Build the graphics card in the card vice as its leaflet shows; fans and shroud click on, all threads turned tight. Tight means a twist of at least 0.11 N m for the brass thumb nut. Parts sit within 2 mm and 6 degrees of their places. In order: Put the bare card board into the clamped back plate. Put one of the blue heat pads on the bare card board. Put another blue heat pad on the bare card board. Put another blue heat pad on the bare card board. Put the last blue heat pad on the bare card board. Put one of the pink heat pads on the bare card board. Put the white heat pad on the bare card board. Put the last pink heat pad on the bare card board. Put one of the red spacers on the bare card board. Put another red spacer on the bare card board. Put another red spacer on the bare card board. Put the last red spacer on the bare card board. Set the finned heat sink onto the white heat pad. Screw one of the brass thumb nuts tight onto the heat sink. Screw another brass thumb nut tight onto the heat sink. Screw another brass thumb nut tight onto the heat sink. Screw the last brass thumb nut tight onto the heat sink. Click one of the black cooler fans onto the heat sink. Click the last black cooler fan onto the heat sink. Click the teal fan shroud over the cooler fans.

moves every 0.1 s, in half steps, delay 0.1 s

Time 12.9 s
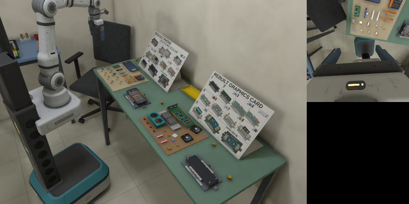C538 R410676654500600500572500431110e367600573

hold
B500500498
B500500493
B500500486
B500500475
B500500466
R502500500 B500500456
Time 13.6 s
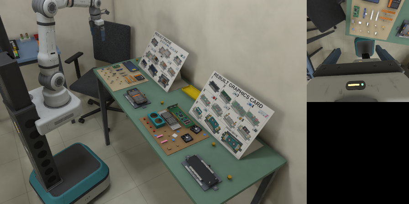C538 R412676652500600500571500429110e368600573

B500499447
B499499439
R502500498 B499499432
B500498423
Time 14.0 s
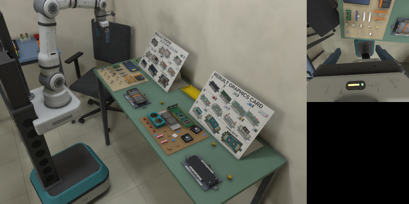C538 R423676645499600500563500422110e371600570

B501498413
B500498406
B500497400
B500495396
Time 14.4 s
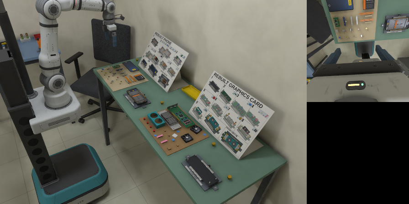C538 R439676631500600500548500412110e375600566

B500495392
R500500500500502500500 B499495386
B501492385
B501491386
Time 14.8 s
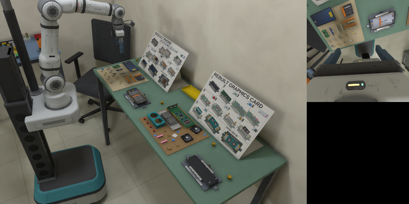C538 R455675609500600500526500403110e379600560

B498493382
R491496506 B500488383
B502486387
B499489381
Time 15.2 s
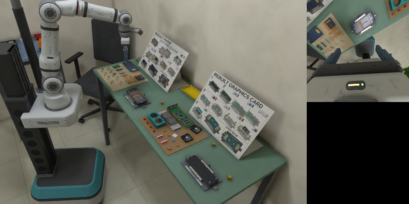C538 R469676580499600501502501400110e381600554

B501485380
B504481391
B500487395
B501483395
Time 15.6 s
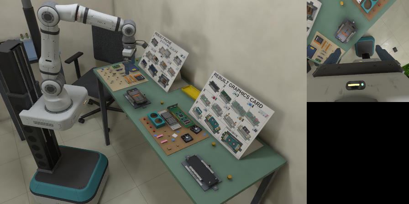C538 R474676547499600501473501404110e382600546

B503478410
B499482413
B499480412
B501476423
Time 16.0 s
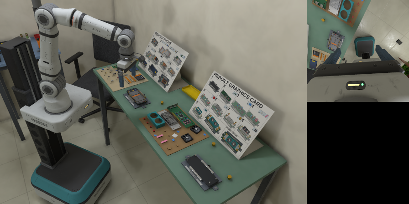C538 R471676522500600500452500412110e382600539

R503504485 B499478426
B497478427
B498474438
B497474445
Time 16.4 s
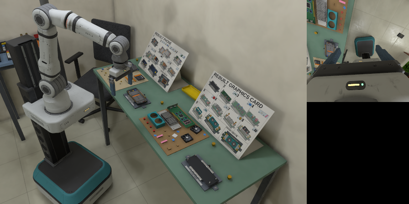C538 R466675501500600500438500421110e381600534

R501500504500498500500 B497475446
B498473454
B497473466
B496473474
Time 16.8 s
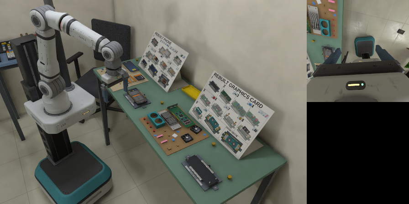C538 R461676487500600501431501428110e381600531

R500498508 B496472482
B497471489
B501471492
B507471498
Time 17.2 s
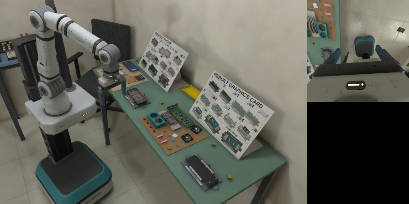C538 R458676483500600501428500431110e380600529

B513472509
B519473515
R503498504 B525473517
B530474518
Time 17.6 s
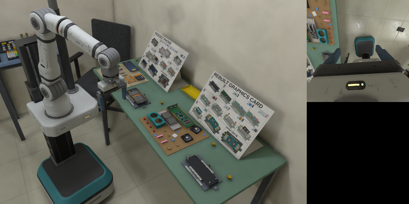C538 R462676474500600500426500433110e386600521

B535474518
B540475518
B543476518
B546476518
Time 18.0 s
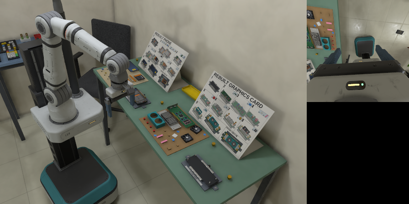C538 R474676461500600501426500433110e398600508

B548477518
B550478519
B551479519
B550479519
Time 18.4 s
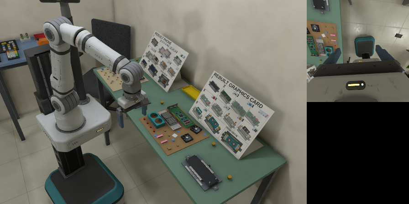C538 R488676445500600501426500433110e413600491

B549480519
B547481519
B544481519
B541482518
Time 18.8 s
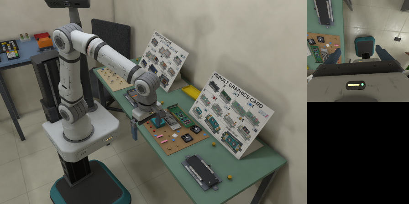C538 R503676428500600501426500433110e427600475

R498500502 B537482518
B532483519
B526483519
B521483519
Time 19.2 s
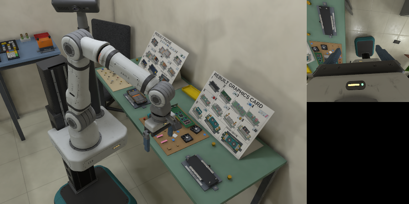C538 R513676416500600501426500433110e437600464

B515484519
B509484519
hold
hold
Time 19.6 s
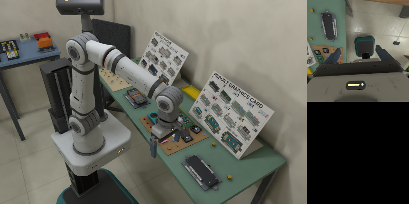C538 R518676411500600501426500433110e441600460

R498498502
hold
hold
hold
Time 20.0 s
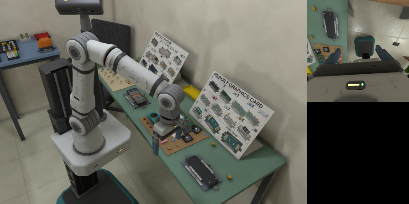C538 R519676414500600501427500431110e441600460

hold
hold
hold
R502506512500500500467 B500500500
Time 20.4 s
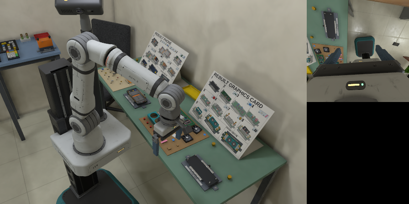C538 R519676414500600501427500431110e441600460

R506512529500502500500
R514522550
R515530572500504500500
R519538592500504500500
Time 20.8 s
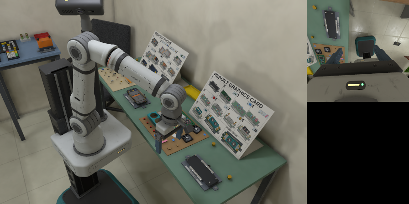C538 R521679421500600500427500432091e441599462

R525548603500506500500
R529550610500506500500
R527550613502506500500
R527550611502506500500
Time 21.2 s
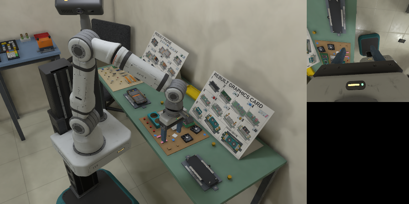C538 R526689443500600500424499435077e442599466

R527550611502506498500
R525548611502506498500
R525550611502506500500
R527550611500506500500
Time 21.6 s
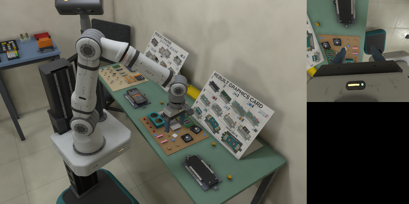C538 R531699467500600500421500439077e449601470

R529550612500506500500
R527550613502506500500
R527550613502506500500
R529550610
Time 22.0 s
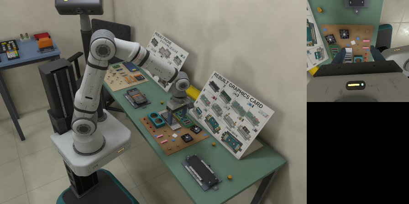C538 R537710490500600500418499442077e460604477

R529550612502504500500
R527550613502506500500
R527550611502506500500
R528548607502506500500
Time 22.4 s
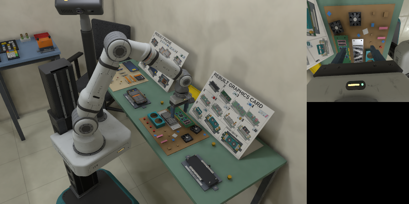C538 R542721514499600500416499445077e472611488

R527546599500506500500
R521542583500504498500
R515536564502504498500
R510528541
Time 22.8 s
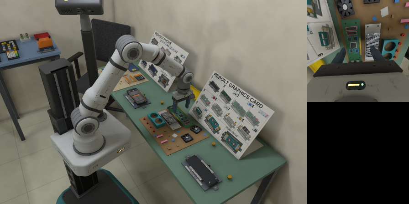C538 R547730533500600499414499448077e480619499

R508522521
R504512509
hold
hold
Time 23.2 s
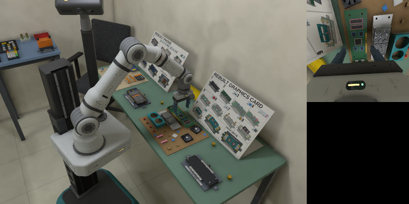C538 R548734538500600500414500449077e482621501

hold
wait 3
R500510498
R499522494
R499532494
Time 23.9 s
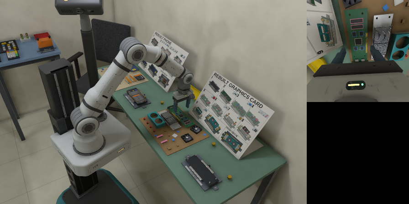C538 R548735537500600500414500449077e483622501

R499538494500502502500
R499536496
R500530500500500500500
R500522500
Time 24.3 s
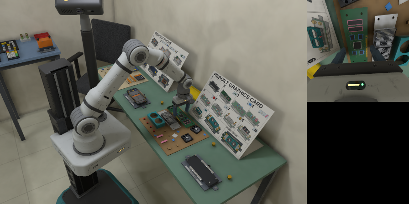C538 R548742536499600500413499450077e485624502

R500516500
hold
hold
R500500500500500500482
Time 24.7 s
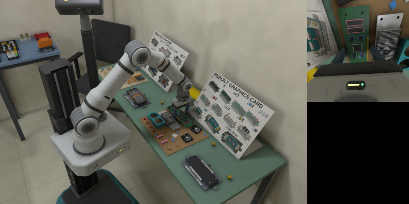C538 R548745536500600500414500450077e487626502

hold
R500500500
hold
hold
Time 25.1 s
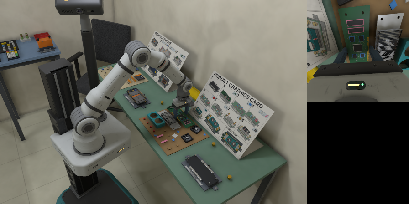C538 R548746536500600500414500450069e487626503

hold
R500484500
R501468496
R505452473
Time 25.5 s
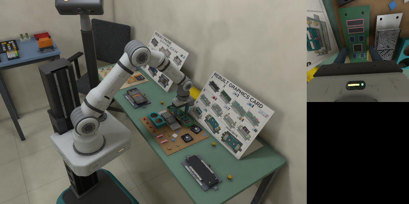C538 R548743536500600500414500450068e486625502

R509448443
R512462410
R515480387
R519494374
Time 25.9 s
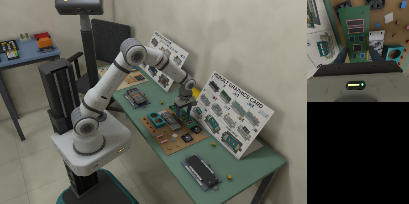C538 R551735519500600501414500450068e483619492

R520498369
R520500371
R518500372
R518500372498498500500
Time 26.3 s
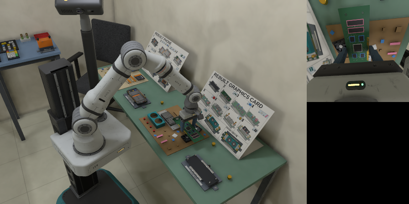C538 R555735492500600501414500450068e484618479

R518498372
R519500374
R519500374
R519500376
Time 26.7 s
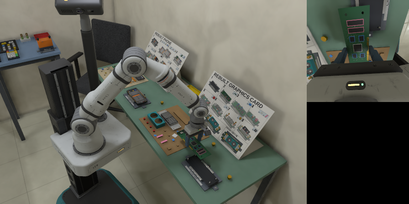C538 R559735465499600501414500449068e486619467

R519500384
R514506401
R510510422500498500500
R508514449
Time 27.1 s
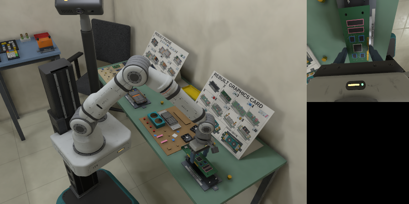C538 R562736445499600501414500449068e489621459

R505516473
R502510491
hold
hold
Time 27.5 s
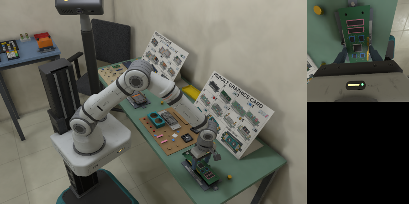C538 R563738440499600501415500448068e491624455

R500500500
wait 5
R500500502
R503502504
R503506504
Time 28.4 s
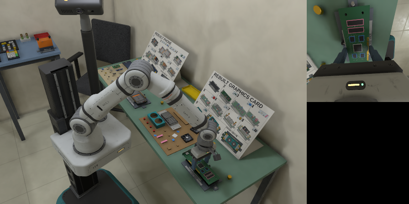C538 R563738440499600501415500448068e491624455

R502508502
R500510500
R500508500
R498508500
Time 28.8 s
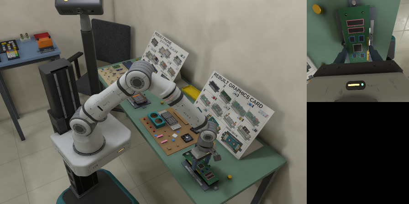C538 R564740440499600501415500448068e492625455

R498508500
R500510500
R500510500
R500506500
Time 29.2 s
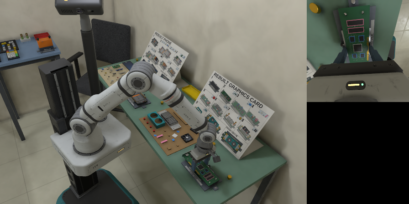C538 R564742440499600501415500448068e493626455

hold
R500500500
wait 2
R500500500500500500510
R500500500500500500508
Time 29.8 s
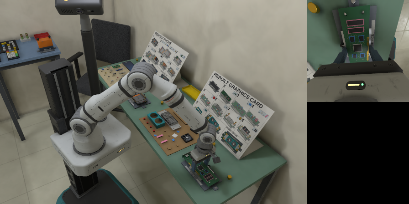C538 R564743440499600501415500448068e493626455

hold
hold
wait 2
R498486500
R497470505
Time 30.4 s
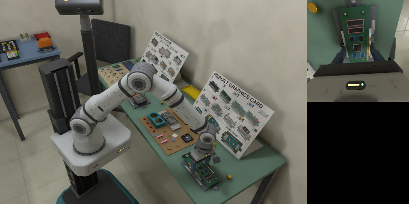C538 R564743440499600501415500448076e493626455

R486454521
R472448543
R454460573
R440480594500502500460
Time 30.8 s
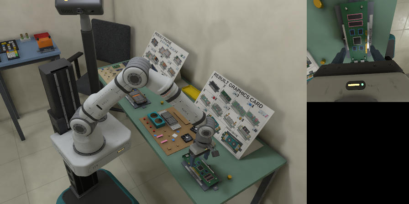C538 R560734446500600501415500448076e485618460

R434494606500502500460
R432498606500502500460
R435500601500500500460
R438500595500500500460
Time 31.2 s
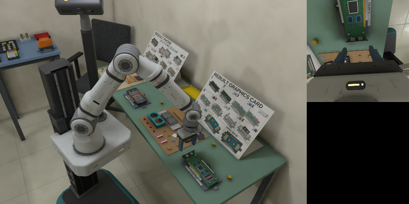C538 R547733466500600500414500449065e478613468

R449502580500500500464
R458506564
R474512542
R484512524
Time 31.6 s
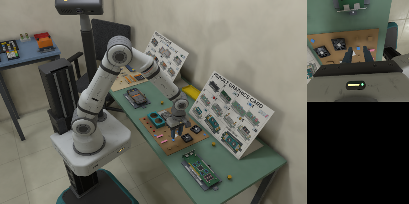C538 R535734484500600499414500449024e471609476

R494508509
hold
hold
R500500500
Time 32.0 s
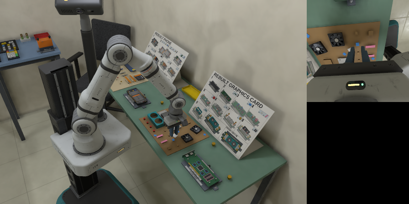C538 R534735486500600500414500449020e471609476

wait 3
R500508500
R502518500
R502528500
R502534502502502500500
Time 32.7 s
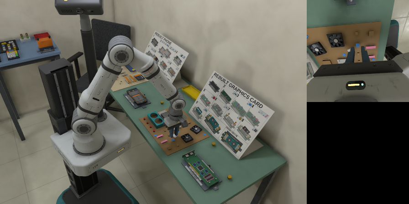C538 R534738486500600500414500449020e473610477

R500532500
R500526500500500500500
R500518500
R500514500
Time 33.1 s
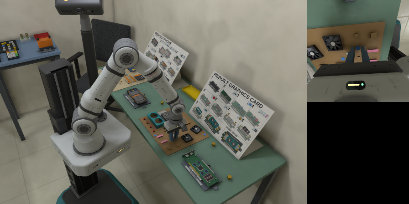C538 R535744486500600500414500450020e477613477

hold
hold
R500498500500500500490
hold
hold
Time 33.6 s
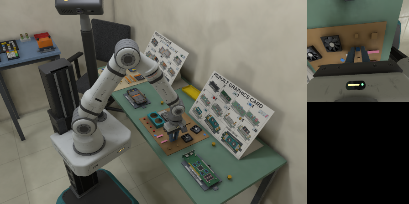C538 R534745486500600500414500450020e478613477

hold
hold
hold
R500488500
R502472498
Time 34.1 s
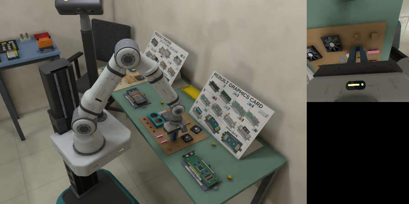C538 R534745486500600500414500450012e477613477

R512460481
R529456461
R550468435
R562484416
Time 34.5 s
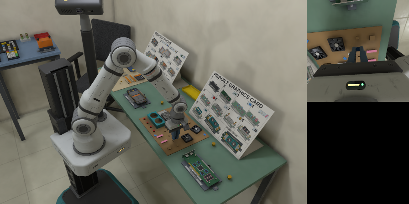C538 R539737480500600500414500450012e475611473

R568496404500498500500
R570498406
R564500413
R558504423
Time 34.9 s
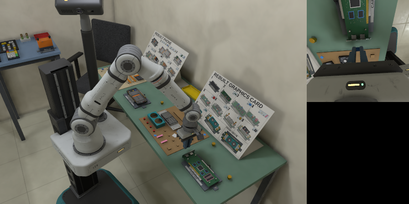C538 R553735461500600501414500449012e484617464

R548510435
R538516447
R524520467
R513522483
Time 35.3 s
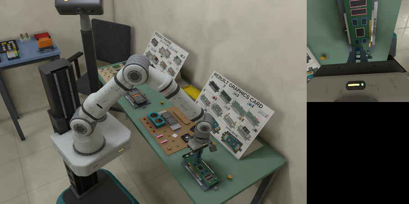C538 R563738448500600501414500449012e491623459

R505518495
R502514498
R498510500
R498506500
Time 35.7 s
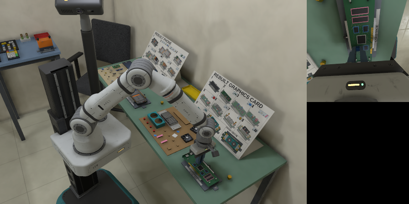C538 R564742447500600500414500449012e492625458

hold
R500500500
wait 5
R500500500500498500505
hold
R500500500500500500500
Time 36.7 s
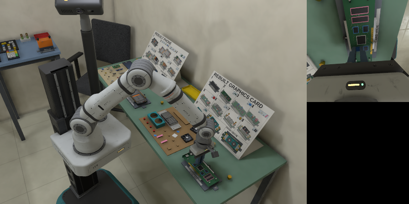C538 R563742447500600500415500448016e493625458

hold
hold
hold
R498484502
R493470506500498500500
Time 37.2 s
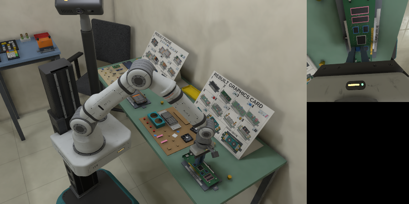C538 R563741447500600500414500448017e492624458

R474462522500488500500
R452466543500476500500
R428476566500464500500
R410488580500454500503
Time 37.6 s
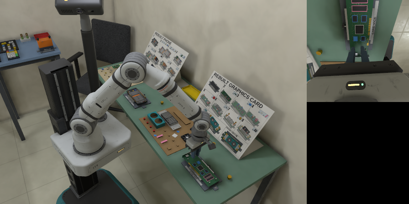C538 R554735455500600500424500435017e483617463

R401496586500450500500
R400500588500450500500
R400500588500448502500
R402500588500448502500
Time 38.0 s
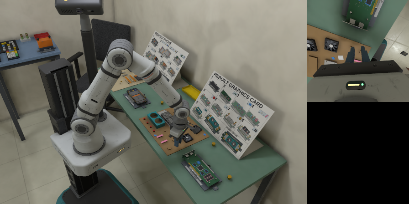C538 R533734473500600500452500412020e469608471

R405500583500450502500
R408500580500454502500
R422502569500460502500
R438506556502468502500
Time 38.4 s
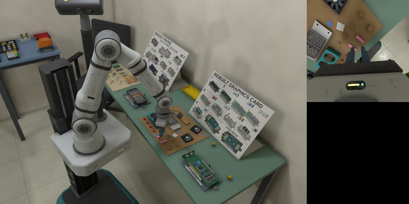C538 R514735490500600499484499401020e458604477

R459510537502476500500
R476512521500484500500
R490508510
hold
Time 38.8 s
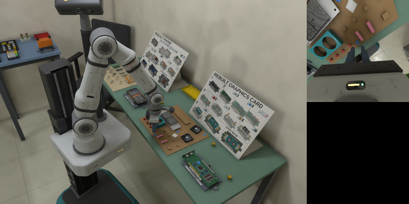C538 R508737495500600500497500400020e455603479

hold
hold
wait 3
R500510500
R502520498502500500500
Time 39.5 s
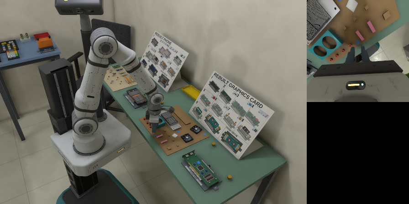C538 R508737495500600500497500400020e456603479

R502530498
R502534500
R500532500
R500526500
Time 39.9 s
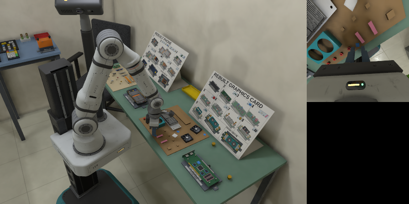C538 R508744495500600501497501400020e462606481

R498518500
R500512502
R500508500
hold
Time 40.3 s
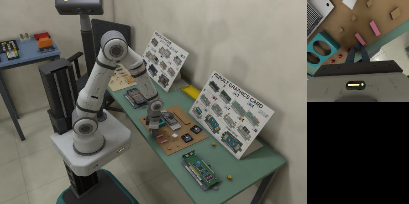C538 R508747495500600501497501400020e465607482

R500500500500500500490
hold
hold
hold
hold
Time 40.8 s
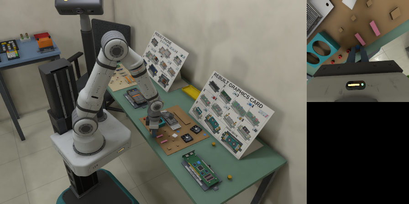C538 R508747495500600500497500400012e465607482

hold
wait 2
R500486500
R503468495
R516450480500510500500
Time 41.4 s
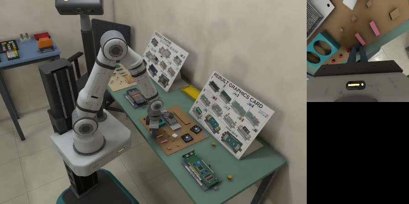C538 R508745495500600500497500400012e464607481

R535446460500524500500
R560462435500536502500
R578480412500542502500
R590494402500544500500
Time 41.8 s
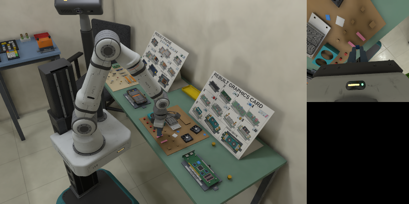C538 R520736482499600501474501404012e462605474

R590500400498546500500
R588502400498546500500
R590502402498546500500
R590502400498546498500
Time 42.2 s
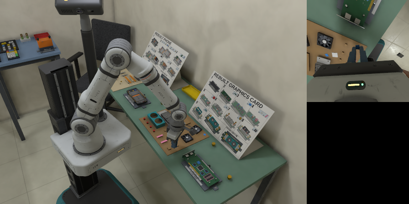C538 R539736462499600501444500417012e474611466

R588502402498544498500
R583504407500542498500
R578504414500540498500
R565508427498534500500
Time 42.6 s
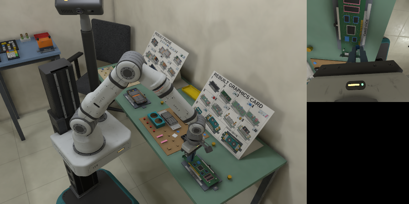C538 R556736442500600501421501439012e485619456

R551514442498524500500
R533522463500512498500
R520526479500504498500
R509522492
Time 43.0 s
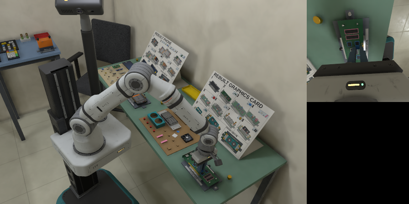C538 R564740433500600501414500448012e492626451

R502514500
R498508500
R498504500
R500504500
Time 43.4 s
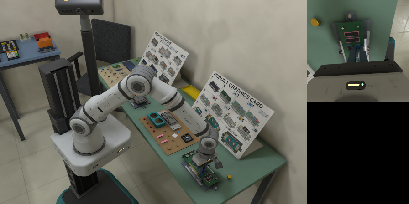C538 R565742433500600501414500448012e493627451

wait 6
R500500500
hold
hold
hold
R500500500500500500505
hold
hold
hold
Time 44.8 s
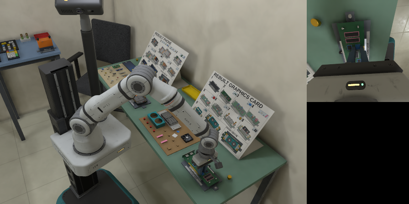C538 R565742433500600501415500448017e493627451

hold
hold
R500486502
R501474506
R506464529500494500500
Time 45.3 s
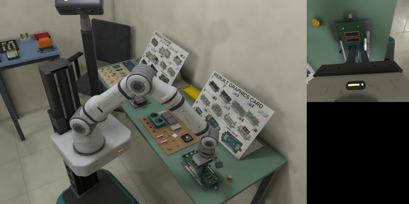C538 R565740433500600501414500448017e492626452

R512466559500484500500
R521474590500474500500
R525488609500468500505
R529496619500466500500
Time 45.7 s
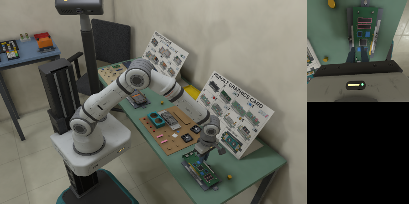C538 R568734450500600500424500435017e492624460

R529500621500464500500
R527500621500464500500
R527500621502466500500
R528500615502468500500
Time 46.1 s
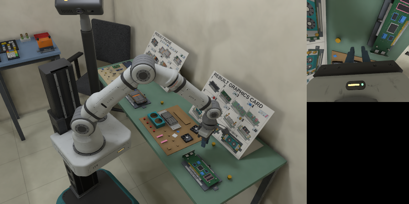C538 R574734476500600500444500417022e495627472

R524500605502470500500
R521502590500474500500
R517506572500478500500
R512510547502484500500
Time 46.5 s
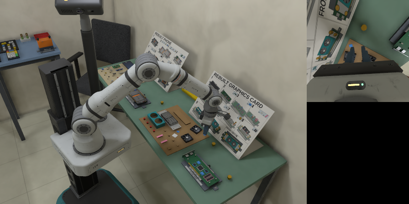C538 R579735495500600500461500408022e499631481

R506514527502490500500
hold
R501502504
hold
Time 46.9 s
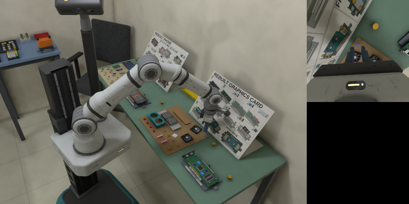C538 R579737499500600501465501406022e500633483

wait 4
R500510500
R500518500
R500528502
R500532502
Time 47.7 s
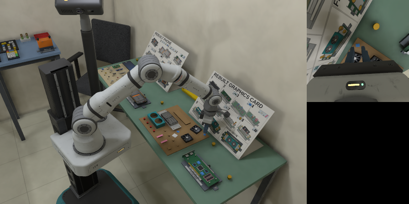C538 R579740499500600501465501406022e501634483

R498532502
R498526500
R500520500
R500514500
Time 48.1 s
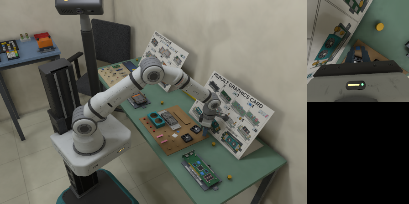C538 R579746499500600501465501406022e503636484

R500506500
hold
R500500500500498500490
hold
hold
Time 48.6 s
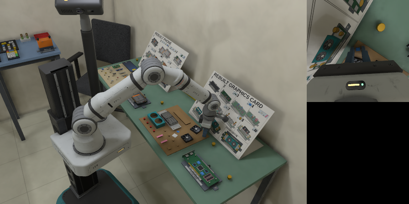C538 R579747499500600501466501406016e503637484

hold
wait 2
R500486500
R499470496
R494454483500490500500
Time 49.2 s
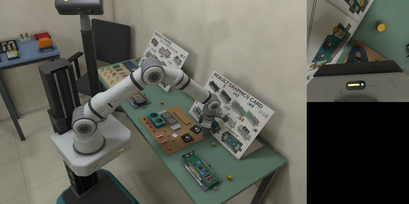C538 R579745499500600501466501406014e502636484

R486452464500478500500
R471462430500462500500
R461476402500452500500
R456488385500446500500
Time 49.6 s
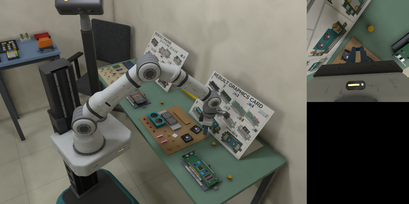C538 R575737489500600501485501401014e496628477

R453496383498444500500
R453500383498442500500
R456500387498444500500
R460504396500450500500
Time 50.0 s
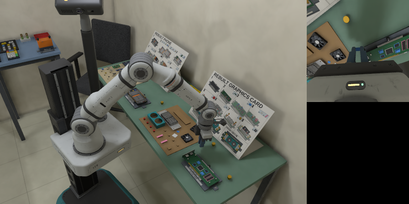C538 R566736464500600501526501403014e490622465

R465506411500458500500
R472514432498470500500
R480520451498482500500
R488522472
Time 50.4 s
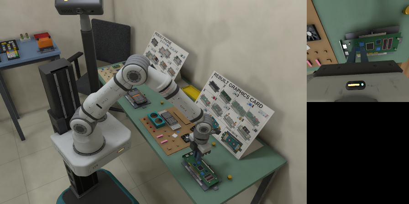C538 R559738447500600501550501414014e488621458

R495520487
R499514496
R500506500
hold
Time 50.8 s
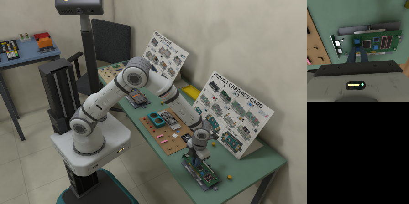C538 R558742444500600501552501414014e489622457

hold
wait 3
R498500500
R498502498
R498504498
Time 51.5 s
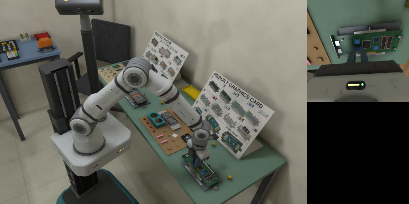C538 R558742444500600501552500414014e489622457

R500504500
hold
R500500500
hold
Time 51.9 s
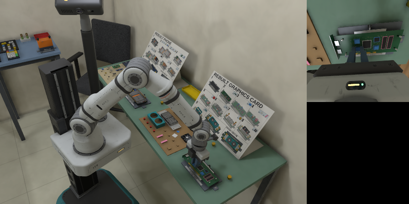C538 R558742444500600501552500414014e490622457

hold
hold
hold
hold
R500500500500500500505
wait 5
R500484502
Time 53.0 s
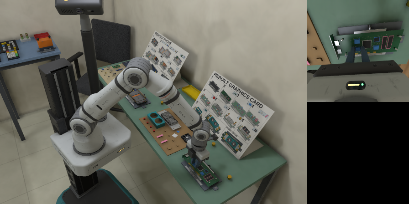C538 R558742444500600501552501414019e490622457

R498470509500502500500
R492462532500512500500
R486466562500524500500
R479478596500540500500
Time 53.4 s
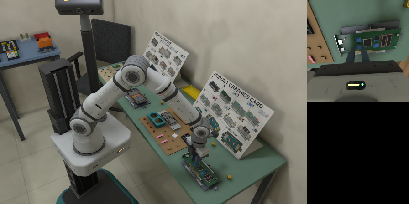C538 R557736448500600501547500411019e485618460

R471490618500552500500
R469496629500556500500
R472498630500556500500
R471500628502556500500
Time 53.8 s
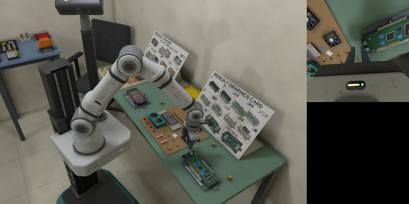C538 R551734473500600500512500401019e481615472

R472502622502554500500
R476504603502546500500
R482506581502536502500
R487510556502526502500
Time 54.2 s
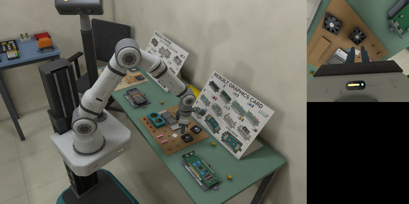C538 R546735496500600500476500403019e478614482

R493512534500518500500
R497510515
hold
hold
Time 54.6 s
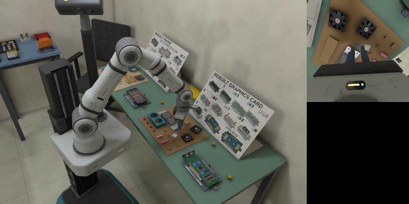C538 R544737503500600500466500406019e479615484

hold
hold
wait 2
R500508500
R500518500
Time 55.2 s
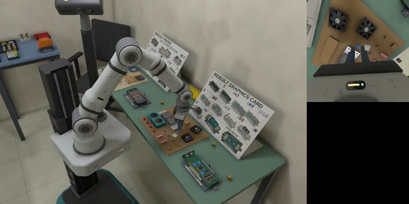C538 R544737503500600500466500406019e479615484

R500528500
R500532500
R500532500
R500526500
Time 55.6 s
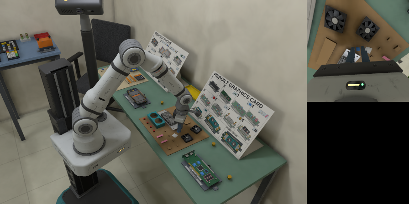C538 R544744503500600500466500406019e483618485

R500518500
R500514500
hold
hold
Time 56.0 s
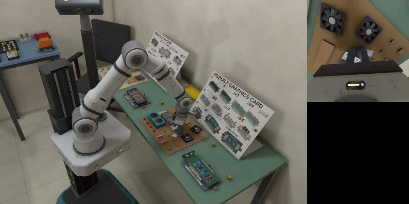C538 R544747503500600500466500406019e485619486

R500500500502500500491
hold
hold
hold
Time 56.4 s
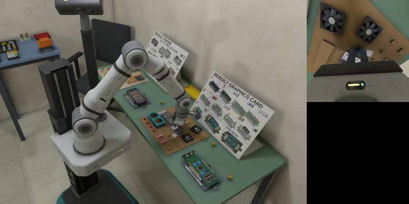C538 R544747503500600501466501406012e485619486

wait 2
R500486500
R500470498500502500500
R507454482500508500500
R516448458500514500500
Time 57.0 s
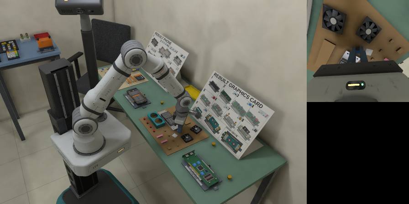C538 R544743502500600501465501406012e482617484

R530458426500522500500
R539476402498528502500
R544492389498532502500
R546498384500532500500
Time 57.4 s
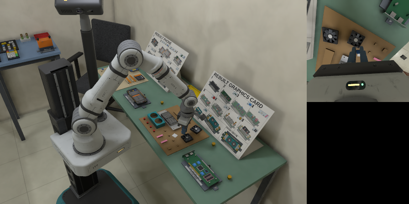C538 R551735486499600500449500414012e483616475

R544500385500532498500
R544500385500532498500
R544502387498532500500
R544502389498532500500
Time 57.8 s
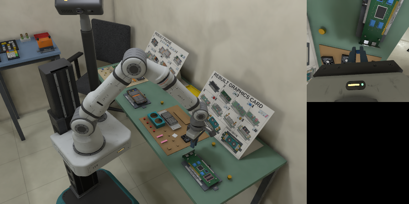C538 R561735461500600501430501428012e488621464

R540502396498530500500
R535502405500526500500
R531508422500520500500
R524514438500514498500
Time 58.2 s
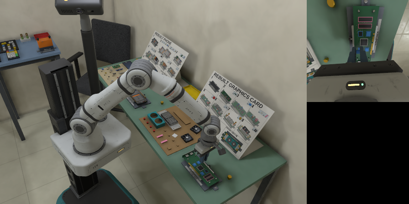C538 R569736440499600501417500444012e494627454

R516520460498508498500
R508522478
R505522493
R502516500
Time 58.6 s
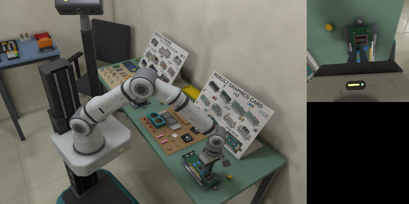C538 R572740433500600500414500448012e497631451

R498508502
R498504500
R500502500
hold
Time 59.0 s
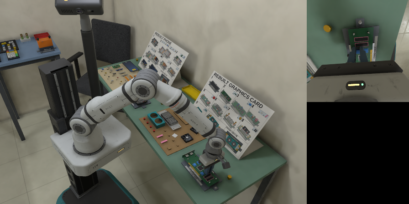C538 R572742433500600500414500448012e498631451

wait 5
R500500500500500500505
hold
hold
hold
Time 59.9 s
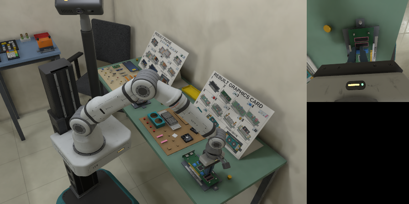C538 R572742433500600500415500448017e498631451

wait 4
R498486502
R495470507
R482462532500496500500
R467466560500492500500
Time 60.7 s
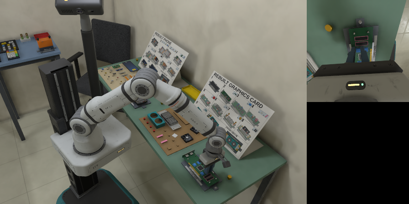C538 R572739433500600500414500448017e496630451

R453476587500488500500
R442488604500484500515
R438496613500482500500
R438500613500482502500
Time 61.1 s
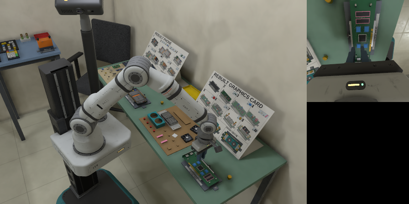C538 R561734453500600500420500440017e486619463

R438500613502484502500
R440500613502484502500
R441498608500484500500
R443500602500486500500
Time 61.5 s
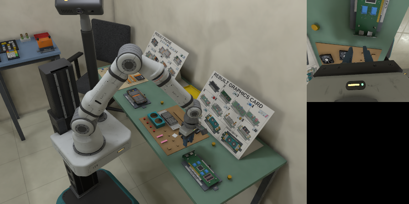C538 R548734476500600500428500431032e478613474

R453502587502488500500
R463506569502488502500
R475510546
R485514528500496500500
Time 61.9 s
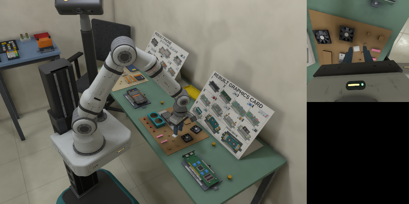C538 R539735493500600500435500424032e474611480

R494510511500498500500
hold
hold
hold
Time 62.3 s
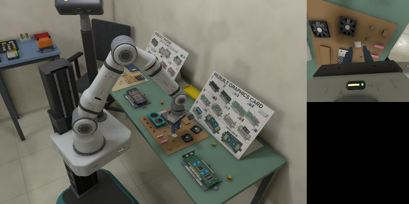C538 R537737496500600500436500424032e474612481

hold
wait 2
R500484498
R503470493500502500500
R507468482500512500500
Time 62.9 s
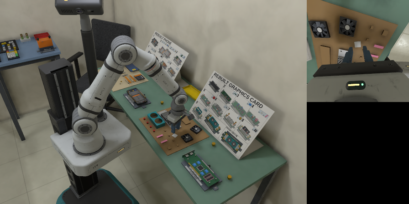C538 R537735495500600500435500424032e473610480

R512476469500526500500
R520482451500548500500
R525488434500568500490
R530496420500584500500
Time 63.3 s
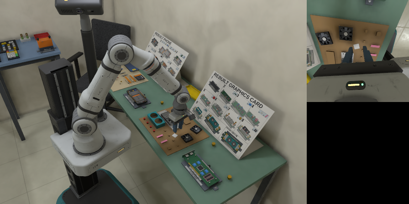C538 R540730487500600500418500443032e472610476

R534500409500594500500
R537500404500600500500
R537500404500600500500
R537500404498600500500
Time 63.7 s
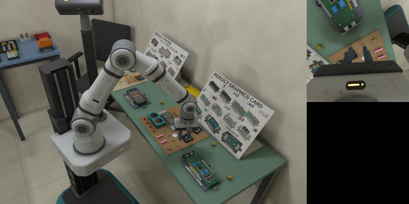C538 R548730468500600501400499508032e477612468

R536500407498600500500
R534502415498592498500
R528506427500578498500
R518510449500558500500
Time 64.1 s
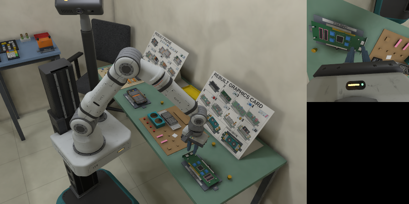C538 R555730450500600501428499570022e482616460

R510514469500538500500
R505510487498520500500
hold
hold
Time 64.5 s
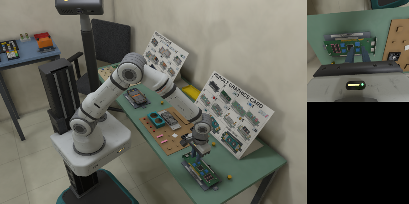C538 R558732444499600501448499585022e485618458

hold
hold
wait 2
R490498512500500500496
R475500528
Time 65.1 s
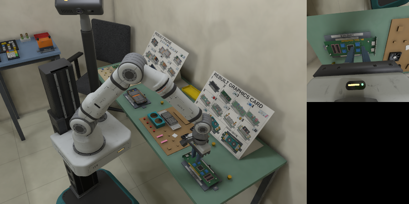C538 R557732444499600500448499585022e484618458

R455500548
R438500566
R423498583500502500500
R415500595
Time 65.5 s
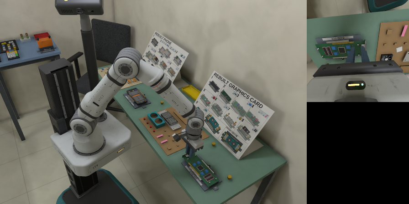C538 R547733455500600500448500585018e476612464

R412500596
R417502591500502500500
R428502578
R442506563
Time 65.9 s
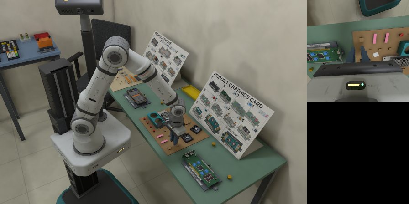C538 R529733475500600499449501586018e465606472

R462510543
R476514523
R490510510
hold
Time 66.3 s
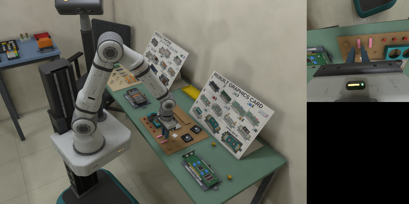C538 R522735482500600500449500586018e463605475

hold
hold
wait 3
R502488498
R507476493
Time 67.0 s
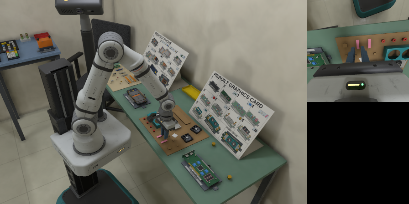C538 R522735483500600500449500586018e462605474

R523472475
R544478454
R564488432
R573494420500500500504
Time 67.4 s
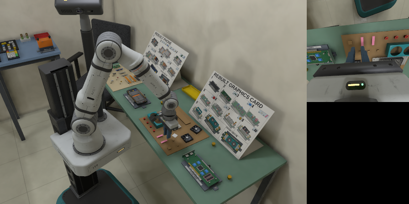C538 R528730476500600500449500586018e464606471

R578498414500498500500
R580500414
R577502417
R568502425500498498500
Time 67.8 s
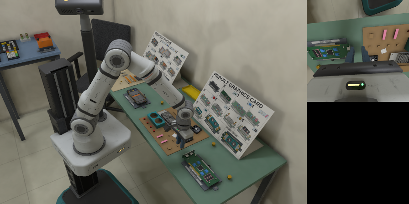C538 R545730458499600501448499586022e476612464

R556504437
R545506450
R530512467
R519512482
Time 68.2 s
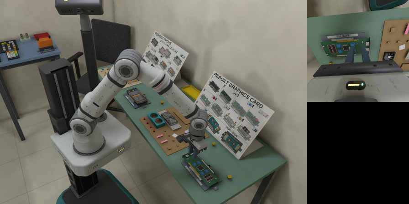C538 R556731446500600501448499585022e483617458

R509508492
hold
hold
hold
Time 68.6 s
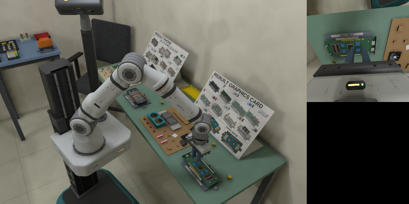C538 R558732444500600501448500585022e484618458

hold
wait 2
R488500513500500500496
R475500528
R457498550
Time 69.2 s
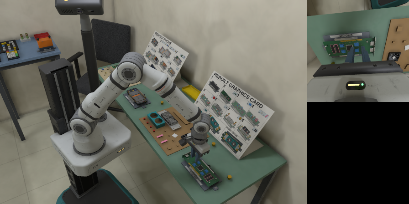C538 R555732447500600500448500585018e483617459

R440498565
R423500583500502500500
R413500594
R412500596500502502500
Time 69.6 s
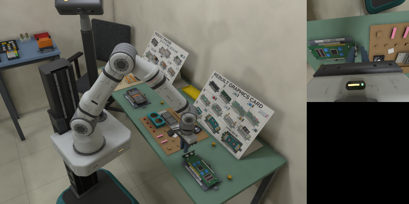C538 R540732463501600500448500586018e473610467

R417502591
R428504578
R442506563
R461510541502502500500
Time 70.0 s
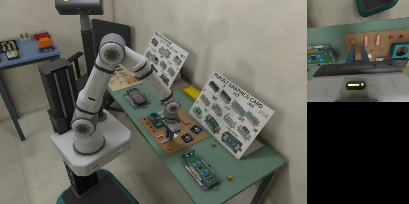C538 R525733480500600500449500586018e463605473

R478514523
R490510510
hold
hold
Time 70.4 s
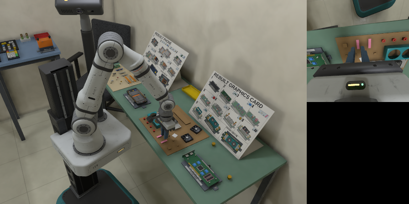C538 R522735483500600500450500586018e463605474

hold
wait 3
R502508500
R502518500
R502528500
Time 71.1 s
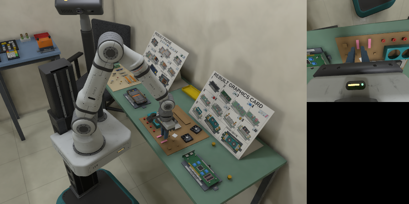C538 R522736483500600501450500586018e464606475

R500532500
R500530500
R500526500
R500520500
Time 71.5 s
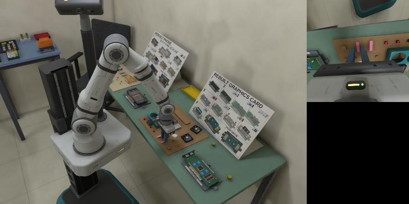C538 R522743483500600501450500586018e469608475

R500514500
R500506502
hold
hold
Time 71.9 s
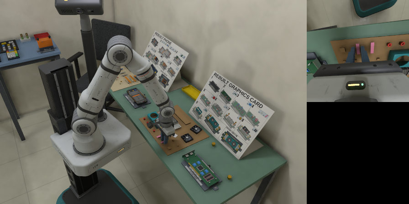C538 R522745483500600501450500586018e471609476

R500500500500500500491
hold
hold
hold
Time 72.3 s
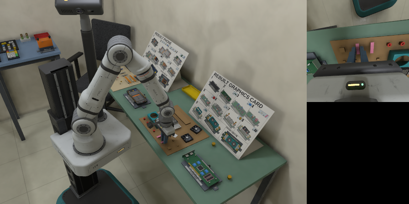C538 R522745483500600501450500586010e471609476

hold
hold
R500486498
R503470495
R516458480
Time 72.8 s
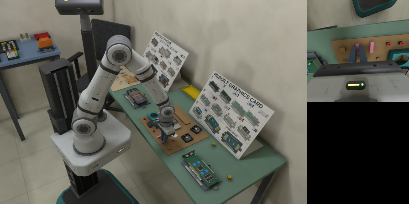C538 R522742482500600501450500586010e469608475

R535456460
R558468435
R573484418498498500500
R581496408
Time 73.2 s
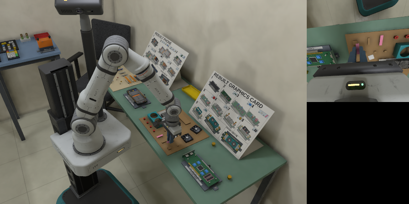C538 R533736470500600501449500586010e470609470

R581500406
R581500406500500500500
R581500408
R581500408
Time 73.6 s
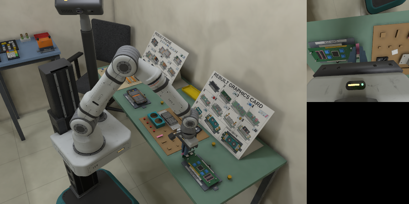C538 R550735451500600501449499586010e481616461

R579500408
R574502415
R568504423498498500500
R556508435
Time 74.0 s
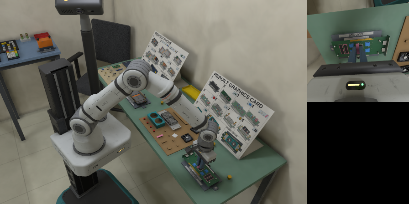C538 R566736433499600501448499586010e492626452

R545514450
R528522468500500498500
R515524483
R507520494
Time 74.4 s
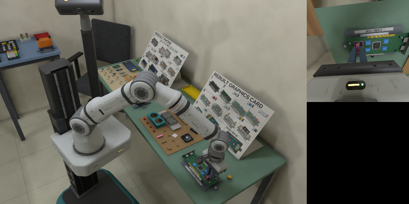C538 R573740425500600500448499585010e497632447

R502514500
R500510500
hold
R500502500
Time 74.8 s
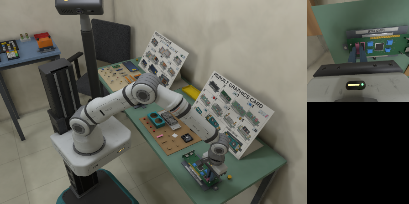C538 R573742425500600500448500585010e498634447

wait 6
R500500500500500500505
hold
hold
hold
hold
hold
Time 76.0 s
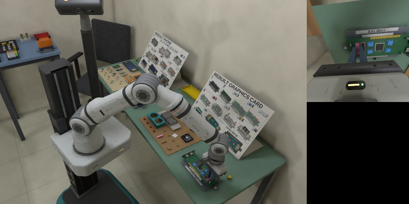C538 R574742425500600500448500585015e498634447

hold
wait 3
R498484502
R497470505500498500500
R490464519500488500500
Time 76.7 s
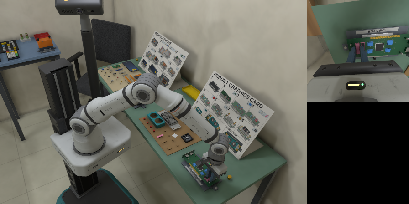C538 R573740425500600500448500585015e497632447

R481470537500476500500
R470478563500456500500
R458486584500438500517
R449494600500424500500
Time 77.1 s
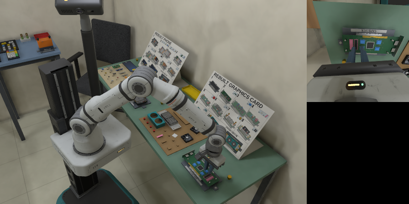C538 R568735434500600500429500571015e492625454

R443498612500414500500
R442498616500412502500
R442498616500412502500
R442500614500412500500
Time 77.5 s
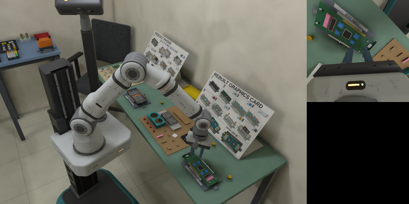C538 R557734458500600500401500517032e484617465

R442500614502412500500
R443498612502414502500
R448500605500420502500
R455504591500432502500
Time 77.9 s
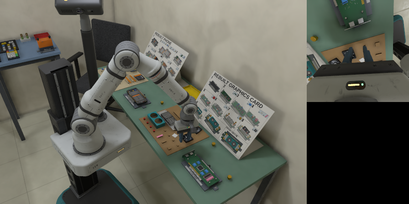C538 R545734481500600500411500455032e476612476

R464506573500444500500
R477510548502460500500
R485512528502476502500
R494510511500488502500
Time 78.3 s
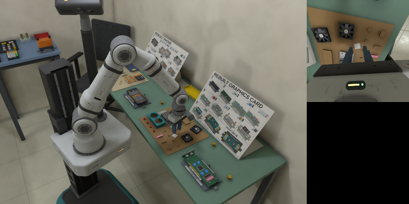C538 R538736495500600500433500426032e474611481

hold
hold
hold
hold
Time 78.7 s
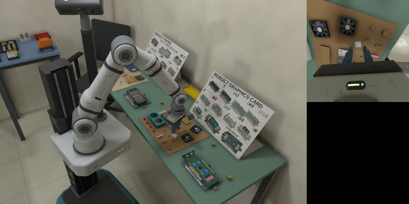C538 R537737496500600500436500423032e475612481

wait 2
R500508500
R500518500
R500528500
R500532500
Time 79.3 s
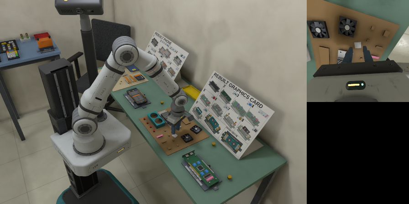C538 R537740496500600500436500423032e477613481

R500532500
R500526500
R500520500
R500514500
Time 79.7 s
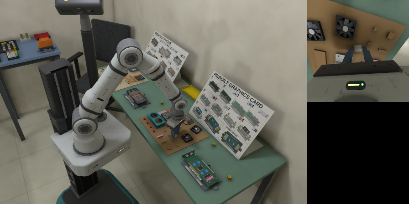C538 R537746496500600500436500423032e481615482

hold
hold
R500500500500502500490
hold
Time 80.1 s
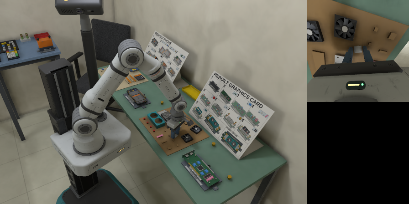C538 R537747496500600500435500424032e481616482

hold
hold
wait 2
R500486500
R501470496
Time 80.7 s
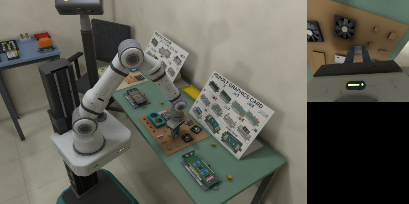C538 R537747496500600500435500424024e481615482

R509454482500504498500
R518446459500508500500
R534458430500512500500
R545478403500516500500
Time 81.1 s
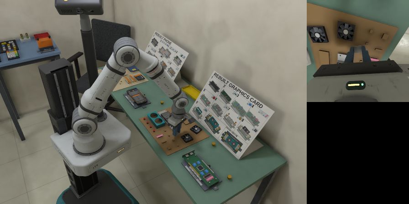C538 R540737490500600500432500427024e476612477

R551494391500518500500
R553498389500518500500
R553500389500518500500
R551500389498518500500
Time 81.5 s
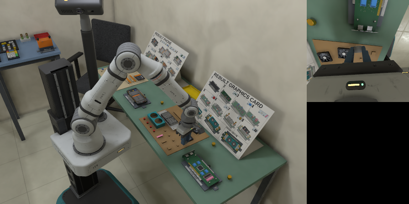C538 R551735467500600501423500436024e482616467

R548502398498518500500
R545504409500516498500
R535508423500512498500
R528514439498508500500
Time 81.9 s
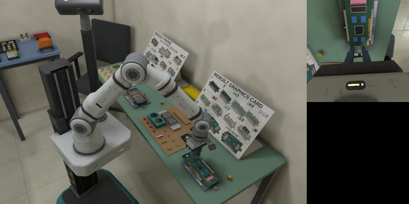C538 R561736447500600501416501446024e489622458

R519520461498504500500
R510524480
R502520491
R500514498
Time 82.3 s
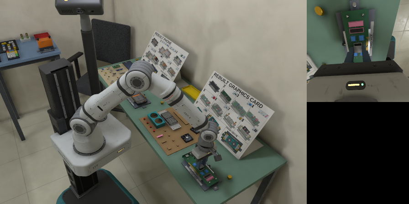C538 R564740439500600500415500448024e493626454

R500510502
R500506502
hold
hold
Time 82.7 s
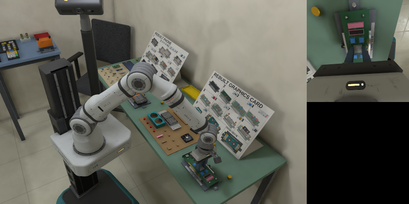C538 R565742439500600500415500448024e493626454

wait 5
R500500500500500500505
hold
hold
hold
hold
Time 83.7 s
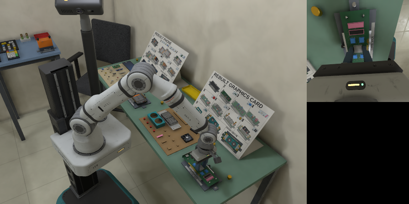C538 R565742439500600500415500448029e493626454

hold
R498484500
R495468505
R478456523
R457456548
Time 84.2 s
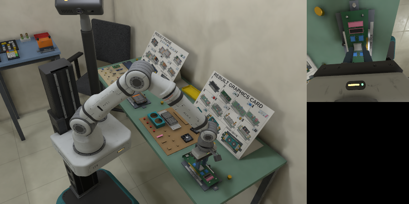C538 R563737441500600500415500448029e490623456

R435468573
R421484590500502500517
R414496597
R412498598
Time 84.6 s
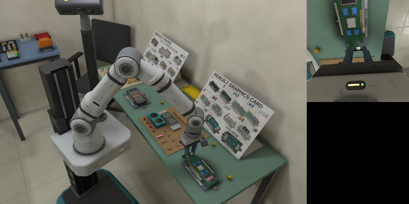C538 R547733458500600500414500449039e478613465

R412498598
R414500597
R415500595
R421500590502502502500
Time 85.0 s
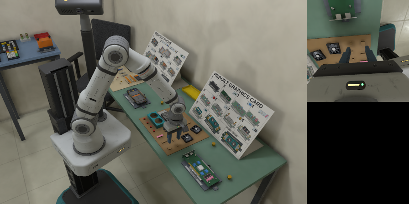C538 R529733479500600499414500449046e465606473

R432502575
R445508560
R464512542
R479512525
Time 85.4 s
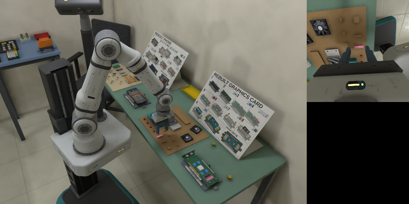C538 R518734491500600500414500450046e460604477

R492508510
hold
hold
R500500500
hold
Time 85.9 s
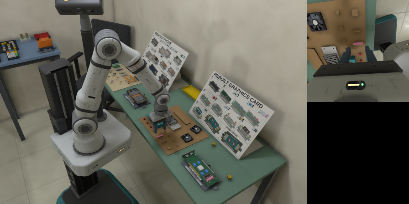C538 R516735493500600500414500450046e459604478

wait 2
R500508500
R500518500
R500528500
R500532500
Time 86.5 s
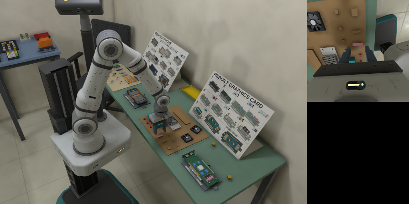C538 R516739493500600500414500450046e462605479

R500530500
R500526500
R498520500
R500514500
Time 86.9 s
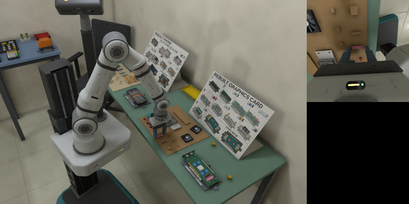C538 R516745493500600500414500450046e467608480

hold
R500502500
R500500500500500500490
hold
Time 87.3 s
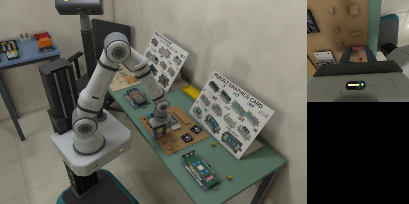C538 R516745493500600500414500450044e468608480

hold
hold
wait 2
R500484500
R503468495
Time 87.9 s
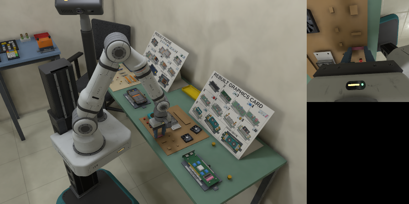C538 R516744493500600500414500450038e467608480

R519456476
R541456453
R564468425
R579486408
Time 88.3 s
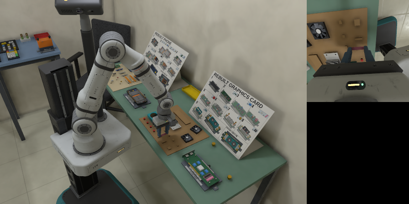C538 R524736484500600501414500450038e465606475

R586498401498498500500
R585500399
R583500399
R585502399
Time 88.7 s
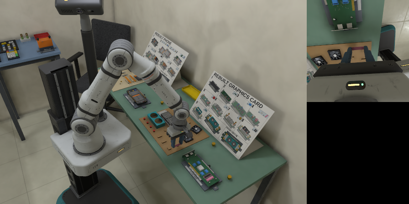C538 R541735463499600501414500449038e476612466

R587502398
R586502401500498498500
R579502406
R572504414
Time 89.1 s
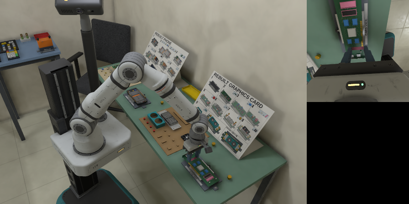C538 R559736442500600501415500448038e487620456

R563508428
R549514443
R531522463
R516526480
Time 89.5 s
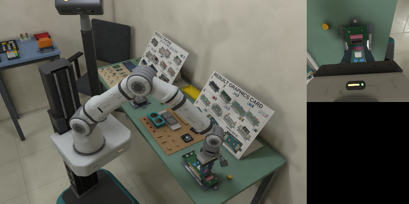C538 R570738430500600501415500448038e495629450

R507522493
R504514497
R500508500
R500504500
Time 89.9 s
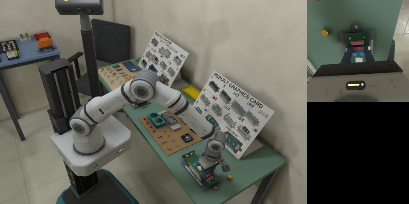C538 R571742429500600501415500448038e497631449

R500502500
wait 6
R500500502500500500505
hold
hold
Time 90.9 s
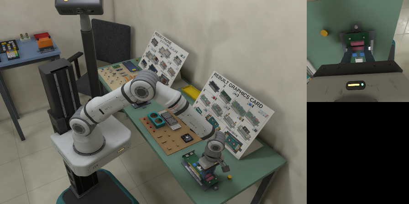C538 R571742429500600500415500448039e497631449

hold
hold
hold
R498484500
R496470503500498500500
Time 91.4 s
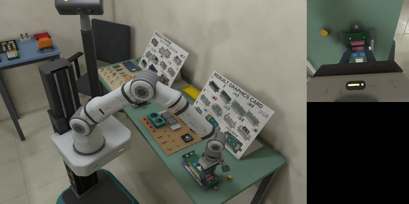C538 R571741429500600500415500448043e496631449

R480458522500492500500
R463456548500482500500
R442466575500474500500
R429484592500468500477
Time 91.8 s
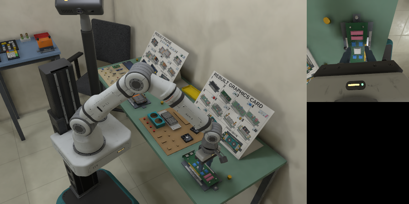C538 R564733438500600500421501438043e489622455

R423496600500464500500
R421498602500464500500
R421498602500464502500
R421500602500464502500
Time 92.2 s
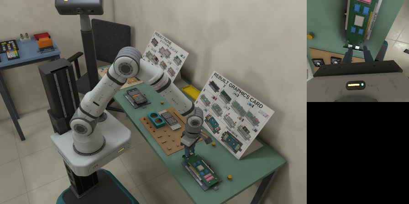C538 R547733459501600500440500420024e477613465

R421500602500464502500
R421500602502464502500
R421498602502464502500
R423500602500464500500
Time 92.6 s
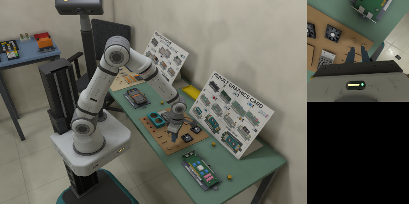C538 R530733481500600500463500407020e467607474

R421500602500466500500
R423500602502466500500
R423498602502464502500
R423498602500464502500
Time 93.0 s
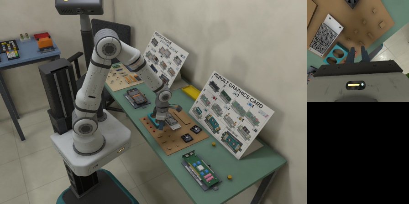C538 R514733502501600500488500401020e457604481

R425500599500466502500
R430502594502468502500
R441504580502472502500
R454506565502478500500
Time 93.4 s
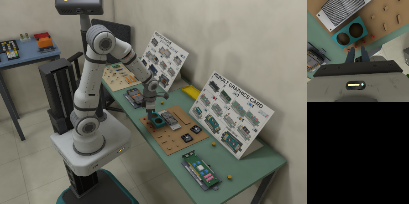C538 R499733521500600500511500401020e450603487

R470510543500484500500
R483512526500490502500
R492508512
hold
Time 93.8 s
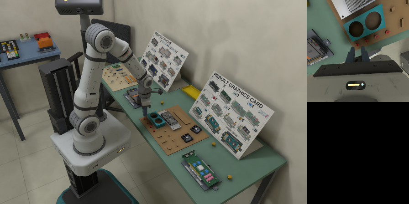C538 R494735527500600500519500402020e450603491

hold
hold
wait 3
R500508500
R500518500
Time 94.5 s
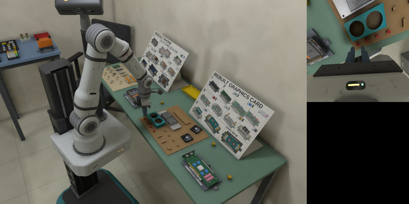C538 R494735527500600500519500402020e450603491

R500528500
R500532500
R500530500
R500524500
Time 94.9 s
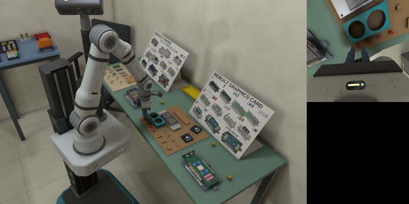C538 R494741527499600500519500402020e455606494

R500518500
R500514500
hold
hold
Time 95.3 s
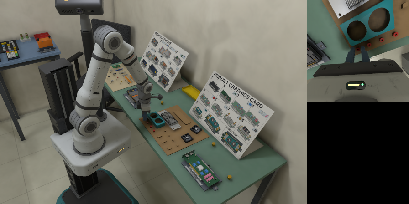C538 R494745527500600500519500402020e458607496

hold
R500500498500498500489
R500500500
hold
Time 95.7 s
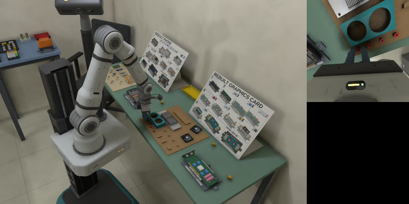C538 R494745527500600500520500402018e458607496

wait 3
R500500500500500500497
hold
hold
R500486500
R501468496500502500500
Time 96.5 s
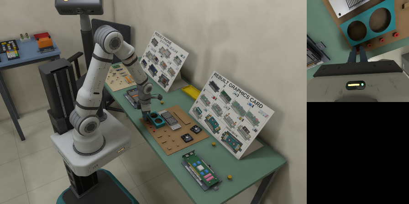C538 R494745527500600500520500402011e457607496

R514450481500508500500
R531444463500516500500
R552458436500524500500
R570478414500530500500
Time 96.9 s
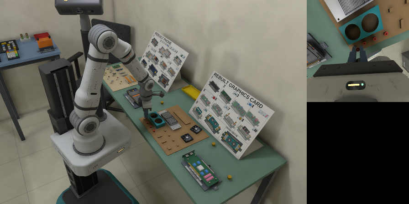C538 R498735522500600500512500401011e452603487

R580492402500532500500
R581498399500532498500
R581500399498532498500
R581502399498532500500
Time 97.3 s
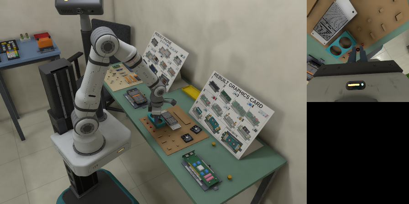C538 R515733502500600501489501401011e459604480

R584502401498532500500
R581502399498532498500
R581502399498532498500
R581502399498534498500
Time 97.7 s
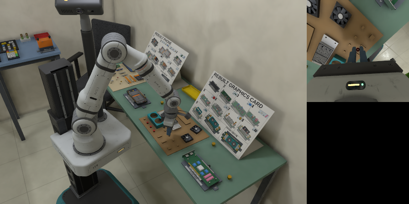C538 R532733481500600501466501406011e469608473

R583502399500534500500
R581502399500532500500
R582502401498532498500
R582500401498532498500
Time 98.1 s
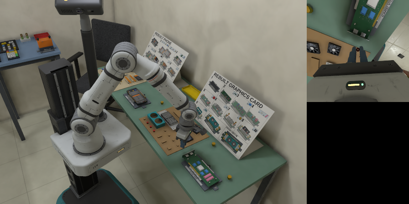C538 R549733460500600501445501417011e481615464

R582500401498532498500
R582502401500532500500
R578502404500530500500
R574502411500528498500
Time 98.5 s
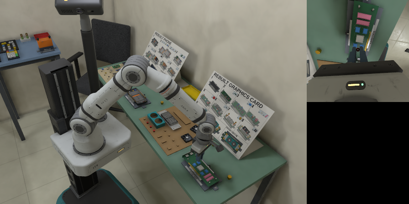C538 R566733439499600501427500432011e492625454

R560504424498526498500
R549506441498520498500
R533508461500514500500
R519510476500508500500
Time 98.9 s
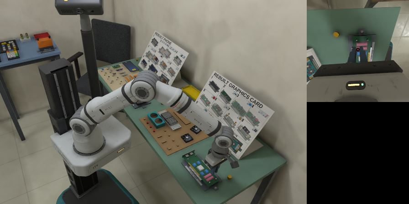C538 R579734425500600500416500445011e499635447

R508506490
R504502497498502498500
hold
hold
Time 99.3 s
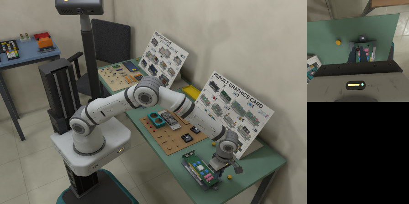C538 R580735422500600500415500448011e500636446

hold
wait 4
R498500502
R496504503
R496506503
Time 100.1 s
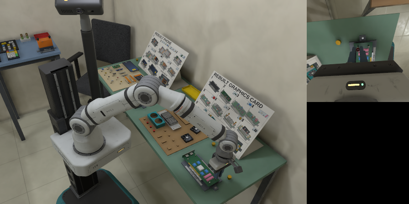C538 R580736423500600500415500448011e500636447

R498508502
R500510502
R500510500
R500510500
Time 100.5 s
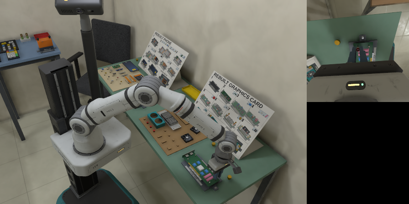C538 R580738423500600500415500448011e501636446

R500510500
R500510500
R500510500
R498510500
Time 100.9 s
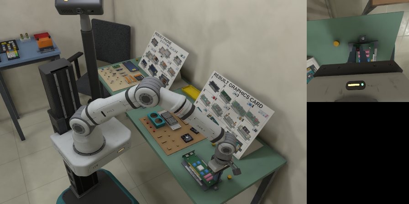C538 R580740423500600500415500448011e501637446

R498510500
R500510500
R500512500
R500500500
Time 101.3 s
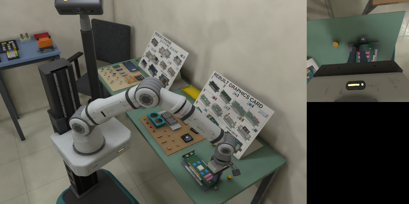C538 R580741423500600500415500448011e502638446

hold
hold
hold
hold
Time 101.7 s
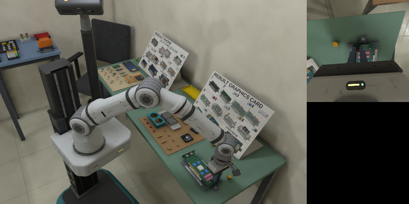C538 R580741423500600500415500448011e502638446

hold
R498502502
hold
R500502500
R500502498
R500502500
R500500502
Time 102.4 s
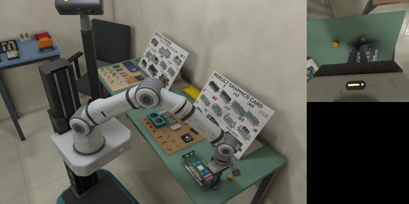C538 R580741423500600500415500448011e502638446

hold
R498498500
R500498500
hold
hold
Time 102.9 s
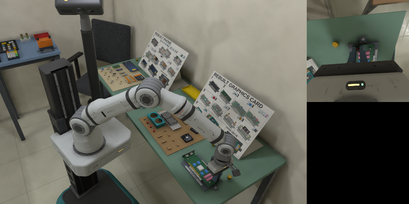C538 R580741423500600500415500448011e502638446

hold
hold
R498502500
R498508500
R500508500
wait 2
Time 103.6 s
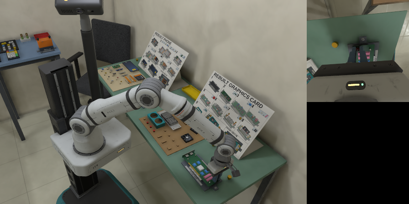C538 R580742423500600500415500448011e502638446

hold
R500500500502500500506
hold
R500500500500500500500
hold
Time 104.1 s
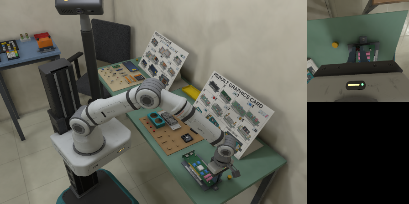C538 R580743423500600501415500448017e502639446

hold
hold
R498486500
R497470505
R482456520500498500500
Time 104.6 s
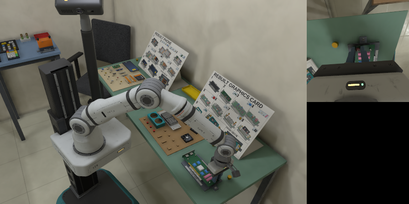C538 R580741423500600500415500448017e501637446

R463454540500494500500
R442466565500492500500
R426482585500490500503
R417494593500488500500
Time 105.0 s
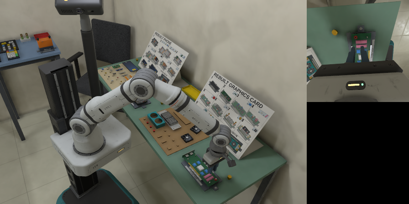C538 R571733433500600500417500444017e492625453

R415496593500488500500
R417498593500488502500
R417500595500488502500
R417500595502488502500
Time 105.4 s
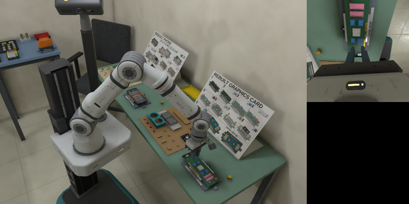C538 R555733450501600500422500438020e483617461

R417498593502490500500
R417498593500490500500
R417500593500488502500
R417500593500488502500
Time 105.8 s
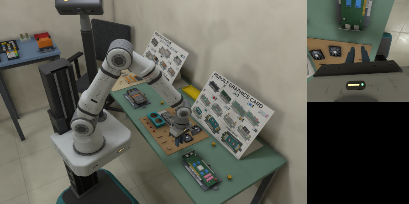C538 R535733472501600500428500431020e468608472

R419500592502488502500
R423500590502490502500
R427500582502490502500
R439502570500492500500
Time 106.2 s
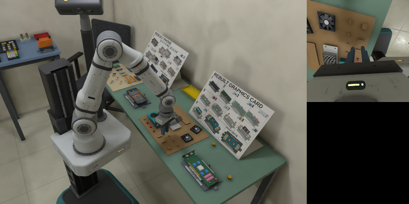C538 R518733491500600500434500425020e458604478

R451506557500494500500
R469510539502496502500
R482512522502496502500
R493508507
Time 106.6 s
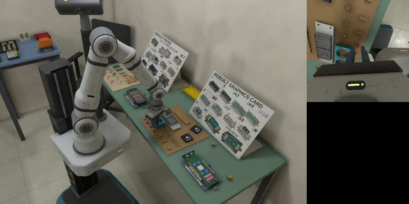C538 R509734502500600500437500422020e455603481

R496504503
hold
hold
hold
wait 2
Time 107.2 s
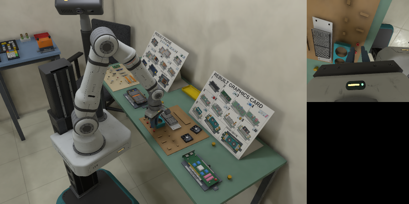C538 R508735502500600500438500422020e455603481

R502508500
R502518500
R500526500
R500530500
R500530500
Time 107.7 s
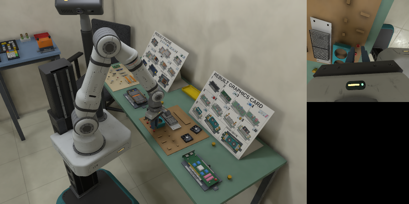C538 R508739502500600500438500422020e460605483

R500526500
R498518500
R500512500
R500506500
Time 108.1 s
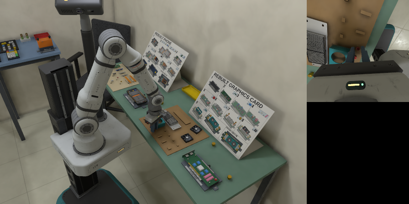C538 R508744502500600500438500422020e464607485

R500502500
hold
R500500500500500500489
hold
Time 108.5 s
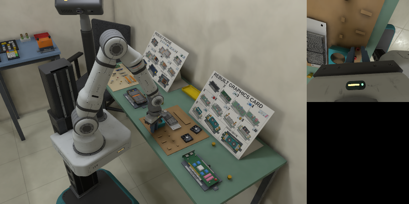C538 R508745503500600500438500422019e464607485

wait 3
R500500500500500500497
hold
hold
R500486500
R502470498
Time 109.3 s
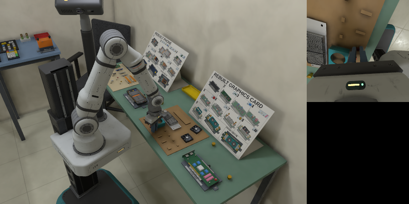C538 R508745502500600500438500422011e463606484

R513450483500502500500
R527444464500506500500
R548456435500510500500
R566476413500510500500
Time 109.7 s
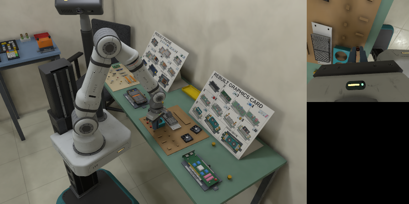C538 R512735497500600501435501424011e457604479

R574492401498510500500
R575500399498512500500
R575502399498512500500
R577502396500512498500
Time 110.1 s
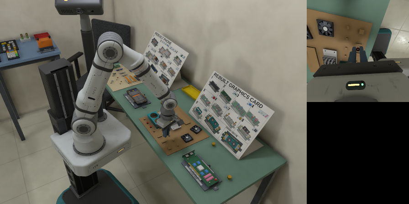C538 R528733477499600501429500429011e466607471

R575502397500512498500
R575502399498512498500
R575502399498512500500
R577502398498510500500
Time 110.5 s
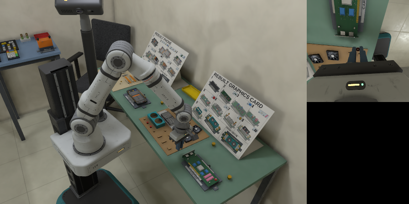C538 R543733456500600501424500436011e477613462

R577500398500512498500
R575500401500512498500
R572502403498512498500
R567502409498510500500
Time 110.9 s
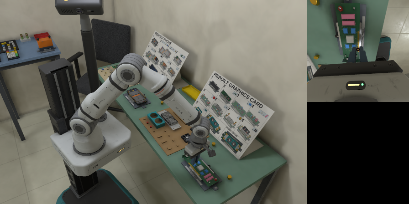C538 R559733435500600501418501442011e488622452

R558504423500508500500
R545506440500506498500
R531508461498504498500
R517510476498504500500
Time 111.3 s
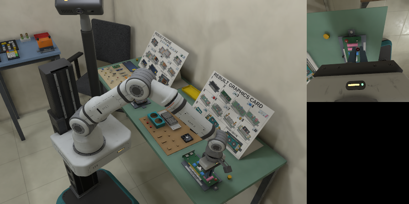C538 R571734419500600501415501447011e495630445

hold
R502504498
R500498500500500498500
hold
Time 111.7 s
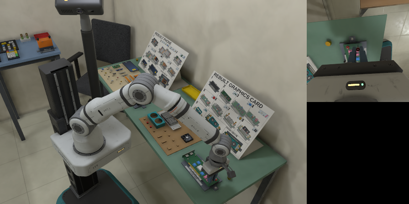C538 R572735417500600500415500448011e496632444

hold
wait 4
R498502502
R499504504
R499506506
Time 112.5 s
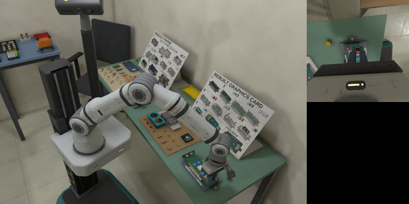C538 R572735418500600500415500448011e495631444

R499508504
R498510500
R498510498
R500510500
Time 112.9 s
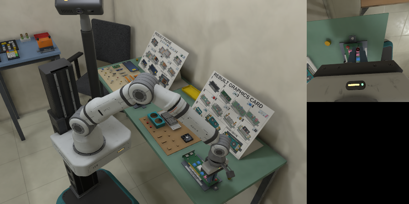C538 R572737418500600500415500448011e496632444

R500510500
R500510500
R500510500
R500512500
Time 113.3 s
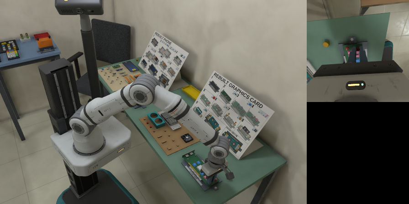C538 R572739418500600500415500448011e497633444

R500512500
R500510500
R500512500
R500500500
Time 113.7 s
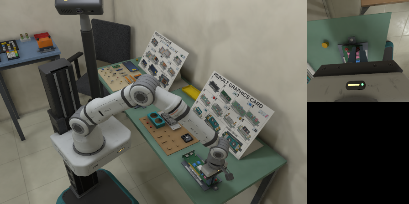C538 R572741418501600500415501448011e497633444

hold
hold
hold
hold
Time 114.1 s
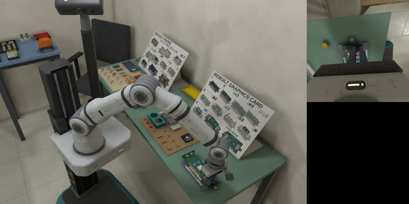C538 R572741418500600500415500448011e497633444

hold
R500502500
R498504498
R500504500
R502504502
R502500502
R498498502
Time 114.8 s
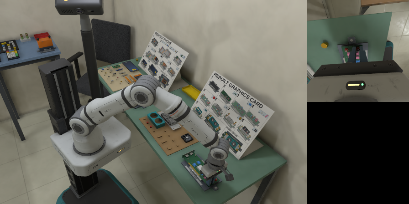C538 R572741418500600500414500448011e497634444

R500498500
hold
R502500500
R500500502
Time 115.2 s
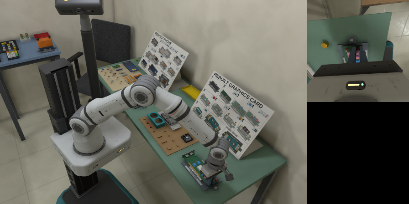C538 R572741418500600500414500448011e497634444

hold
hold
R500500500
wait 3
R500504500
R500506500
R500506500
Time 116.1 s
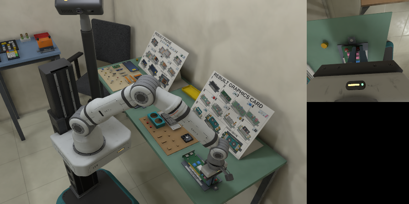C538 R572742418500600500415500448011e498634444

R500504500
hold
hold
R500502500500500500506
hold
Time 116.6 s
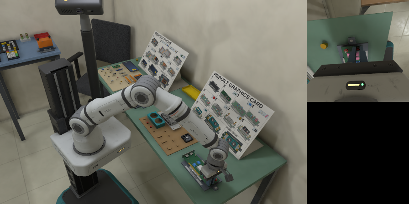C538 R572742418500600500415500448011e498634444

hold
hold
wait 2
R500486500
R497470505500498500500
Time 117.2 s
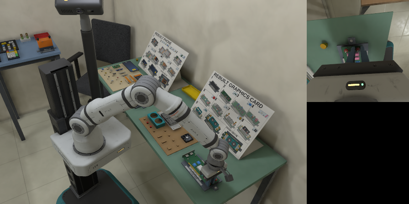C538 R572742418500600500415500448017e497634444

R483456524500490500500
R465454548500482500500
R448466576500474500500
R434482595500468500503
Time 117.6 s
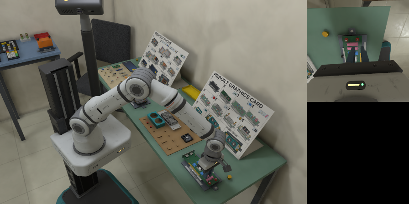C538 R565734427501600500421501438017e490625450

R426494605500464500500
R426498605500464500500
R426500605500464502500
R426500605500464502500
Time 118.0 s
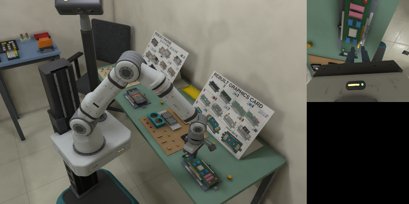C538 R550733449501600500440500420020e479614461

R426498605502466502500
R425498603502466502500
R427500603500464500500
R426500605500464500500
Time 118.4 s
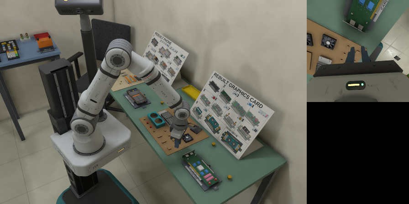C538 R534733471500600500463500407020e469608470

R426500605500464502500
R428500605502464502500
R428500605502464500500
R428498605500464500500
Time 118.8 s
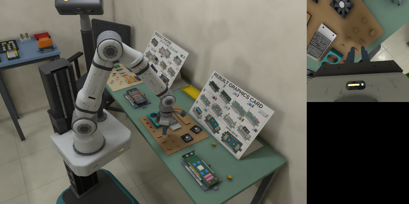C538 R518733493501600500488500401020e459604478

R429498602500466502500
R434500595502468502500
R445504581502472502500
R456506564502478502500
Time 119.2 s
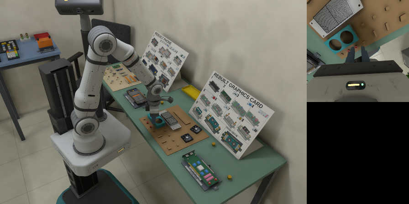C538 R504733513500600500512500401020e452603484

R472510544500486502500
R483512526500490500500
R492508512
R499504504
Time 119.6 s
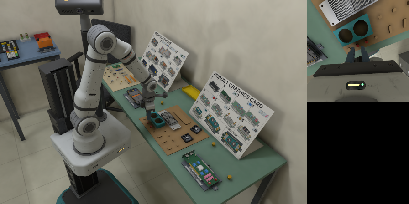C538 R500735519500600500520500402020e452603487

hold
hold
hold
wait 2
R500508500
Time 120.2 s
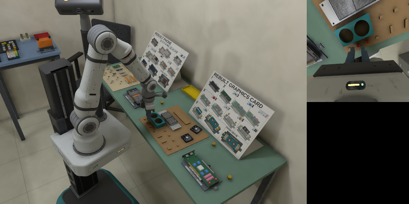C538 R500736519500600500520500402020e452603488

R500516498
R500526498
R500530500
R500530500
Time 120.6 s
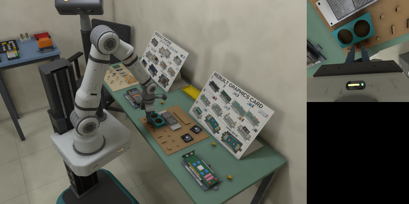C538 R500740519500600500519500402020e456605490

R500526500
R500518498
R500512500
R500506500
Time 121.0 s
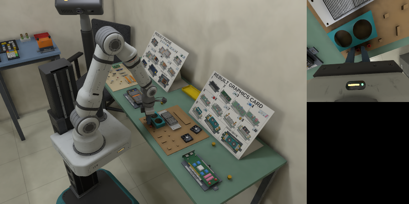C538 R500745519500600500519500402020e460607492

hold
hold
R500500500500500500489
hold
hold
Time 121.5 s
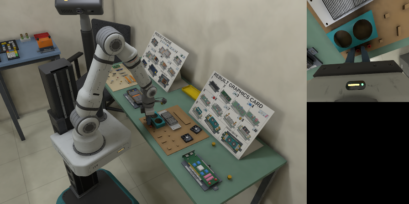C538 R500745519500600500519500402017e460607492

hold
hold
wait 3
R500484500
R502466498500502500500
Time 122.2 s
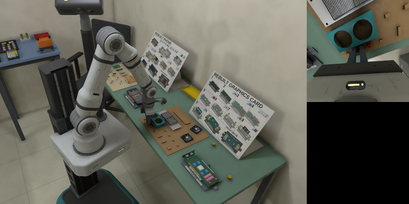C538 R500744519500600500519500402011e459606492

R512450481500512500500
R528446459500524502500
R553460430500538502500
R570478406500548500500
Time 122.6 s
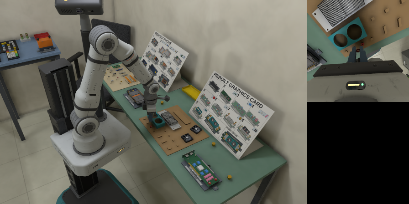C538 R506734511499600500503500400011e454603484

R578494394500552500500
R577498390500552500500
R579500390498554498500
R581502389498554498500
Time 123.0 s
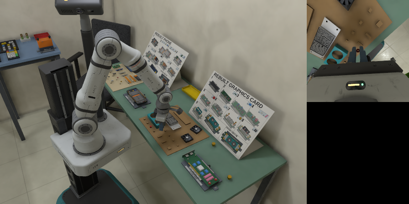C538 R522733489500600501466501406011e462605476

R580502392498552500500
R580502392498552500500
R578502394498552498500
R575504397498550498500
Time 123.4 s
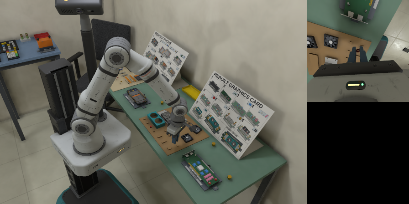C538 R539733466500600501433500426011e472610468

R563504411500542498500
R551506430500534500500
R535508454498524500500
R523512471498516500500
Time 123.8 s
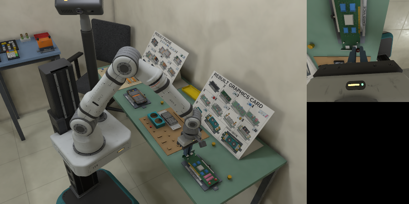C538 R550734451499600501416500445011e481615461

hold
R504502497500502498500
hold
hold
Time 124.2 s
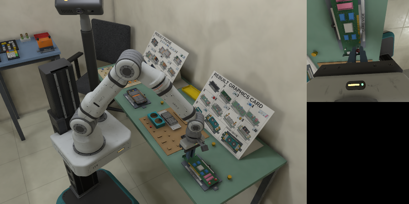C538 R551735449500600500415500448011e482616460

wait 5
R498502500
R496504503
R496508503
R498508502
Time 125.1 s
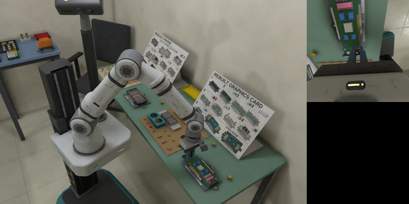C538 R551736450500600500415500448011e482616460

R498510500
R500510500
R500510500
R500510500
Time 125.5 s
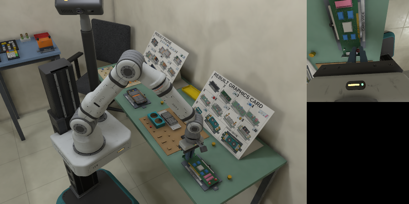C538 R551738450500600500415500448011e483617460

R498510500
R500510500
R500510500
R500510500
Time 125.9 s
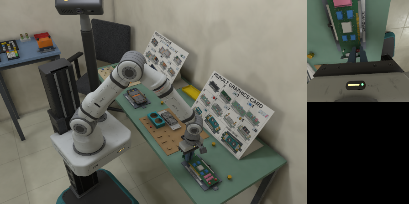C538 R551740450500600500415500448011e484618460

R500510500
R500510500
R500508500
hold
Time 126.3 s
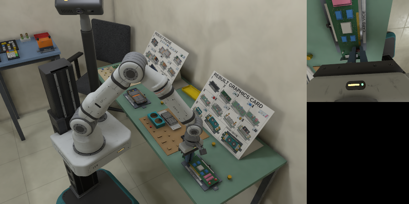C538 R551742450500600500415500448011e486619460

hold
R500500500500500500506
hold
hold
hold
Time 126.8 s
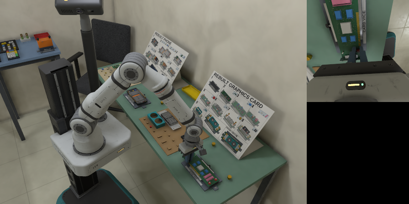C538 R551743450500600500415500448017e486619460

hold
hold
R498486500
R496472503500498500500
R489460515500492500500
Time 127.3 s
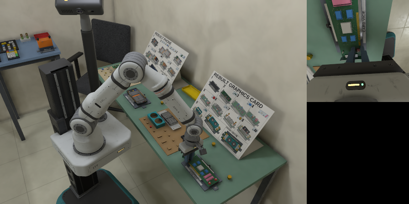C538 R551740450500600500415500448017e484617460

R476458533500480500500
R455466560500466500500
R437480582500454500503
R428492595500446500500
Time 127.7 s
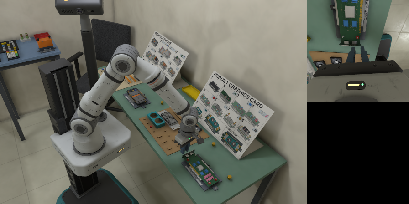C538 R542733461500600500429500430017e474611466

R424496597500444500500
R424498597500444500500
R424500597500446502500
R424500597500446502500
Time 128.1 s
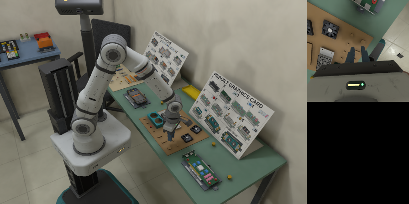C538 R526733482500600500462500407020e464606474

R426500597500446502500
R428500595502446500500
R434502587502450500500
R444504573502458502500
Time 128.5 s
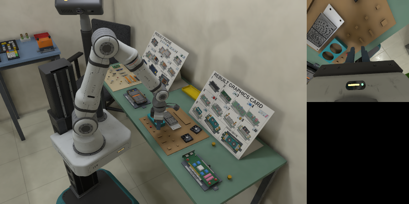C538 R511733501501600500500500400020e455603481

R455506560500466502500
R472510541500478502500
R484512524500486500500
R494508509502492500500
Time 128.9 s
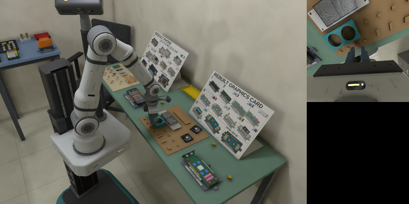C538 R504735510500600500518500402020e453603484

hold
hold
hold
R500500500
hold
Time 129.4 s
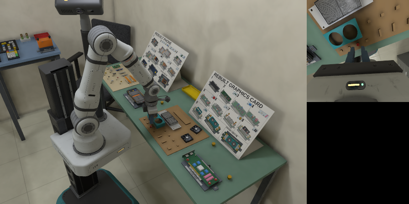C538 R503735511500600500520500402020e453603484

hold
R500508500
R500518500
R500528500
R500532500
R500530500
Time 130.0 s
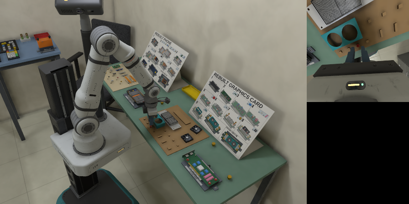C538 R503740511500600500520500402020e458605486

R500526500
R500518500
R500512500
R500506500
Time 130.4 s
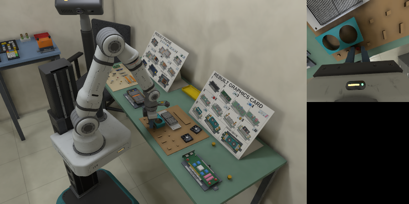C538 R504745511500600500520500402020e461606488

hold
hold
R500500500500500500489
hold
hold
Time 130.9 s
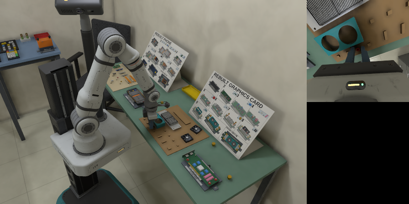C538 R504745511500600500520500402019e462607488

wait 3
R500500500500500500497
hold
hold
R500486500
R502470498500502500500
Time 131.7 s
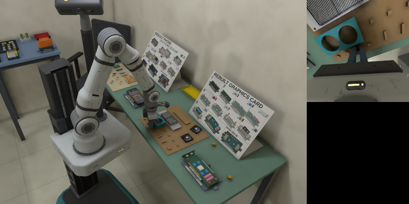C538 R504745511500600500520500402011e461606488

R512454487500510500500
R525448474500522500500
R553458450500536500500
R575474427500548500500
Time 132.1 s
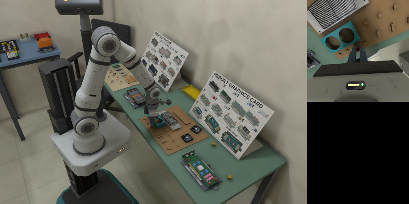C538 R507736507500600501509501400011e456603482

R591490416500552502500
R592498414498554500500
R592500412498554500500
R592500412498554500500
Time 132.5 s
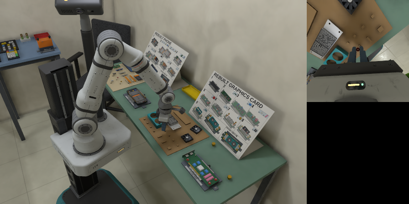C538 R526733490500600500471500404011e466607476

R592502412500554498500
R592502412500554498500
R588502414498554500500
R584502421498550500500
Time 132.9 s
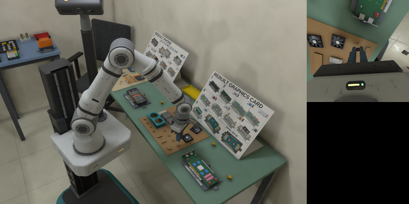C538 R545733471500600501436501423011e478613469

R570504434500542498500
R557506447500532498500
R537510464498522498500
R524512479498516498500
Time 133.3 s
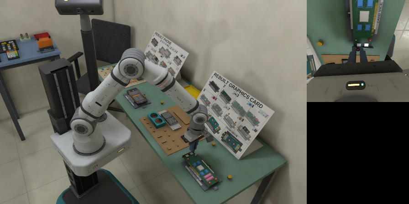C538 R559734458500600501417500444011e487619464

R511506492
hold
R500500500
hold
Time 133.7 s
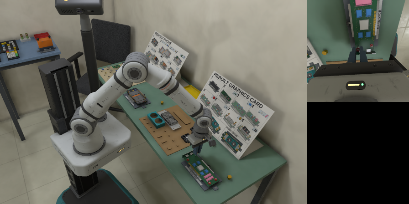C538 R561735456500600500415500448011e488620463

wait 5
R498500500
R496504503
R497506505
R498510502
R500510500
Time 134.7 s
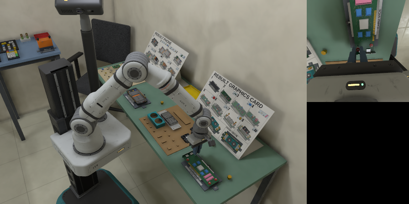C538 R561736457500600500415500448011e488620463

R500510500
R498510500
R498510500
R500510500
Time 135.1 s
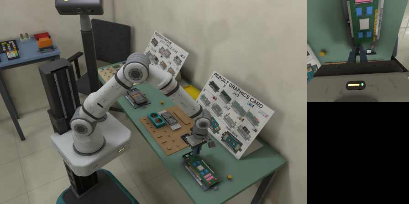C538 R560739457500600500415500448011e489621463

R500510500
R500510500
R500510500
R500510500
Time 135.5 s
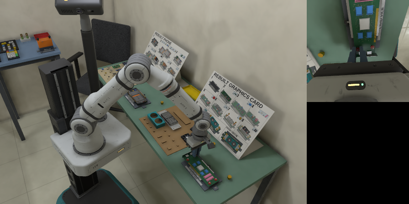C538 R561741457500600500415500448011e490622463

R500510500
R500506500
R500502500
hold
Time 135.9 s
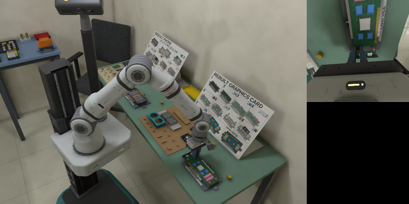C538 R561743457500600500415500448011e491623463

hold
R500500500500500500506
hold
hold
hold
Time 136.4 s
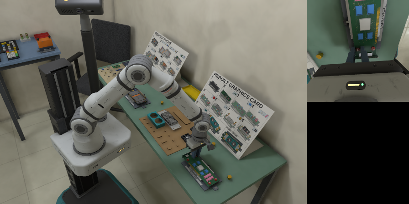C538 R561743457500600500415500448017e491623463

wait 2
R500486500
R497470505
R489454525
R478450550
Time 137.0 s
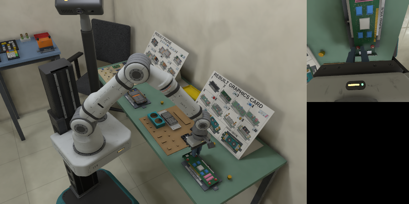C538 R560737459500600500415500448017e488620464

R466462581
R454482603500502502540
R450494614500502502540
R450498614502502500540
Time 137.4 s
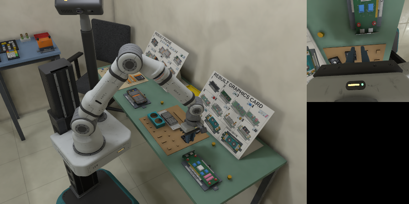C538 R551732479500600500414500449027e480614473

R450500614502500500532
R451500616
R449500617
R448500615
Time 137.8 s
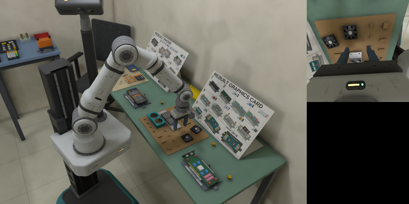C538 R542732500500600500414500449059e475612481

R451498610502502500500
R456500605
R463504589
R469508570
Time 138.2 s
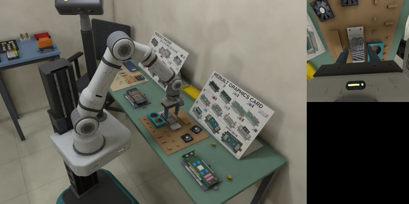C538 R531732525500600500414500449059e470611493

R479512545
R487512527
R496508511
hold
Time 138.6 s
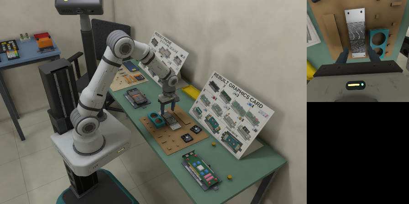C538 R527734531500600500414500449059e469612496

R500500500
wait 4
R500512500
R500526500
R500534500
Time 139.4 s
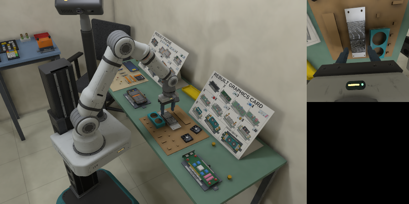C538 R527736532500600501414500449059e471613497

R500534500
R500528500
R500520500
R500510500
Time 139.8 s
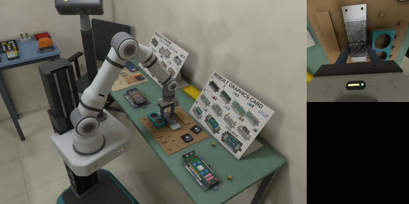C538 R527743532500600501414500449059e474616499

hold
hold
R500498500500500500484
hold
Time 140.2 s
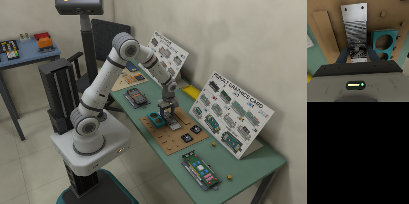C538 R527744532500600501414500449059e474616499

hold
hold
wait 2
R500486500
R501470496
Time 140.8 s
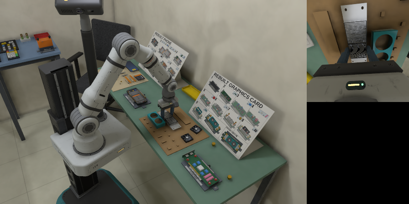C538 R527744532500600501414500449053e474616499

R509450476
R519444451
R532458418
R541480393498500500500
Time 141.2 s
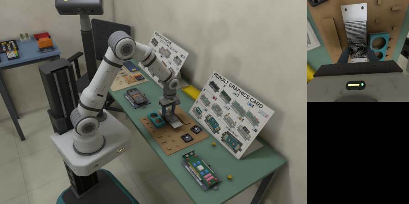C538 R530734525500600501414501449053e470611491

R547494382
R547498380
R545498380
R546500378
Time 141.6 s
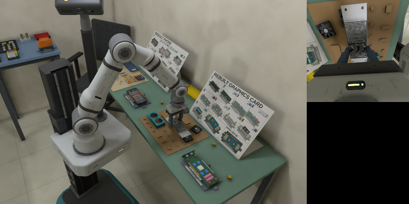C538 R540732500500600501414500449053e474611481

R546500378
R547500380
R547500380498498500500
R547502380
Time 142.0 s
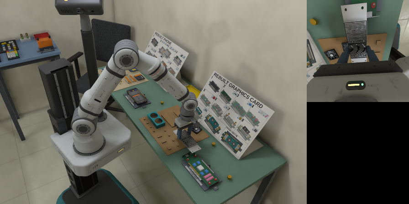C538 R550732475500600501414500449053e480614470

R545502382
R541502391
R536504409
R530510426
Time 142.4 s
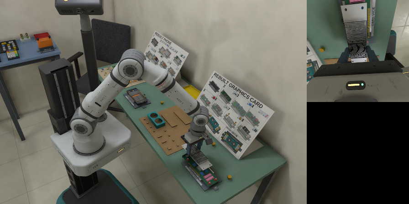C538 R559733451499600501414500449053e486619460

R519514453
R509516474
R502510491
hold
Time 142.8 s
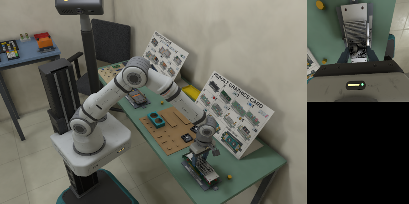C538 R562736442500600500414500448053e489622456

hold
hold
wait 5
R500500500
R500504500
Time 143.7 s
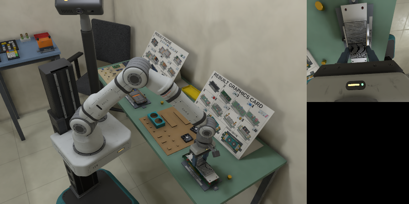C538 R562736442500600500414500448053e489622457

R500506500
R500508500500498500500
R500508500
R500510500
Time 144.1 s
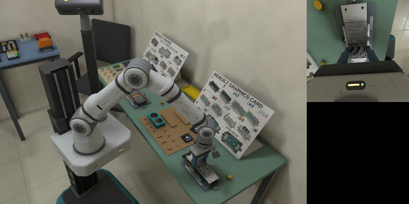C538 R563738442500600500415500448053e490623456

R498510500
R498510500
R500506500
R500502500
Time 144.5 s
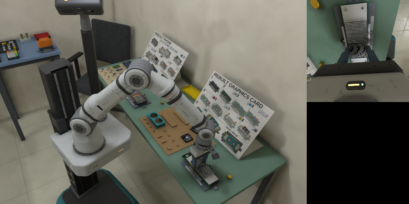C538 R562740442500600500415500448053e491624456

hold
hold
R500500500500500500510
hold
hold
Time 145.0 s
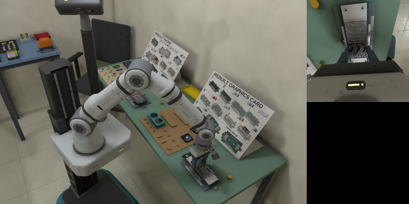C538 R562740442500600500415500448055e491624456

hold
hold
hold
R500486500
R504474499
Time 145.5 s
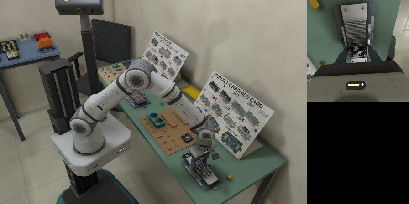C538 R562739442500600500415500448063e491624456

R511470496500492498500
R519476492500478500500
R528482488500460500500
R534488485500442500465
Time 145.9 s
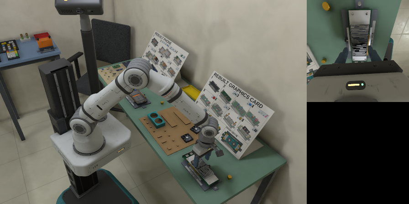C538 R566734441500600500424500435063e491624456

R543492481500426500500
R549496480500414500500
R553498479500408500500
R552500477500406500500
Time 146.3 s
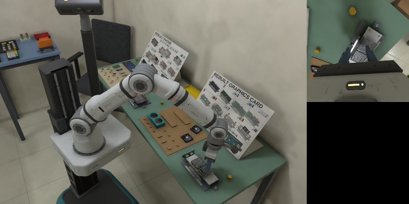C538 R576733437500600501474501404039e497630454

R554500477500406500500
R554502477500406498500
R555502478500406498500
R553502479500406500500
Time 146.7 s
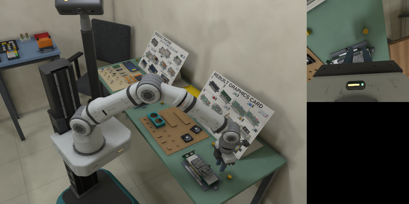C538 R588733432500600501541501409028e504639451

R549504480498414500500
R541508481500424498500
R528510486500442498500
R517510492500460500500
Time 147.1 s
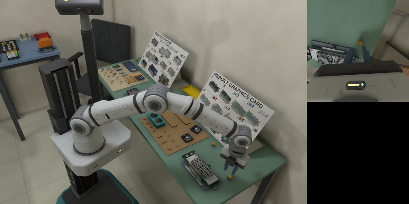C538 R596735428500600501582500443028e510649448

R510506498500478500500
R504502499
hold
hold
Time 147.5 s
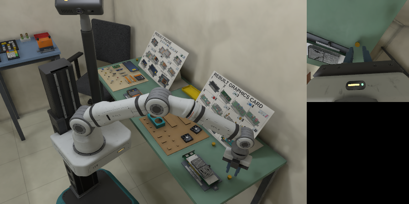C538 R597736428500600501588501452028e511651448

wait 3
R498512502
R499524504
R499534504
R500534502
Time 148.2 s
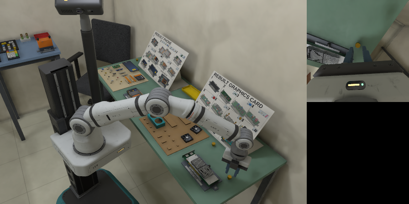C538 R597739428500600501588500452028e512652448

R500528502
R500518500
R498510500
hold
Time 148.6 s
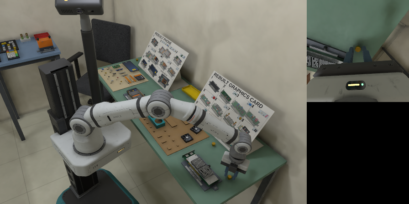C538 R597744429500600501588500452028e512654448

R500500500
R500498500500500498485
hold
hold
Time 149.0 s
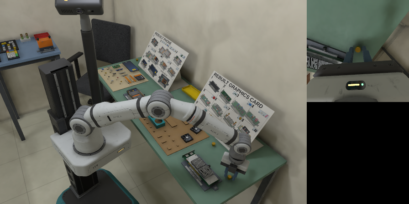C538 R597745429501600501588500452024e512653448

hold
hold
hold
R500484500500500500494
R500470500500498500500
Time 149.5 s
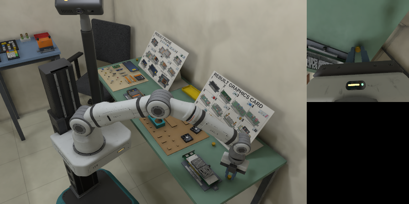C538 R597744429501600501587500452018e512653448

R500462500500488500500
R498464500500474500500
R494464499498456502500
R487462497498438500500
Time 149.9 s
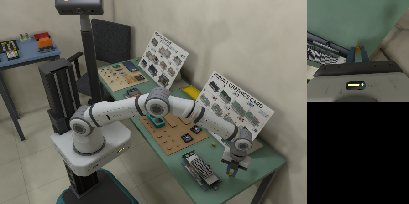C538 R597737429500600501593500464018e510650449

R474462493500420500500
R461466490500408500500
R451478488500402500500
R447490489500402502500
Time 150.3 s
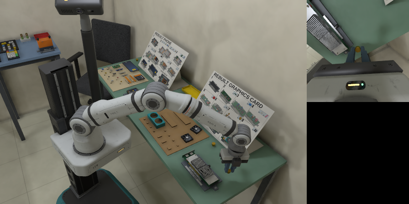C538 R591730427501600500597499522018e504640448

R448500486500408502500
R454504487500418500500
R465508491500436500500
R479508496500456500500
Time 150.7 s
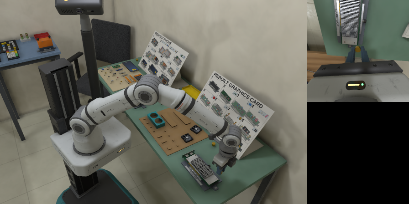C538 R581730424500600501565499576018e499634447

R491506498500476500500
hold
hold
hold
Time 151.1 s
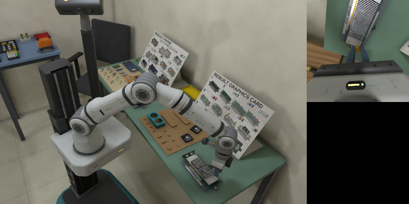C538 R579731424500600501553499585018e498633447

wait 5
R500502500
R504504497
R505506495
R504508497
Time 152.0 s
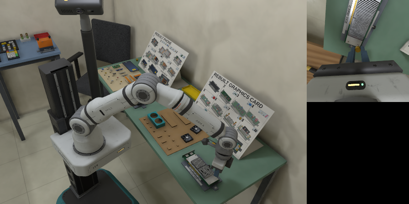C538 R580732423500600501553499585018e499634447

R500510500
R500510500
R500510500
R500510500
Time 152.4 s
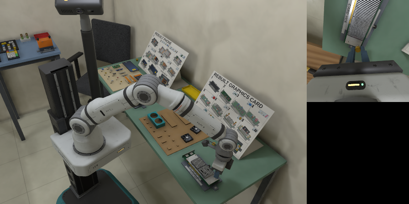C538 R580734423500600501553499585018e499635447

R498510500
R500510500
R500510500
R500510500
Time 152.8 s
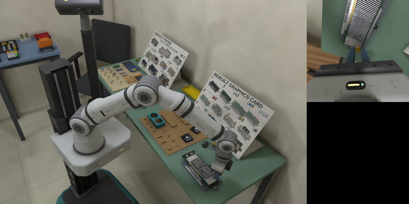C538 R580736423500600501553499585018e500636446

R500508500
hold
hold
R500502500500544500500
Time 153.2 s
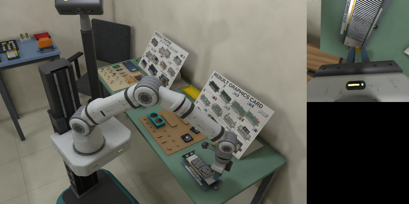C538 R580737423500600501553499585018e500636446

R500502500500590500500
R500502500500610500500
R500502500500612500500
R500502500500614500500
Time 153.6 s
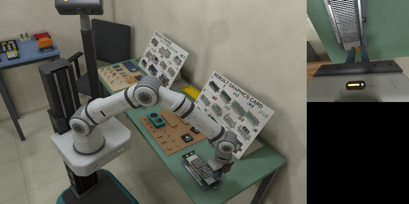C538 R580737423500600500595500530018e500636446

R500502500500614500500
R500502500500614500500
R500502500500614500500
R500502500500612500500
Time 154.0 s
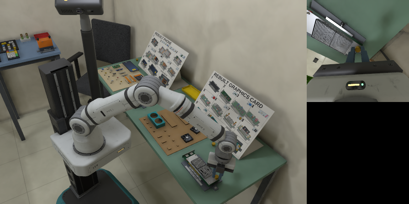C538 R580737423500600500587500451018e500636446

R500502500500612500500
R500502500500614500500
R500502500500614500500
R500502500500612498500
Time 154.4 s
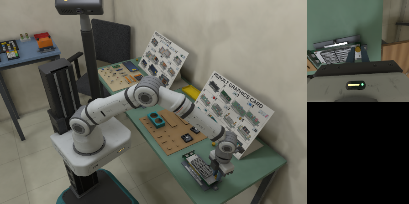C538 R580737423500600500524500403018e501636446

R500502500500612498500
R500502500500614500500
R500502500502614500500
R500502500502612500500
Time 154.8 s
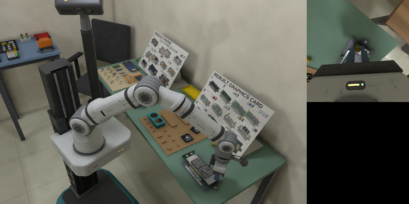C538 R580737423500600500446500416018e500636446

R500502500500612500500
R500502498500612500500
R500502498500612500500
R500502498500612500500
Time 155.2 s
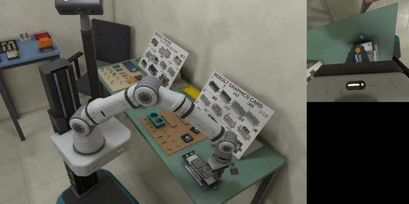C538 R580737423500600500402500482018e501636446

R500502498500612500500
R500502498500612500500
R500502498500612500500
R500502498500612500500
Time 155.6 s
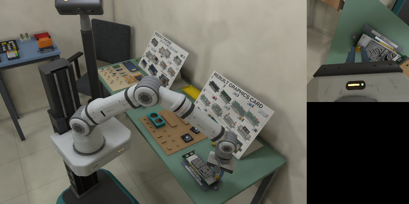C538 R580737423500600500419500559018e501636446

R500502498500612500500
R500502498500614500500
R500502498500608500510
R500500500500576500508
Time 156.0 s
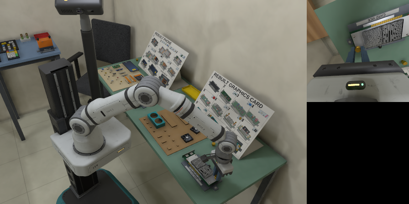C538 R580737423500600501486499599019e501636446

R500500500500534500500
R500498500500472500500
R498498500500420500500
R500498500500394500500
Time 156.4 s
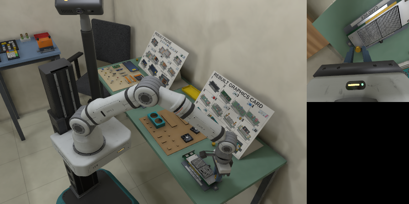C538 R580737423500600501474499597026e501636446

R500498500500388498500
R500500500500388498500
R500500500500388500500
R500500500498388500500
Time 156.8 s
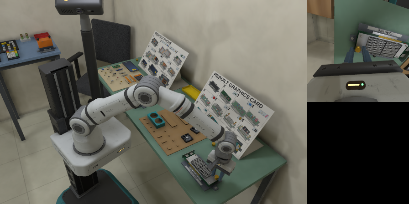C538 R580737423500600501412500548026e500636446

R500500500498388500500
R498498500500388500500
R500500500500388502500
R500500500500388500500
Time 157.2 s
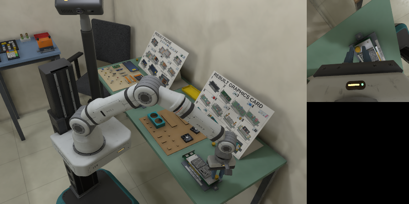C538 R580737423500600500405500469026e500636446

R500500500500388500500
R498498500500388500500
R500500500500388500500
R500500500500388500500
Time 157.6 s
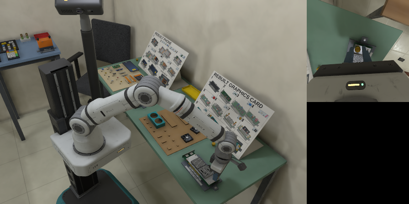C538 R580737423500600501458501409026e500636446

R500500500498388500500
R500500500498388500500
R500500500500388500500
R500500500500388500500
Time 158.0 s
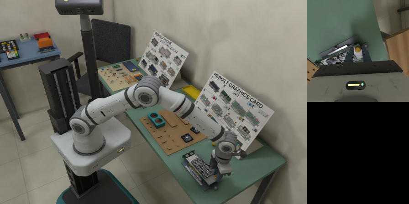C538 R580737423500600500537500407026e500636446

R500498500500388500500
R500498502500388500500
R500500500500388500500
R498500500500388500500
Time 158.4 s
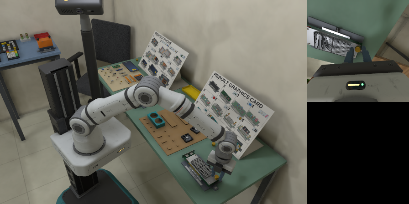C538 R580737423500600501593500463026e500636446

R498500500498388500500
R500498500498388500500
R500498500500388500500
R500500500500388500500
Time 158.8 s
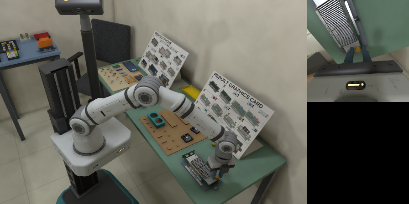C538 R580737423500600500591500542026e500636446

R500500500500394500487
R500500500500422500500
R500500500500456500500
hold
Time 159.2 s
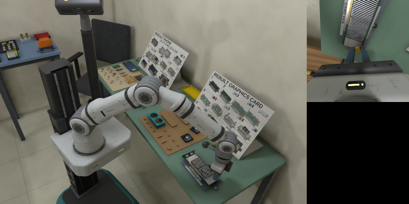C538 R580737423500600500553500585018e500636446

R498500500500496500500
hold
R498500500500500500494
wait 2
R498500500500546500500
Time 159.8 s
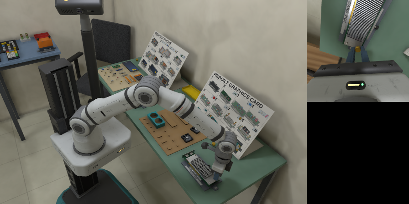C538 R580737423500600500551500586018e500636446

R498500500500592500500
R498500500500610500500
R500500500502612500500
R500500500502612500500
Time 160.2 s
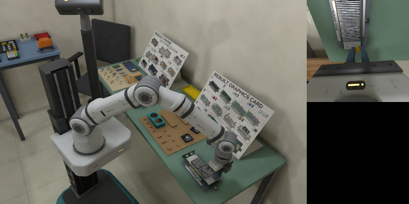C538 R580737423500600500592500540018e500636446

R498498500500612500500
R500498500500612500500
R500498500500612500500
R500498500500612500500
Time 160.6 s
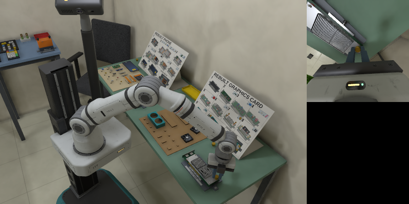C538 R580737423500600500592500461018e501636446

R500498500500612500500
R500498500500612500500
R500498500500612500500
R500498500500612498500
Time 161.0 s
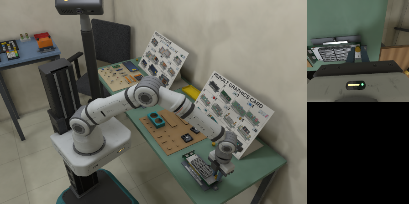C538 R580737423500600500534500406018e501636446

R500498500500612498500
R500498500500612500500
R500498500500612500500
R500498500500612500500
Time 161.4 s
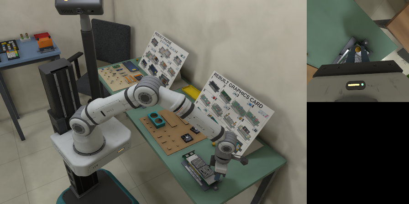C538 R580737423500600500455500411018e500636446

R500498500500612500500
R500498498500612500500
R500498498500614500500
R500498498500614500500
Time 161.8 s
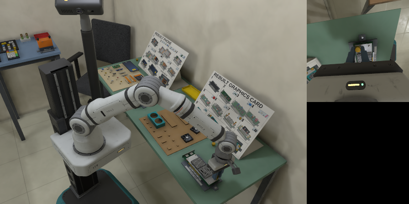C538 R580737423500600500404500471018e501636446

R500498498500612500500
R500498498500612500500
R500498498500612500500
R500498498500612500500
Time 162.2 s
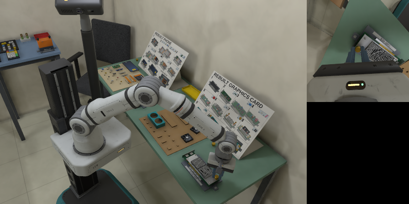C538 R580737423500600501414500550018e501636446

R500498498500612500500
R500498498500612500500
R500498498500606500510
R498498498500576500508
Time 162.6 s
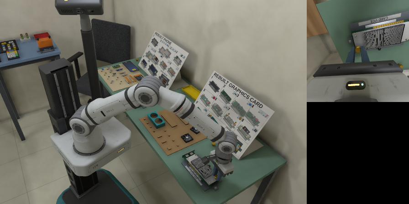C538 R580737423500600501477499597018e501636446

R498498498500536500500
R500500500500472500500
R500500502500418500500
R500500500500392500500
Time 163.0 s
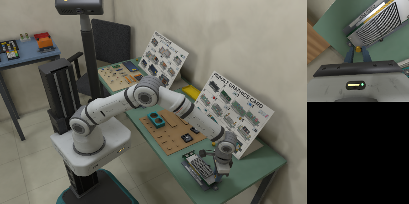C538 R580737423500600501484500599026e500636446

R498500500500388500500
R500500500498388500500
R500500500498388500500
R500498500500388500500
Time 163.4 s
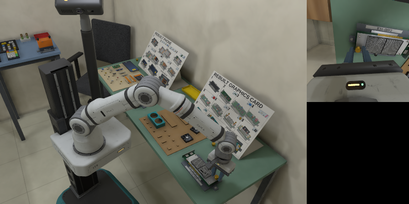C538 R580737423500600500417500556026e500636446

R500498500500388500500
R500500500500388500500
R498500502500388500500
R498500500500388500500
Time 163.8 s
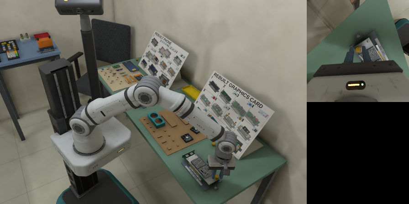C538 R580737423500600500402500478026e500636446

R500498500500388500500
R500500500500388502500
R500500500498388500500
R500500500498388500500
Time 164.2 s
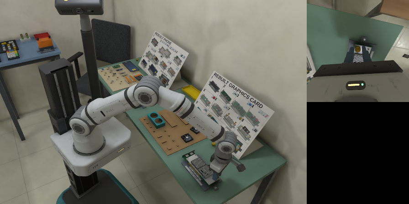C538 R580737423500600501449501414026e500636446

R500498500500388500500
R500500500500388500500
R500500500500388500500
R498498500500388500500
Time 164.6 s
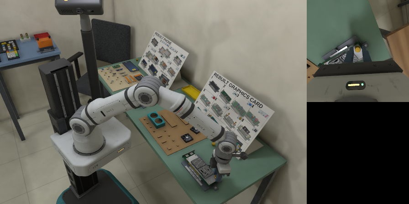C538 R580737423500600500528500404026e500636446

R500500500500388500500
R500500500500388500500
R500500500498388500500
R500498500498388500500
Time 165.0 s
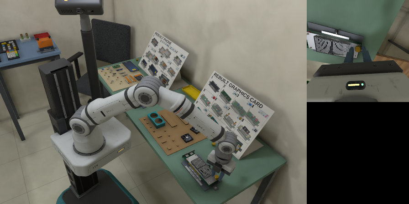C538 R580737423500600501584500445026e500636446

R500498500500388500500
R500500500500388500500
R500500500500388500500
R500500500500388500500
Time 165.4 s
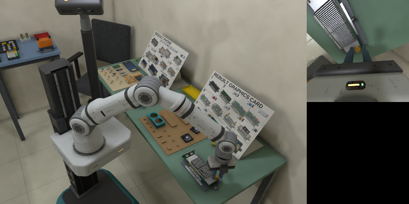C538 R580737423500600500594500533026e500636446

R500500500500394500487
R498500500500424500500
R498498500500458500500
R500498500500482500500
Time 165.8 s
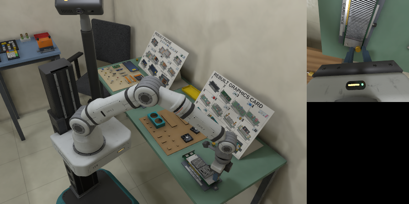C538 R580737423500600500555500583021e500636446

hold
hold
R500498500500502500494
hold
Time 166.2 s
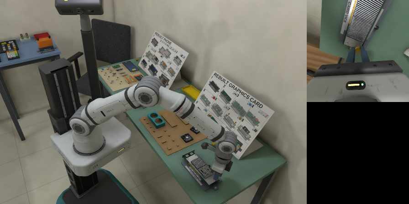C538 R580737423500600500552500586018e501636446

hold
R500498500500544500500
R500498500500590500500
R500498500500610500500
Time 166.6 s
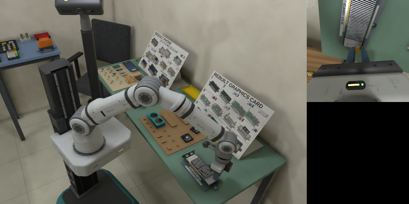C538 R580737423500600501576500565018e501636446

R500498498500612500500
R500498498500612500500
R500498498500612500500
R500498498500612500500
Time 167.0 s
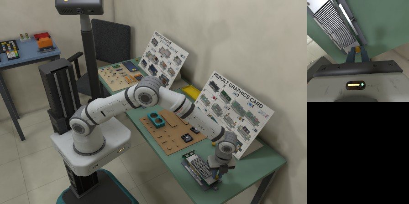C538 R580737423500600501600500490018e501636446

R500498498500612500500
R500498498500612500500
R500498498500612500500
R500498498500612500500
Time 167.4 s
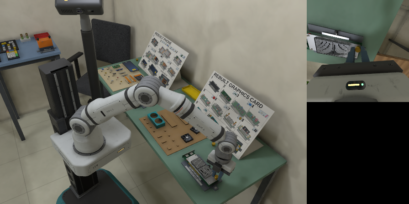C538 R580737423500600501561500421018e500636446

R500498498500612500500
R500498498500612500500
R500498498500614500500
R500498498500614500500
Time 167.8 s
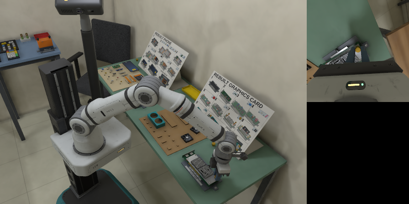C538 R580737423500600500484500401018e500636446

R500498498500612500500
R500498500500612500500
R500498500500612500500
R500498500500612500500
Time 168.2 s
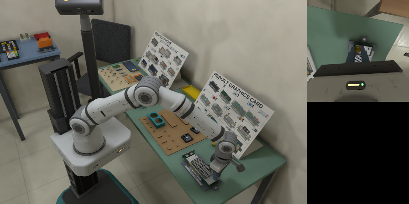C538 R580737423500600500417500444018e501636446

R500498500500612500500
R500498500500612500500
R500498500500612500500
R500498500500612500500
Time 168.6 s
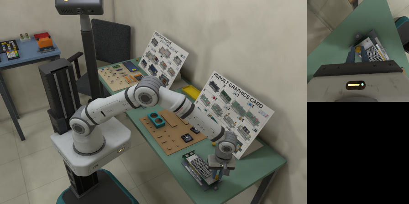C538 R580737423500600500402500522018e501636446

R500498500500612500500
R500498500500612500500
R500498500500612498500
R500498500500612498500
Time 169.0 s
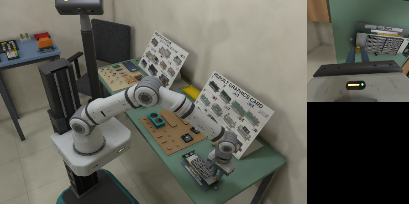C538 R580737423500600500449500586018e501636446

R500498500500606500510
R500498500500576500508
R500498500500536500500
R498498500500474500500
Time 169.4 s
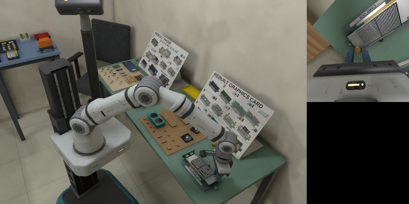C538 R580737423500600500501500600026e501636446

R498500500500418500500
R500500500500392500500
R500500500500388500500
R500500500500388500500
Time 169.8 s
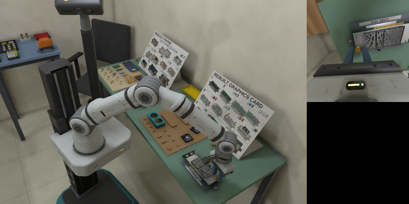C538 R580737423500600500438500579026e501636446

R500500500500388500500
R500498500500388500500
R500500500500388500500
R498500500500388500500
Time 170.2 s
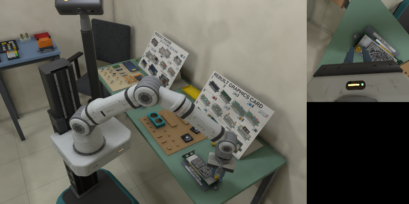C538 R580737423500600500400500509026e500636446

R498500500500388500500
R500498500500388500500
R500498500500388500500
R500500500500388500500
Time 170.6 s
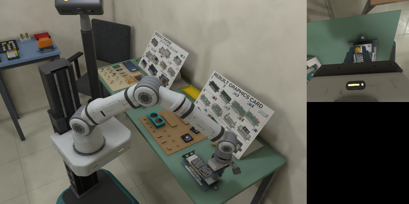C538 R580737423500600500425500434026e500636446

R500500500500388500500
R500500500500388500500
R500500500500394500475
R500500500498424500500
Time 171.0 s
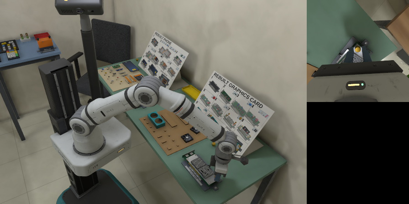C538 R580737423500600501496501400026e500636446

R500498500498456500500
R500498500500482500500
hold
hold
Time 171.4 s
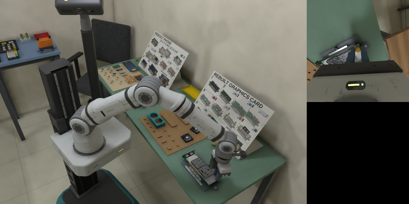C538 R580737423500600500516500401017e501636446

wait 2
R500498500500520500500
R500498500500542500500
R500498500500570500500
R500498500500592500500
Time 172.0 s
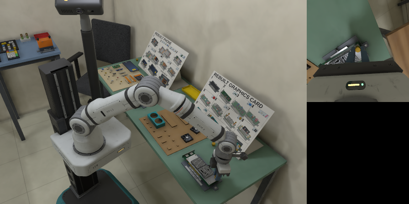C538 R580737423500600500495500400017e501636446

R500498500500602500500
R500498500500606500500
R500498500500606500500
R500498500500604500500
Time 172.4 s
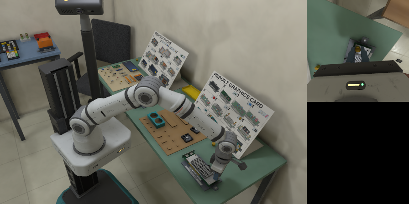C538 R580737423500600500428500430017e501636446

R500498500500594500500
R500498500500582498500
R500498500500568498500
R500498500500558500500
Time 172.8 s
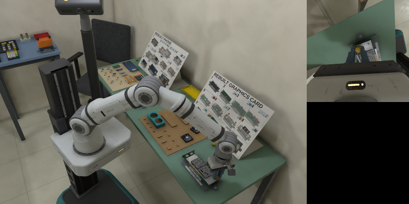C538 R580737423500600500401500488017e500636446

R500498500500554500500
R500498500500552500500
R498498500500552500500
R498498500500552500500
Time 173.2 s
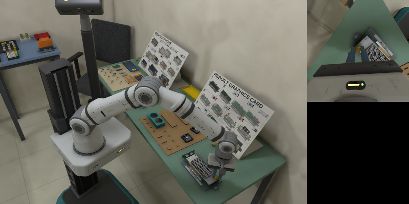C538 R580737423500600500404500527017e501636446

R498498500500552500500
R498498500500552500500
R498498500500554500500
R498498500500552500500
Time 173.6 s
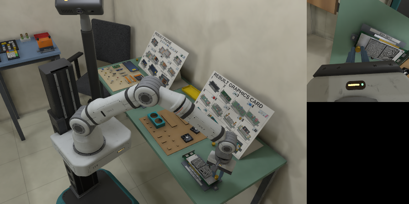C538 R580737423500600500420500560017e501636446

R500498500500540500500
R500498500500526500500
R500498500500518498500
R500498500500518498500
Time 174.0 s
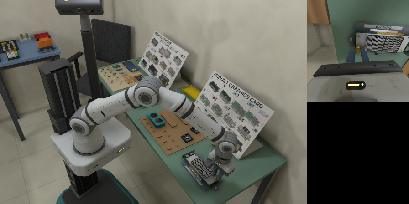C538 R580737423500600500437499578017e501636446

R500500500500498500500
hold
hold
hold
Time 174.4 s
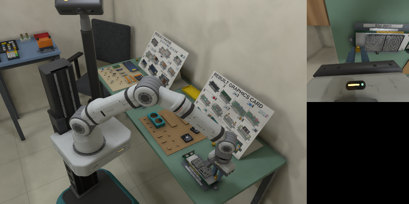C538 R580737423500600500439500579017e500636446

hold
R500500500500510500500
R500500500500518500500
R500500500500514500500
hold
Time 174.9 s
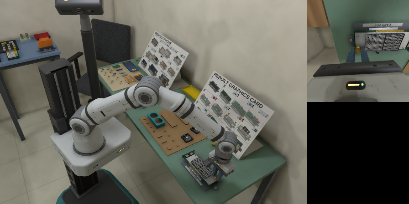C538 R580737423500600500445500583017e500636446

hold
R500500500500502500510
R500500500500502500508
hold
hold
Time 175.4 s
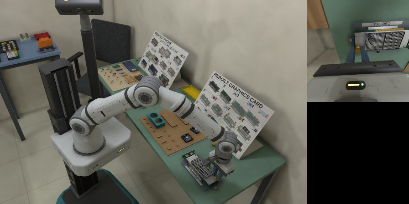C538 R580737423500600500446500584025e501636446

hold
hold
R500486502
R499474506500498500500
R501472516500490500500
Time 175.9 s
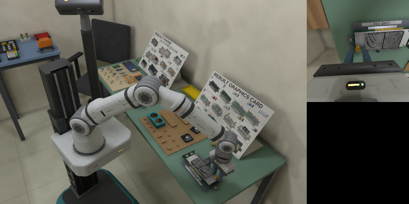C538 R580735423500600500445500584025e500635447

R503480524500480500500
R507486533500462500500
R506488540500442500503
R506492548500424500500
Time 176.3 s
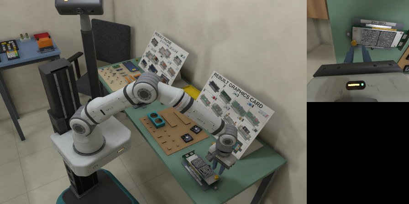C538 R581731430500600500425500566025e499633450

R507496554500414502500
R508500560500410502500
R510500559500406500503
R508500560500406500503
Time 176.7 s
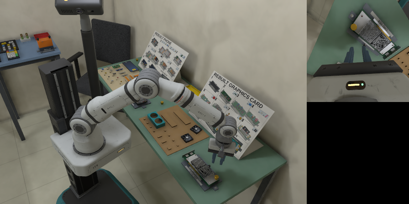C538 R583731442500600500400500507028e500633456

R508498560500406500500
R508500560500406500500
R508500558500406500500
R508500560500406500500
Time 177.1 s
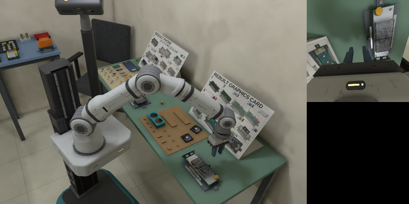C538 R584731454500600500418500442028e501633462

R510500559500406502500
R510500559500406502500
R508500560502406500500
R508502558502406500500
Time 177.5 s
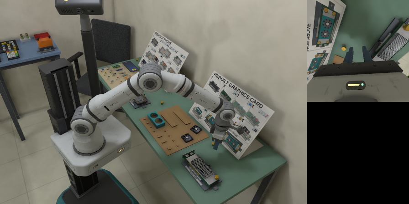C538 R586731467500600500474500404028e502634468

R508504558500408500500
R509510553500416500500
R507514543500426500500
R504518528500442500500
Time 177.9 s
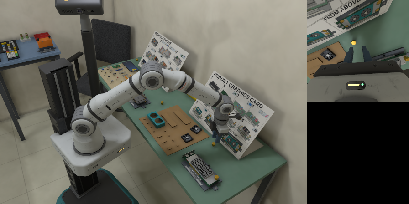C538 R588733478500600500534500406028e504636473

R503518514500458500500
R501510504500478500500
hold
hold
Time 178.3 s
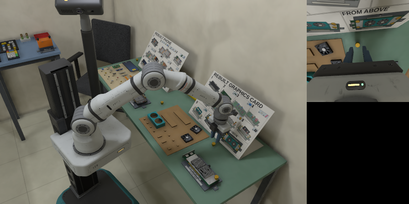C538 R588735480500600500552500415028e505637474

hold
R500500500
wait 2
R498512502
R498526502
R500534502
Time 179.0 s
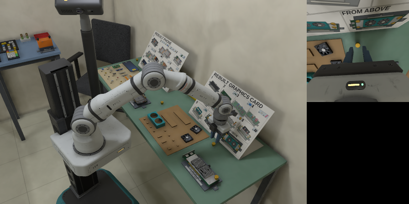C538 R588738480500600500552500414028e505638474

R500534500502500500500
R500528500
R500520500
hold
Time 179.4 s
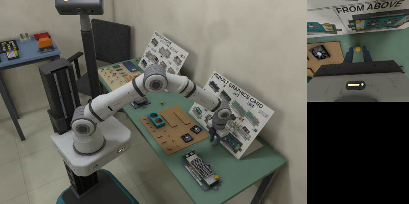C538 R588744480500600501552501414028e507640474

hold
R498500500500500500484
hold
R500500500
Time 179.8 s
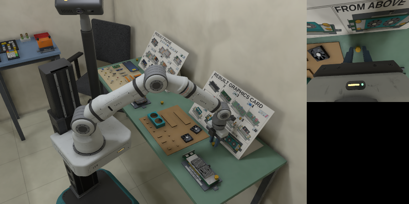C538 R588745480500600501552501414021e507641474

hold
hold
hold
R500484500500500500494
R500470500500498500500
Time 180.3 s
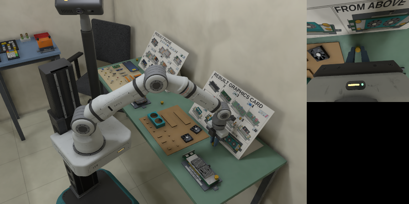C538 R588744480500600501552501414018e507640474

R498460498500488500500
R495460497500476500500
R488456490500456500500
R474456481500438500500
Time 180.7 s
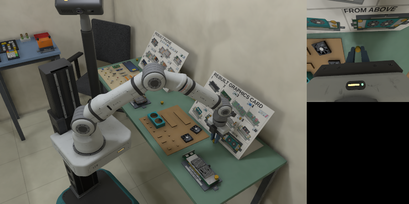C538 R587736480500600501562501421018e504636474

R457462468500420500500
R442472459500410500500
R435486452498404500500
R433494451498402500500
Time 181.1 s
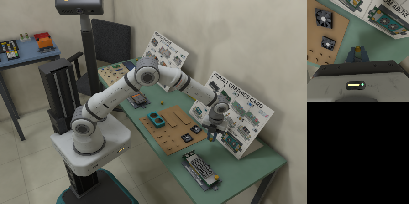C538 R578729472500600501595500470018e495626470

R433498451500402500500
R433498451500402500500
R433500451500400500500
R433500453498402500500
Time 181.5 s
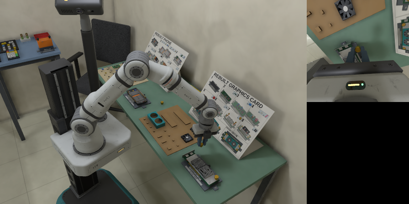C538 R565729463500600501595499531018e488620466

R438502458498410500500
R445504462500422502500
R461508471500440502500
R478510482500458500500
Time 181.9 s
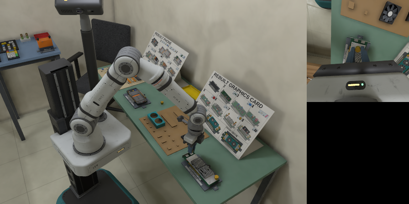C538 R551730453500600501552499585018e479614462

R490506492500478500500
hold
hold
hold
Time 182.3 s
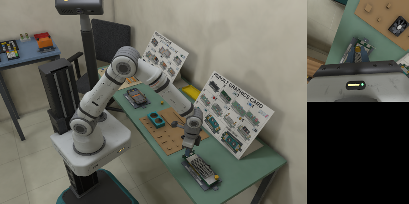C538 R549731451500600501540499592018e478614461

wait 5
R500502500
R504504497
R507506496
R505508497
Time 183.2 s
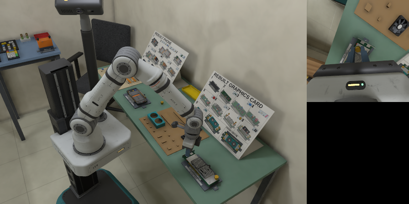C538 R550732451500600501540499592018e479614461

R502510500
R500510500
R500510500
R500508500
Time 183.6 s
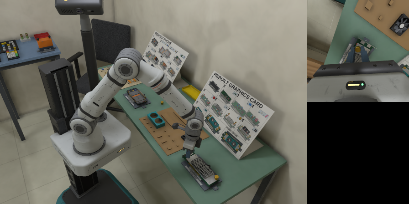C538 R550734451499600501540499592018e481615461

R500508500
R500510500
R500512500
R498510500
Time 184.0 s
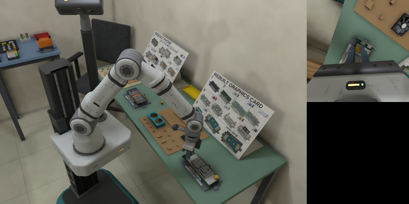C538 R550736451500600501540500592018e482616461

R500510502
R500506502
hold
hold
R500502502500544500500
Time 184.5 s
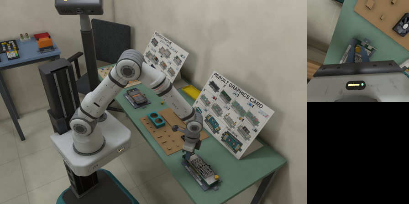C538 R550737451500600501540500592018e482616461

R500502502500590500500
R500502502500612500500
R500502502500614500500
R500502502500614500500
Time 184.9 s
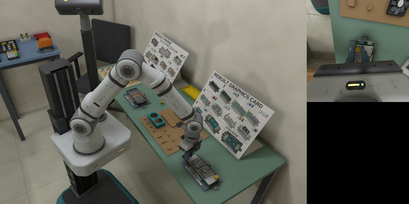C538 R550737451500600501585500552018e482616461

R500502502500612500500
R500502502500612500500
R500502502500614500500
R500502502500614500500
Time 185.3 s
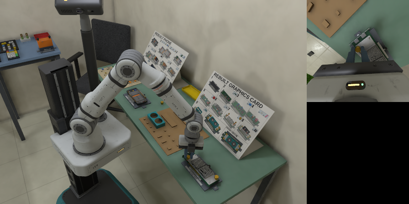C538 R550737451500600501597500474018e482616461

R500502502500614500500
R500502502500614500500
R500502502500612500500
R500502502500612500500
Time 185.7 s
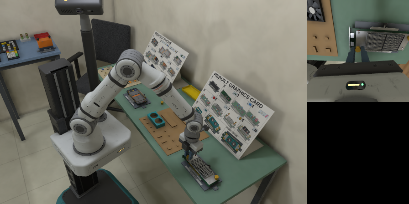C538 R550737451500600500547500412018e482616461

R500502502500614500500
R500502502500614500500
R500502502500614500500
R500502502500614500500
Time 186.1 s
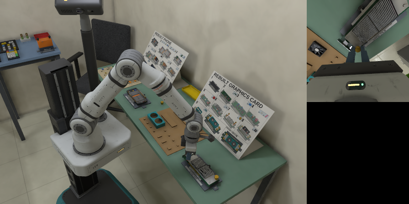C538 R550737451500600500468500405018e482616461

R500502502500612500500
R500502502500612500500
R500502502500614500500
R500502500502614500500
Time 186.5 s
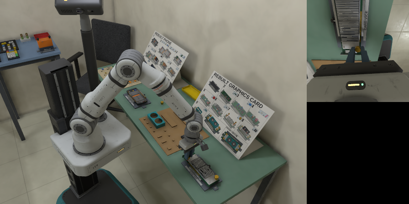C538 R550737451500600500414500449018e482616461

R500502500502614500500
R500502500500614500500
R500502500500614500500
R500502500500612500500
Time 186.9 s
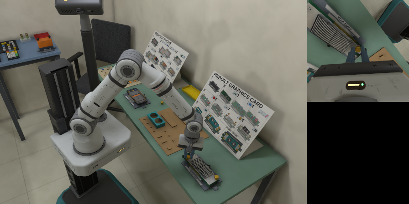C538 R550737451500600501407500537018e482616461

R500502500500612500500
R500502500500614500500
R500502500500608500510
R500500502500578500508
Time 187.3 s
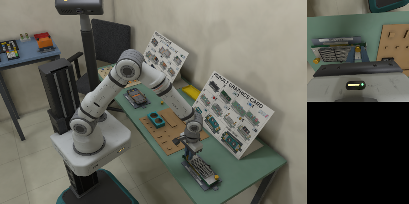C538 R550737451500600500454500589018e482616461

R500500502500536500500
R500500500500474500500
R500500498500420500500
R500500500500394500500
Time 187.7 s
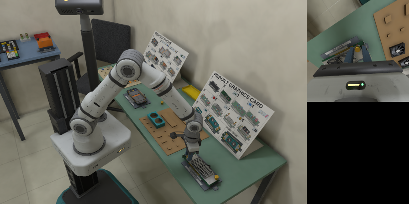C538 R550737451500600500478500598026e482616461

R500500500500388500500
R500498500500388500500
R500498500500388500500
R500500500500388500500
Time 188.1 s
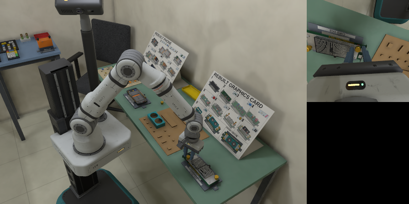C538 R550737451500600500415500553026e482616461

R498500500500388500500
R498500500500388500500
R500500500500388500500
R500500500500388500500
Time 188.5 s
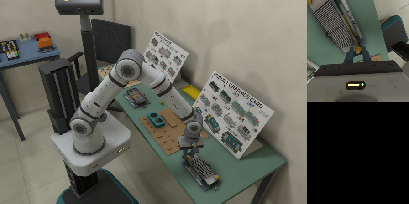C538 R550737451500600500406500465026e482616461

R500500500500388500500
R500498500500388500500
R500500500500388500500
R500500500500388500500
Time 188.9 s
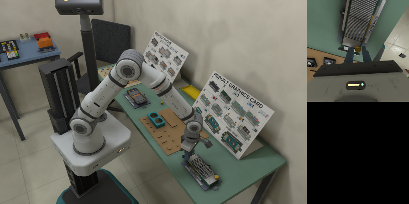C538 R550737451500600501461500408026e482616461

R500500500500388500500
R500498500500388500500
R500500500500388500500
R500500500500388500500
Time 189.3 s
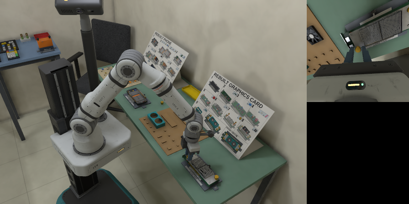C538 R550737451500600501540501409026e482616461

R500500500500388500500
R500500500500388500500
R500500500500388498500
R500500500500388498500
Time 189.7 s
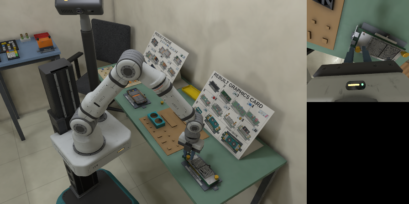C538 R550737451499600501594501467026e483616461

R498498500500388500500
R498500500500388500500
R500500500500388500500
R500500500500388500500
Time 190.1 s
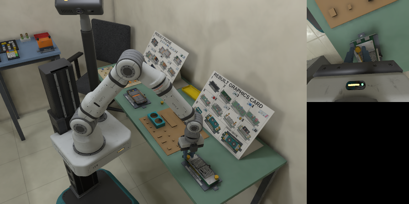C538 R550737451500600501589500546026e482616461

R500498500500394500487
R500500500500424500500
R500500500500456500500
R500500500500482500500
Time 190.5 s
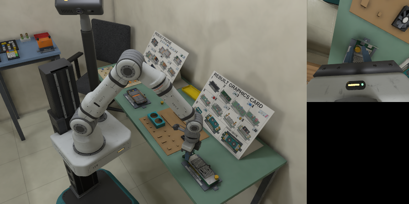C538 R550737451499600500543500590019e483616461

hold
hold
R500500502500500500494
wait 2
R500500502500546500500
R500500502500592500500
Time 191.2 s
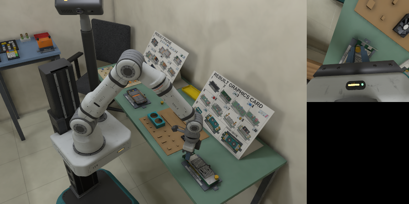C538 R550737451499600500541500591018e483616461

R500500502500612500500
R500500502500612500500
R500500502500614500500
R500500502500614500500
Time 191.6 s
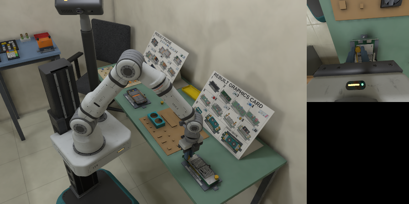C538 R550737451500600501594500535018e482616461

R500500500500614500500
R500500500500614500500
R500500500500614500500
R500500500500612500500
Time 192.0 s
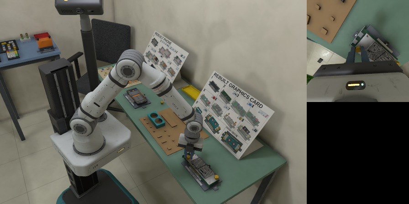C538 R550737451500600501589500455018e482616461

R500500500500612500500
R500500500500612500500
R500500500500612500500
R500500500500612500500
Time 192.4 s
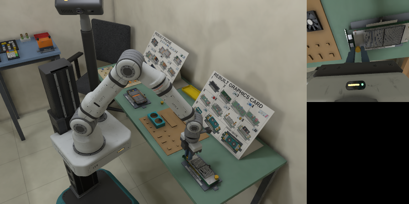C538 R550737451500600500528500404018e482616461

R500500500500612500500
R500500500500612500500
R500500502500612500500
R500498502500612500500
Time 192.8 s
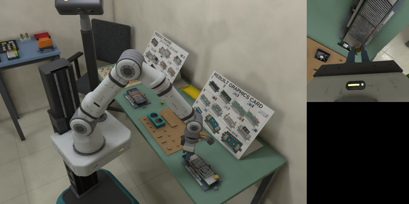C538 R550737451500600500450500414018e482616461

R500498502500612500500
R500498502500612500500
R500498502500612500500
R500498502502612500500
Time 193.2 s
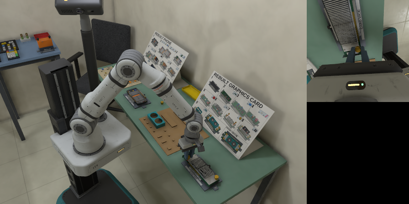C538 R550737451500600500403500477018e482616461

R500498502502612500500
R500498502500612500500
R500498502500612500500
R500498502500612500500
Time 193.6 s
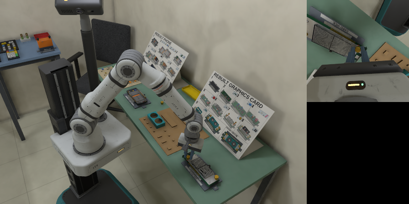C538 R550737451500600500417500555018e482616461

R500498502500612500500
R500498502500606500510
R500498502500576500508
R500498502500536500500
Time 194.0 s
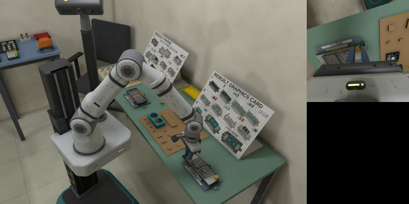C538 R550737451499600500479500598023e483616461

R500500500500472500500
R500500498500418500500
R500500500500394500500
R500500500502388500500
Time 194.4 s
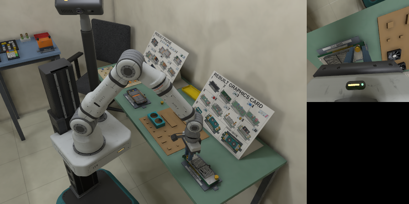C538 R550737451499600500452500587026e483616461

R500500500502388500500
R500500500500388500500
R500500500500388500500
R500500500500388500500
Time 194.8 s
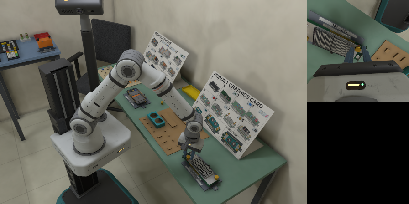C538 R550737451500600500403500525026e483616461

R500500500500388500500
R498498500500388500500
R498498500500388500500
R500500500500388500500
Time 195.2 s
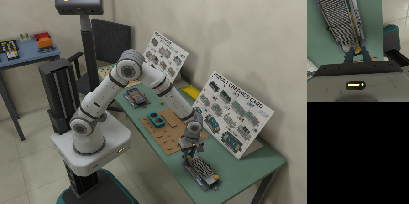C538 R550737451500600500415500447026e482616461

R500500500500388500500
R500500500500388500500
R500500500500388500500
R500500500500388500500
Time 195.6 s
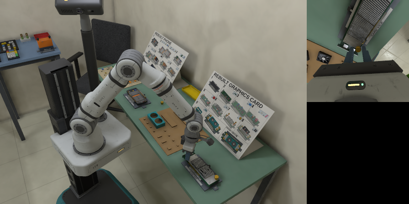C538 R550737451500600500481500402026e482616461

R500500500500388500500
R500498500500388500500
R500498500500388500500
R500500500500388500500
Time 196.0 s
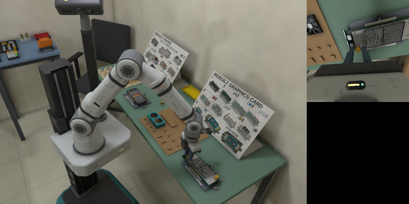C538 R550737451500600500558500419026e482616461

R500500500500388500500
R500500500500388500500
R500500500500388500500
R500500500500388500500
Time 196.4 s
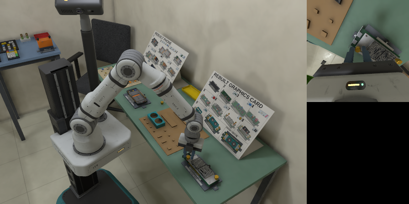C538 R550737451500600501597500477026e482616461

R500500500500388500500
R500500500500388500500
R500498500500388500500
R500498500500394500487
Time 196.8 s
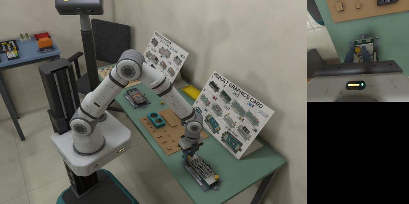C538 R550737451499600500584500555026e483617461

R500500500500424498500
R498500500500458500500
R500500502502482500500
hold
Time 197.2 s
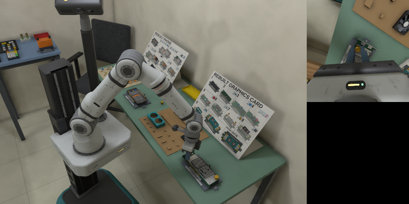C538 R550737451500600500540500592018e482616461

R500500502500500500494
hold
hold
hold
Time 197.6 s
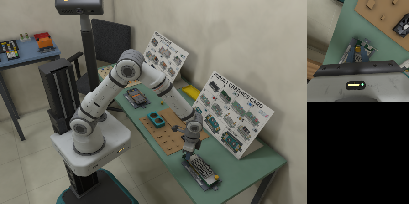C538 R550737451500600500539500592018e483616461

R500500502500546500500
R500500502500592500500
R500500502500612500500
R500500502500614500500
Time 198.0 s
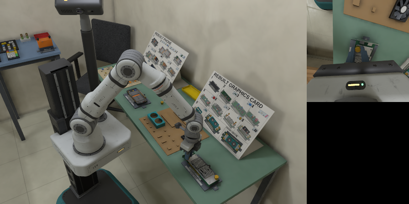C538 R550737451500600501579500561018e482616461

R500500502500614500500
R500500502500614500500
R500500502500614500500
R500500502500614500500
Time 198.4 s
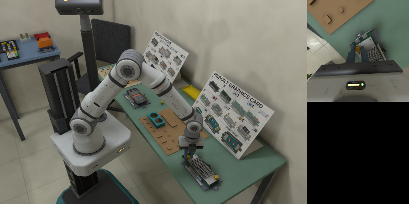C538 R550737451500600500599500485018e482616461

R500500502500614500500
R500500502500614500500
R500500502500614500500
R500500502500614500500
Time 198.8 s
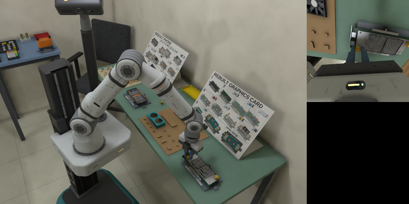C538 R550737451500600500565500424018e482616461

R500500502500616500500
R500500502500616500500
R500500502500614498500
R500500502500614498500
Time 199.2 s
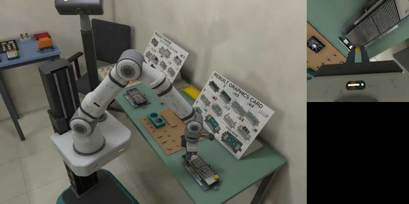C538 R550737451500600500479500402018e482616461

R500500502500614500500
R500500502500614500500
R500500502500614500500
R500500500500614500500
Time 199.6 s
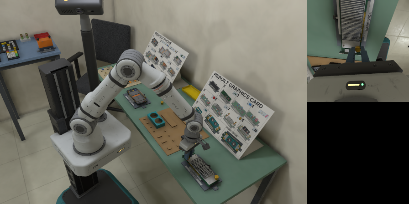C538 R550737451500600500414500448018e482616461

R500500500500614500500
R500500500500614500500
R500500500500614500500
R500498500500614500500
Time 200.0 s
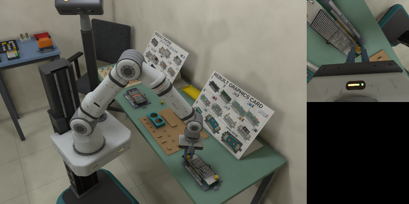C538 R550737451500600500402500518018e483616461

R500498500500612500500
R500498500500612500500
R500498500500612500500
R500498500500606500510
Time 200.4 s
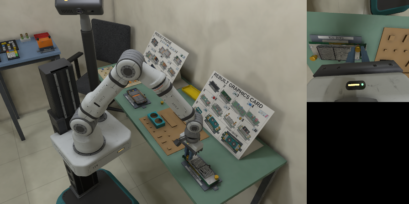C538 R550737451500600501455499589018e483616461

R500498500500576500508
R500498500500536500500
R500498500500472500500
R500500500500418500500
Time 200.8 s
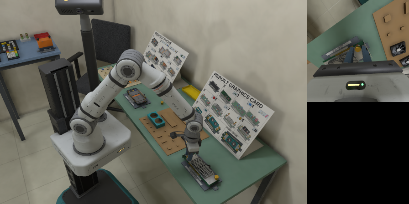C538 R550737451500600501479499598026e482616461

R500500500500392500500
R498500500500388500500
R498500500500388500500
R500500502500388500500
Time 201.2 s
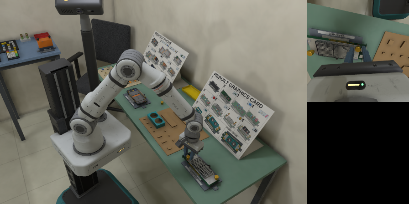C538 R550737451500600500415500553026e482616461

R500500502500388500500
R500500500500388500500
R500500498500388500500
R500500500500388500500
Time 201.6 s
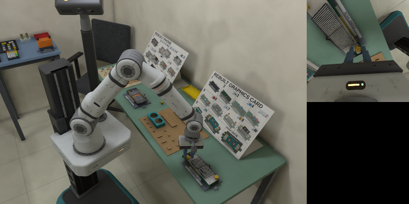C538 R550737451500600500403500475026e482616461

R500500500500388500500
R500500500500388500500
R500498500500388500500
R500500500500388500500
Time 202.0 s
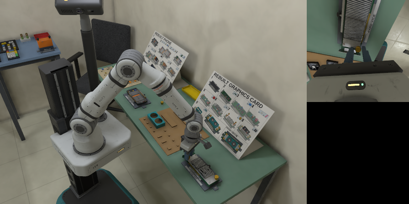C538 R551737451500600500452500412026e482616461

R498500500500388500500
R498500500500394500475
R500498500500424500500
R500500500500458500500
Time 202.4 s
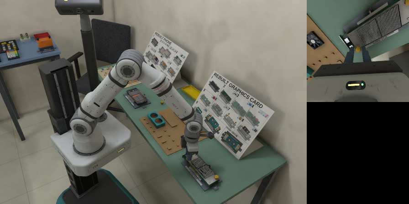C538 R550737451500600501521501402018e482616461

R500500502500482500500
hold
hold
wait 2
R500500502500520500500
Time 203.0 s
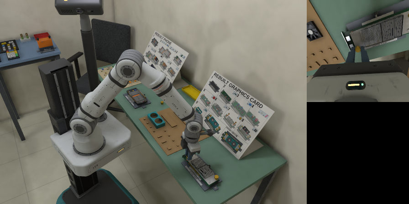C538 R550737451500600501529501404017e482616461

R500500502500544500500
R500500502500572500500
R500500502500592500500
R500500502500604500500
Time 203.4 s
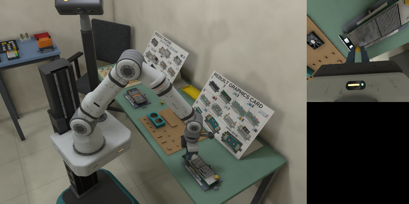C538 R550737451500600500492500400017e482616461

R500500502500608500500
R500500502500608500500
R500500502500606500500
R500500502500596500500
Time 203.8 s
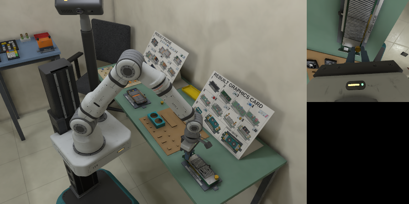C538 R550737451500600500426500433017e482616461

R500500502500584500500
R500500502500570500500
R500500502500560500500
R500500502500556500500
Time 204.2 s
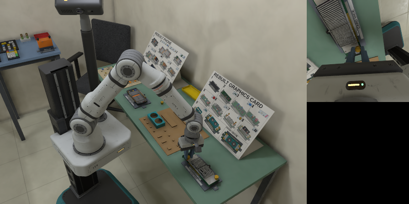C538 R550737451500600500401500483017e482616461

R500500502500554500500
R500500502500554500500
R500500502500554500500
R500500502502554500500
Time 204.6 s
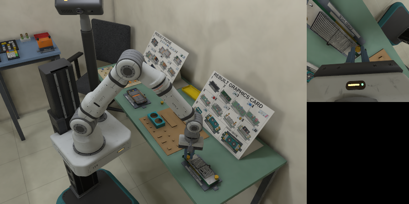C538 R550737451500600500402500521017e482616461

R500500502502556500500
R500498502500556500500
R500498500500552500500
R500498500500540500500
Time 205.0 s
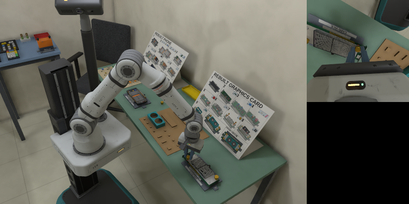C538 R550737451500600500417500556017e482616461

R500498500500528500500
R500498500500520500500
R500500500500492500500
hold
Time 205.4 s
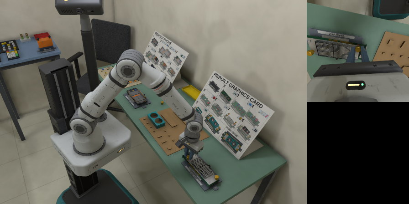C538 R550737451500600500429500570017e482616461

hold
hold
hold
R500500500500500500510
R500500500500500500508
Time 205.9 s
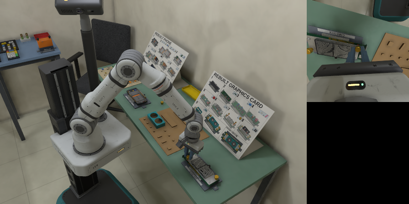C538 R550737451500600500424499565017e483616461

hold
hold
hold
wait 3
R499486504
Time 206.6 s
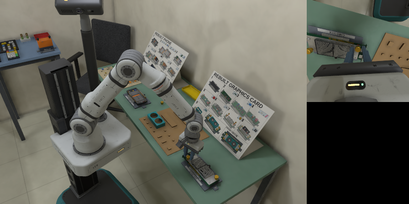C538 R550738451500600500424500565025e483616461

R495476515
R489476545
R480484573500498500503
R477492588500492500500
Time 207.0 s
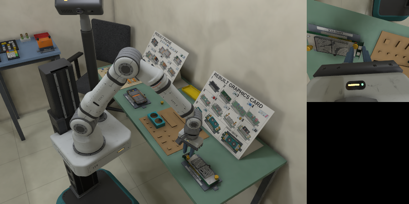C538 R549734457500600500424500565025e479613465

R476498593500484500500
R476500601500468500500
R472500612500452500500
R469498619502442500500
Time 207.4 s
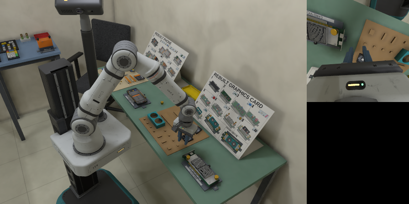C538 R544733478500600500414500551028e475611474

R468500621502440500500
R468500623500440502500
R469500625500440502500
R469500627502440500500
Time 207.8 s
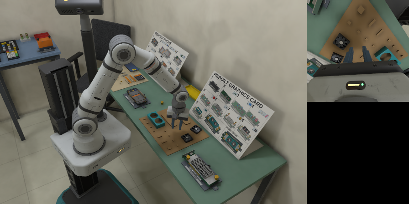C538 R537733503500600499401500510028e472611485

R469500625502440500500
R469500625500440500500
R471500625500440500500
R470502623502442502500
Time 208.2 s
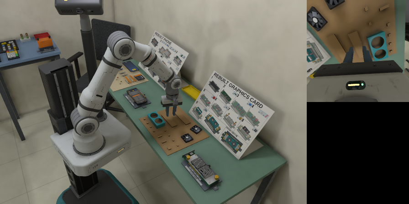C538 R530733530500600499406500467028e470613497

R471500618502446502500
R476500603500458500500
R479500588500472500500
R481502577
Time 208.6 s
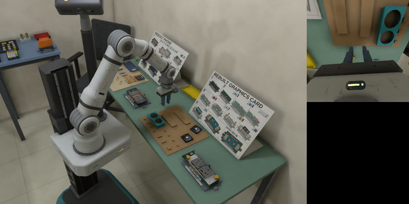C538 R524733553500600499423500437028e469616508

R484506569
R488512549502500500500
R494514528
R498508511
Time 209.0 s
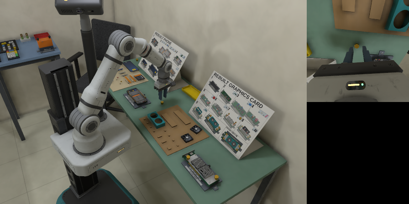C538 R521735565500600499425500434028e469619514

hold
hold
hold
R500500500
hold
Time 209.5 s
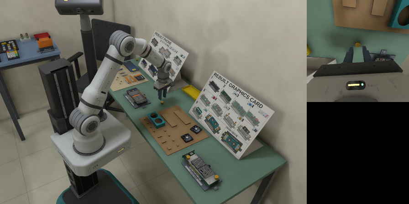C538 R520736566500600500425500434028e469620514

hold
R502512500
R502526500
R502534498
R502534498
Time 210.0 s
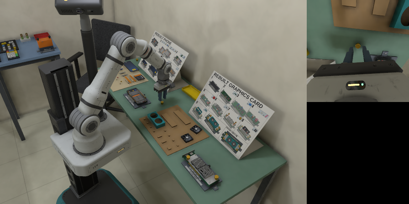C538 R521740566500600500425500434028e471622516

R500528500
R500520500
R500508500
hold
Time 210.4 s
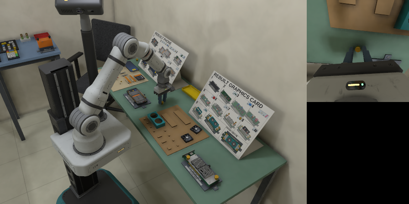C538 R521745566500600500425500434028e473623517

R500500500
R500500500500500500484
hold
hold
hold
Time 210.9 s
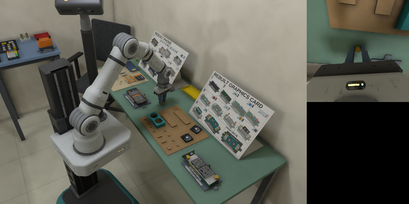C538 R521745566500600500425500434018e473624517

hold
R500500500500500500494
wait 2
R500484500
R500468500
R501452496500490500500
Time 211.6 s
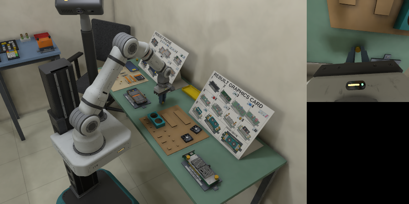C538 R521742566500600500425500434018e472622516

R505446487500476500500
R515446456500458500500
R525452423500442502500
R534468397500430502500
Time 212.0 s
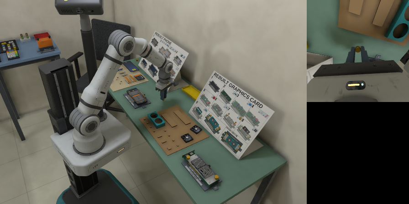C538 R524731558500600501446500416018e469616508

R539488384498424500500
R540498379498422498500
R540500377498422498500
R540500377500420500500
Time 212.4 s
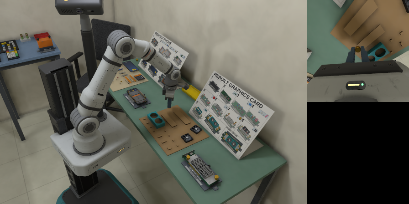C538 R532729533500600501499501400018e470612496

R540500377498420500500
R540500377498422500500
R540500379498422498500
R540500379500422498500
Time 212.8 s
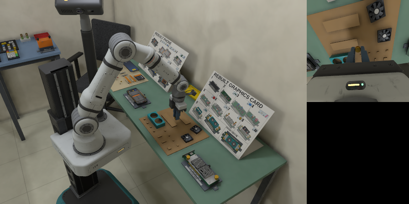C538 R541729507500600501553501415018e473611485

R542500377498420500500
R542500377498420500500
R542500379498422500500
R540500379500422498500
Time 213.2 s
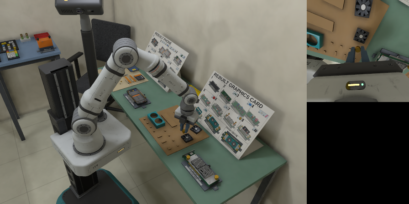C538 R550729481499600501591501458018e478613474

R540500377500422498500
R542500377498422498500
R542500379498420500500
R542500379498420500500
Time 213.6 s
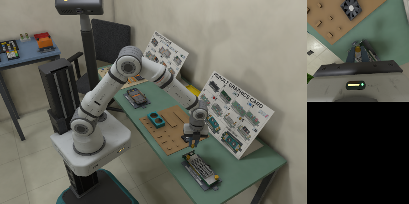C538 R558729456500600501599500514018e483617463

R540500379500422500500
R537502382500424498500
R537502390500430498500
R532502408498440498500
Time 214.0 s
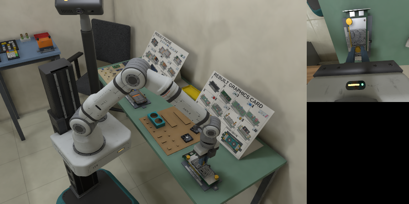C538 R567729431500600501578500563018e490624451

R525504425498450500500
R516508450498464500500
R508510472500478500500
R503506487500490498500
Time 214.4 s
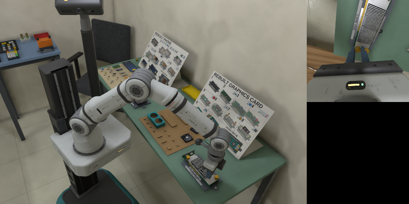C538 R571731419499600500558500582018e493629446

R501502496
hold
hold
hold
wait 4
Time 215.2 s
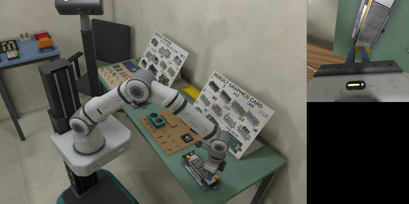C538 R571731419500600500557500582018e493629445

R502500500
R504504499
R504508497
R502508498
R500508500
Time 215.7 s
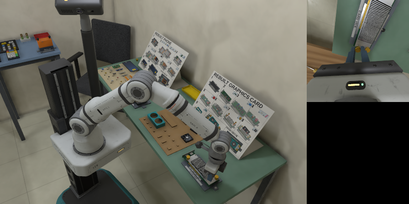C538 R572733418500600500557500582018e494630445

R500510500
R500510500
R500510500
R500510500
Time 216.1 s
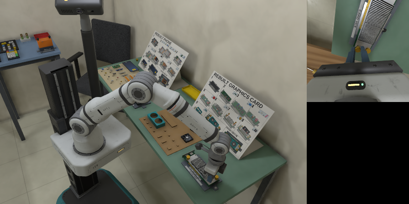C538 R572735418500600500557500582018e495631445

R500510502
R500510500
R498510500
hold
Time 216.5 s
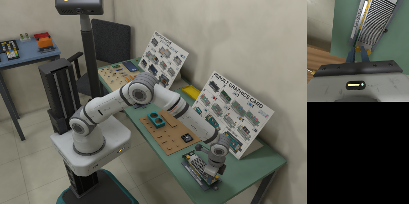C538 R572737418500600500557500582018e496632444

hold
R500504502500544500500
R500504502500590500500
R500504502500610500500
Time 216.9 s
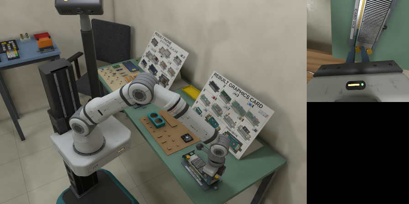C538 R572737418500600500579500562018e496632444

R500504500500612500500
R500502500502612500500
R498502500502614500500
R498502500500614500500
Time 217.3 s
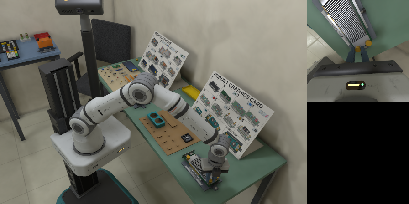C538 R572737418500600500599500486018e496632444

R498502500500614500500
R498502500500614500500
R498502500500612500500
R498502500500612500500
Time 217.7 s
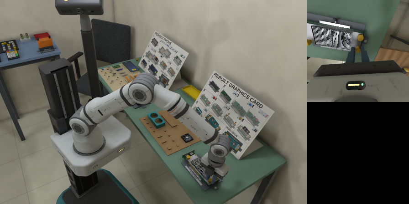C538 R572737418500600500557500418018e496632444

R498502500500614500500
R498502500502614500500
R498502502502612500500
R498502502500612500500
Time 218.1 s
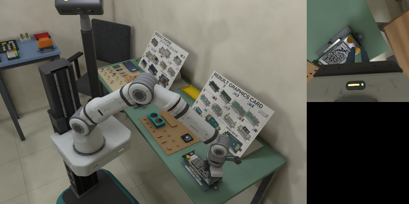C538 R572737418500600500480500402018e496632444

R498502502500614500500
R498502502502614500500
R498502502502614500500
R498502502502612500500
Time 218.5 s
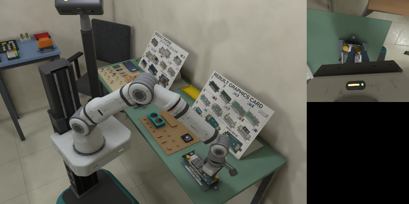C538 R572737418500600500415500447018e496632444

R498502502502612500500
R498502502502614500500
R498502502500614500500
R498502502500614500500
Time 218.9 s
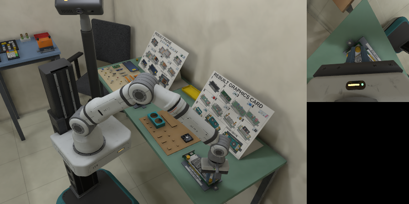C538 R572737418500600500403500525018e496632444

R498502502502612500500
R498502502502612500500
R498502502500614500500
R500502502500614500500
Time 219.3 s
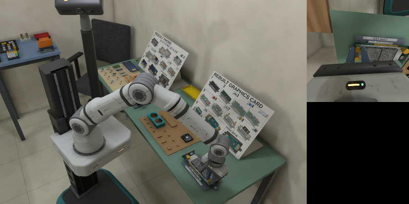C538 R572737418500600500452500588018e496632444

R500502502500608500510
R500500502500578500508
R500500502500536500500
R498498500500472500500
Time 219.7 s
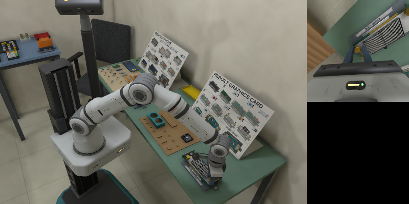C538 R572737418500600500505500600026e496632444

R498498500500420500500
R500498500500394500500
R500498500500388500500
R500500500500388500500
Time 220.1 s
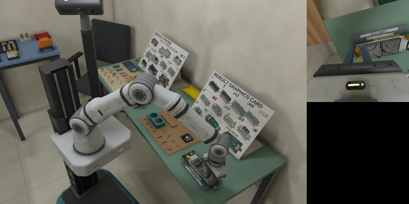C538 R572737418500600500441500581026e496632444

R500500500500388500500
R500500500500388500500
R500500500500388500500
R500500500500388502500
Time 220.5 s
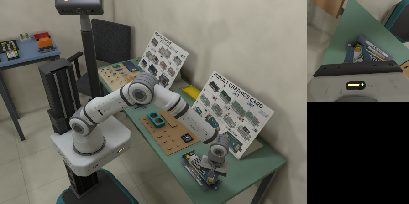C538 R572737418500600500401500513026e496631444

R500500500500388502500
R500498500500388500500
R500498500500388500500
R500498500500388500500
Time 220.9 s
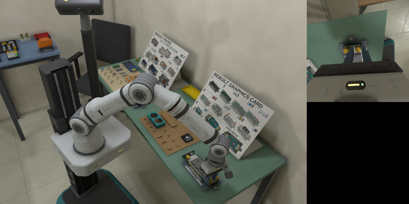C538 R572737418500600500417500445026e496632444

R500500500500388500500
R498500500500388500500
R498500500500388500500
R500500500500388500500
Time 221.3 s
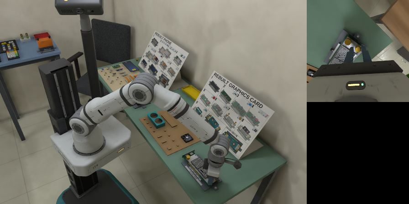C538 R571737418500600500493500400026e496632444

R500500500500388500500
R500500500498388500500
R500500500498388500500
R500500500500388500500
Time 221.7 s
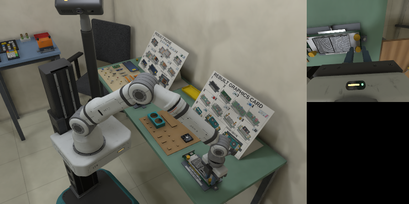C538 R572737418500600500568500427026e496632444

R500498500500388500500
R500498500500388500500
R500498502500388500500
R500500500500388500500
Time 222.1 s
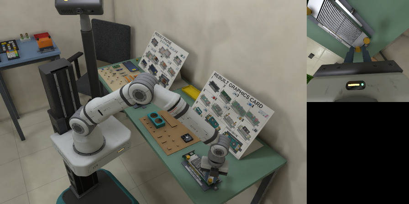C538 R572737418500600500600500499026e496632444

R500500500500388500500
R500500500500388500500
R498500500500394500487
R498500500500424500500
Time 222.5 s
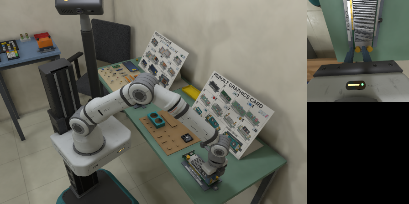C538 R572737418500600501570500571026e496632444

R500500500500456500500
R500500500500482500500
hold
hold
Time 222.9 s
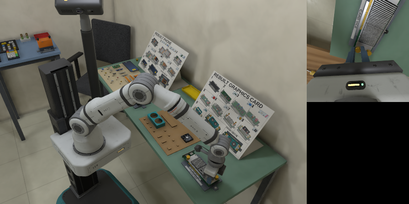C538 R571737418500600501555500584018e496632444

R500500500500500500494
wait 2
R500500500500546500500
R500500500500592500500
R500500500500610500500
R500500500500612500500
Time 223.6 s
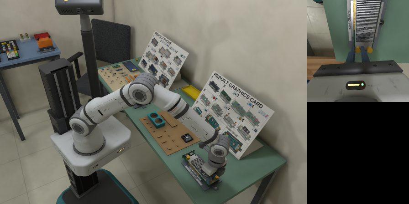C538 R572737418500600501589500545018e496632444

R500498500500612500500
R500498500500612500500
R500498498500612500500
R498498498500612500500
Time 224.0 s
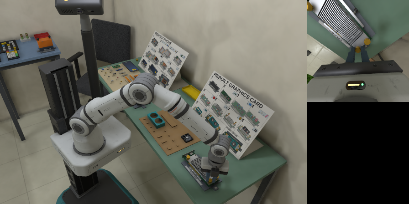C538 R572737418500600501594500466018e496632444

R498498498500612500500
R498498500500612500500
R498498500500614500500
R496498501500614500500
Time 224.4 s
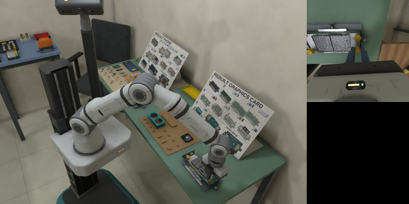C538 R572737418500600500540500408018e496632444

R496498501500612500500
R496498501500612502500
R496498501500612502500
R496498503500612500500
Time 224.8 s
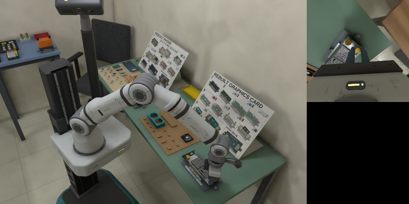C538 R572737418500600500460500408018e496632444

R496498503500612500500
R496498503502612500500
R497498505502612500500
R497498505502612500500
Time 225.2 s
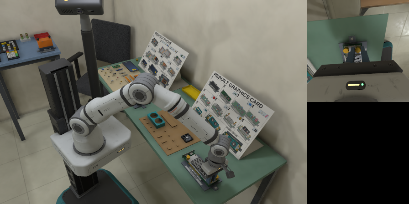C538 R572737418500600500406500466018e496632444

R499498504502612500500
R499498504502612500500
R499498504502612500500
R499498504500612500500
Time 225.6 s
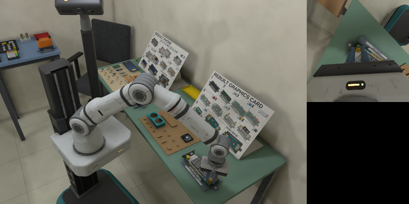C538 R572737418500600500411500545018e496632444

R501498504500612500500
R501498504500612500500
R501498504500612498500
R501498504500606498510
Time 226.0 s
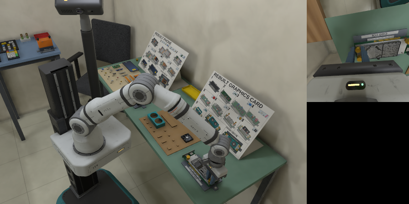C538 R571737418499600500472500596018e496632444

R500498502500578498507
R500498502500536500500
R500498500500472500500
R500500500500418500500
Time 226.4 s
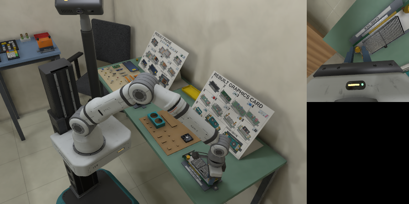C538 R572737418500600500497500600025e496632444

R500500500500394500500
R500500500500388500500
R500500500500388500500
R500500500500388500500
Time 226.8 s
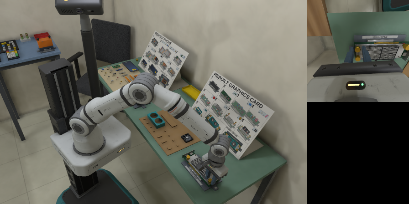C538 R572737418500600500427500568025e496632444

R500498500500388500500
R500498500500388500500
R500500500500388502500
R500500500500388502500
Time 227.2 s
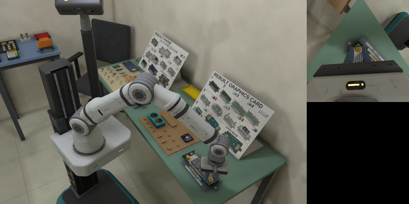C538 R572737418500600500400500493025e496632444

R500500500500388500500
R498498500500388500500
R498498500500388500500
R500500502500388500500
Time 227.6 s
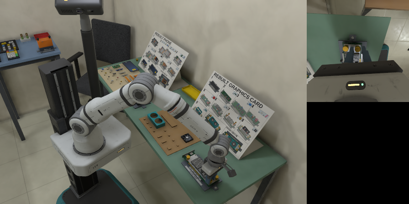C538 R571737418500600500436500423025e496632444

R500500500500388500500
R500500500500388500500
R500500500500388500500
R500500500500388500500
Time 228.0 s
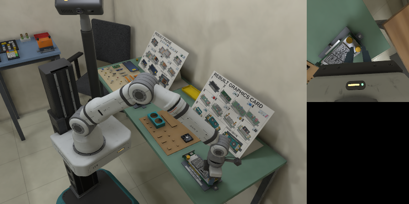C538 R572737418500600501513501401025e496632444

R500498500498388500500
R500498500498388500500
R500500502500388500500
R500500500500388500500
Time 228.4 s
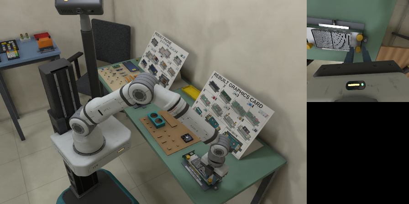C538 R572737418500600500581500441025e496632444

R500500500500388500500
R500500500500388500500
R500500500500388500500
R498500500500388500500
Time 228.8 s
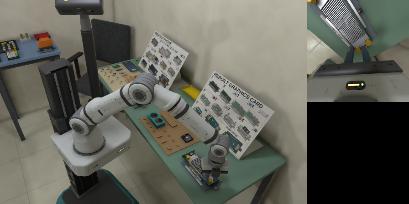C538 R572737418500600501598500518025e496632444

R498498500500388500500
R500498500500394500487
R500500500500424500500
R500500500500456500500
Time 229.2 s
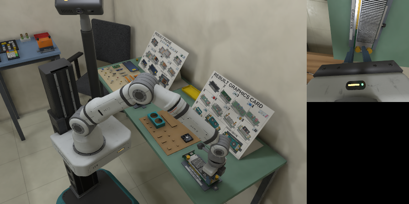C538 R572737418500600501562500578019e496632444

R500500500500482500500
hold
hold
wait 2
R500500502500546500500
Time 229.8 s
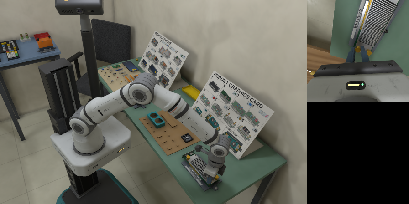C538 R572737418500600500556500583018e496632444

R500500502500590500500
R500500500500610500500
R500500500500612500500
R500500500500612500500
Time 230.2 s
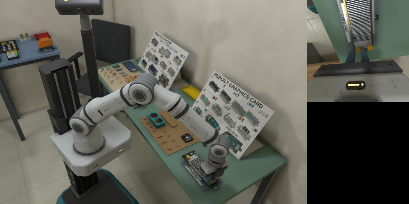C538 R572737418500600501597500526018e496632444

R500500500500612500500
R498500500500612500500
R498500500500612500500
R498500500500612500500
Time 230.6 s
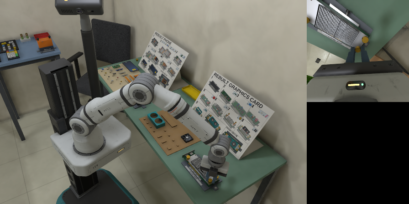C538 R572737418500600501585500447018e496632444

R498500500500612500500
R498500500500612500500
R498500500500612500500
R498500500500612500500
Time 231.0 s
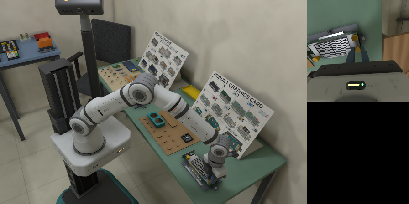C538 R572737418500600500530500405018e496632444

R498500500500612500500
R498498502500612500500
R498498502500612500500
R498498502500612500500
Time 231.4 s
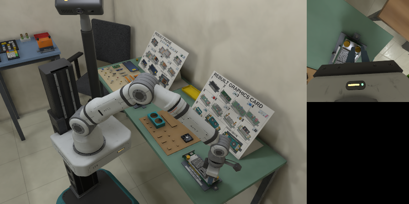C538 R572737418500600500442500418018e496632444

R498498502500612500500
R498498502502612500500
R498498502502612500500
R498498502500612500500
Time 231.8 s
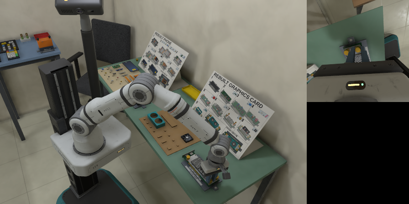C538 R572737418500600500401500486018e496632444

R498498502500612500500
R498498502500612500500
R498498502500612500500
R498498502500612498500
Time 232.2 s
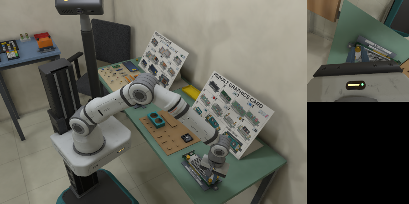C538 R572737418500600500422500562018e496632444

R500498502500612498500
R500498502500612500500
R500498502500606500510
R500498502500576500508
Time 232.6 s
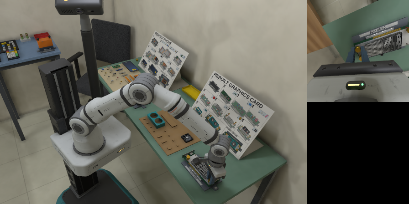C538 R572737418499600500490500600018e496632444

R500498502500536498500
R500498502500474498500
R498500500500418500500
R500500500500392502500
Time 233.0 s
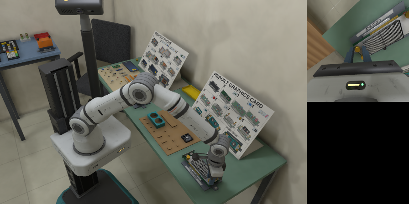C538 R572737418500600500479500598026e496632445

R500500500500388500500
R500500500500388500500
R500498498500388500500
R500498500500388502500
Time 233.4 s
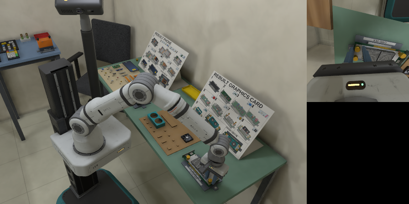C538 R572737418500600500414500552026e496632444

R500500500500388502500
R500500500500388500500
R500500500500388500500
R498500500500388500500
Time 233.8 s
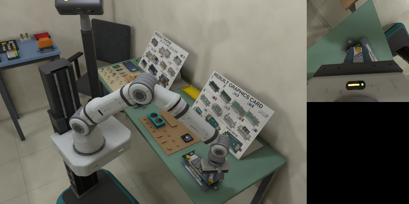C538 R572737418500600500404500473026e496632444

R500500500500388500500
R500498500500388500500
R500498500500388500500
R500500500500388502500
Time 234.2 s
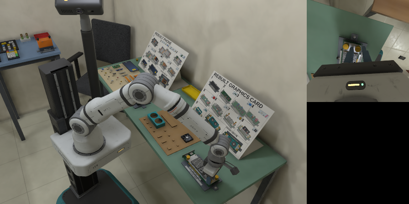C538 R572737418500600500454500411026e496631444

R500500500500394502475
R500500500500422500500
R498500502500456500500
R498498500500482500500
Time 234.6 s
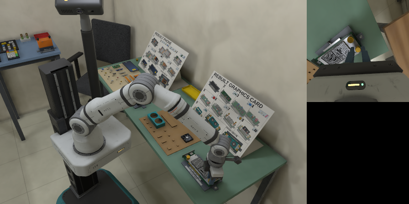C538 R572737418500600500507500400019e496632444

hold
hold
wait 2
R498500502500520500500
R498500502500544500500
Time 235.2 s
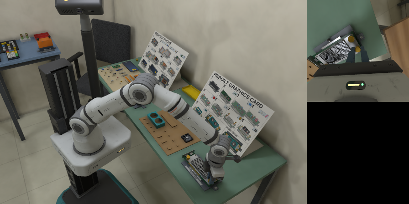C538 R572737418500600500510500401017e496632444

R498500502500572500500
R498500502500594500500
R498498502500604500500
R498498502500606500500
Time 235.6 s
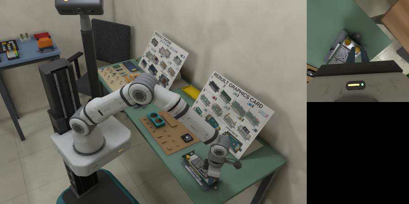C538 R572737418500600500457500410017e496632444

R498498502500608500500
R498498502500606500500
R498498502500596500500
R498498502500584500500
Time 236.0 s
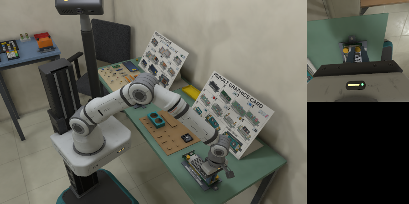C538 R572737418500600500407500464017e496632444

R498498502500570500500
R498498502500560500500
R498498502500556500500
R498498502500554500500
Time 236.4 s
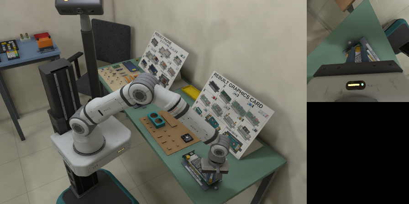C538 R572737418500600500401500512017e496632444

R498498502502554500500
R498498502502554500500
R498498502500554500500
R498498502500554500500
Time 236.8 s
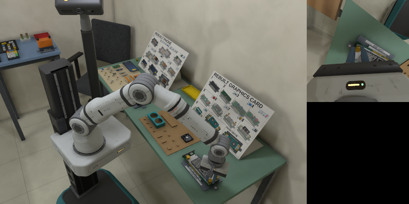C538 R572737418500600500412500548017e496632444

R498498502500554500500
R498498502500552500500
R498498500500540500500
R498498500500528500500
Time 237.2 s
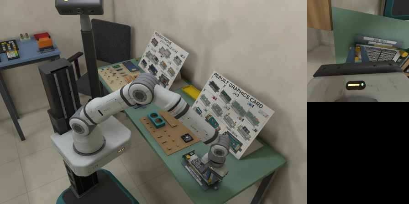C538 R572737418500600500435500576017e496632444

R498498500500522500500
R500498500500498500500
hold
hold
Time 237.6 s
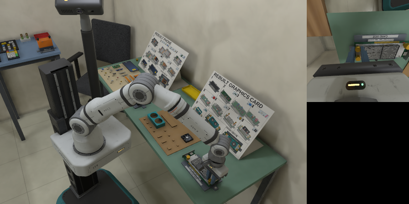C538 R572737418500600500440500580017e496632444

hold
hold
R500498500500510500500
R500498500500518500500
R500498500500514500500
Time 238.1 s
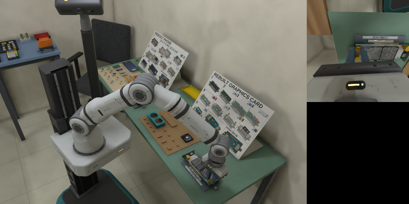C538 R572737418500600500443500582017e496632444

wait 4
R498498500500502500500
hold
hold
R498498500500502500510
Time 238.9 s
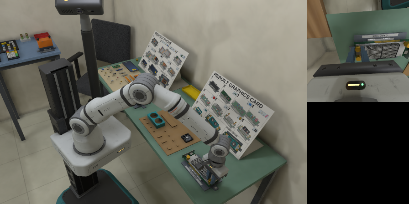C538 R572737418500600500446500584017e496632444

R498498500500502500508
hold
R500498500
hold
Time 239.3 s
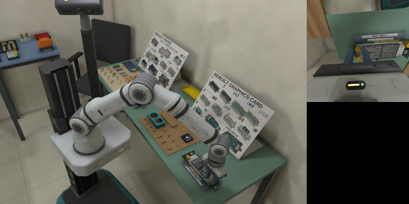C538 R572737418500600500447500585025e496632444

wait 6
R500502500
hold
hold
hold
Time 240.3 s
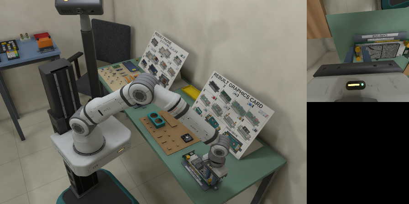C538 R572737418500600500447500585025e496632444

R500486500
R500472500500498500500
R498464500500490500500
R498464502500480500500
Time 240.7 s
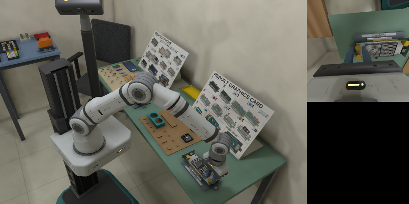C538 R572733418500600500444500583025e494630445

R500460500500462500500
R502452500500442500500
R498444500500426500500
R495438503500414500500
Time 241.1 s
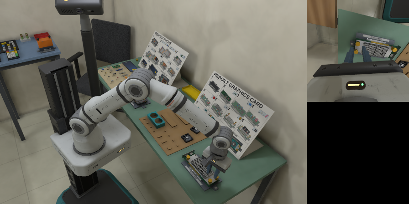C538 R572723418500600500417500556025e491627446

R485436505500408500500
R473442510500406500503
R458454515500406500500
R447466519500406500500
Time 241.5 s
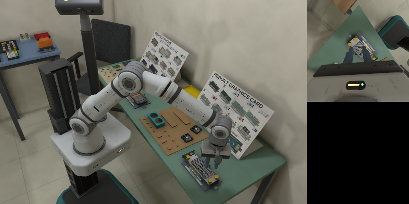C538 R566711420501600500400501491028e484620449

R441478520500408502500
R439490521498408502500
R443498522498414500500
R449498521500426500500
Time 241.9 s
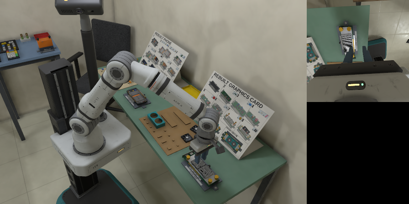C538 R554708425501600500427500432028e473612453

R460498514500444502500
R473500508500460502500
R487500505500480500500
R494500501500494500500
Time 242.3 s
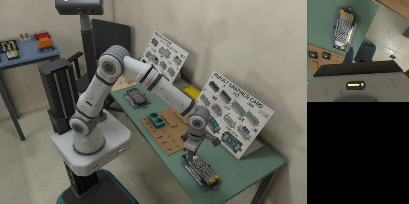C538 R548708427501600500451500413028e468609454

R500500500
hold
hold
hold
B499500503
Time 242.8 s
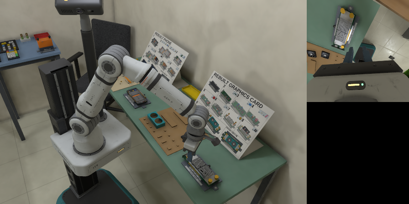C538 R548708427500600500451500413028e468609454

B495500510
B489500523
R499498504 B483500539
B478500554
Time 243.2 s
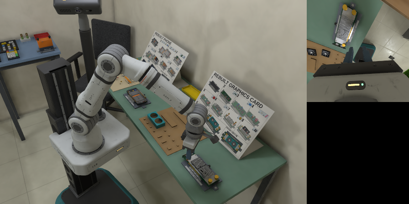C538 R546708434500600500454500411028e466609459

R500500502 B473500568
R500500502 B468499582
R499498504500498500500 B465500594
B463500606
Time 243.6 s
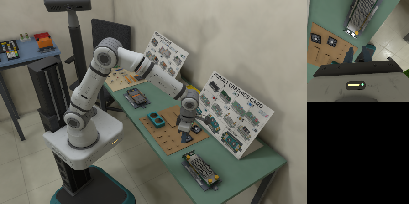C538 R541708461500600500467500406028e458609474

R500500502 B461499617
B461498625
B462499629
B463498632
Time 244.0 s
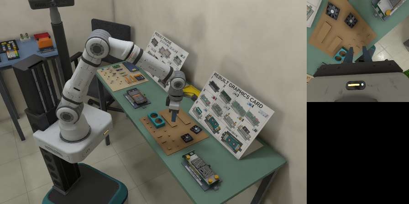C538 R529708498500600500487500401028e446609494

R500500500 B465497630
B469499624
B473499615
B474496598
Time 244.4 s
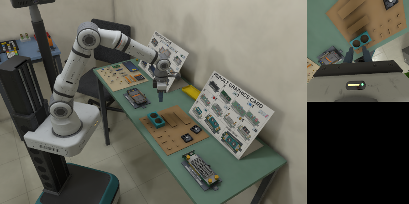C538 R513709537500600500511500401028e432609513

R494494491 B478497580
R502500498 B484499564
R507506503 B488498547
R498498492 B494498531
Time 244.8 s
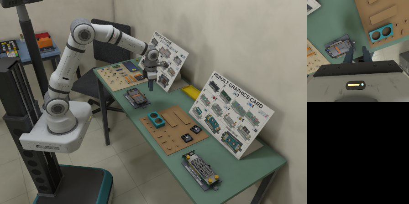C538 R499708555500600500524500403028e423609521

R503500495 B500499524
R506504501 B505499527
B510499536
R498498500 B516500548
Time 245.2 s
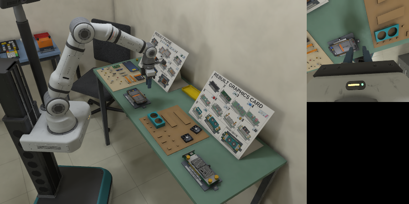C538 R499708562500600500529500404028e424609524

B521501560
R500502502 B526501573
R498500500 B530503585
B534505594
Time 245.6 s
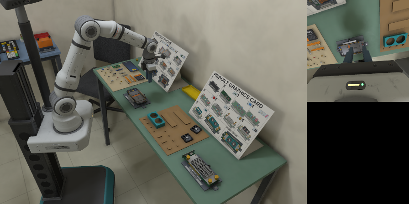C538 R498708581500600500543500410028e430609532

B536505599
R500498500 B537507602
B538510601
B536511596
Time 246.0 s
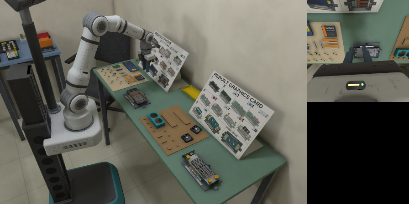C538 R491708611500600500564500423028e437609547

B534512591
B533516577
B529517568
R500502500 B523516561
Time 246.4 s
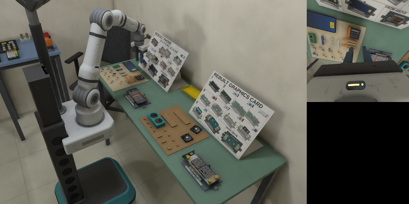C538 R477709638500600500581500441028e440609562

B520520544
R502502502 B515523528
B510523521
B507524509
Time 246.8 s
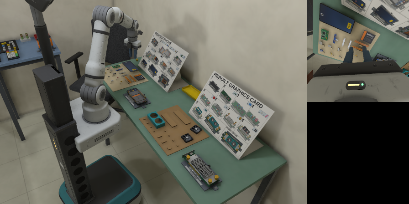C538 R468708648500600500587500451028e441609569

R502500500500502500500
hold
hold
hold
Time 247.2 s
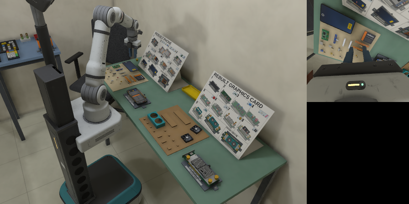C538 R469708648500600500587500450028e441609569

hold
hold
hold
R499504513 B500500500
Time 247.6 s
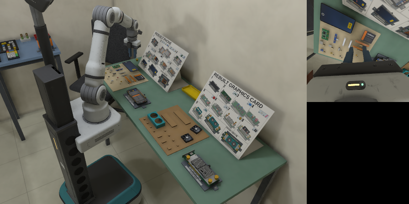C538 R469708648500600500587500450028e441609569

R500512529
R496520548
R504528567
R504532569500490500500
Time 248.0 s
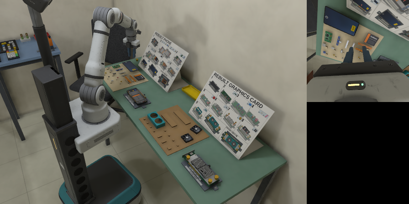C538 R468711655500600500587500450028e441612573

R498526562500478500500
R499526564500460500500
R502534577500442500500
R501540592502428500500
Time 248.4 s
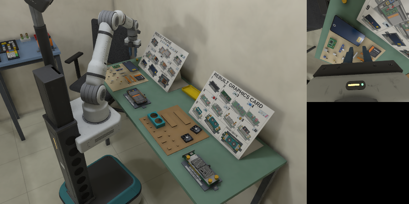C538 R468718672500600499597500476028e444624590

R498542600502422500500
R500538590500428500500
R504534577500442500500
R506528566502462500500
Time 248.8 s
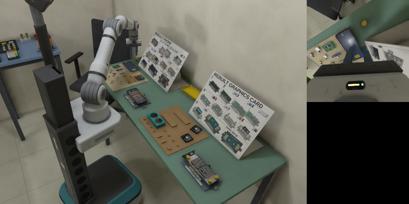C538 R468727691500600499596500526028e446641605

R507526562502478500500
R516528556
R522530548
R521528530
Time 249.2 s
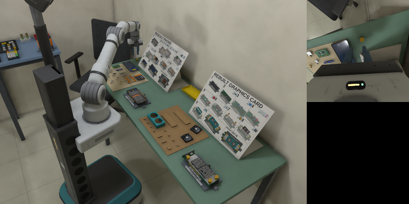C538 R471732703500600500593500536028e449658614

R511522516
R505512505
hold
hold
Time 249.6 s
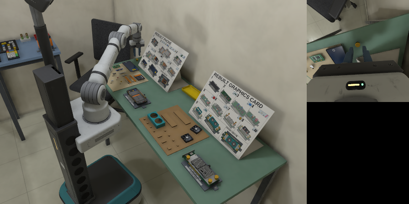C538 R473736705500600500593500536028e450663616

hold
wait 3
R498512500
R498524500
R498532500
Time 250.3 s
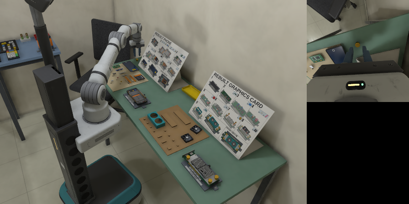C538 R473737705500600500593500536028e450663616

R498532500
R498526500
R498518500
R500508500
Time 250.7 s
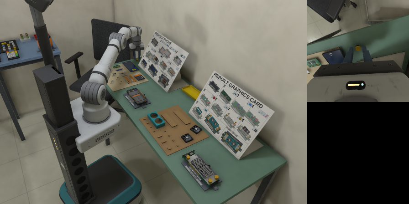C538 R473743705500600500593500535028e450665617

hold
R500500500
R500500500500498502484
hold
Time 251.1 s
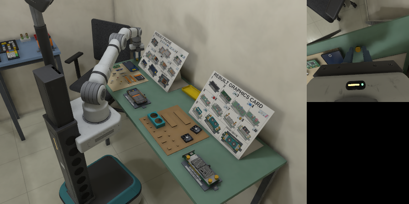C538 R472744705500600500593500536028e450666617

R500500500500500500500
hold
hold
hold
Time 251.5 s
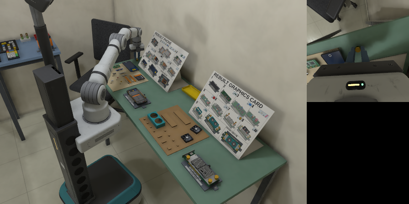C538 R472744705500600500593500536018e450666617

R500500500500500500494
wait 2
R500484500
R500466498
R499436494500498500500
R495420485500496500500
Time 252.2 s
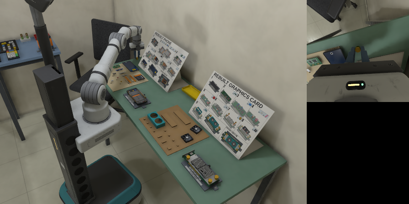C538 R472738705500600500593500537018e450663616

R487422456500496500500
R478440421500494500500
R488462392500494500500
R507484378498494500500
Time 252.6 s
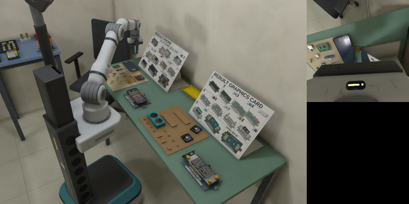C538 R469725690500600501592500540018e447639604

R527498372498494500500
R535502372498494500500
R537500374498494500500
R542500377498494500500
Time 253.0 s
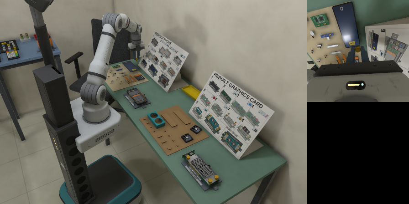C538 R476725664500600501590500544018e448622587

R544500377498494500500
R546498376498494500500
R546498378498492500500
R549500380498492498500
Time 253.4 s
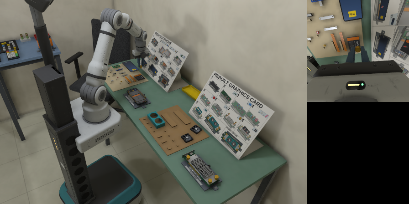C538 R486725638499600500587501548018e450613571

R549500380500494498500
R549498380500494500500
R549498380498494500500
R551500381498494498500
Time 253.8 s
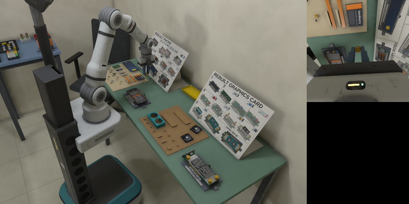C538 R496725613499600501585500552018e451607557

R551500381498494498500
R549498380498494500500
R549500380498494500500
R551500379500494498500
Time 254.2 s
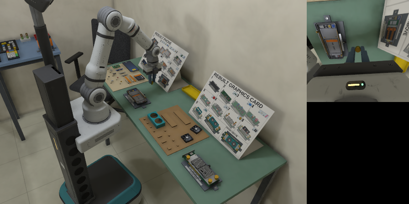C538 R506725587499600500583501556018e452604546

R551500379500494498500
R551498379498494500500
R551500381498492500500
R551500379498492498500
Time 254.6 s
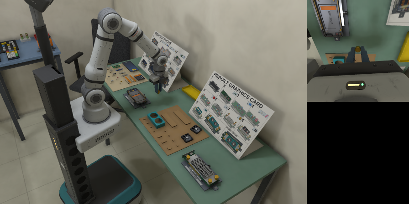C538 R517725562499600501580500560018e454603537

R551500379498494498500
R553498379498494498500
R553500379498494500500
R553500379498494500500
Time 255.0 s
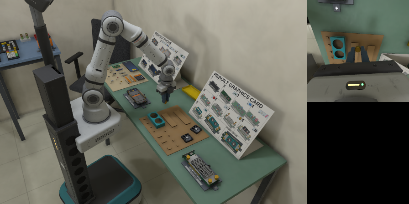C538 R527725537500600501577500564018e459604529

R553500379498494500500
R553500379498494500500
R552500377498494500500
R552500377498494498500
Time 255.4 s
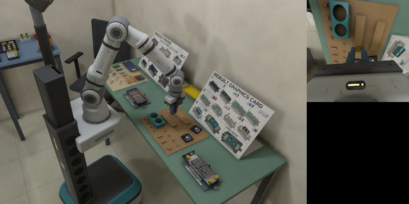C538 R538725512499600501574500567018e467607520

R553500379498494498500
R553500379500494500500
R553500379500492500500
R553500379498492500500
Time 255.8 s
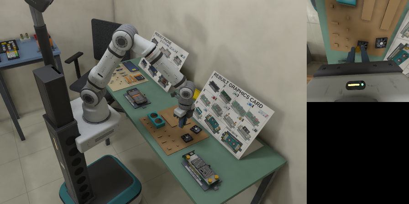C538 R548725486500600501571500571018e476613509

R549502382498494498500
R546506388498496498500
R540512406500496500500
R530520428500496500500
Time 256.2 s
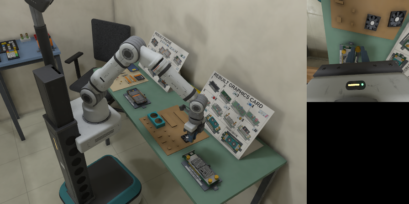C538 R558726464500600501568500573018e484622497

R519526455498496498500
R510526480
R503516493
R500506498500500500500
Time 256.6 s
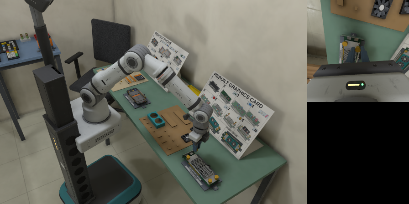C538 R560731457500600500567500575018e488627493

hold
hold
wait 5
R502502500
R504504499
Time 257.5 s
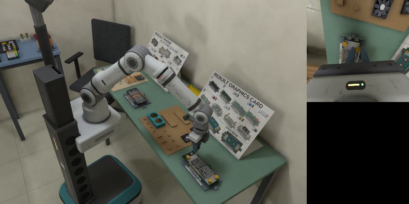C538 R560731457500600500567500575018e488627493

R506506499
R504508499
R500510500
R498512500
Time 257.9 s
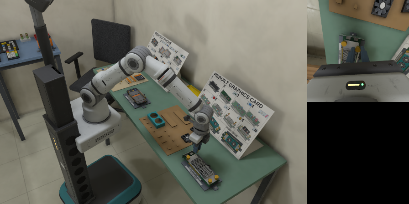C538 R561732457500600500567500575018e489628493

R500510500
R500510500
R500510500
R500512500
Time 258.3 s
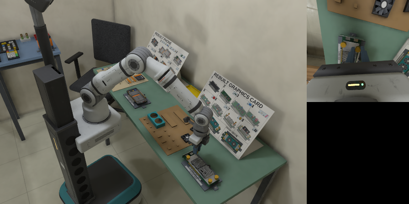C538 R561735457500600500567500575018e489629492

R500510500
R500510500
R500510500
hold
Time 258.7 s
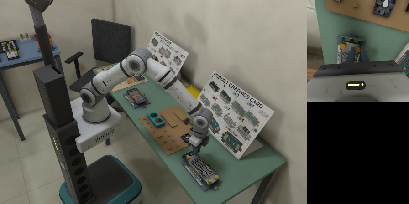C538 R561737457500600500567500575018e490630492

hold
R500502502500544500500
R500502502500590500500
R500502502500610500500
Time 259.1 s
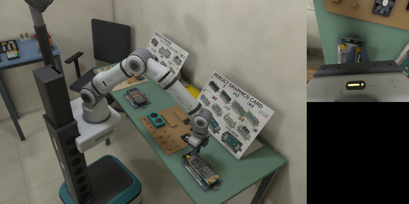C538 R561737457500600500580500559018e490630492

R500502502500612500500
R500502502500614500500
R500502502500614498500
R500502502500612498500
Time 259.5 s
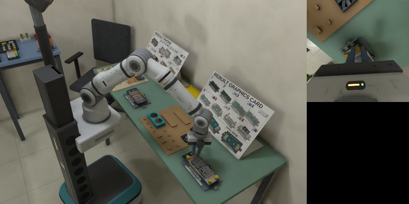C538 R561737457500600500598500483018e490630492

R500502502502612500500
R500502502502614500500
R500502502500614500500
R500502502500612500500
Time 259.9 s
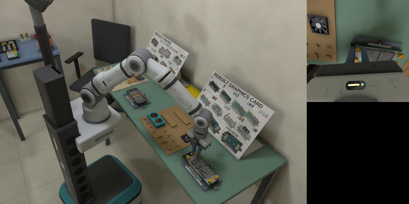C538 R561737457500600500555500417018e490630492

R500502502500612500500
R500502502500614498500
R500502502500614498500
R500502502500612500500
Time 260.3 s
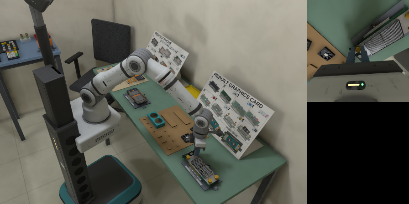C538 R561737457500600500477500403018e490630492

R500502502502612500500
R500502502502614500500
R500502502500614498500
R500502502500612498500
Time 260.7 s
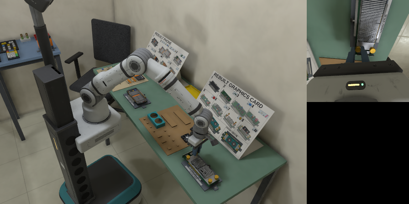C538 R561737457500600500414500450018e490630492

R500502502502612500500
R500502502502614500500
R500502502500614498500
R500502502500612498500
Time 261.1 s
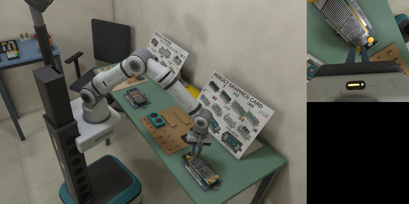C538 R561737457500600500404500528018e490630492

R500502502500612498500
R500502502502612500500
R500502502502612500500
R500502502500614500500
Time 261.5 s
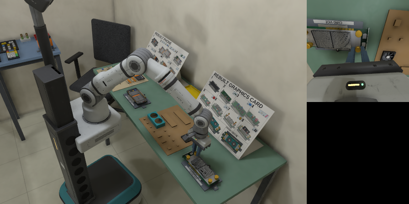C538 R561737457500600500454500589018e490630492

R500502502500608500510
R500502502500578500508
R500500502500536500500
R500498500500472500500
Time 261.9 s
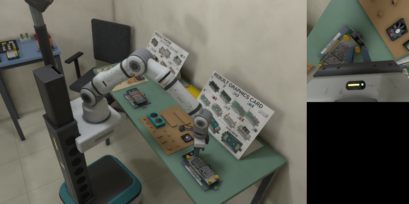C538 R561737457500600500514500599028e490630492

R500498500500420500500
R500500500500394500500
R500500500500388500500
R500500500500388500500
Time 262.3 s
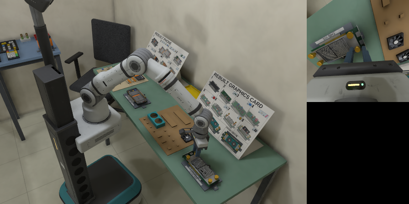C538 R561737457500600500461500592026e490630492

R500500500500388500500
R500500500500388500500
R500500500500388500500
R500500500500388500500
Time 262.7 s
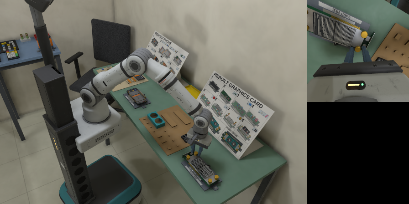C538 R561737457500600500410500544026e490630492

R500500500500388502500
R500498500500388502500
R500500500500388500500
R500500500500388500500
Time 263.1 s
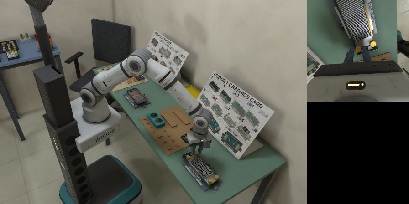C538 R561737457500600500410500456026e490630492

R500500500500388500500
R500500500500388500500
R498500500500388500500
R500498500500388500500
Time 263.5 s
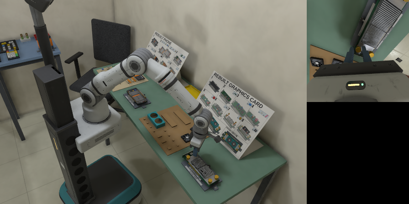C538 R561737457500600500471500404026e490630492

R500498500500388502500
R500500500498388502500
R500500500500388500500
R500500500500388500500
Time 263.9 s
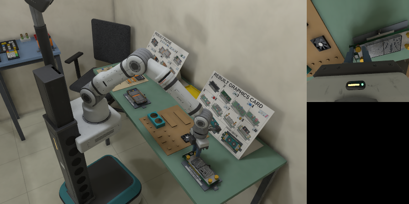C538 R561737457500600500550500413026e490630492

R500500498500388500500
R500500500500388500500
R500500500500388500500
R500500500500388500500
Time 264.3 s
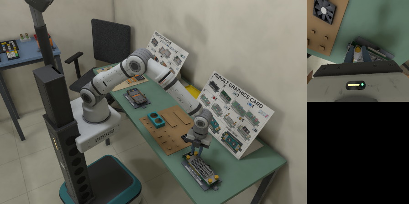C538 R561737457500600500597500477026e490630492

R500500500500388500500
R500500500500388500500
R500498500500394500487
R500498500500424500500
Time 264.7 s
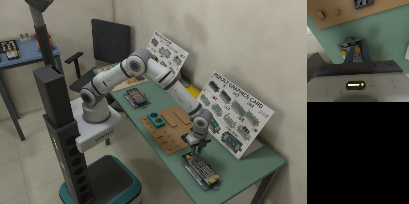C538 R561737457500600500584500554026e490630492

R500500500500456500500
R500500500500482500500
hold
hold
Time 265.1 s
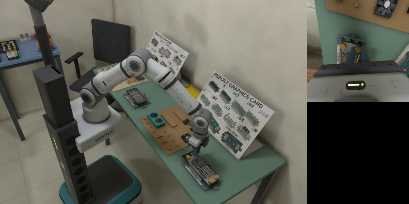C538 R561737457500600500565500576018e490630492

R500500502500500500494
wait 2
R500500502500546500500
R500500502500592500500
R500500502500612500500
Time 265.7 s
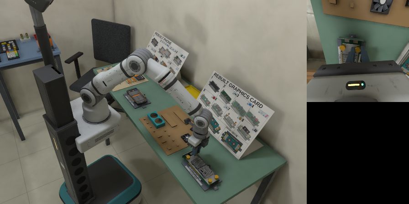C538 R561737457500600500585500553018e490630492

R500500502500614500500
R500500502500614500500
R500500502500614498500
R500500502500614498500
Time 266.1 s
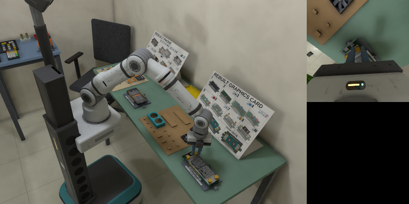C538 R561737457500600500597500475018e490630492

R500500500500614500500
R500500502500614500500
R500500502500614500500
R500500502502612500500
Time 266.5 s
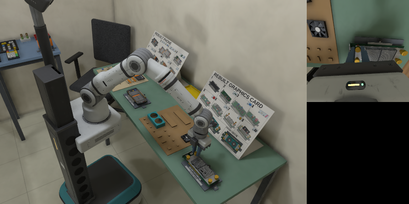C538 R561737457500600500547500412018e490630492

R500500502500612498500
R500500502500612498500
R500500502500612500500
R500500502502612500500
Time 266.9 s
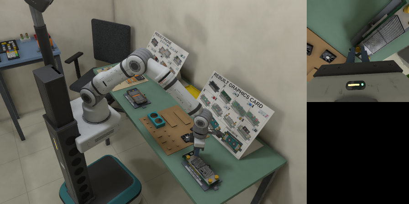C538 R561737457500600499468499405018e490630492

R500500502502612500500
R500500502502614500500
R500500502500614498500
R500500502500612498500
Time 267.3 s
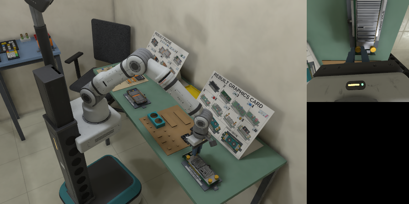C538 R561737457500600500409500459018e490630492

R500500502502612498500
R500500502502612500500
R500500502502612500500
R500500502500612498500
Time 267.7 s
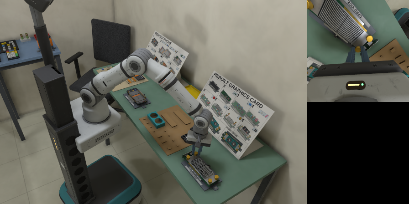C538 R561737457500600500407500538018e490630492

R500500502500612498500
R500500502500612500500
R500500502500612500500
R500500502500612500500
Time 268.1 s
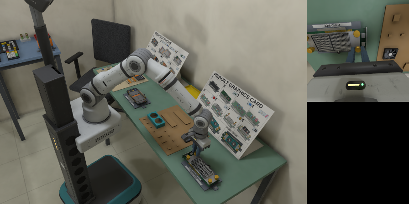C538 R561737457500600500464500593018e490630492

R500500502500606498510
R500498502500578498507
R500498502500536500500
R500500502500472500500
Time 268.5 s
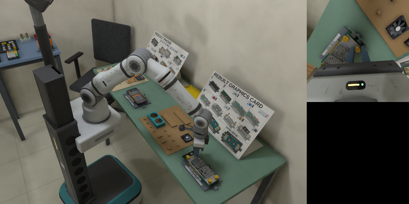C538 R561737457500600500518500598025e490630492

R500500500500418500500
R500500498500394500500
R500500500500388500500
R500500500500388500500
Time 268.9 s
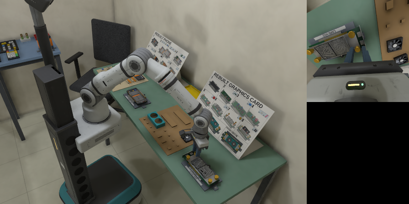C538 R561737457500600500452500588025e490630492

R500500500500388502500
R500498500500388502500
R500500500500388500500
R500500500500388500500
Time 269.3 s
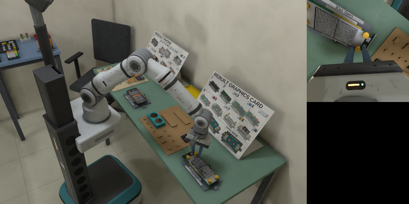C538 R561737457500600500406500535025e490630492

R500500500500388500500
R500500500500388500500
R500500500500388500500
R500498500500388502500
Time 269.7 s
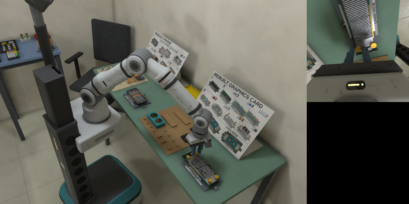C538 R561737457500600500415500447025e490630492

R500500500500388502500
R500500500500388500500
R500500500500388500500
R500498500500388500500
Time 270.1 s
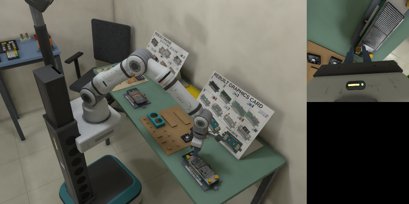C538 R561737457500600500480500402025e490630492

R500500500500388500500
R500500500500388500500
R500500500500388500500
R500500500500388500500
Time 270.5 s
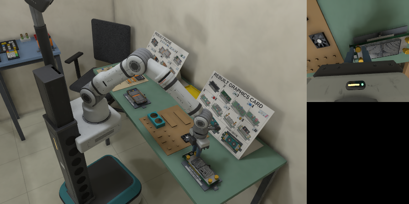C538 R561737457500600500558500418025e490630492

R500500500500388500500
R500500500498388500500
R500500500498388500500
R500498500500388500500
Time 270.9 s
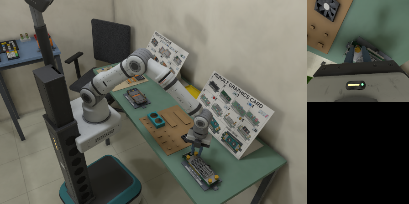C538 R561737457500600500599500486025e490630492

R498498500500388500500
R500500500500388500500
R500500500500394500487
R500500500500424500500
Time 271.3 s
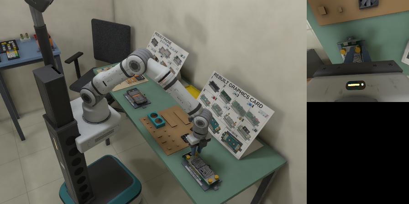C538 R561737457500600500579500561023e490630492

R500500500500458500500
R500500502500482500500
hold
hold
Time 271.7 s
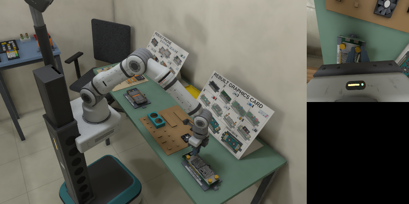C538 R561737457500600500565500576018e490630492

hold
hold
R500500502500546500500
R500500502500592500500
R500500502500612500500
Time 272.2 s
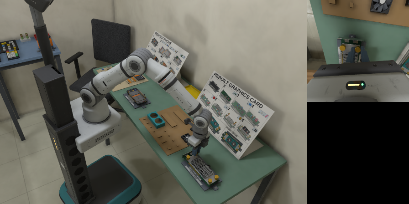C538 R561737457500600500585500552018e490630492

R500500502500612500500
R500500502500614500500
R500498502500614500500
R500498502500614500500
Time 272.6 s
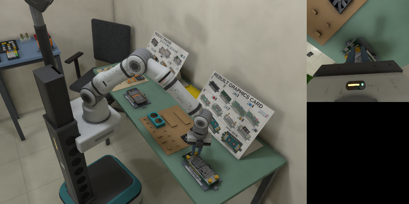C538 R561737457500600500599500484018e490630492

R500498502500614498500
R500498502500614498500
R500498502502614500500
R500498502502614500500
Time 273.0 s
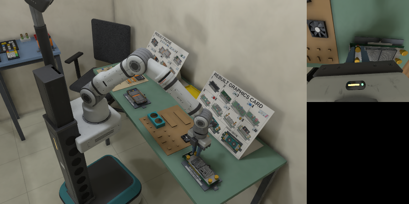C538 R561737457500600500547500412018e490630492

R500498502500614500500
R500498502500614500500
R500498502500612498500
R500498502500612498500
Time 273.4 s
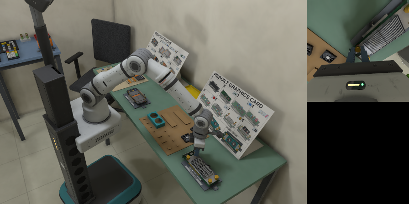C538 R561737457500600500468500405018e490630492

R500498502500614498500
R500498502502614500500
R500498502502614500500
R500498502500614500500
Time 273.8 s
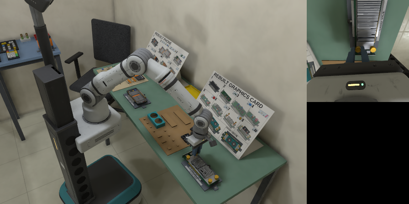C538 R561737457500600500409500458018e490630492

R500498502500614498500
R500498502500614498500
R500498502500614498500
R500498502502614498500
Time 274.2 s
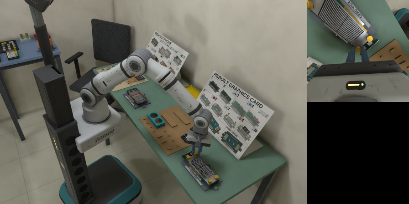C538 R561737457500600500407500538018e490630492

R500498502502614498500
R500498502500614500500
R500498502500612500500
R500498502500612500500
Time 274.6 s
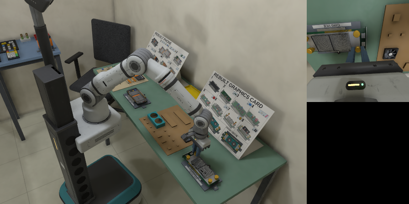C538 R561737457500600500464500593018e490630492

R500498502500606498510
R500498502500576498508
R500498502500536500500
R500500500500474500500
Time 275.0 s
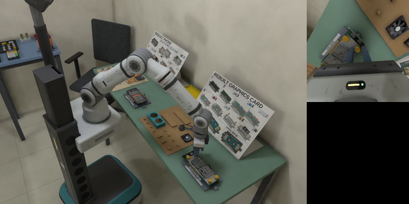C538 R561737457500600500518500598026e490630492

R500500500500420500500
R500498500500392500500
R500498500500386500500
R500500500500388500500
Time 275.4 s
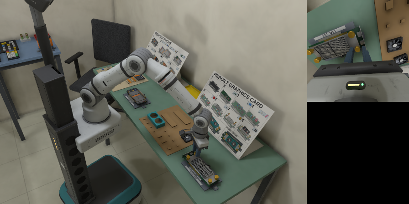C538 R561737457500600500452500588026e490630492

R500500500500388500500
R500500500500388502500
R500500500500388502500
R500500500500388500500
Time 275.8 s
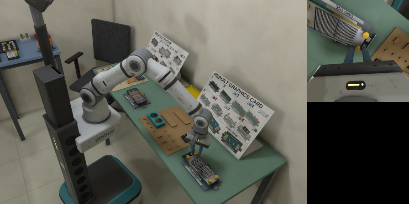C538 R561737457500600500406500535026e490630492

R500500500500388500500
R500500500500388500500
R500500500500388500500
R500500500500388500500
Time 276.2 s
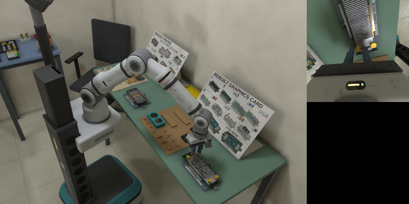C538 R561737457500600500415500447026e490630492

R500498500500388500500
R500500500500388500500
R500500500500394500475
R500500500498424500500
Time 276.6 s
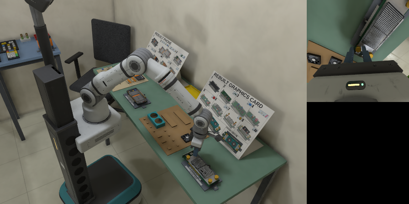C538 R561737457500600500479501402023e490630492

R500500500498458500500
R500500502500482500500
hold
hold
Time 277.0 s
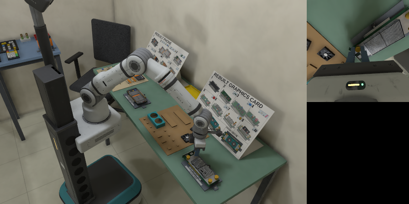C538 R561737457500600500499500400017e490630492

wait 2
R500500502500520500500
R500500502500542500500
R500500502500570500500
R500500502500594500500
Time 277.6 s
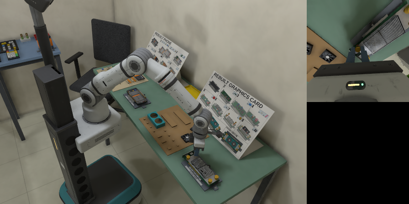C538 R561737457500600500479500402017e490630492

R500500502500606500500
R500500502500608500500
R500500502500606500500
R500498502500604500500
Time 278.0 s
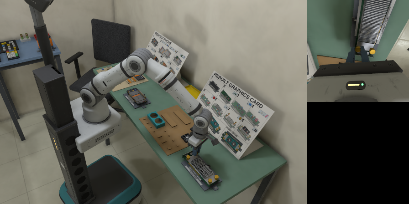C538 R561737457500600500418500443017e490630492

R500498502500596500500
R500498502500584498500
R500498502500570498500
R500498502500560498500
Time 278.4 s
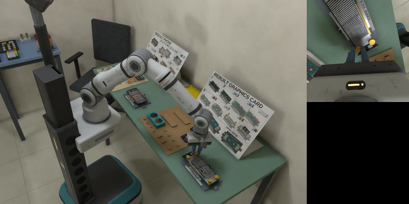C538 R561737457500600500400500503017e490630492

R500498502502556498500
R500498502502554498500
R500498502500554500500
R500498502500554500500
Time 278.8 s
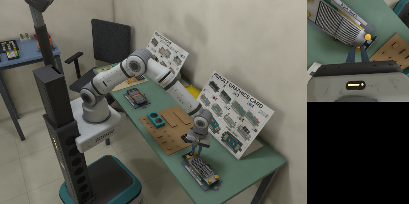C538 R561737457500600500407500537017e490630492

R500498502500554500500
R500498502500554500500
R500498502500554498500
R500498502500554498500
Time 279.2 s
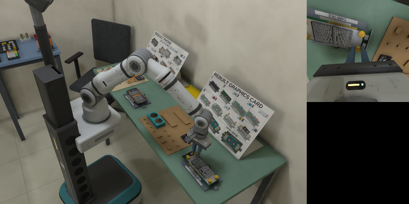C538 R561737457499600500428500569017e490630492

R500498502500556498500
R500498502500554500500
R500498502500542500500
R500500500500488500500 B500500500
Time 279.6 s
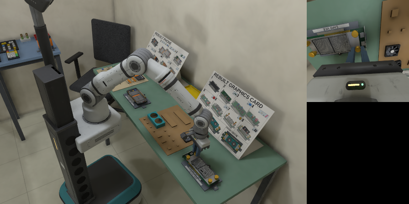C538 R561737457500600500462500592017e490630492

hold
hold
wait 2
R500500500500500500510
R500500500500500500508
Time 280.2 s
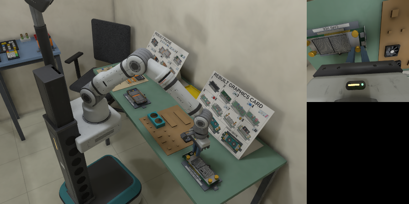C538 R561737457500600500454500589017e490630492

hold
hold
hold
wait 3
R498486502
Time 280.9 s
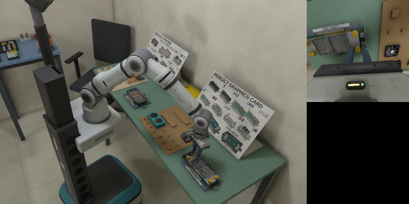C538 R561737457500600500454500589025e490630492

R497476507500498500500
R495474517500492500500
R495484527500482500500
R493490534500466500500
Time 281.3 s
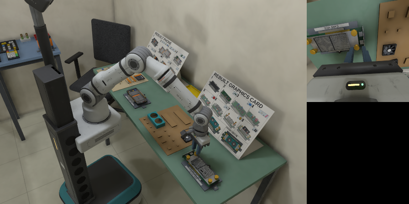C538 R560733459500600500450500587025e488627494

R492490540500448500533
R490494549500432500500
R489496557500420500500
R486498562500412500500
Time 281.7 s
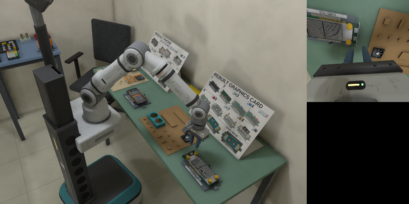C538 R558732469500600500420500560035e486623500

R486498562500410500500
R487502564502410502500
R488506562502412502500
R487510556500420502500
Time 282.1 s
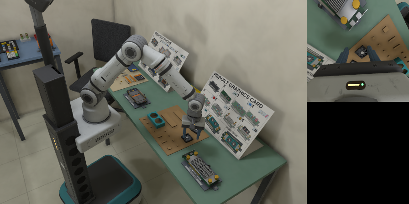C538 R556732482500600500400500498058e484619506

R489514545500430500500
R494516530500448500500
R497518515500464500500
R499512504500480500500
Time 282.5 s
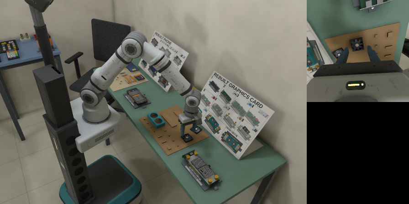C538 R554735490500600500411500454058e484619509

hold
R500500500
hold
hold
hold
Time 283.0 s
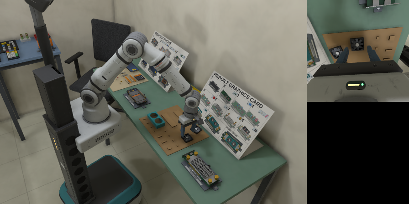C538 R554736491500600500414500449058e484619509

hold
R500508500
R502518500
R502526502
R502532502
R500530502
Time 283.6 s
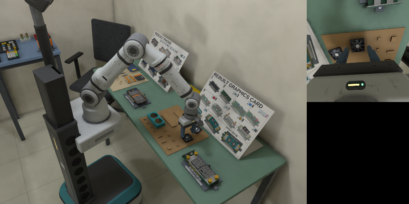C538 R554740491500600500414500449058e487621508

R502526500502500500500
R500518500
R500512500
R500506500
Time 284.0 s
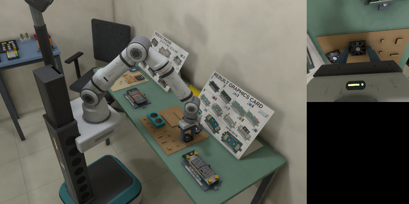C538 R554745491500600501414500449058e489623507

hold
hold
R500498500500500500480
hold
R500500500
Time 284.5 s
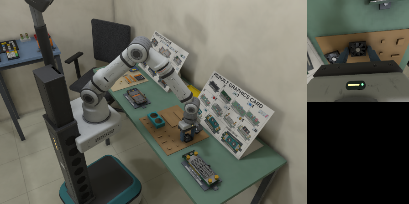C538 R554746491500600501414500449058e489623507

hold
hold
hold
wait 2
R500484500
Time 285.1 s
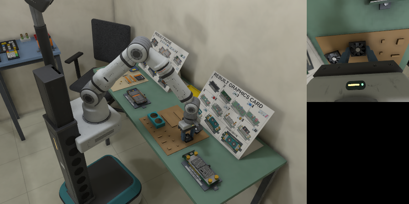C538 R554746491500600501414500449049e489623507

R501466496
R503442477
R507434454
R513448416
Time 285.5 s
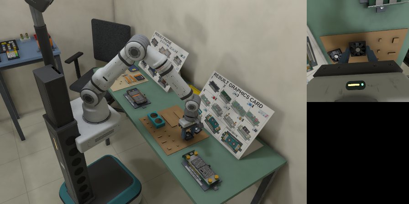C538 R555737488500600501414501449049e485620507

R519472386
R521492375
R520498381498498500500
R517502396
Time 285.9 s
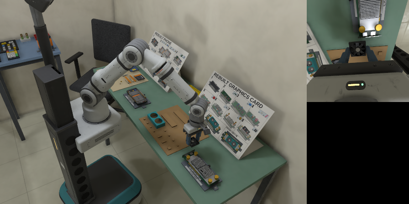C538 R559732465500600502414501449049e487626495

R516504409
R511508426
R509510443
R507514464
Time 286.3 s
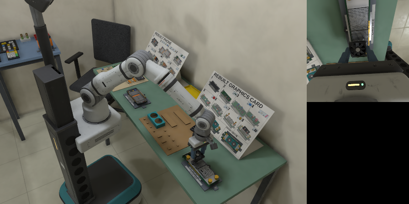C538 R562733447500600501414500449049e490633487

R504516481
hold
R500502500
hold
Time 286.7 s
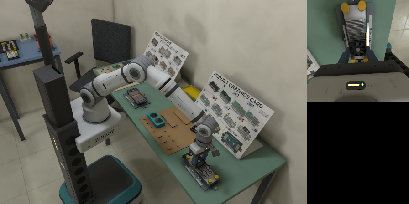C538 R563735443500600500414500449049e491635485

hold
hold
R500500500
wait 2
R500502500500498500500
R500506500
R500508500
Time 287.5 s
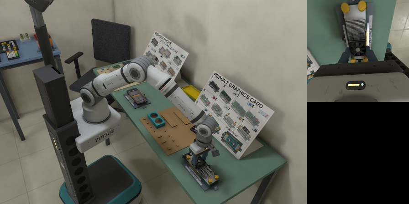C538 R563736443500600500415500448049e491635485

R500510500
R500512500
R500518500
R500524500
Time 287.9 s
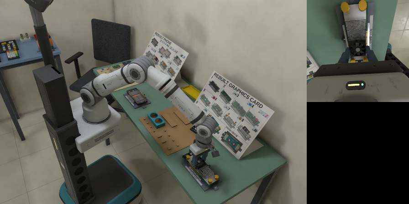C538 R563737443500600500415501448049e492635485

R500528500
R500534500
R500536500
hold
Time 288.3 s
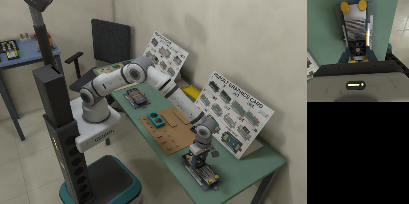C538 R563737443501600500415501448049e492636484

hold
R500528500
R500518500
R500510500
R500504500
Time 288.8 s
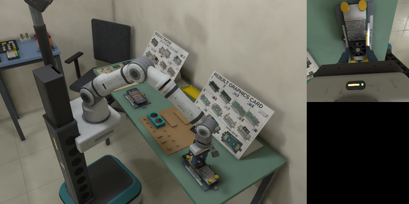C538 R563737443500600500415501448049e492635485

hold
hold
R500500500
R500498500
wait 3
R500498500500500500510
R500498500500500500509
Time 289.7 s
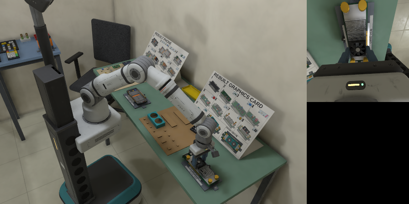C538 R563737443501600500415501448049e491635485

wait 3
R500500500
hold
hold
R501488504
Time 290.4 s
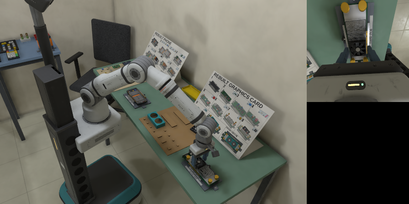C538 R563737443500600500415500448058e491635485

R500478512
R504476538500496500500
R506482566500494500500
R509488594500492500500
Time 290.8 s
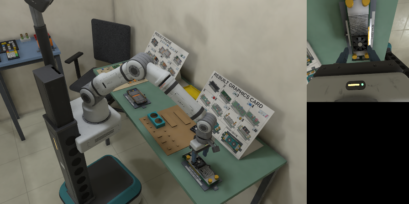C538 R563733451500600500416500446058e490631489

R512494610500490500500
R512498616500490500500
R512500618500490500500
R512498618502490500500
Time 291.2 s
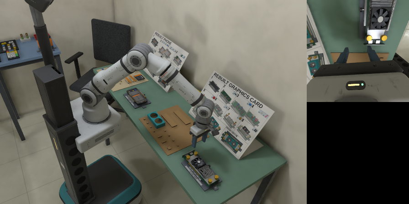C538 R566732474500600500420500440058e490626501

R512500618502488500500
R513502612500488500500
R509504602500490502500
R509508584502492502500
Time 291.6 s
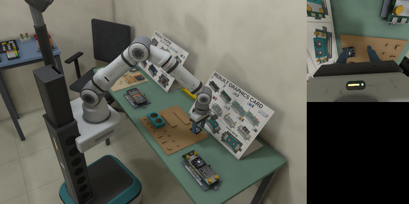C538 R568732498500600500425500434058e491624512

R507514564502494500500
R504520540
R500520520500498500500
R499512506
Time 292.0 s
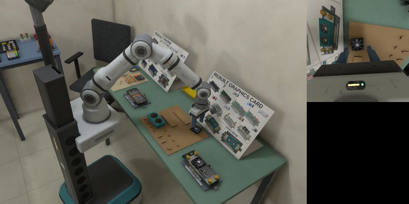C538 R569736508500600500427500432058e493625516

hold
hold
hold
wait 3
R502508500
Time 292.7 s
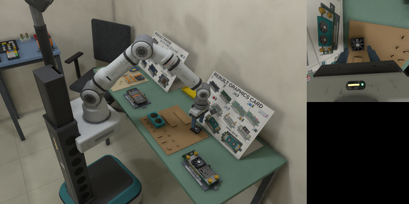C538 R569736508500600500427500431058e493625516

R502518500
R500528500
R498532500
R500530500
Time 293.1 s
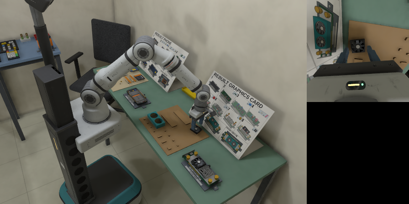C538 R569741508500600500427500431058e495627516

R500526500
R500518500
R498512500
R500506500
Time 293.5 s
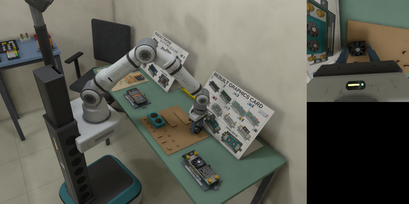C538 R569746508500600500427500431058e497629516

hold
R500500500
R500500500500498500480
hold
R500500500500500500500
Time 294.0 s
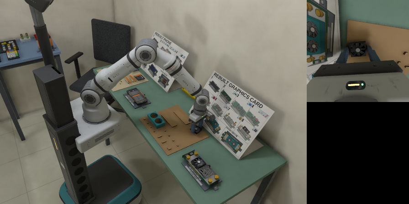C538 R569746508500600500428500431058e497629516

hold
hold
hold
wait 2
R500484500
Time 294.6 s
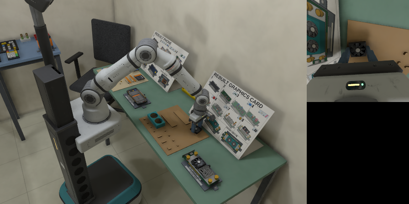C538 R569746508500600500428500431049e497629516

R500468500
R499442494
R500428482
R500436443500502500500
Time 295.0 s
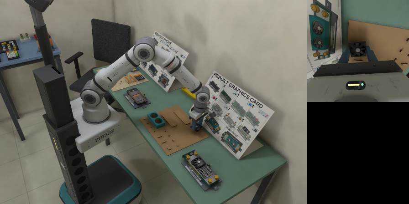C538 R569737507500600500428500431049e493625516

R501460406500506500500
R500484382500510500500
R501496375500514500500
R501500375500516500500
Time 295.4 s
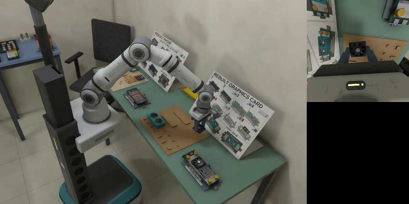C538 R569730487500600501424501435049e491626505

R500500373498516500500
R501500375498514500500
R499500378500514500500
R498500384500512500500
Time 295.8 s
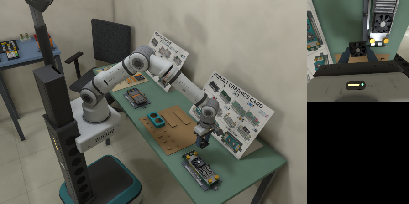C538 R569730461500600501417500444049e493632492

R501502394498508500500
R502502410
R500506422
R500514441
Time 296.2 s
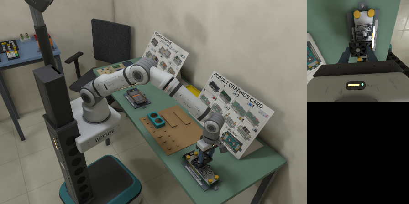C538 R570730440500600501415500448049e495641482

R499522457500500498500
R499524478
R500520492
hold
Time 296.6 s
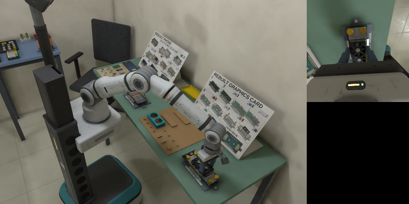C538 R569735432500600501415501448049e496645478

R500504500
hold
hold
hold
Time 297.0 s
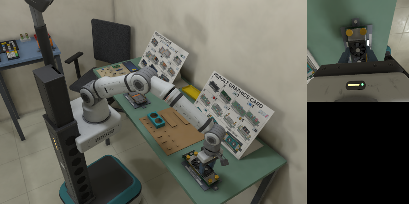C538 R569736432500600500415501448049e496645478

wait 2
R500502500
R500504500
R500506500
R500508500
R500512500
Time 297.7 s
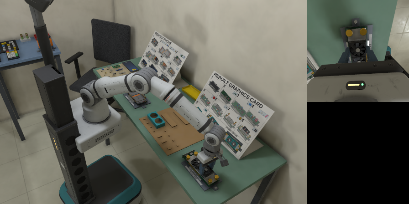C538 R569737431500600500415501448049e496645478

R500516502
R500522502
R500528502
R500534502
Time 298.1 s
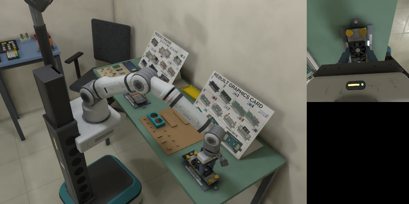C538 R569737432501600500415501448049e496646478

R500538500
hold
R500534500
R500526500
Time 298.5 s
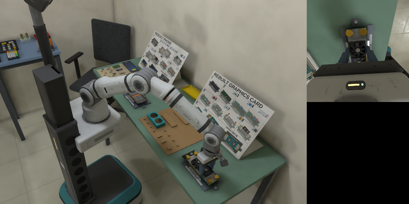C538 R569737432501600500415501448049e496646478

R500518500
R500510500
R500504500
hold
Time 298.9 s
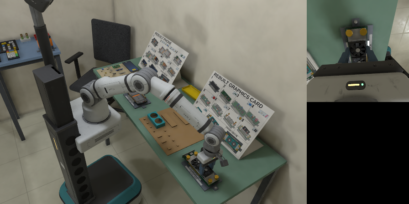C538 R569737432501600500415501448049e496646478

R500502500
hold
hold
R500500500
R500496500
hold
hold
hold
R500500500500500500500
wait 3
R500500500500500500510
R500500500500500500509
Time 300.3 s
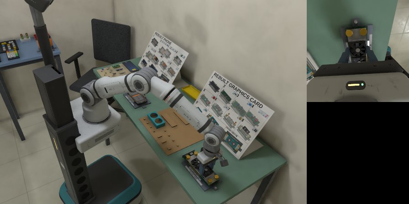C538 R569737432501600500415501448049e496645478

hold
hold
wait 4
R497486505
R494472511500498502500
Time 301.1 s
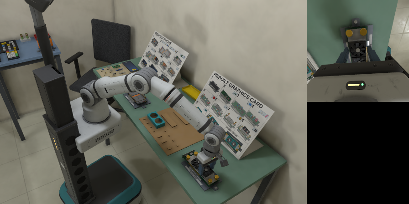C538 R569737432501600500415500448058e496645479

R479470535
R464480561500500500509
R448486584
R439492598
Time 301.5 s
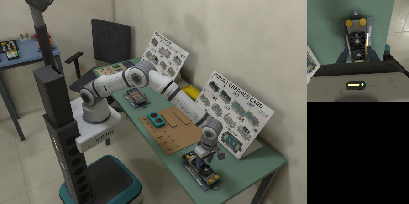C538 R564732441500600500415500448064e490633486

R436498605
R434498606502502502500
R434498606
R434500606
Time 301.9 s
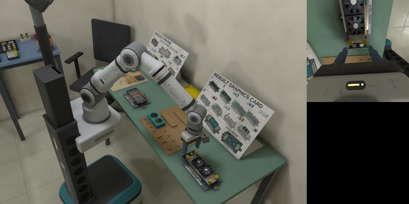C538 R550731462500600500414500448067e480619498

R436500605
R436498605
R436498603
R434500606500502500500
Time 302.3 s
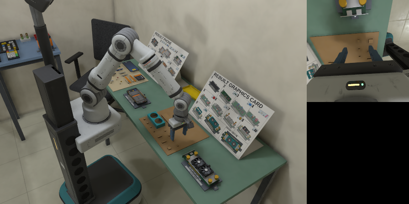C538 R536731485500600500414500448067e470610509

R434500606
R436498605
R439498598
R443500591
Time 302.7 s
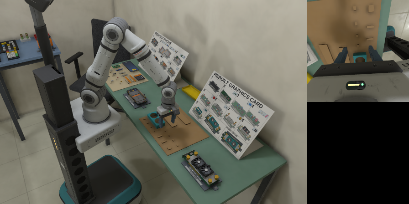C538 R523731507500600499414500449067e459604519

R453504577
R464506563
R476510542
R486512523
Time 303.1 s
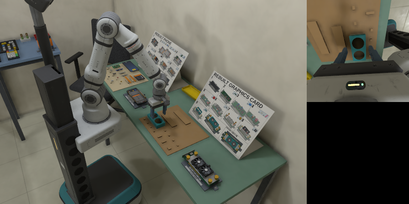C538 R513732522500600499414500449067e454602524

R494510509
hold
hold
hold
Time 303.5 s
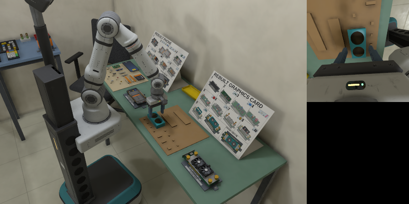C538 R512734524500600500414500449067e454602525

hold
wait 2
R500508500500502500500
R500518500
R500528500
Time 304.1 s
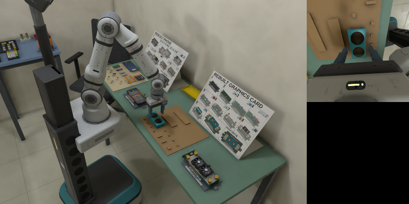C538 R512736524500600500413500450067e456603525

R500532500502500500500
R500530500
R500526500
R500520500
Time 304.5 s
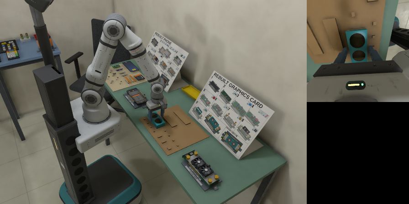C538 R512742524500600501413500450067e462605524

R500512500
R500506500
hold
hold
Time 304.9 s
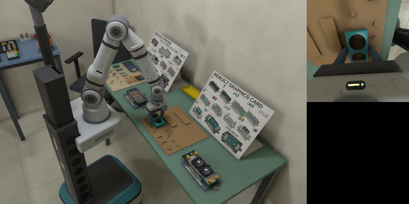C538 R512744524500600501413500450067e464606524

R500500500500500500479
hold
hold
hold
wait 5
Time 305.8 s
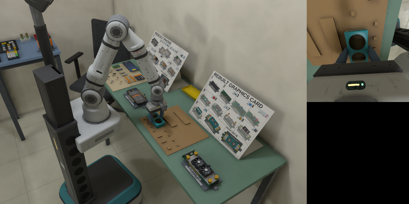C538 R512744524500600501413501450058e464606524

hold
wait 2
R500486500
R502468498
R506446489
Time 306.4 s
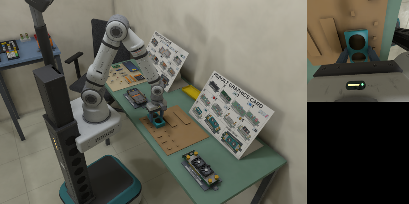C538 R512742524500600501413500450057e461605524

R515434474
R533444444
R552462416
R563484399
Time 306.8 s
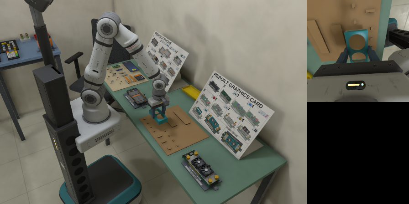C538 R517730516500600501413501450057e456603521

R566496394
R564502395498498500500
R566502394
R566500394
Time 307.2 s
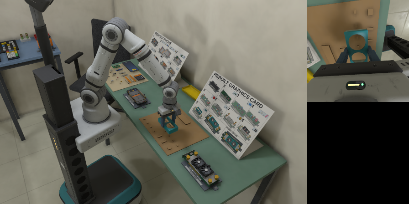C538 R530729494500600501414500449057e467608511

R566500394
R566502394
R566502394
R566502394
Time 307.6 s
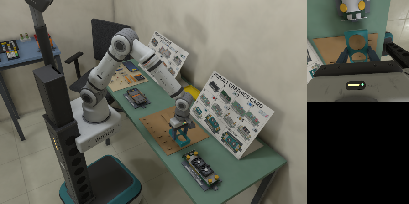C538 R544729472500600501414500449057e478617500

R564502395
R561502400
R558502406498498498500
R549504422
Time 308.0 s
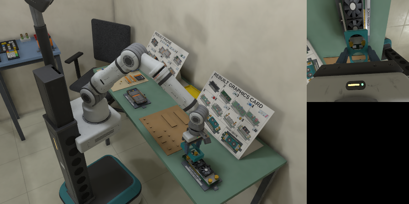C538 R558729450500600501414500449057e487629488

R538506439
R526508460
R515510474
R506506489
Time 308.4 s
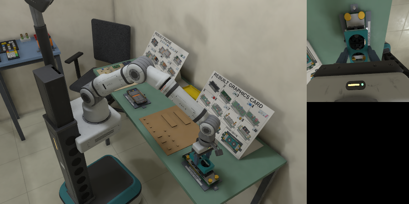C538 R565731438500600501414500448057e492637483

hold
hold
hold
hold
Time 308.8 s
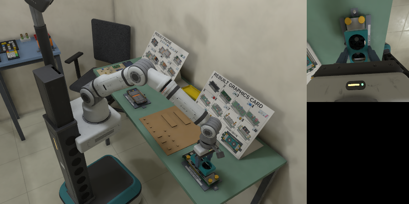C538 R566731437500600500414500448057e492638482

R500500500
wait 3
R500502500
R502504502
R502506502
R502508502
R500510500
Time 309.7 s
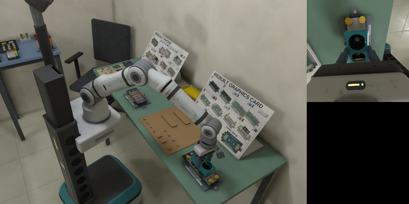C538 R566732438500600500414500448057e493638482

R498510500
R498510500
R500510500
R502510500
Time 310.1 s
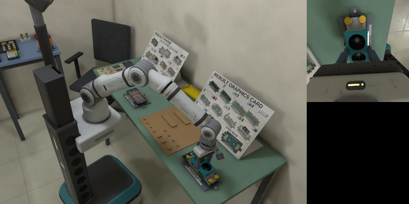C538 R566735438500600500414500448057e493639482

R500510500
R500508500
R500508500
R500508500
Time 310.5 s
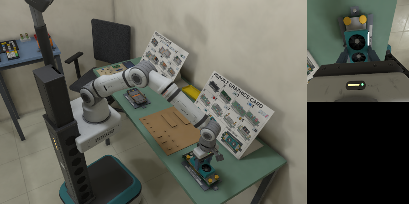C538 R566737438500600500414500448057e494640482

hold
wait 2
R500502500
R500506500
R500512500
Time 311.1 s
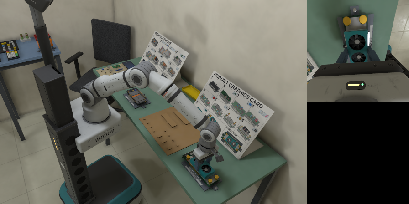C538 R566738438500600501414501448057e494640481

R500518500
R500524500
R500530500
R500534500
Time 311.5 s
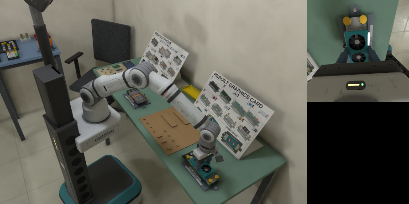C538 R566738438501600500414501448057e494641481

R500536500
R500538502
R500536502
R500528502
R500518502
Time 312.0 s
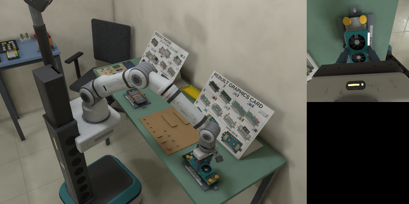C538 R566738437501600500414501448057e494641481

R500512502
R500506502
R500504502
hold
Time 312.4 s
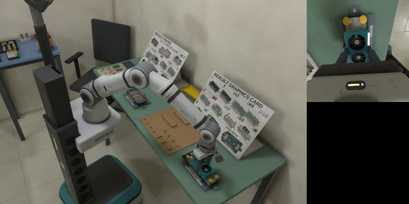C538 R566738437501600500414501448057e494640481

hold
R500500502
R500498502
hold
hold
hold
R500496502
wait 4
R500500500500500500500
hold
hold
hold
R500500500500500500512
hold
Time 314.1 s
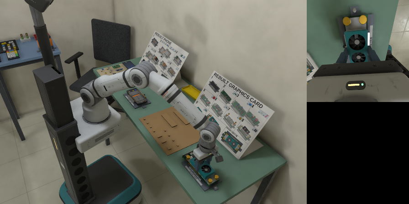C538 R566738437501600500414501448057e494640481

hold
hold
hold
hold
R500484500500500502500
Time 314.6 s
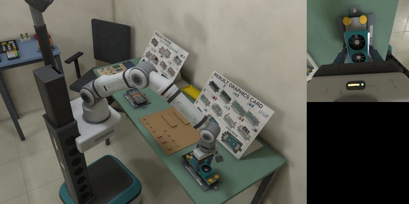C538 R566738437501600500414501448069e494640481

R500464500
R500440500
R498422502
R491408506
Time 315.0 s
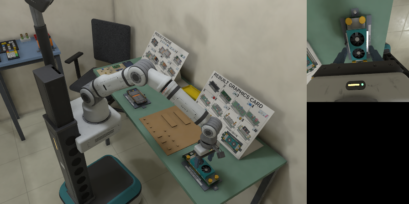C538 R566727438500600500414500448069e491636483

R482404510
R469424519
R460452525
R464478524
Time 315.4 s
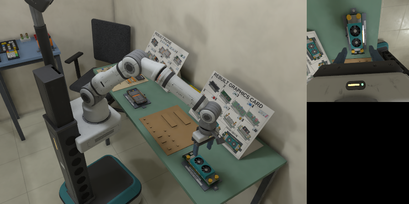C538 R560711441500600500414500448069e484626488

R473490518
R486498509
hold
hold
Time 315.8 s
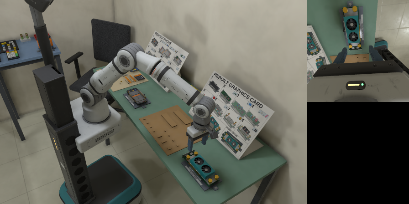C538 R556710444500600500414500448069e481623490

hold
hold
hold
hold
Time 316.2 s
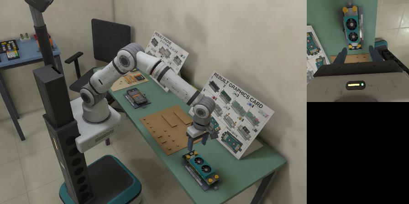C538 R556710443500600500414500448069e481623490

hold
hold
hold
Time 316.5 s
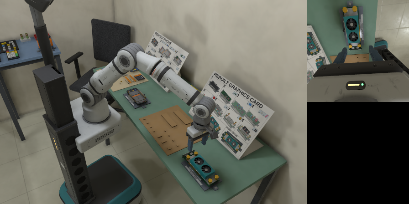C538 R556710443500600500414500448069e481623490

hold
hold
hold
hold
R500500500
done
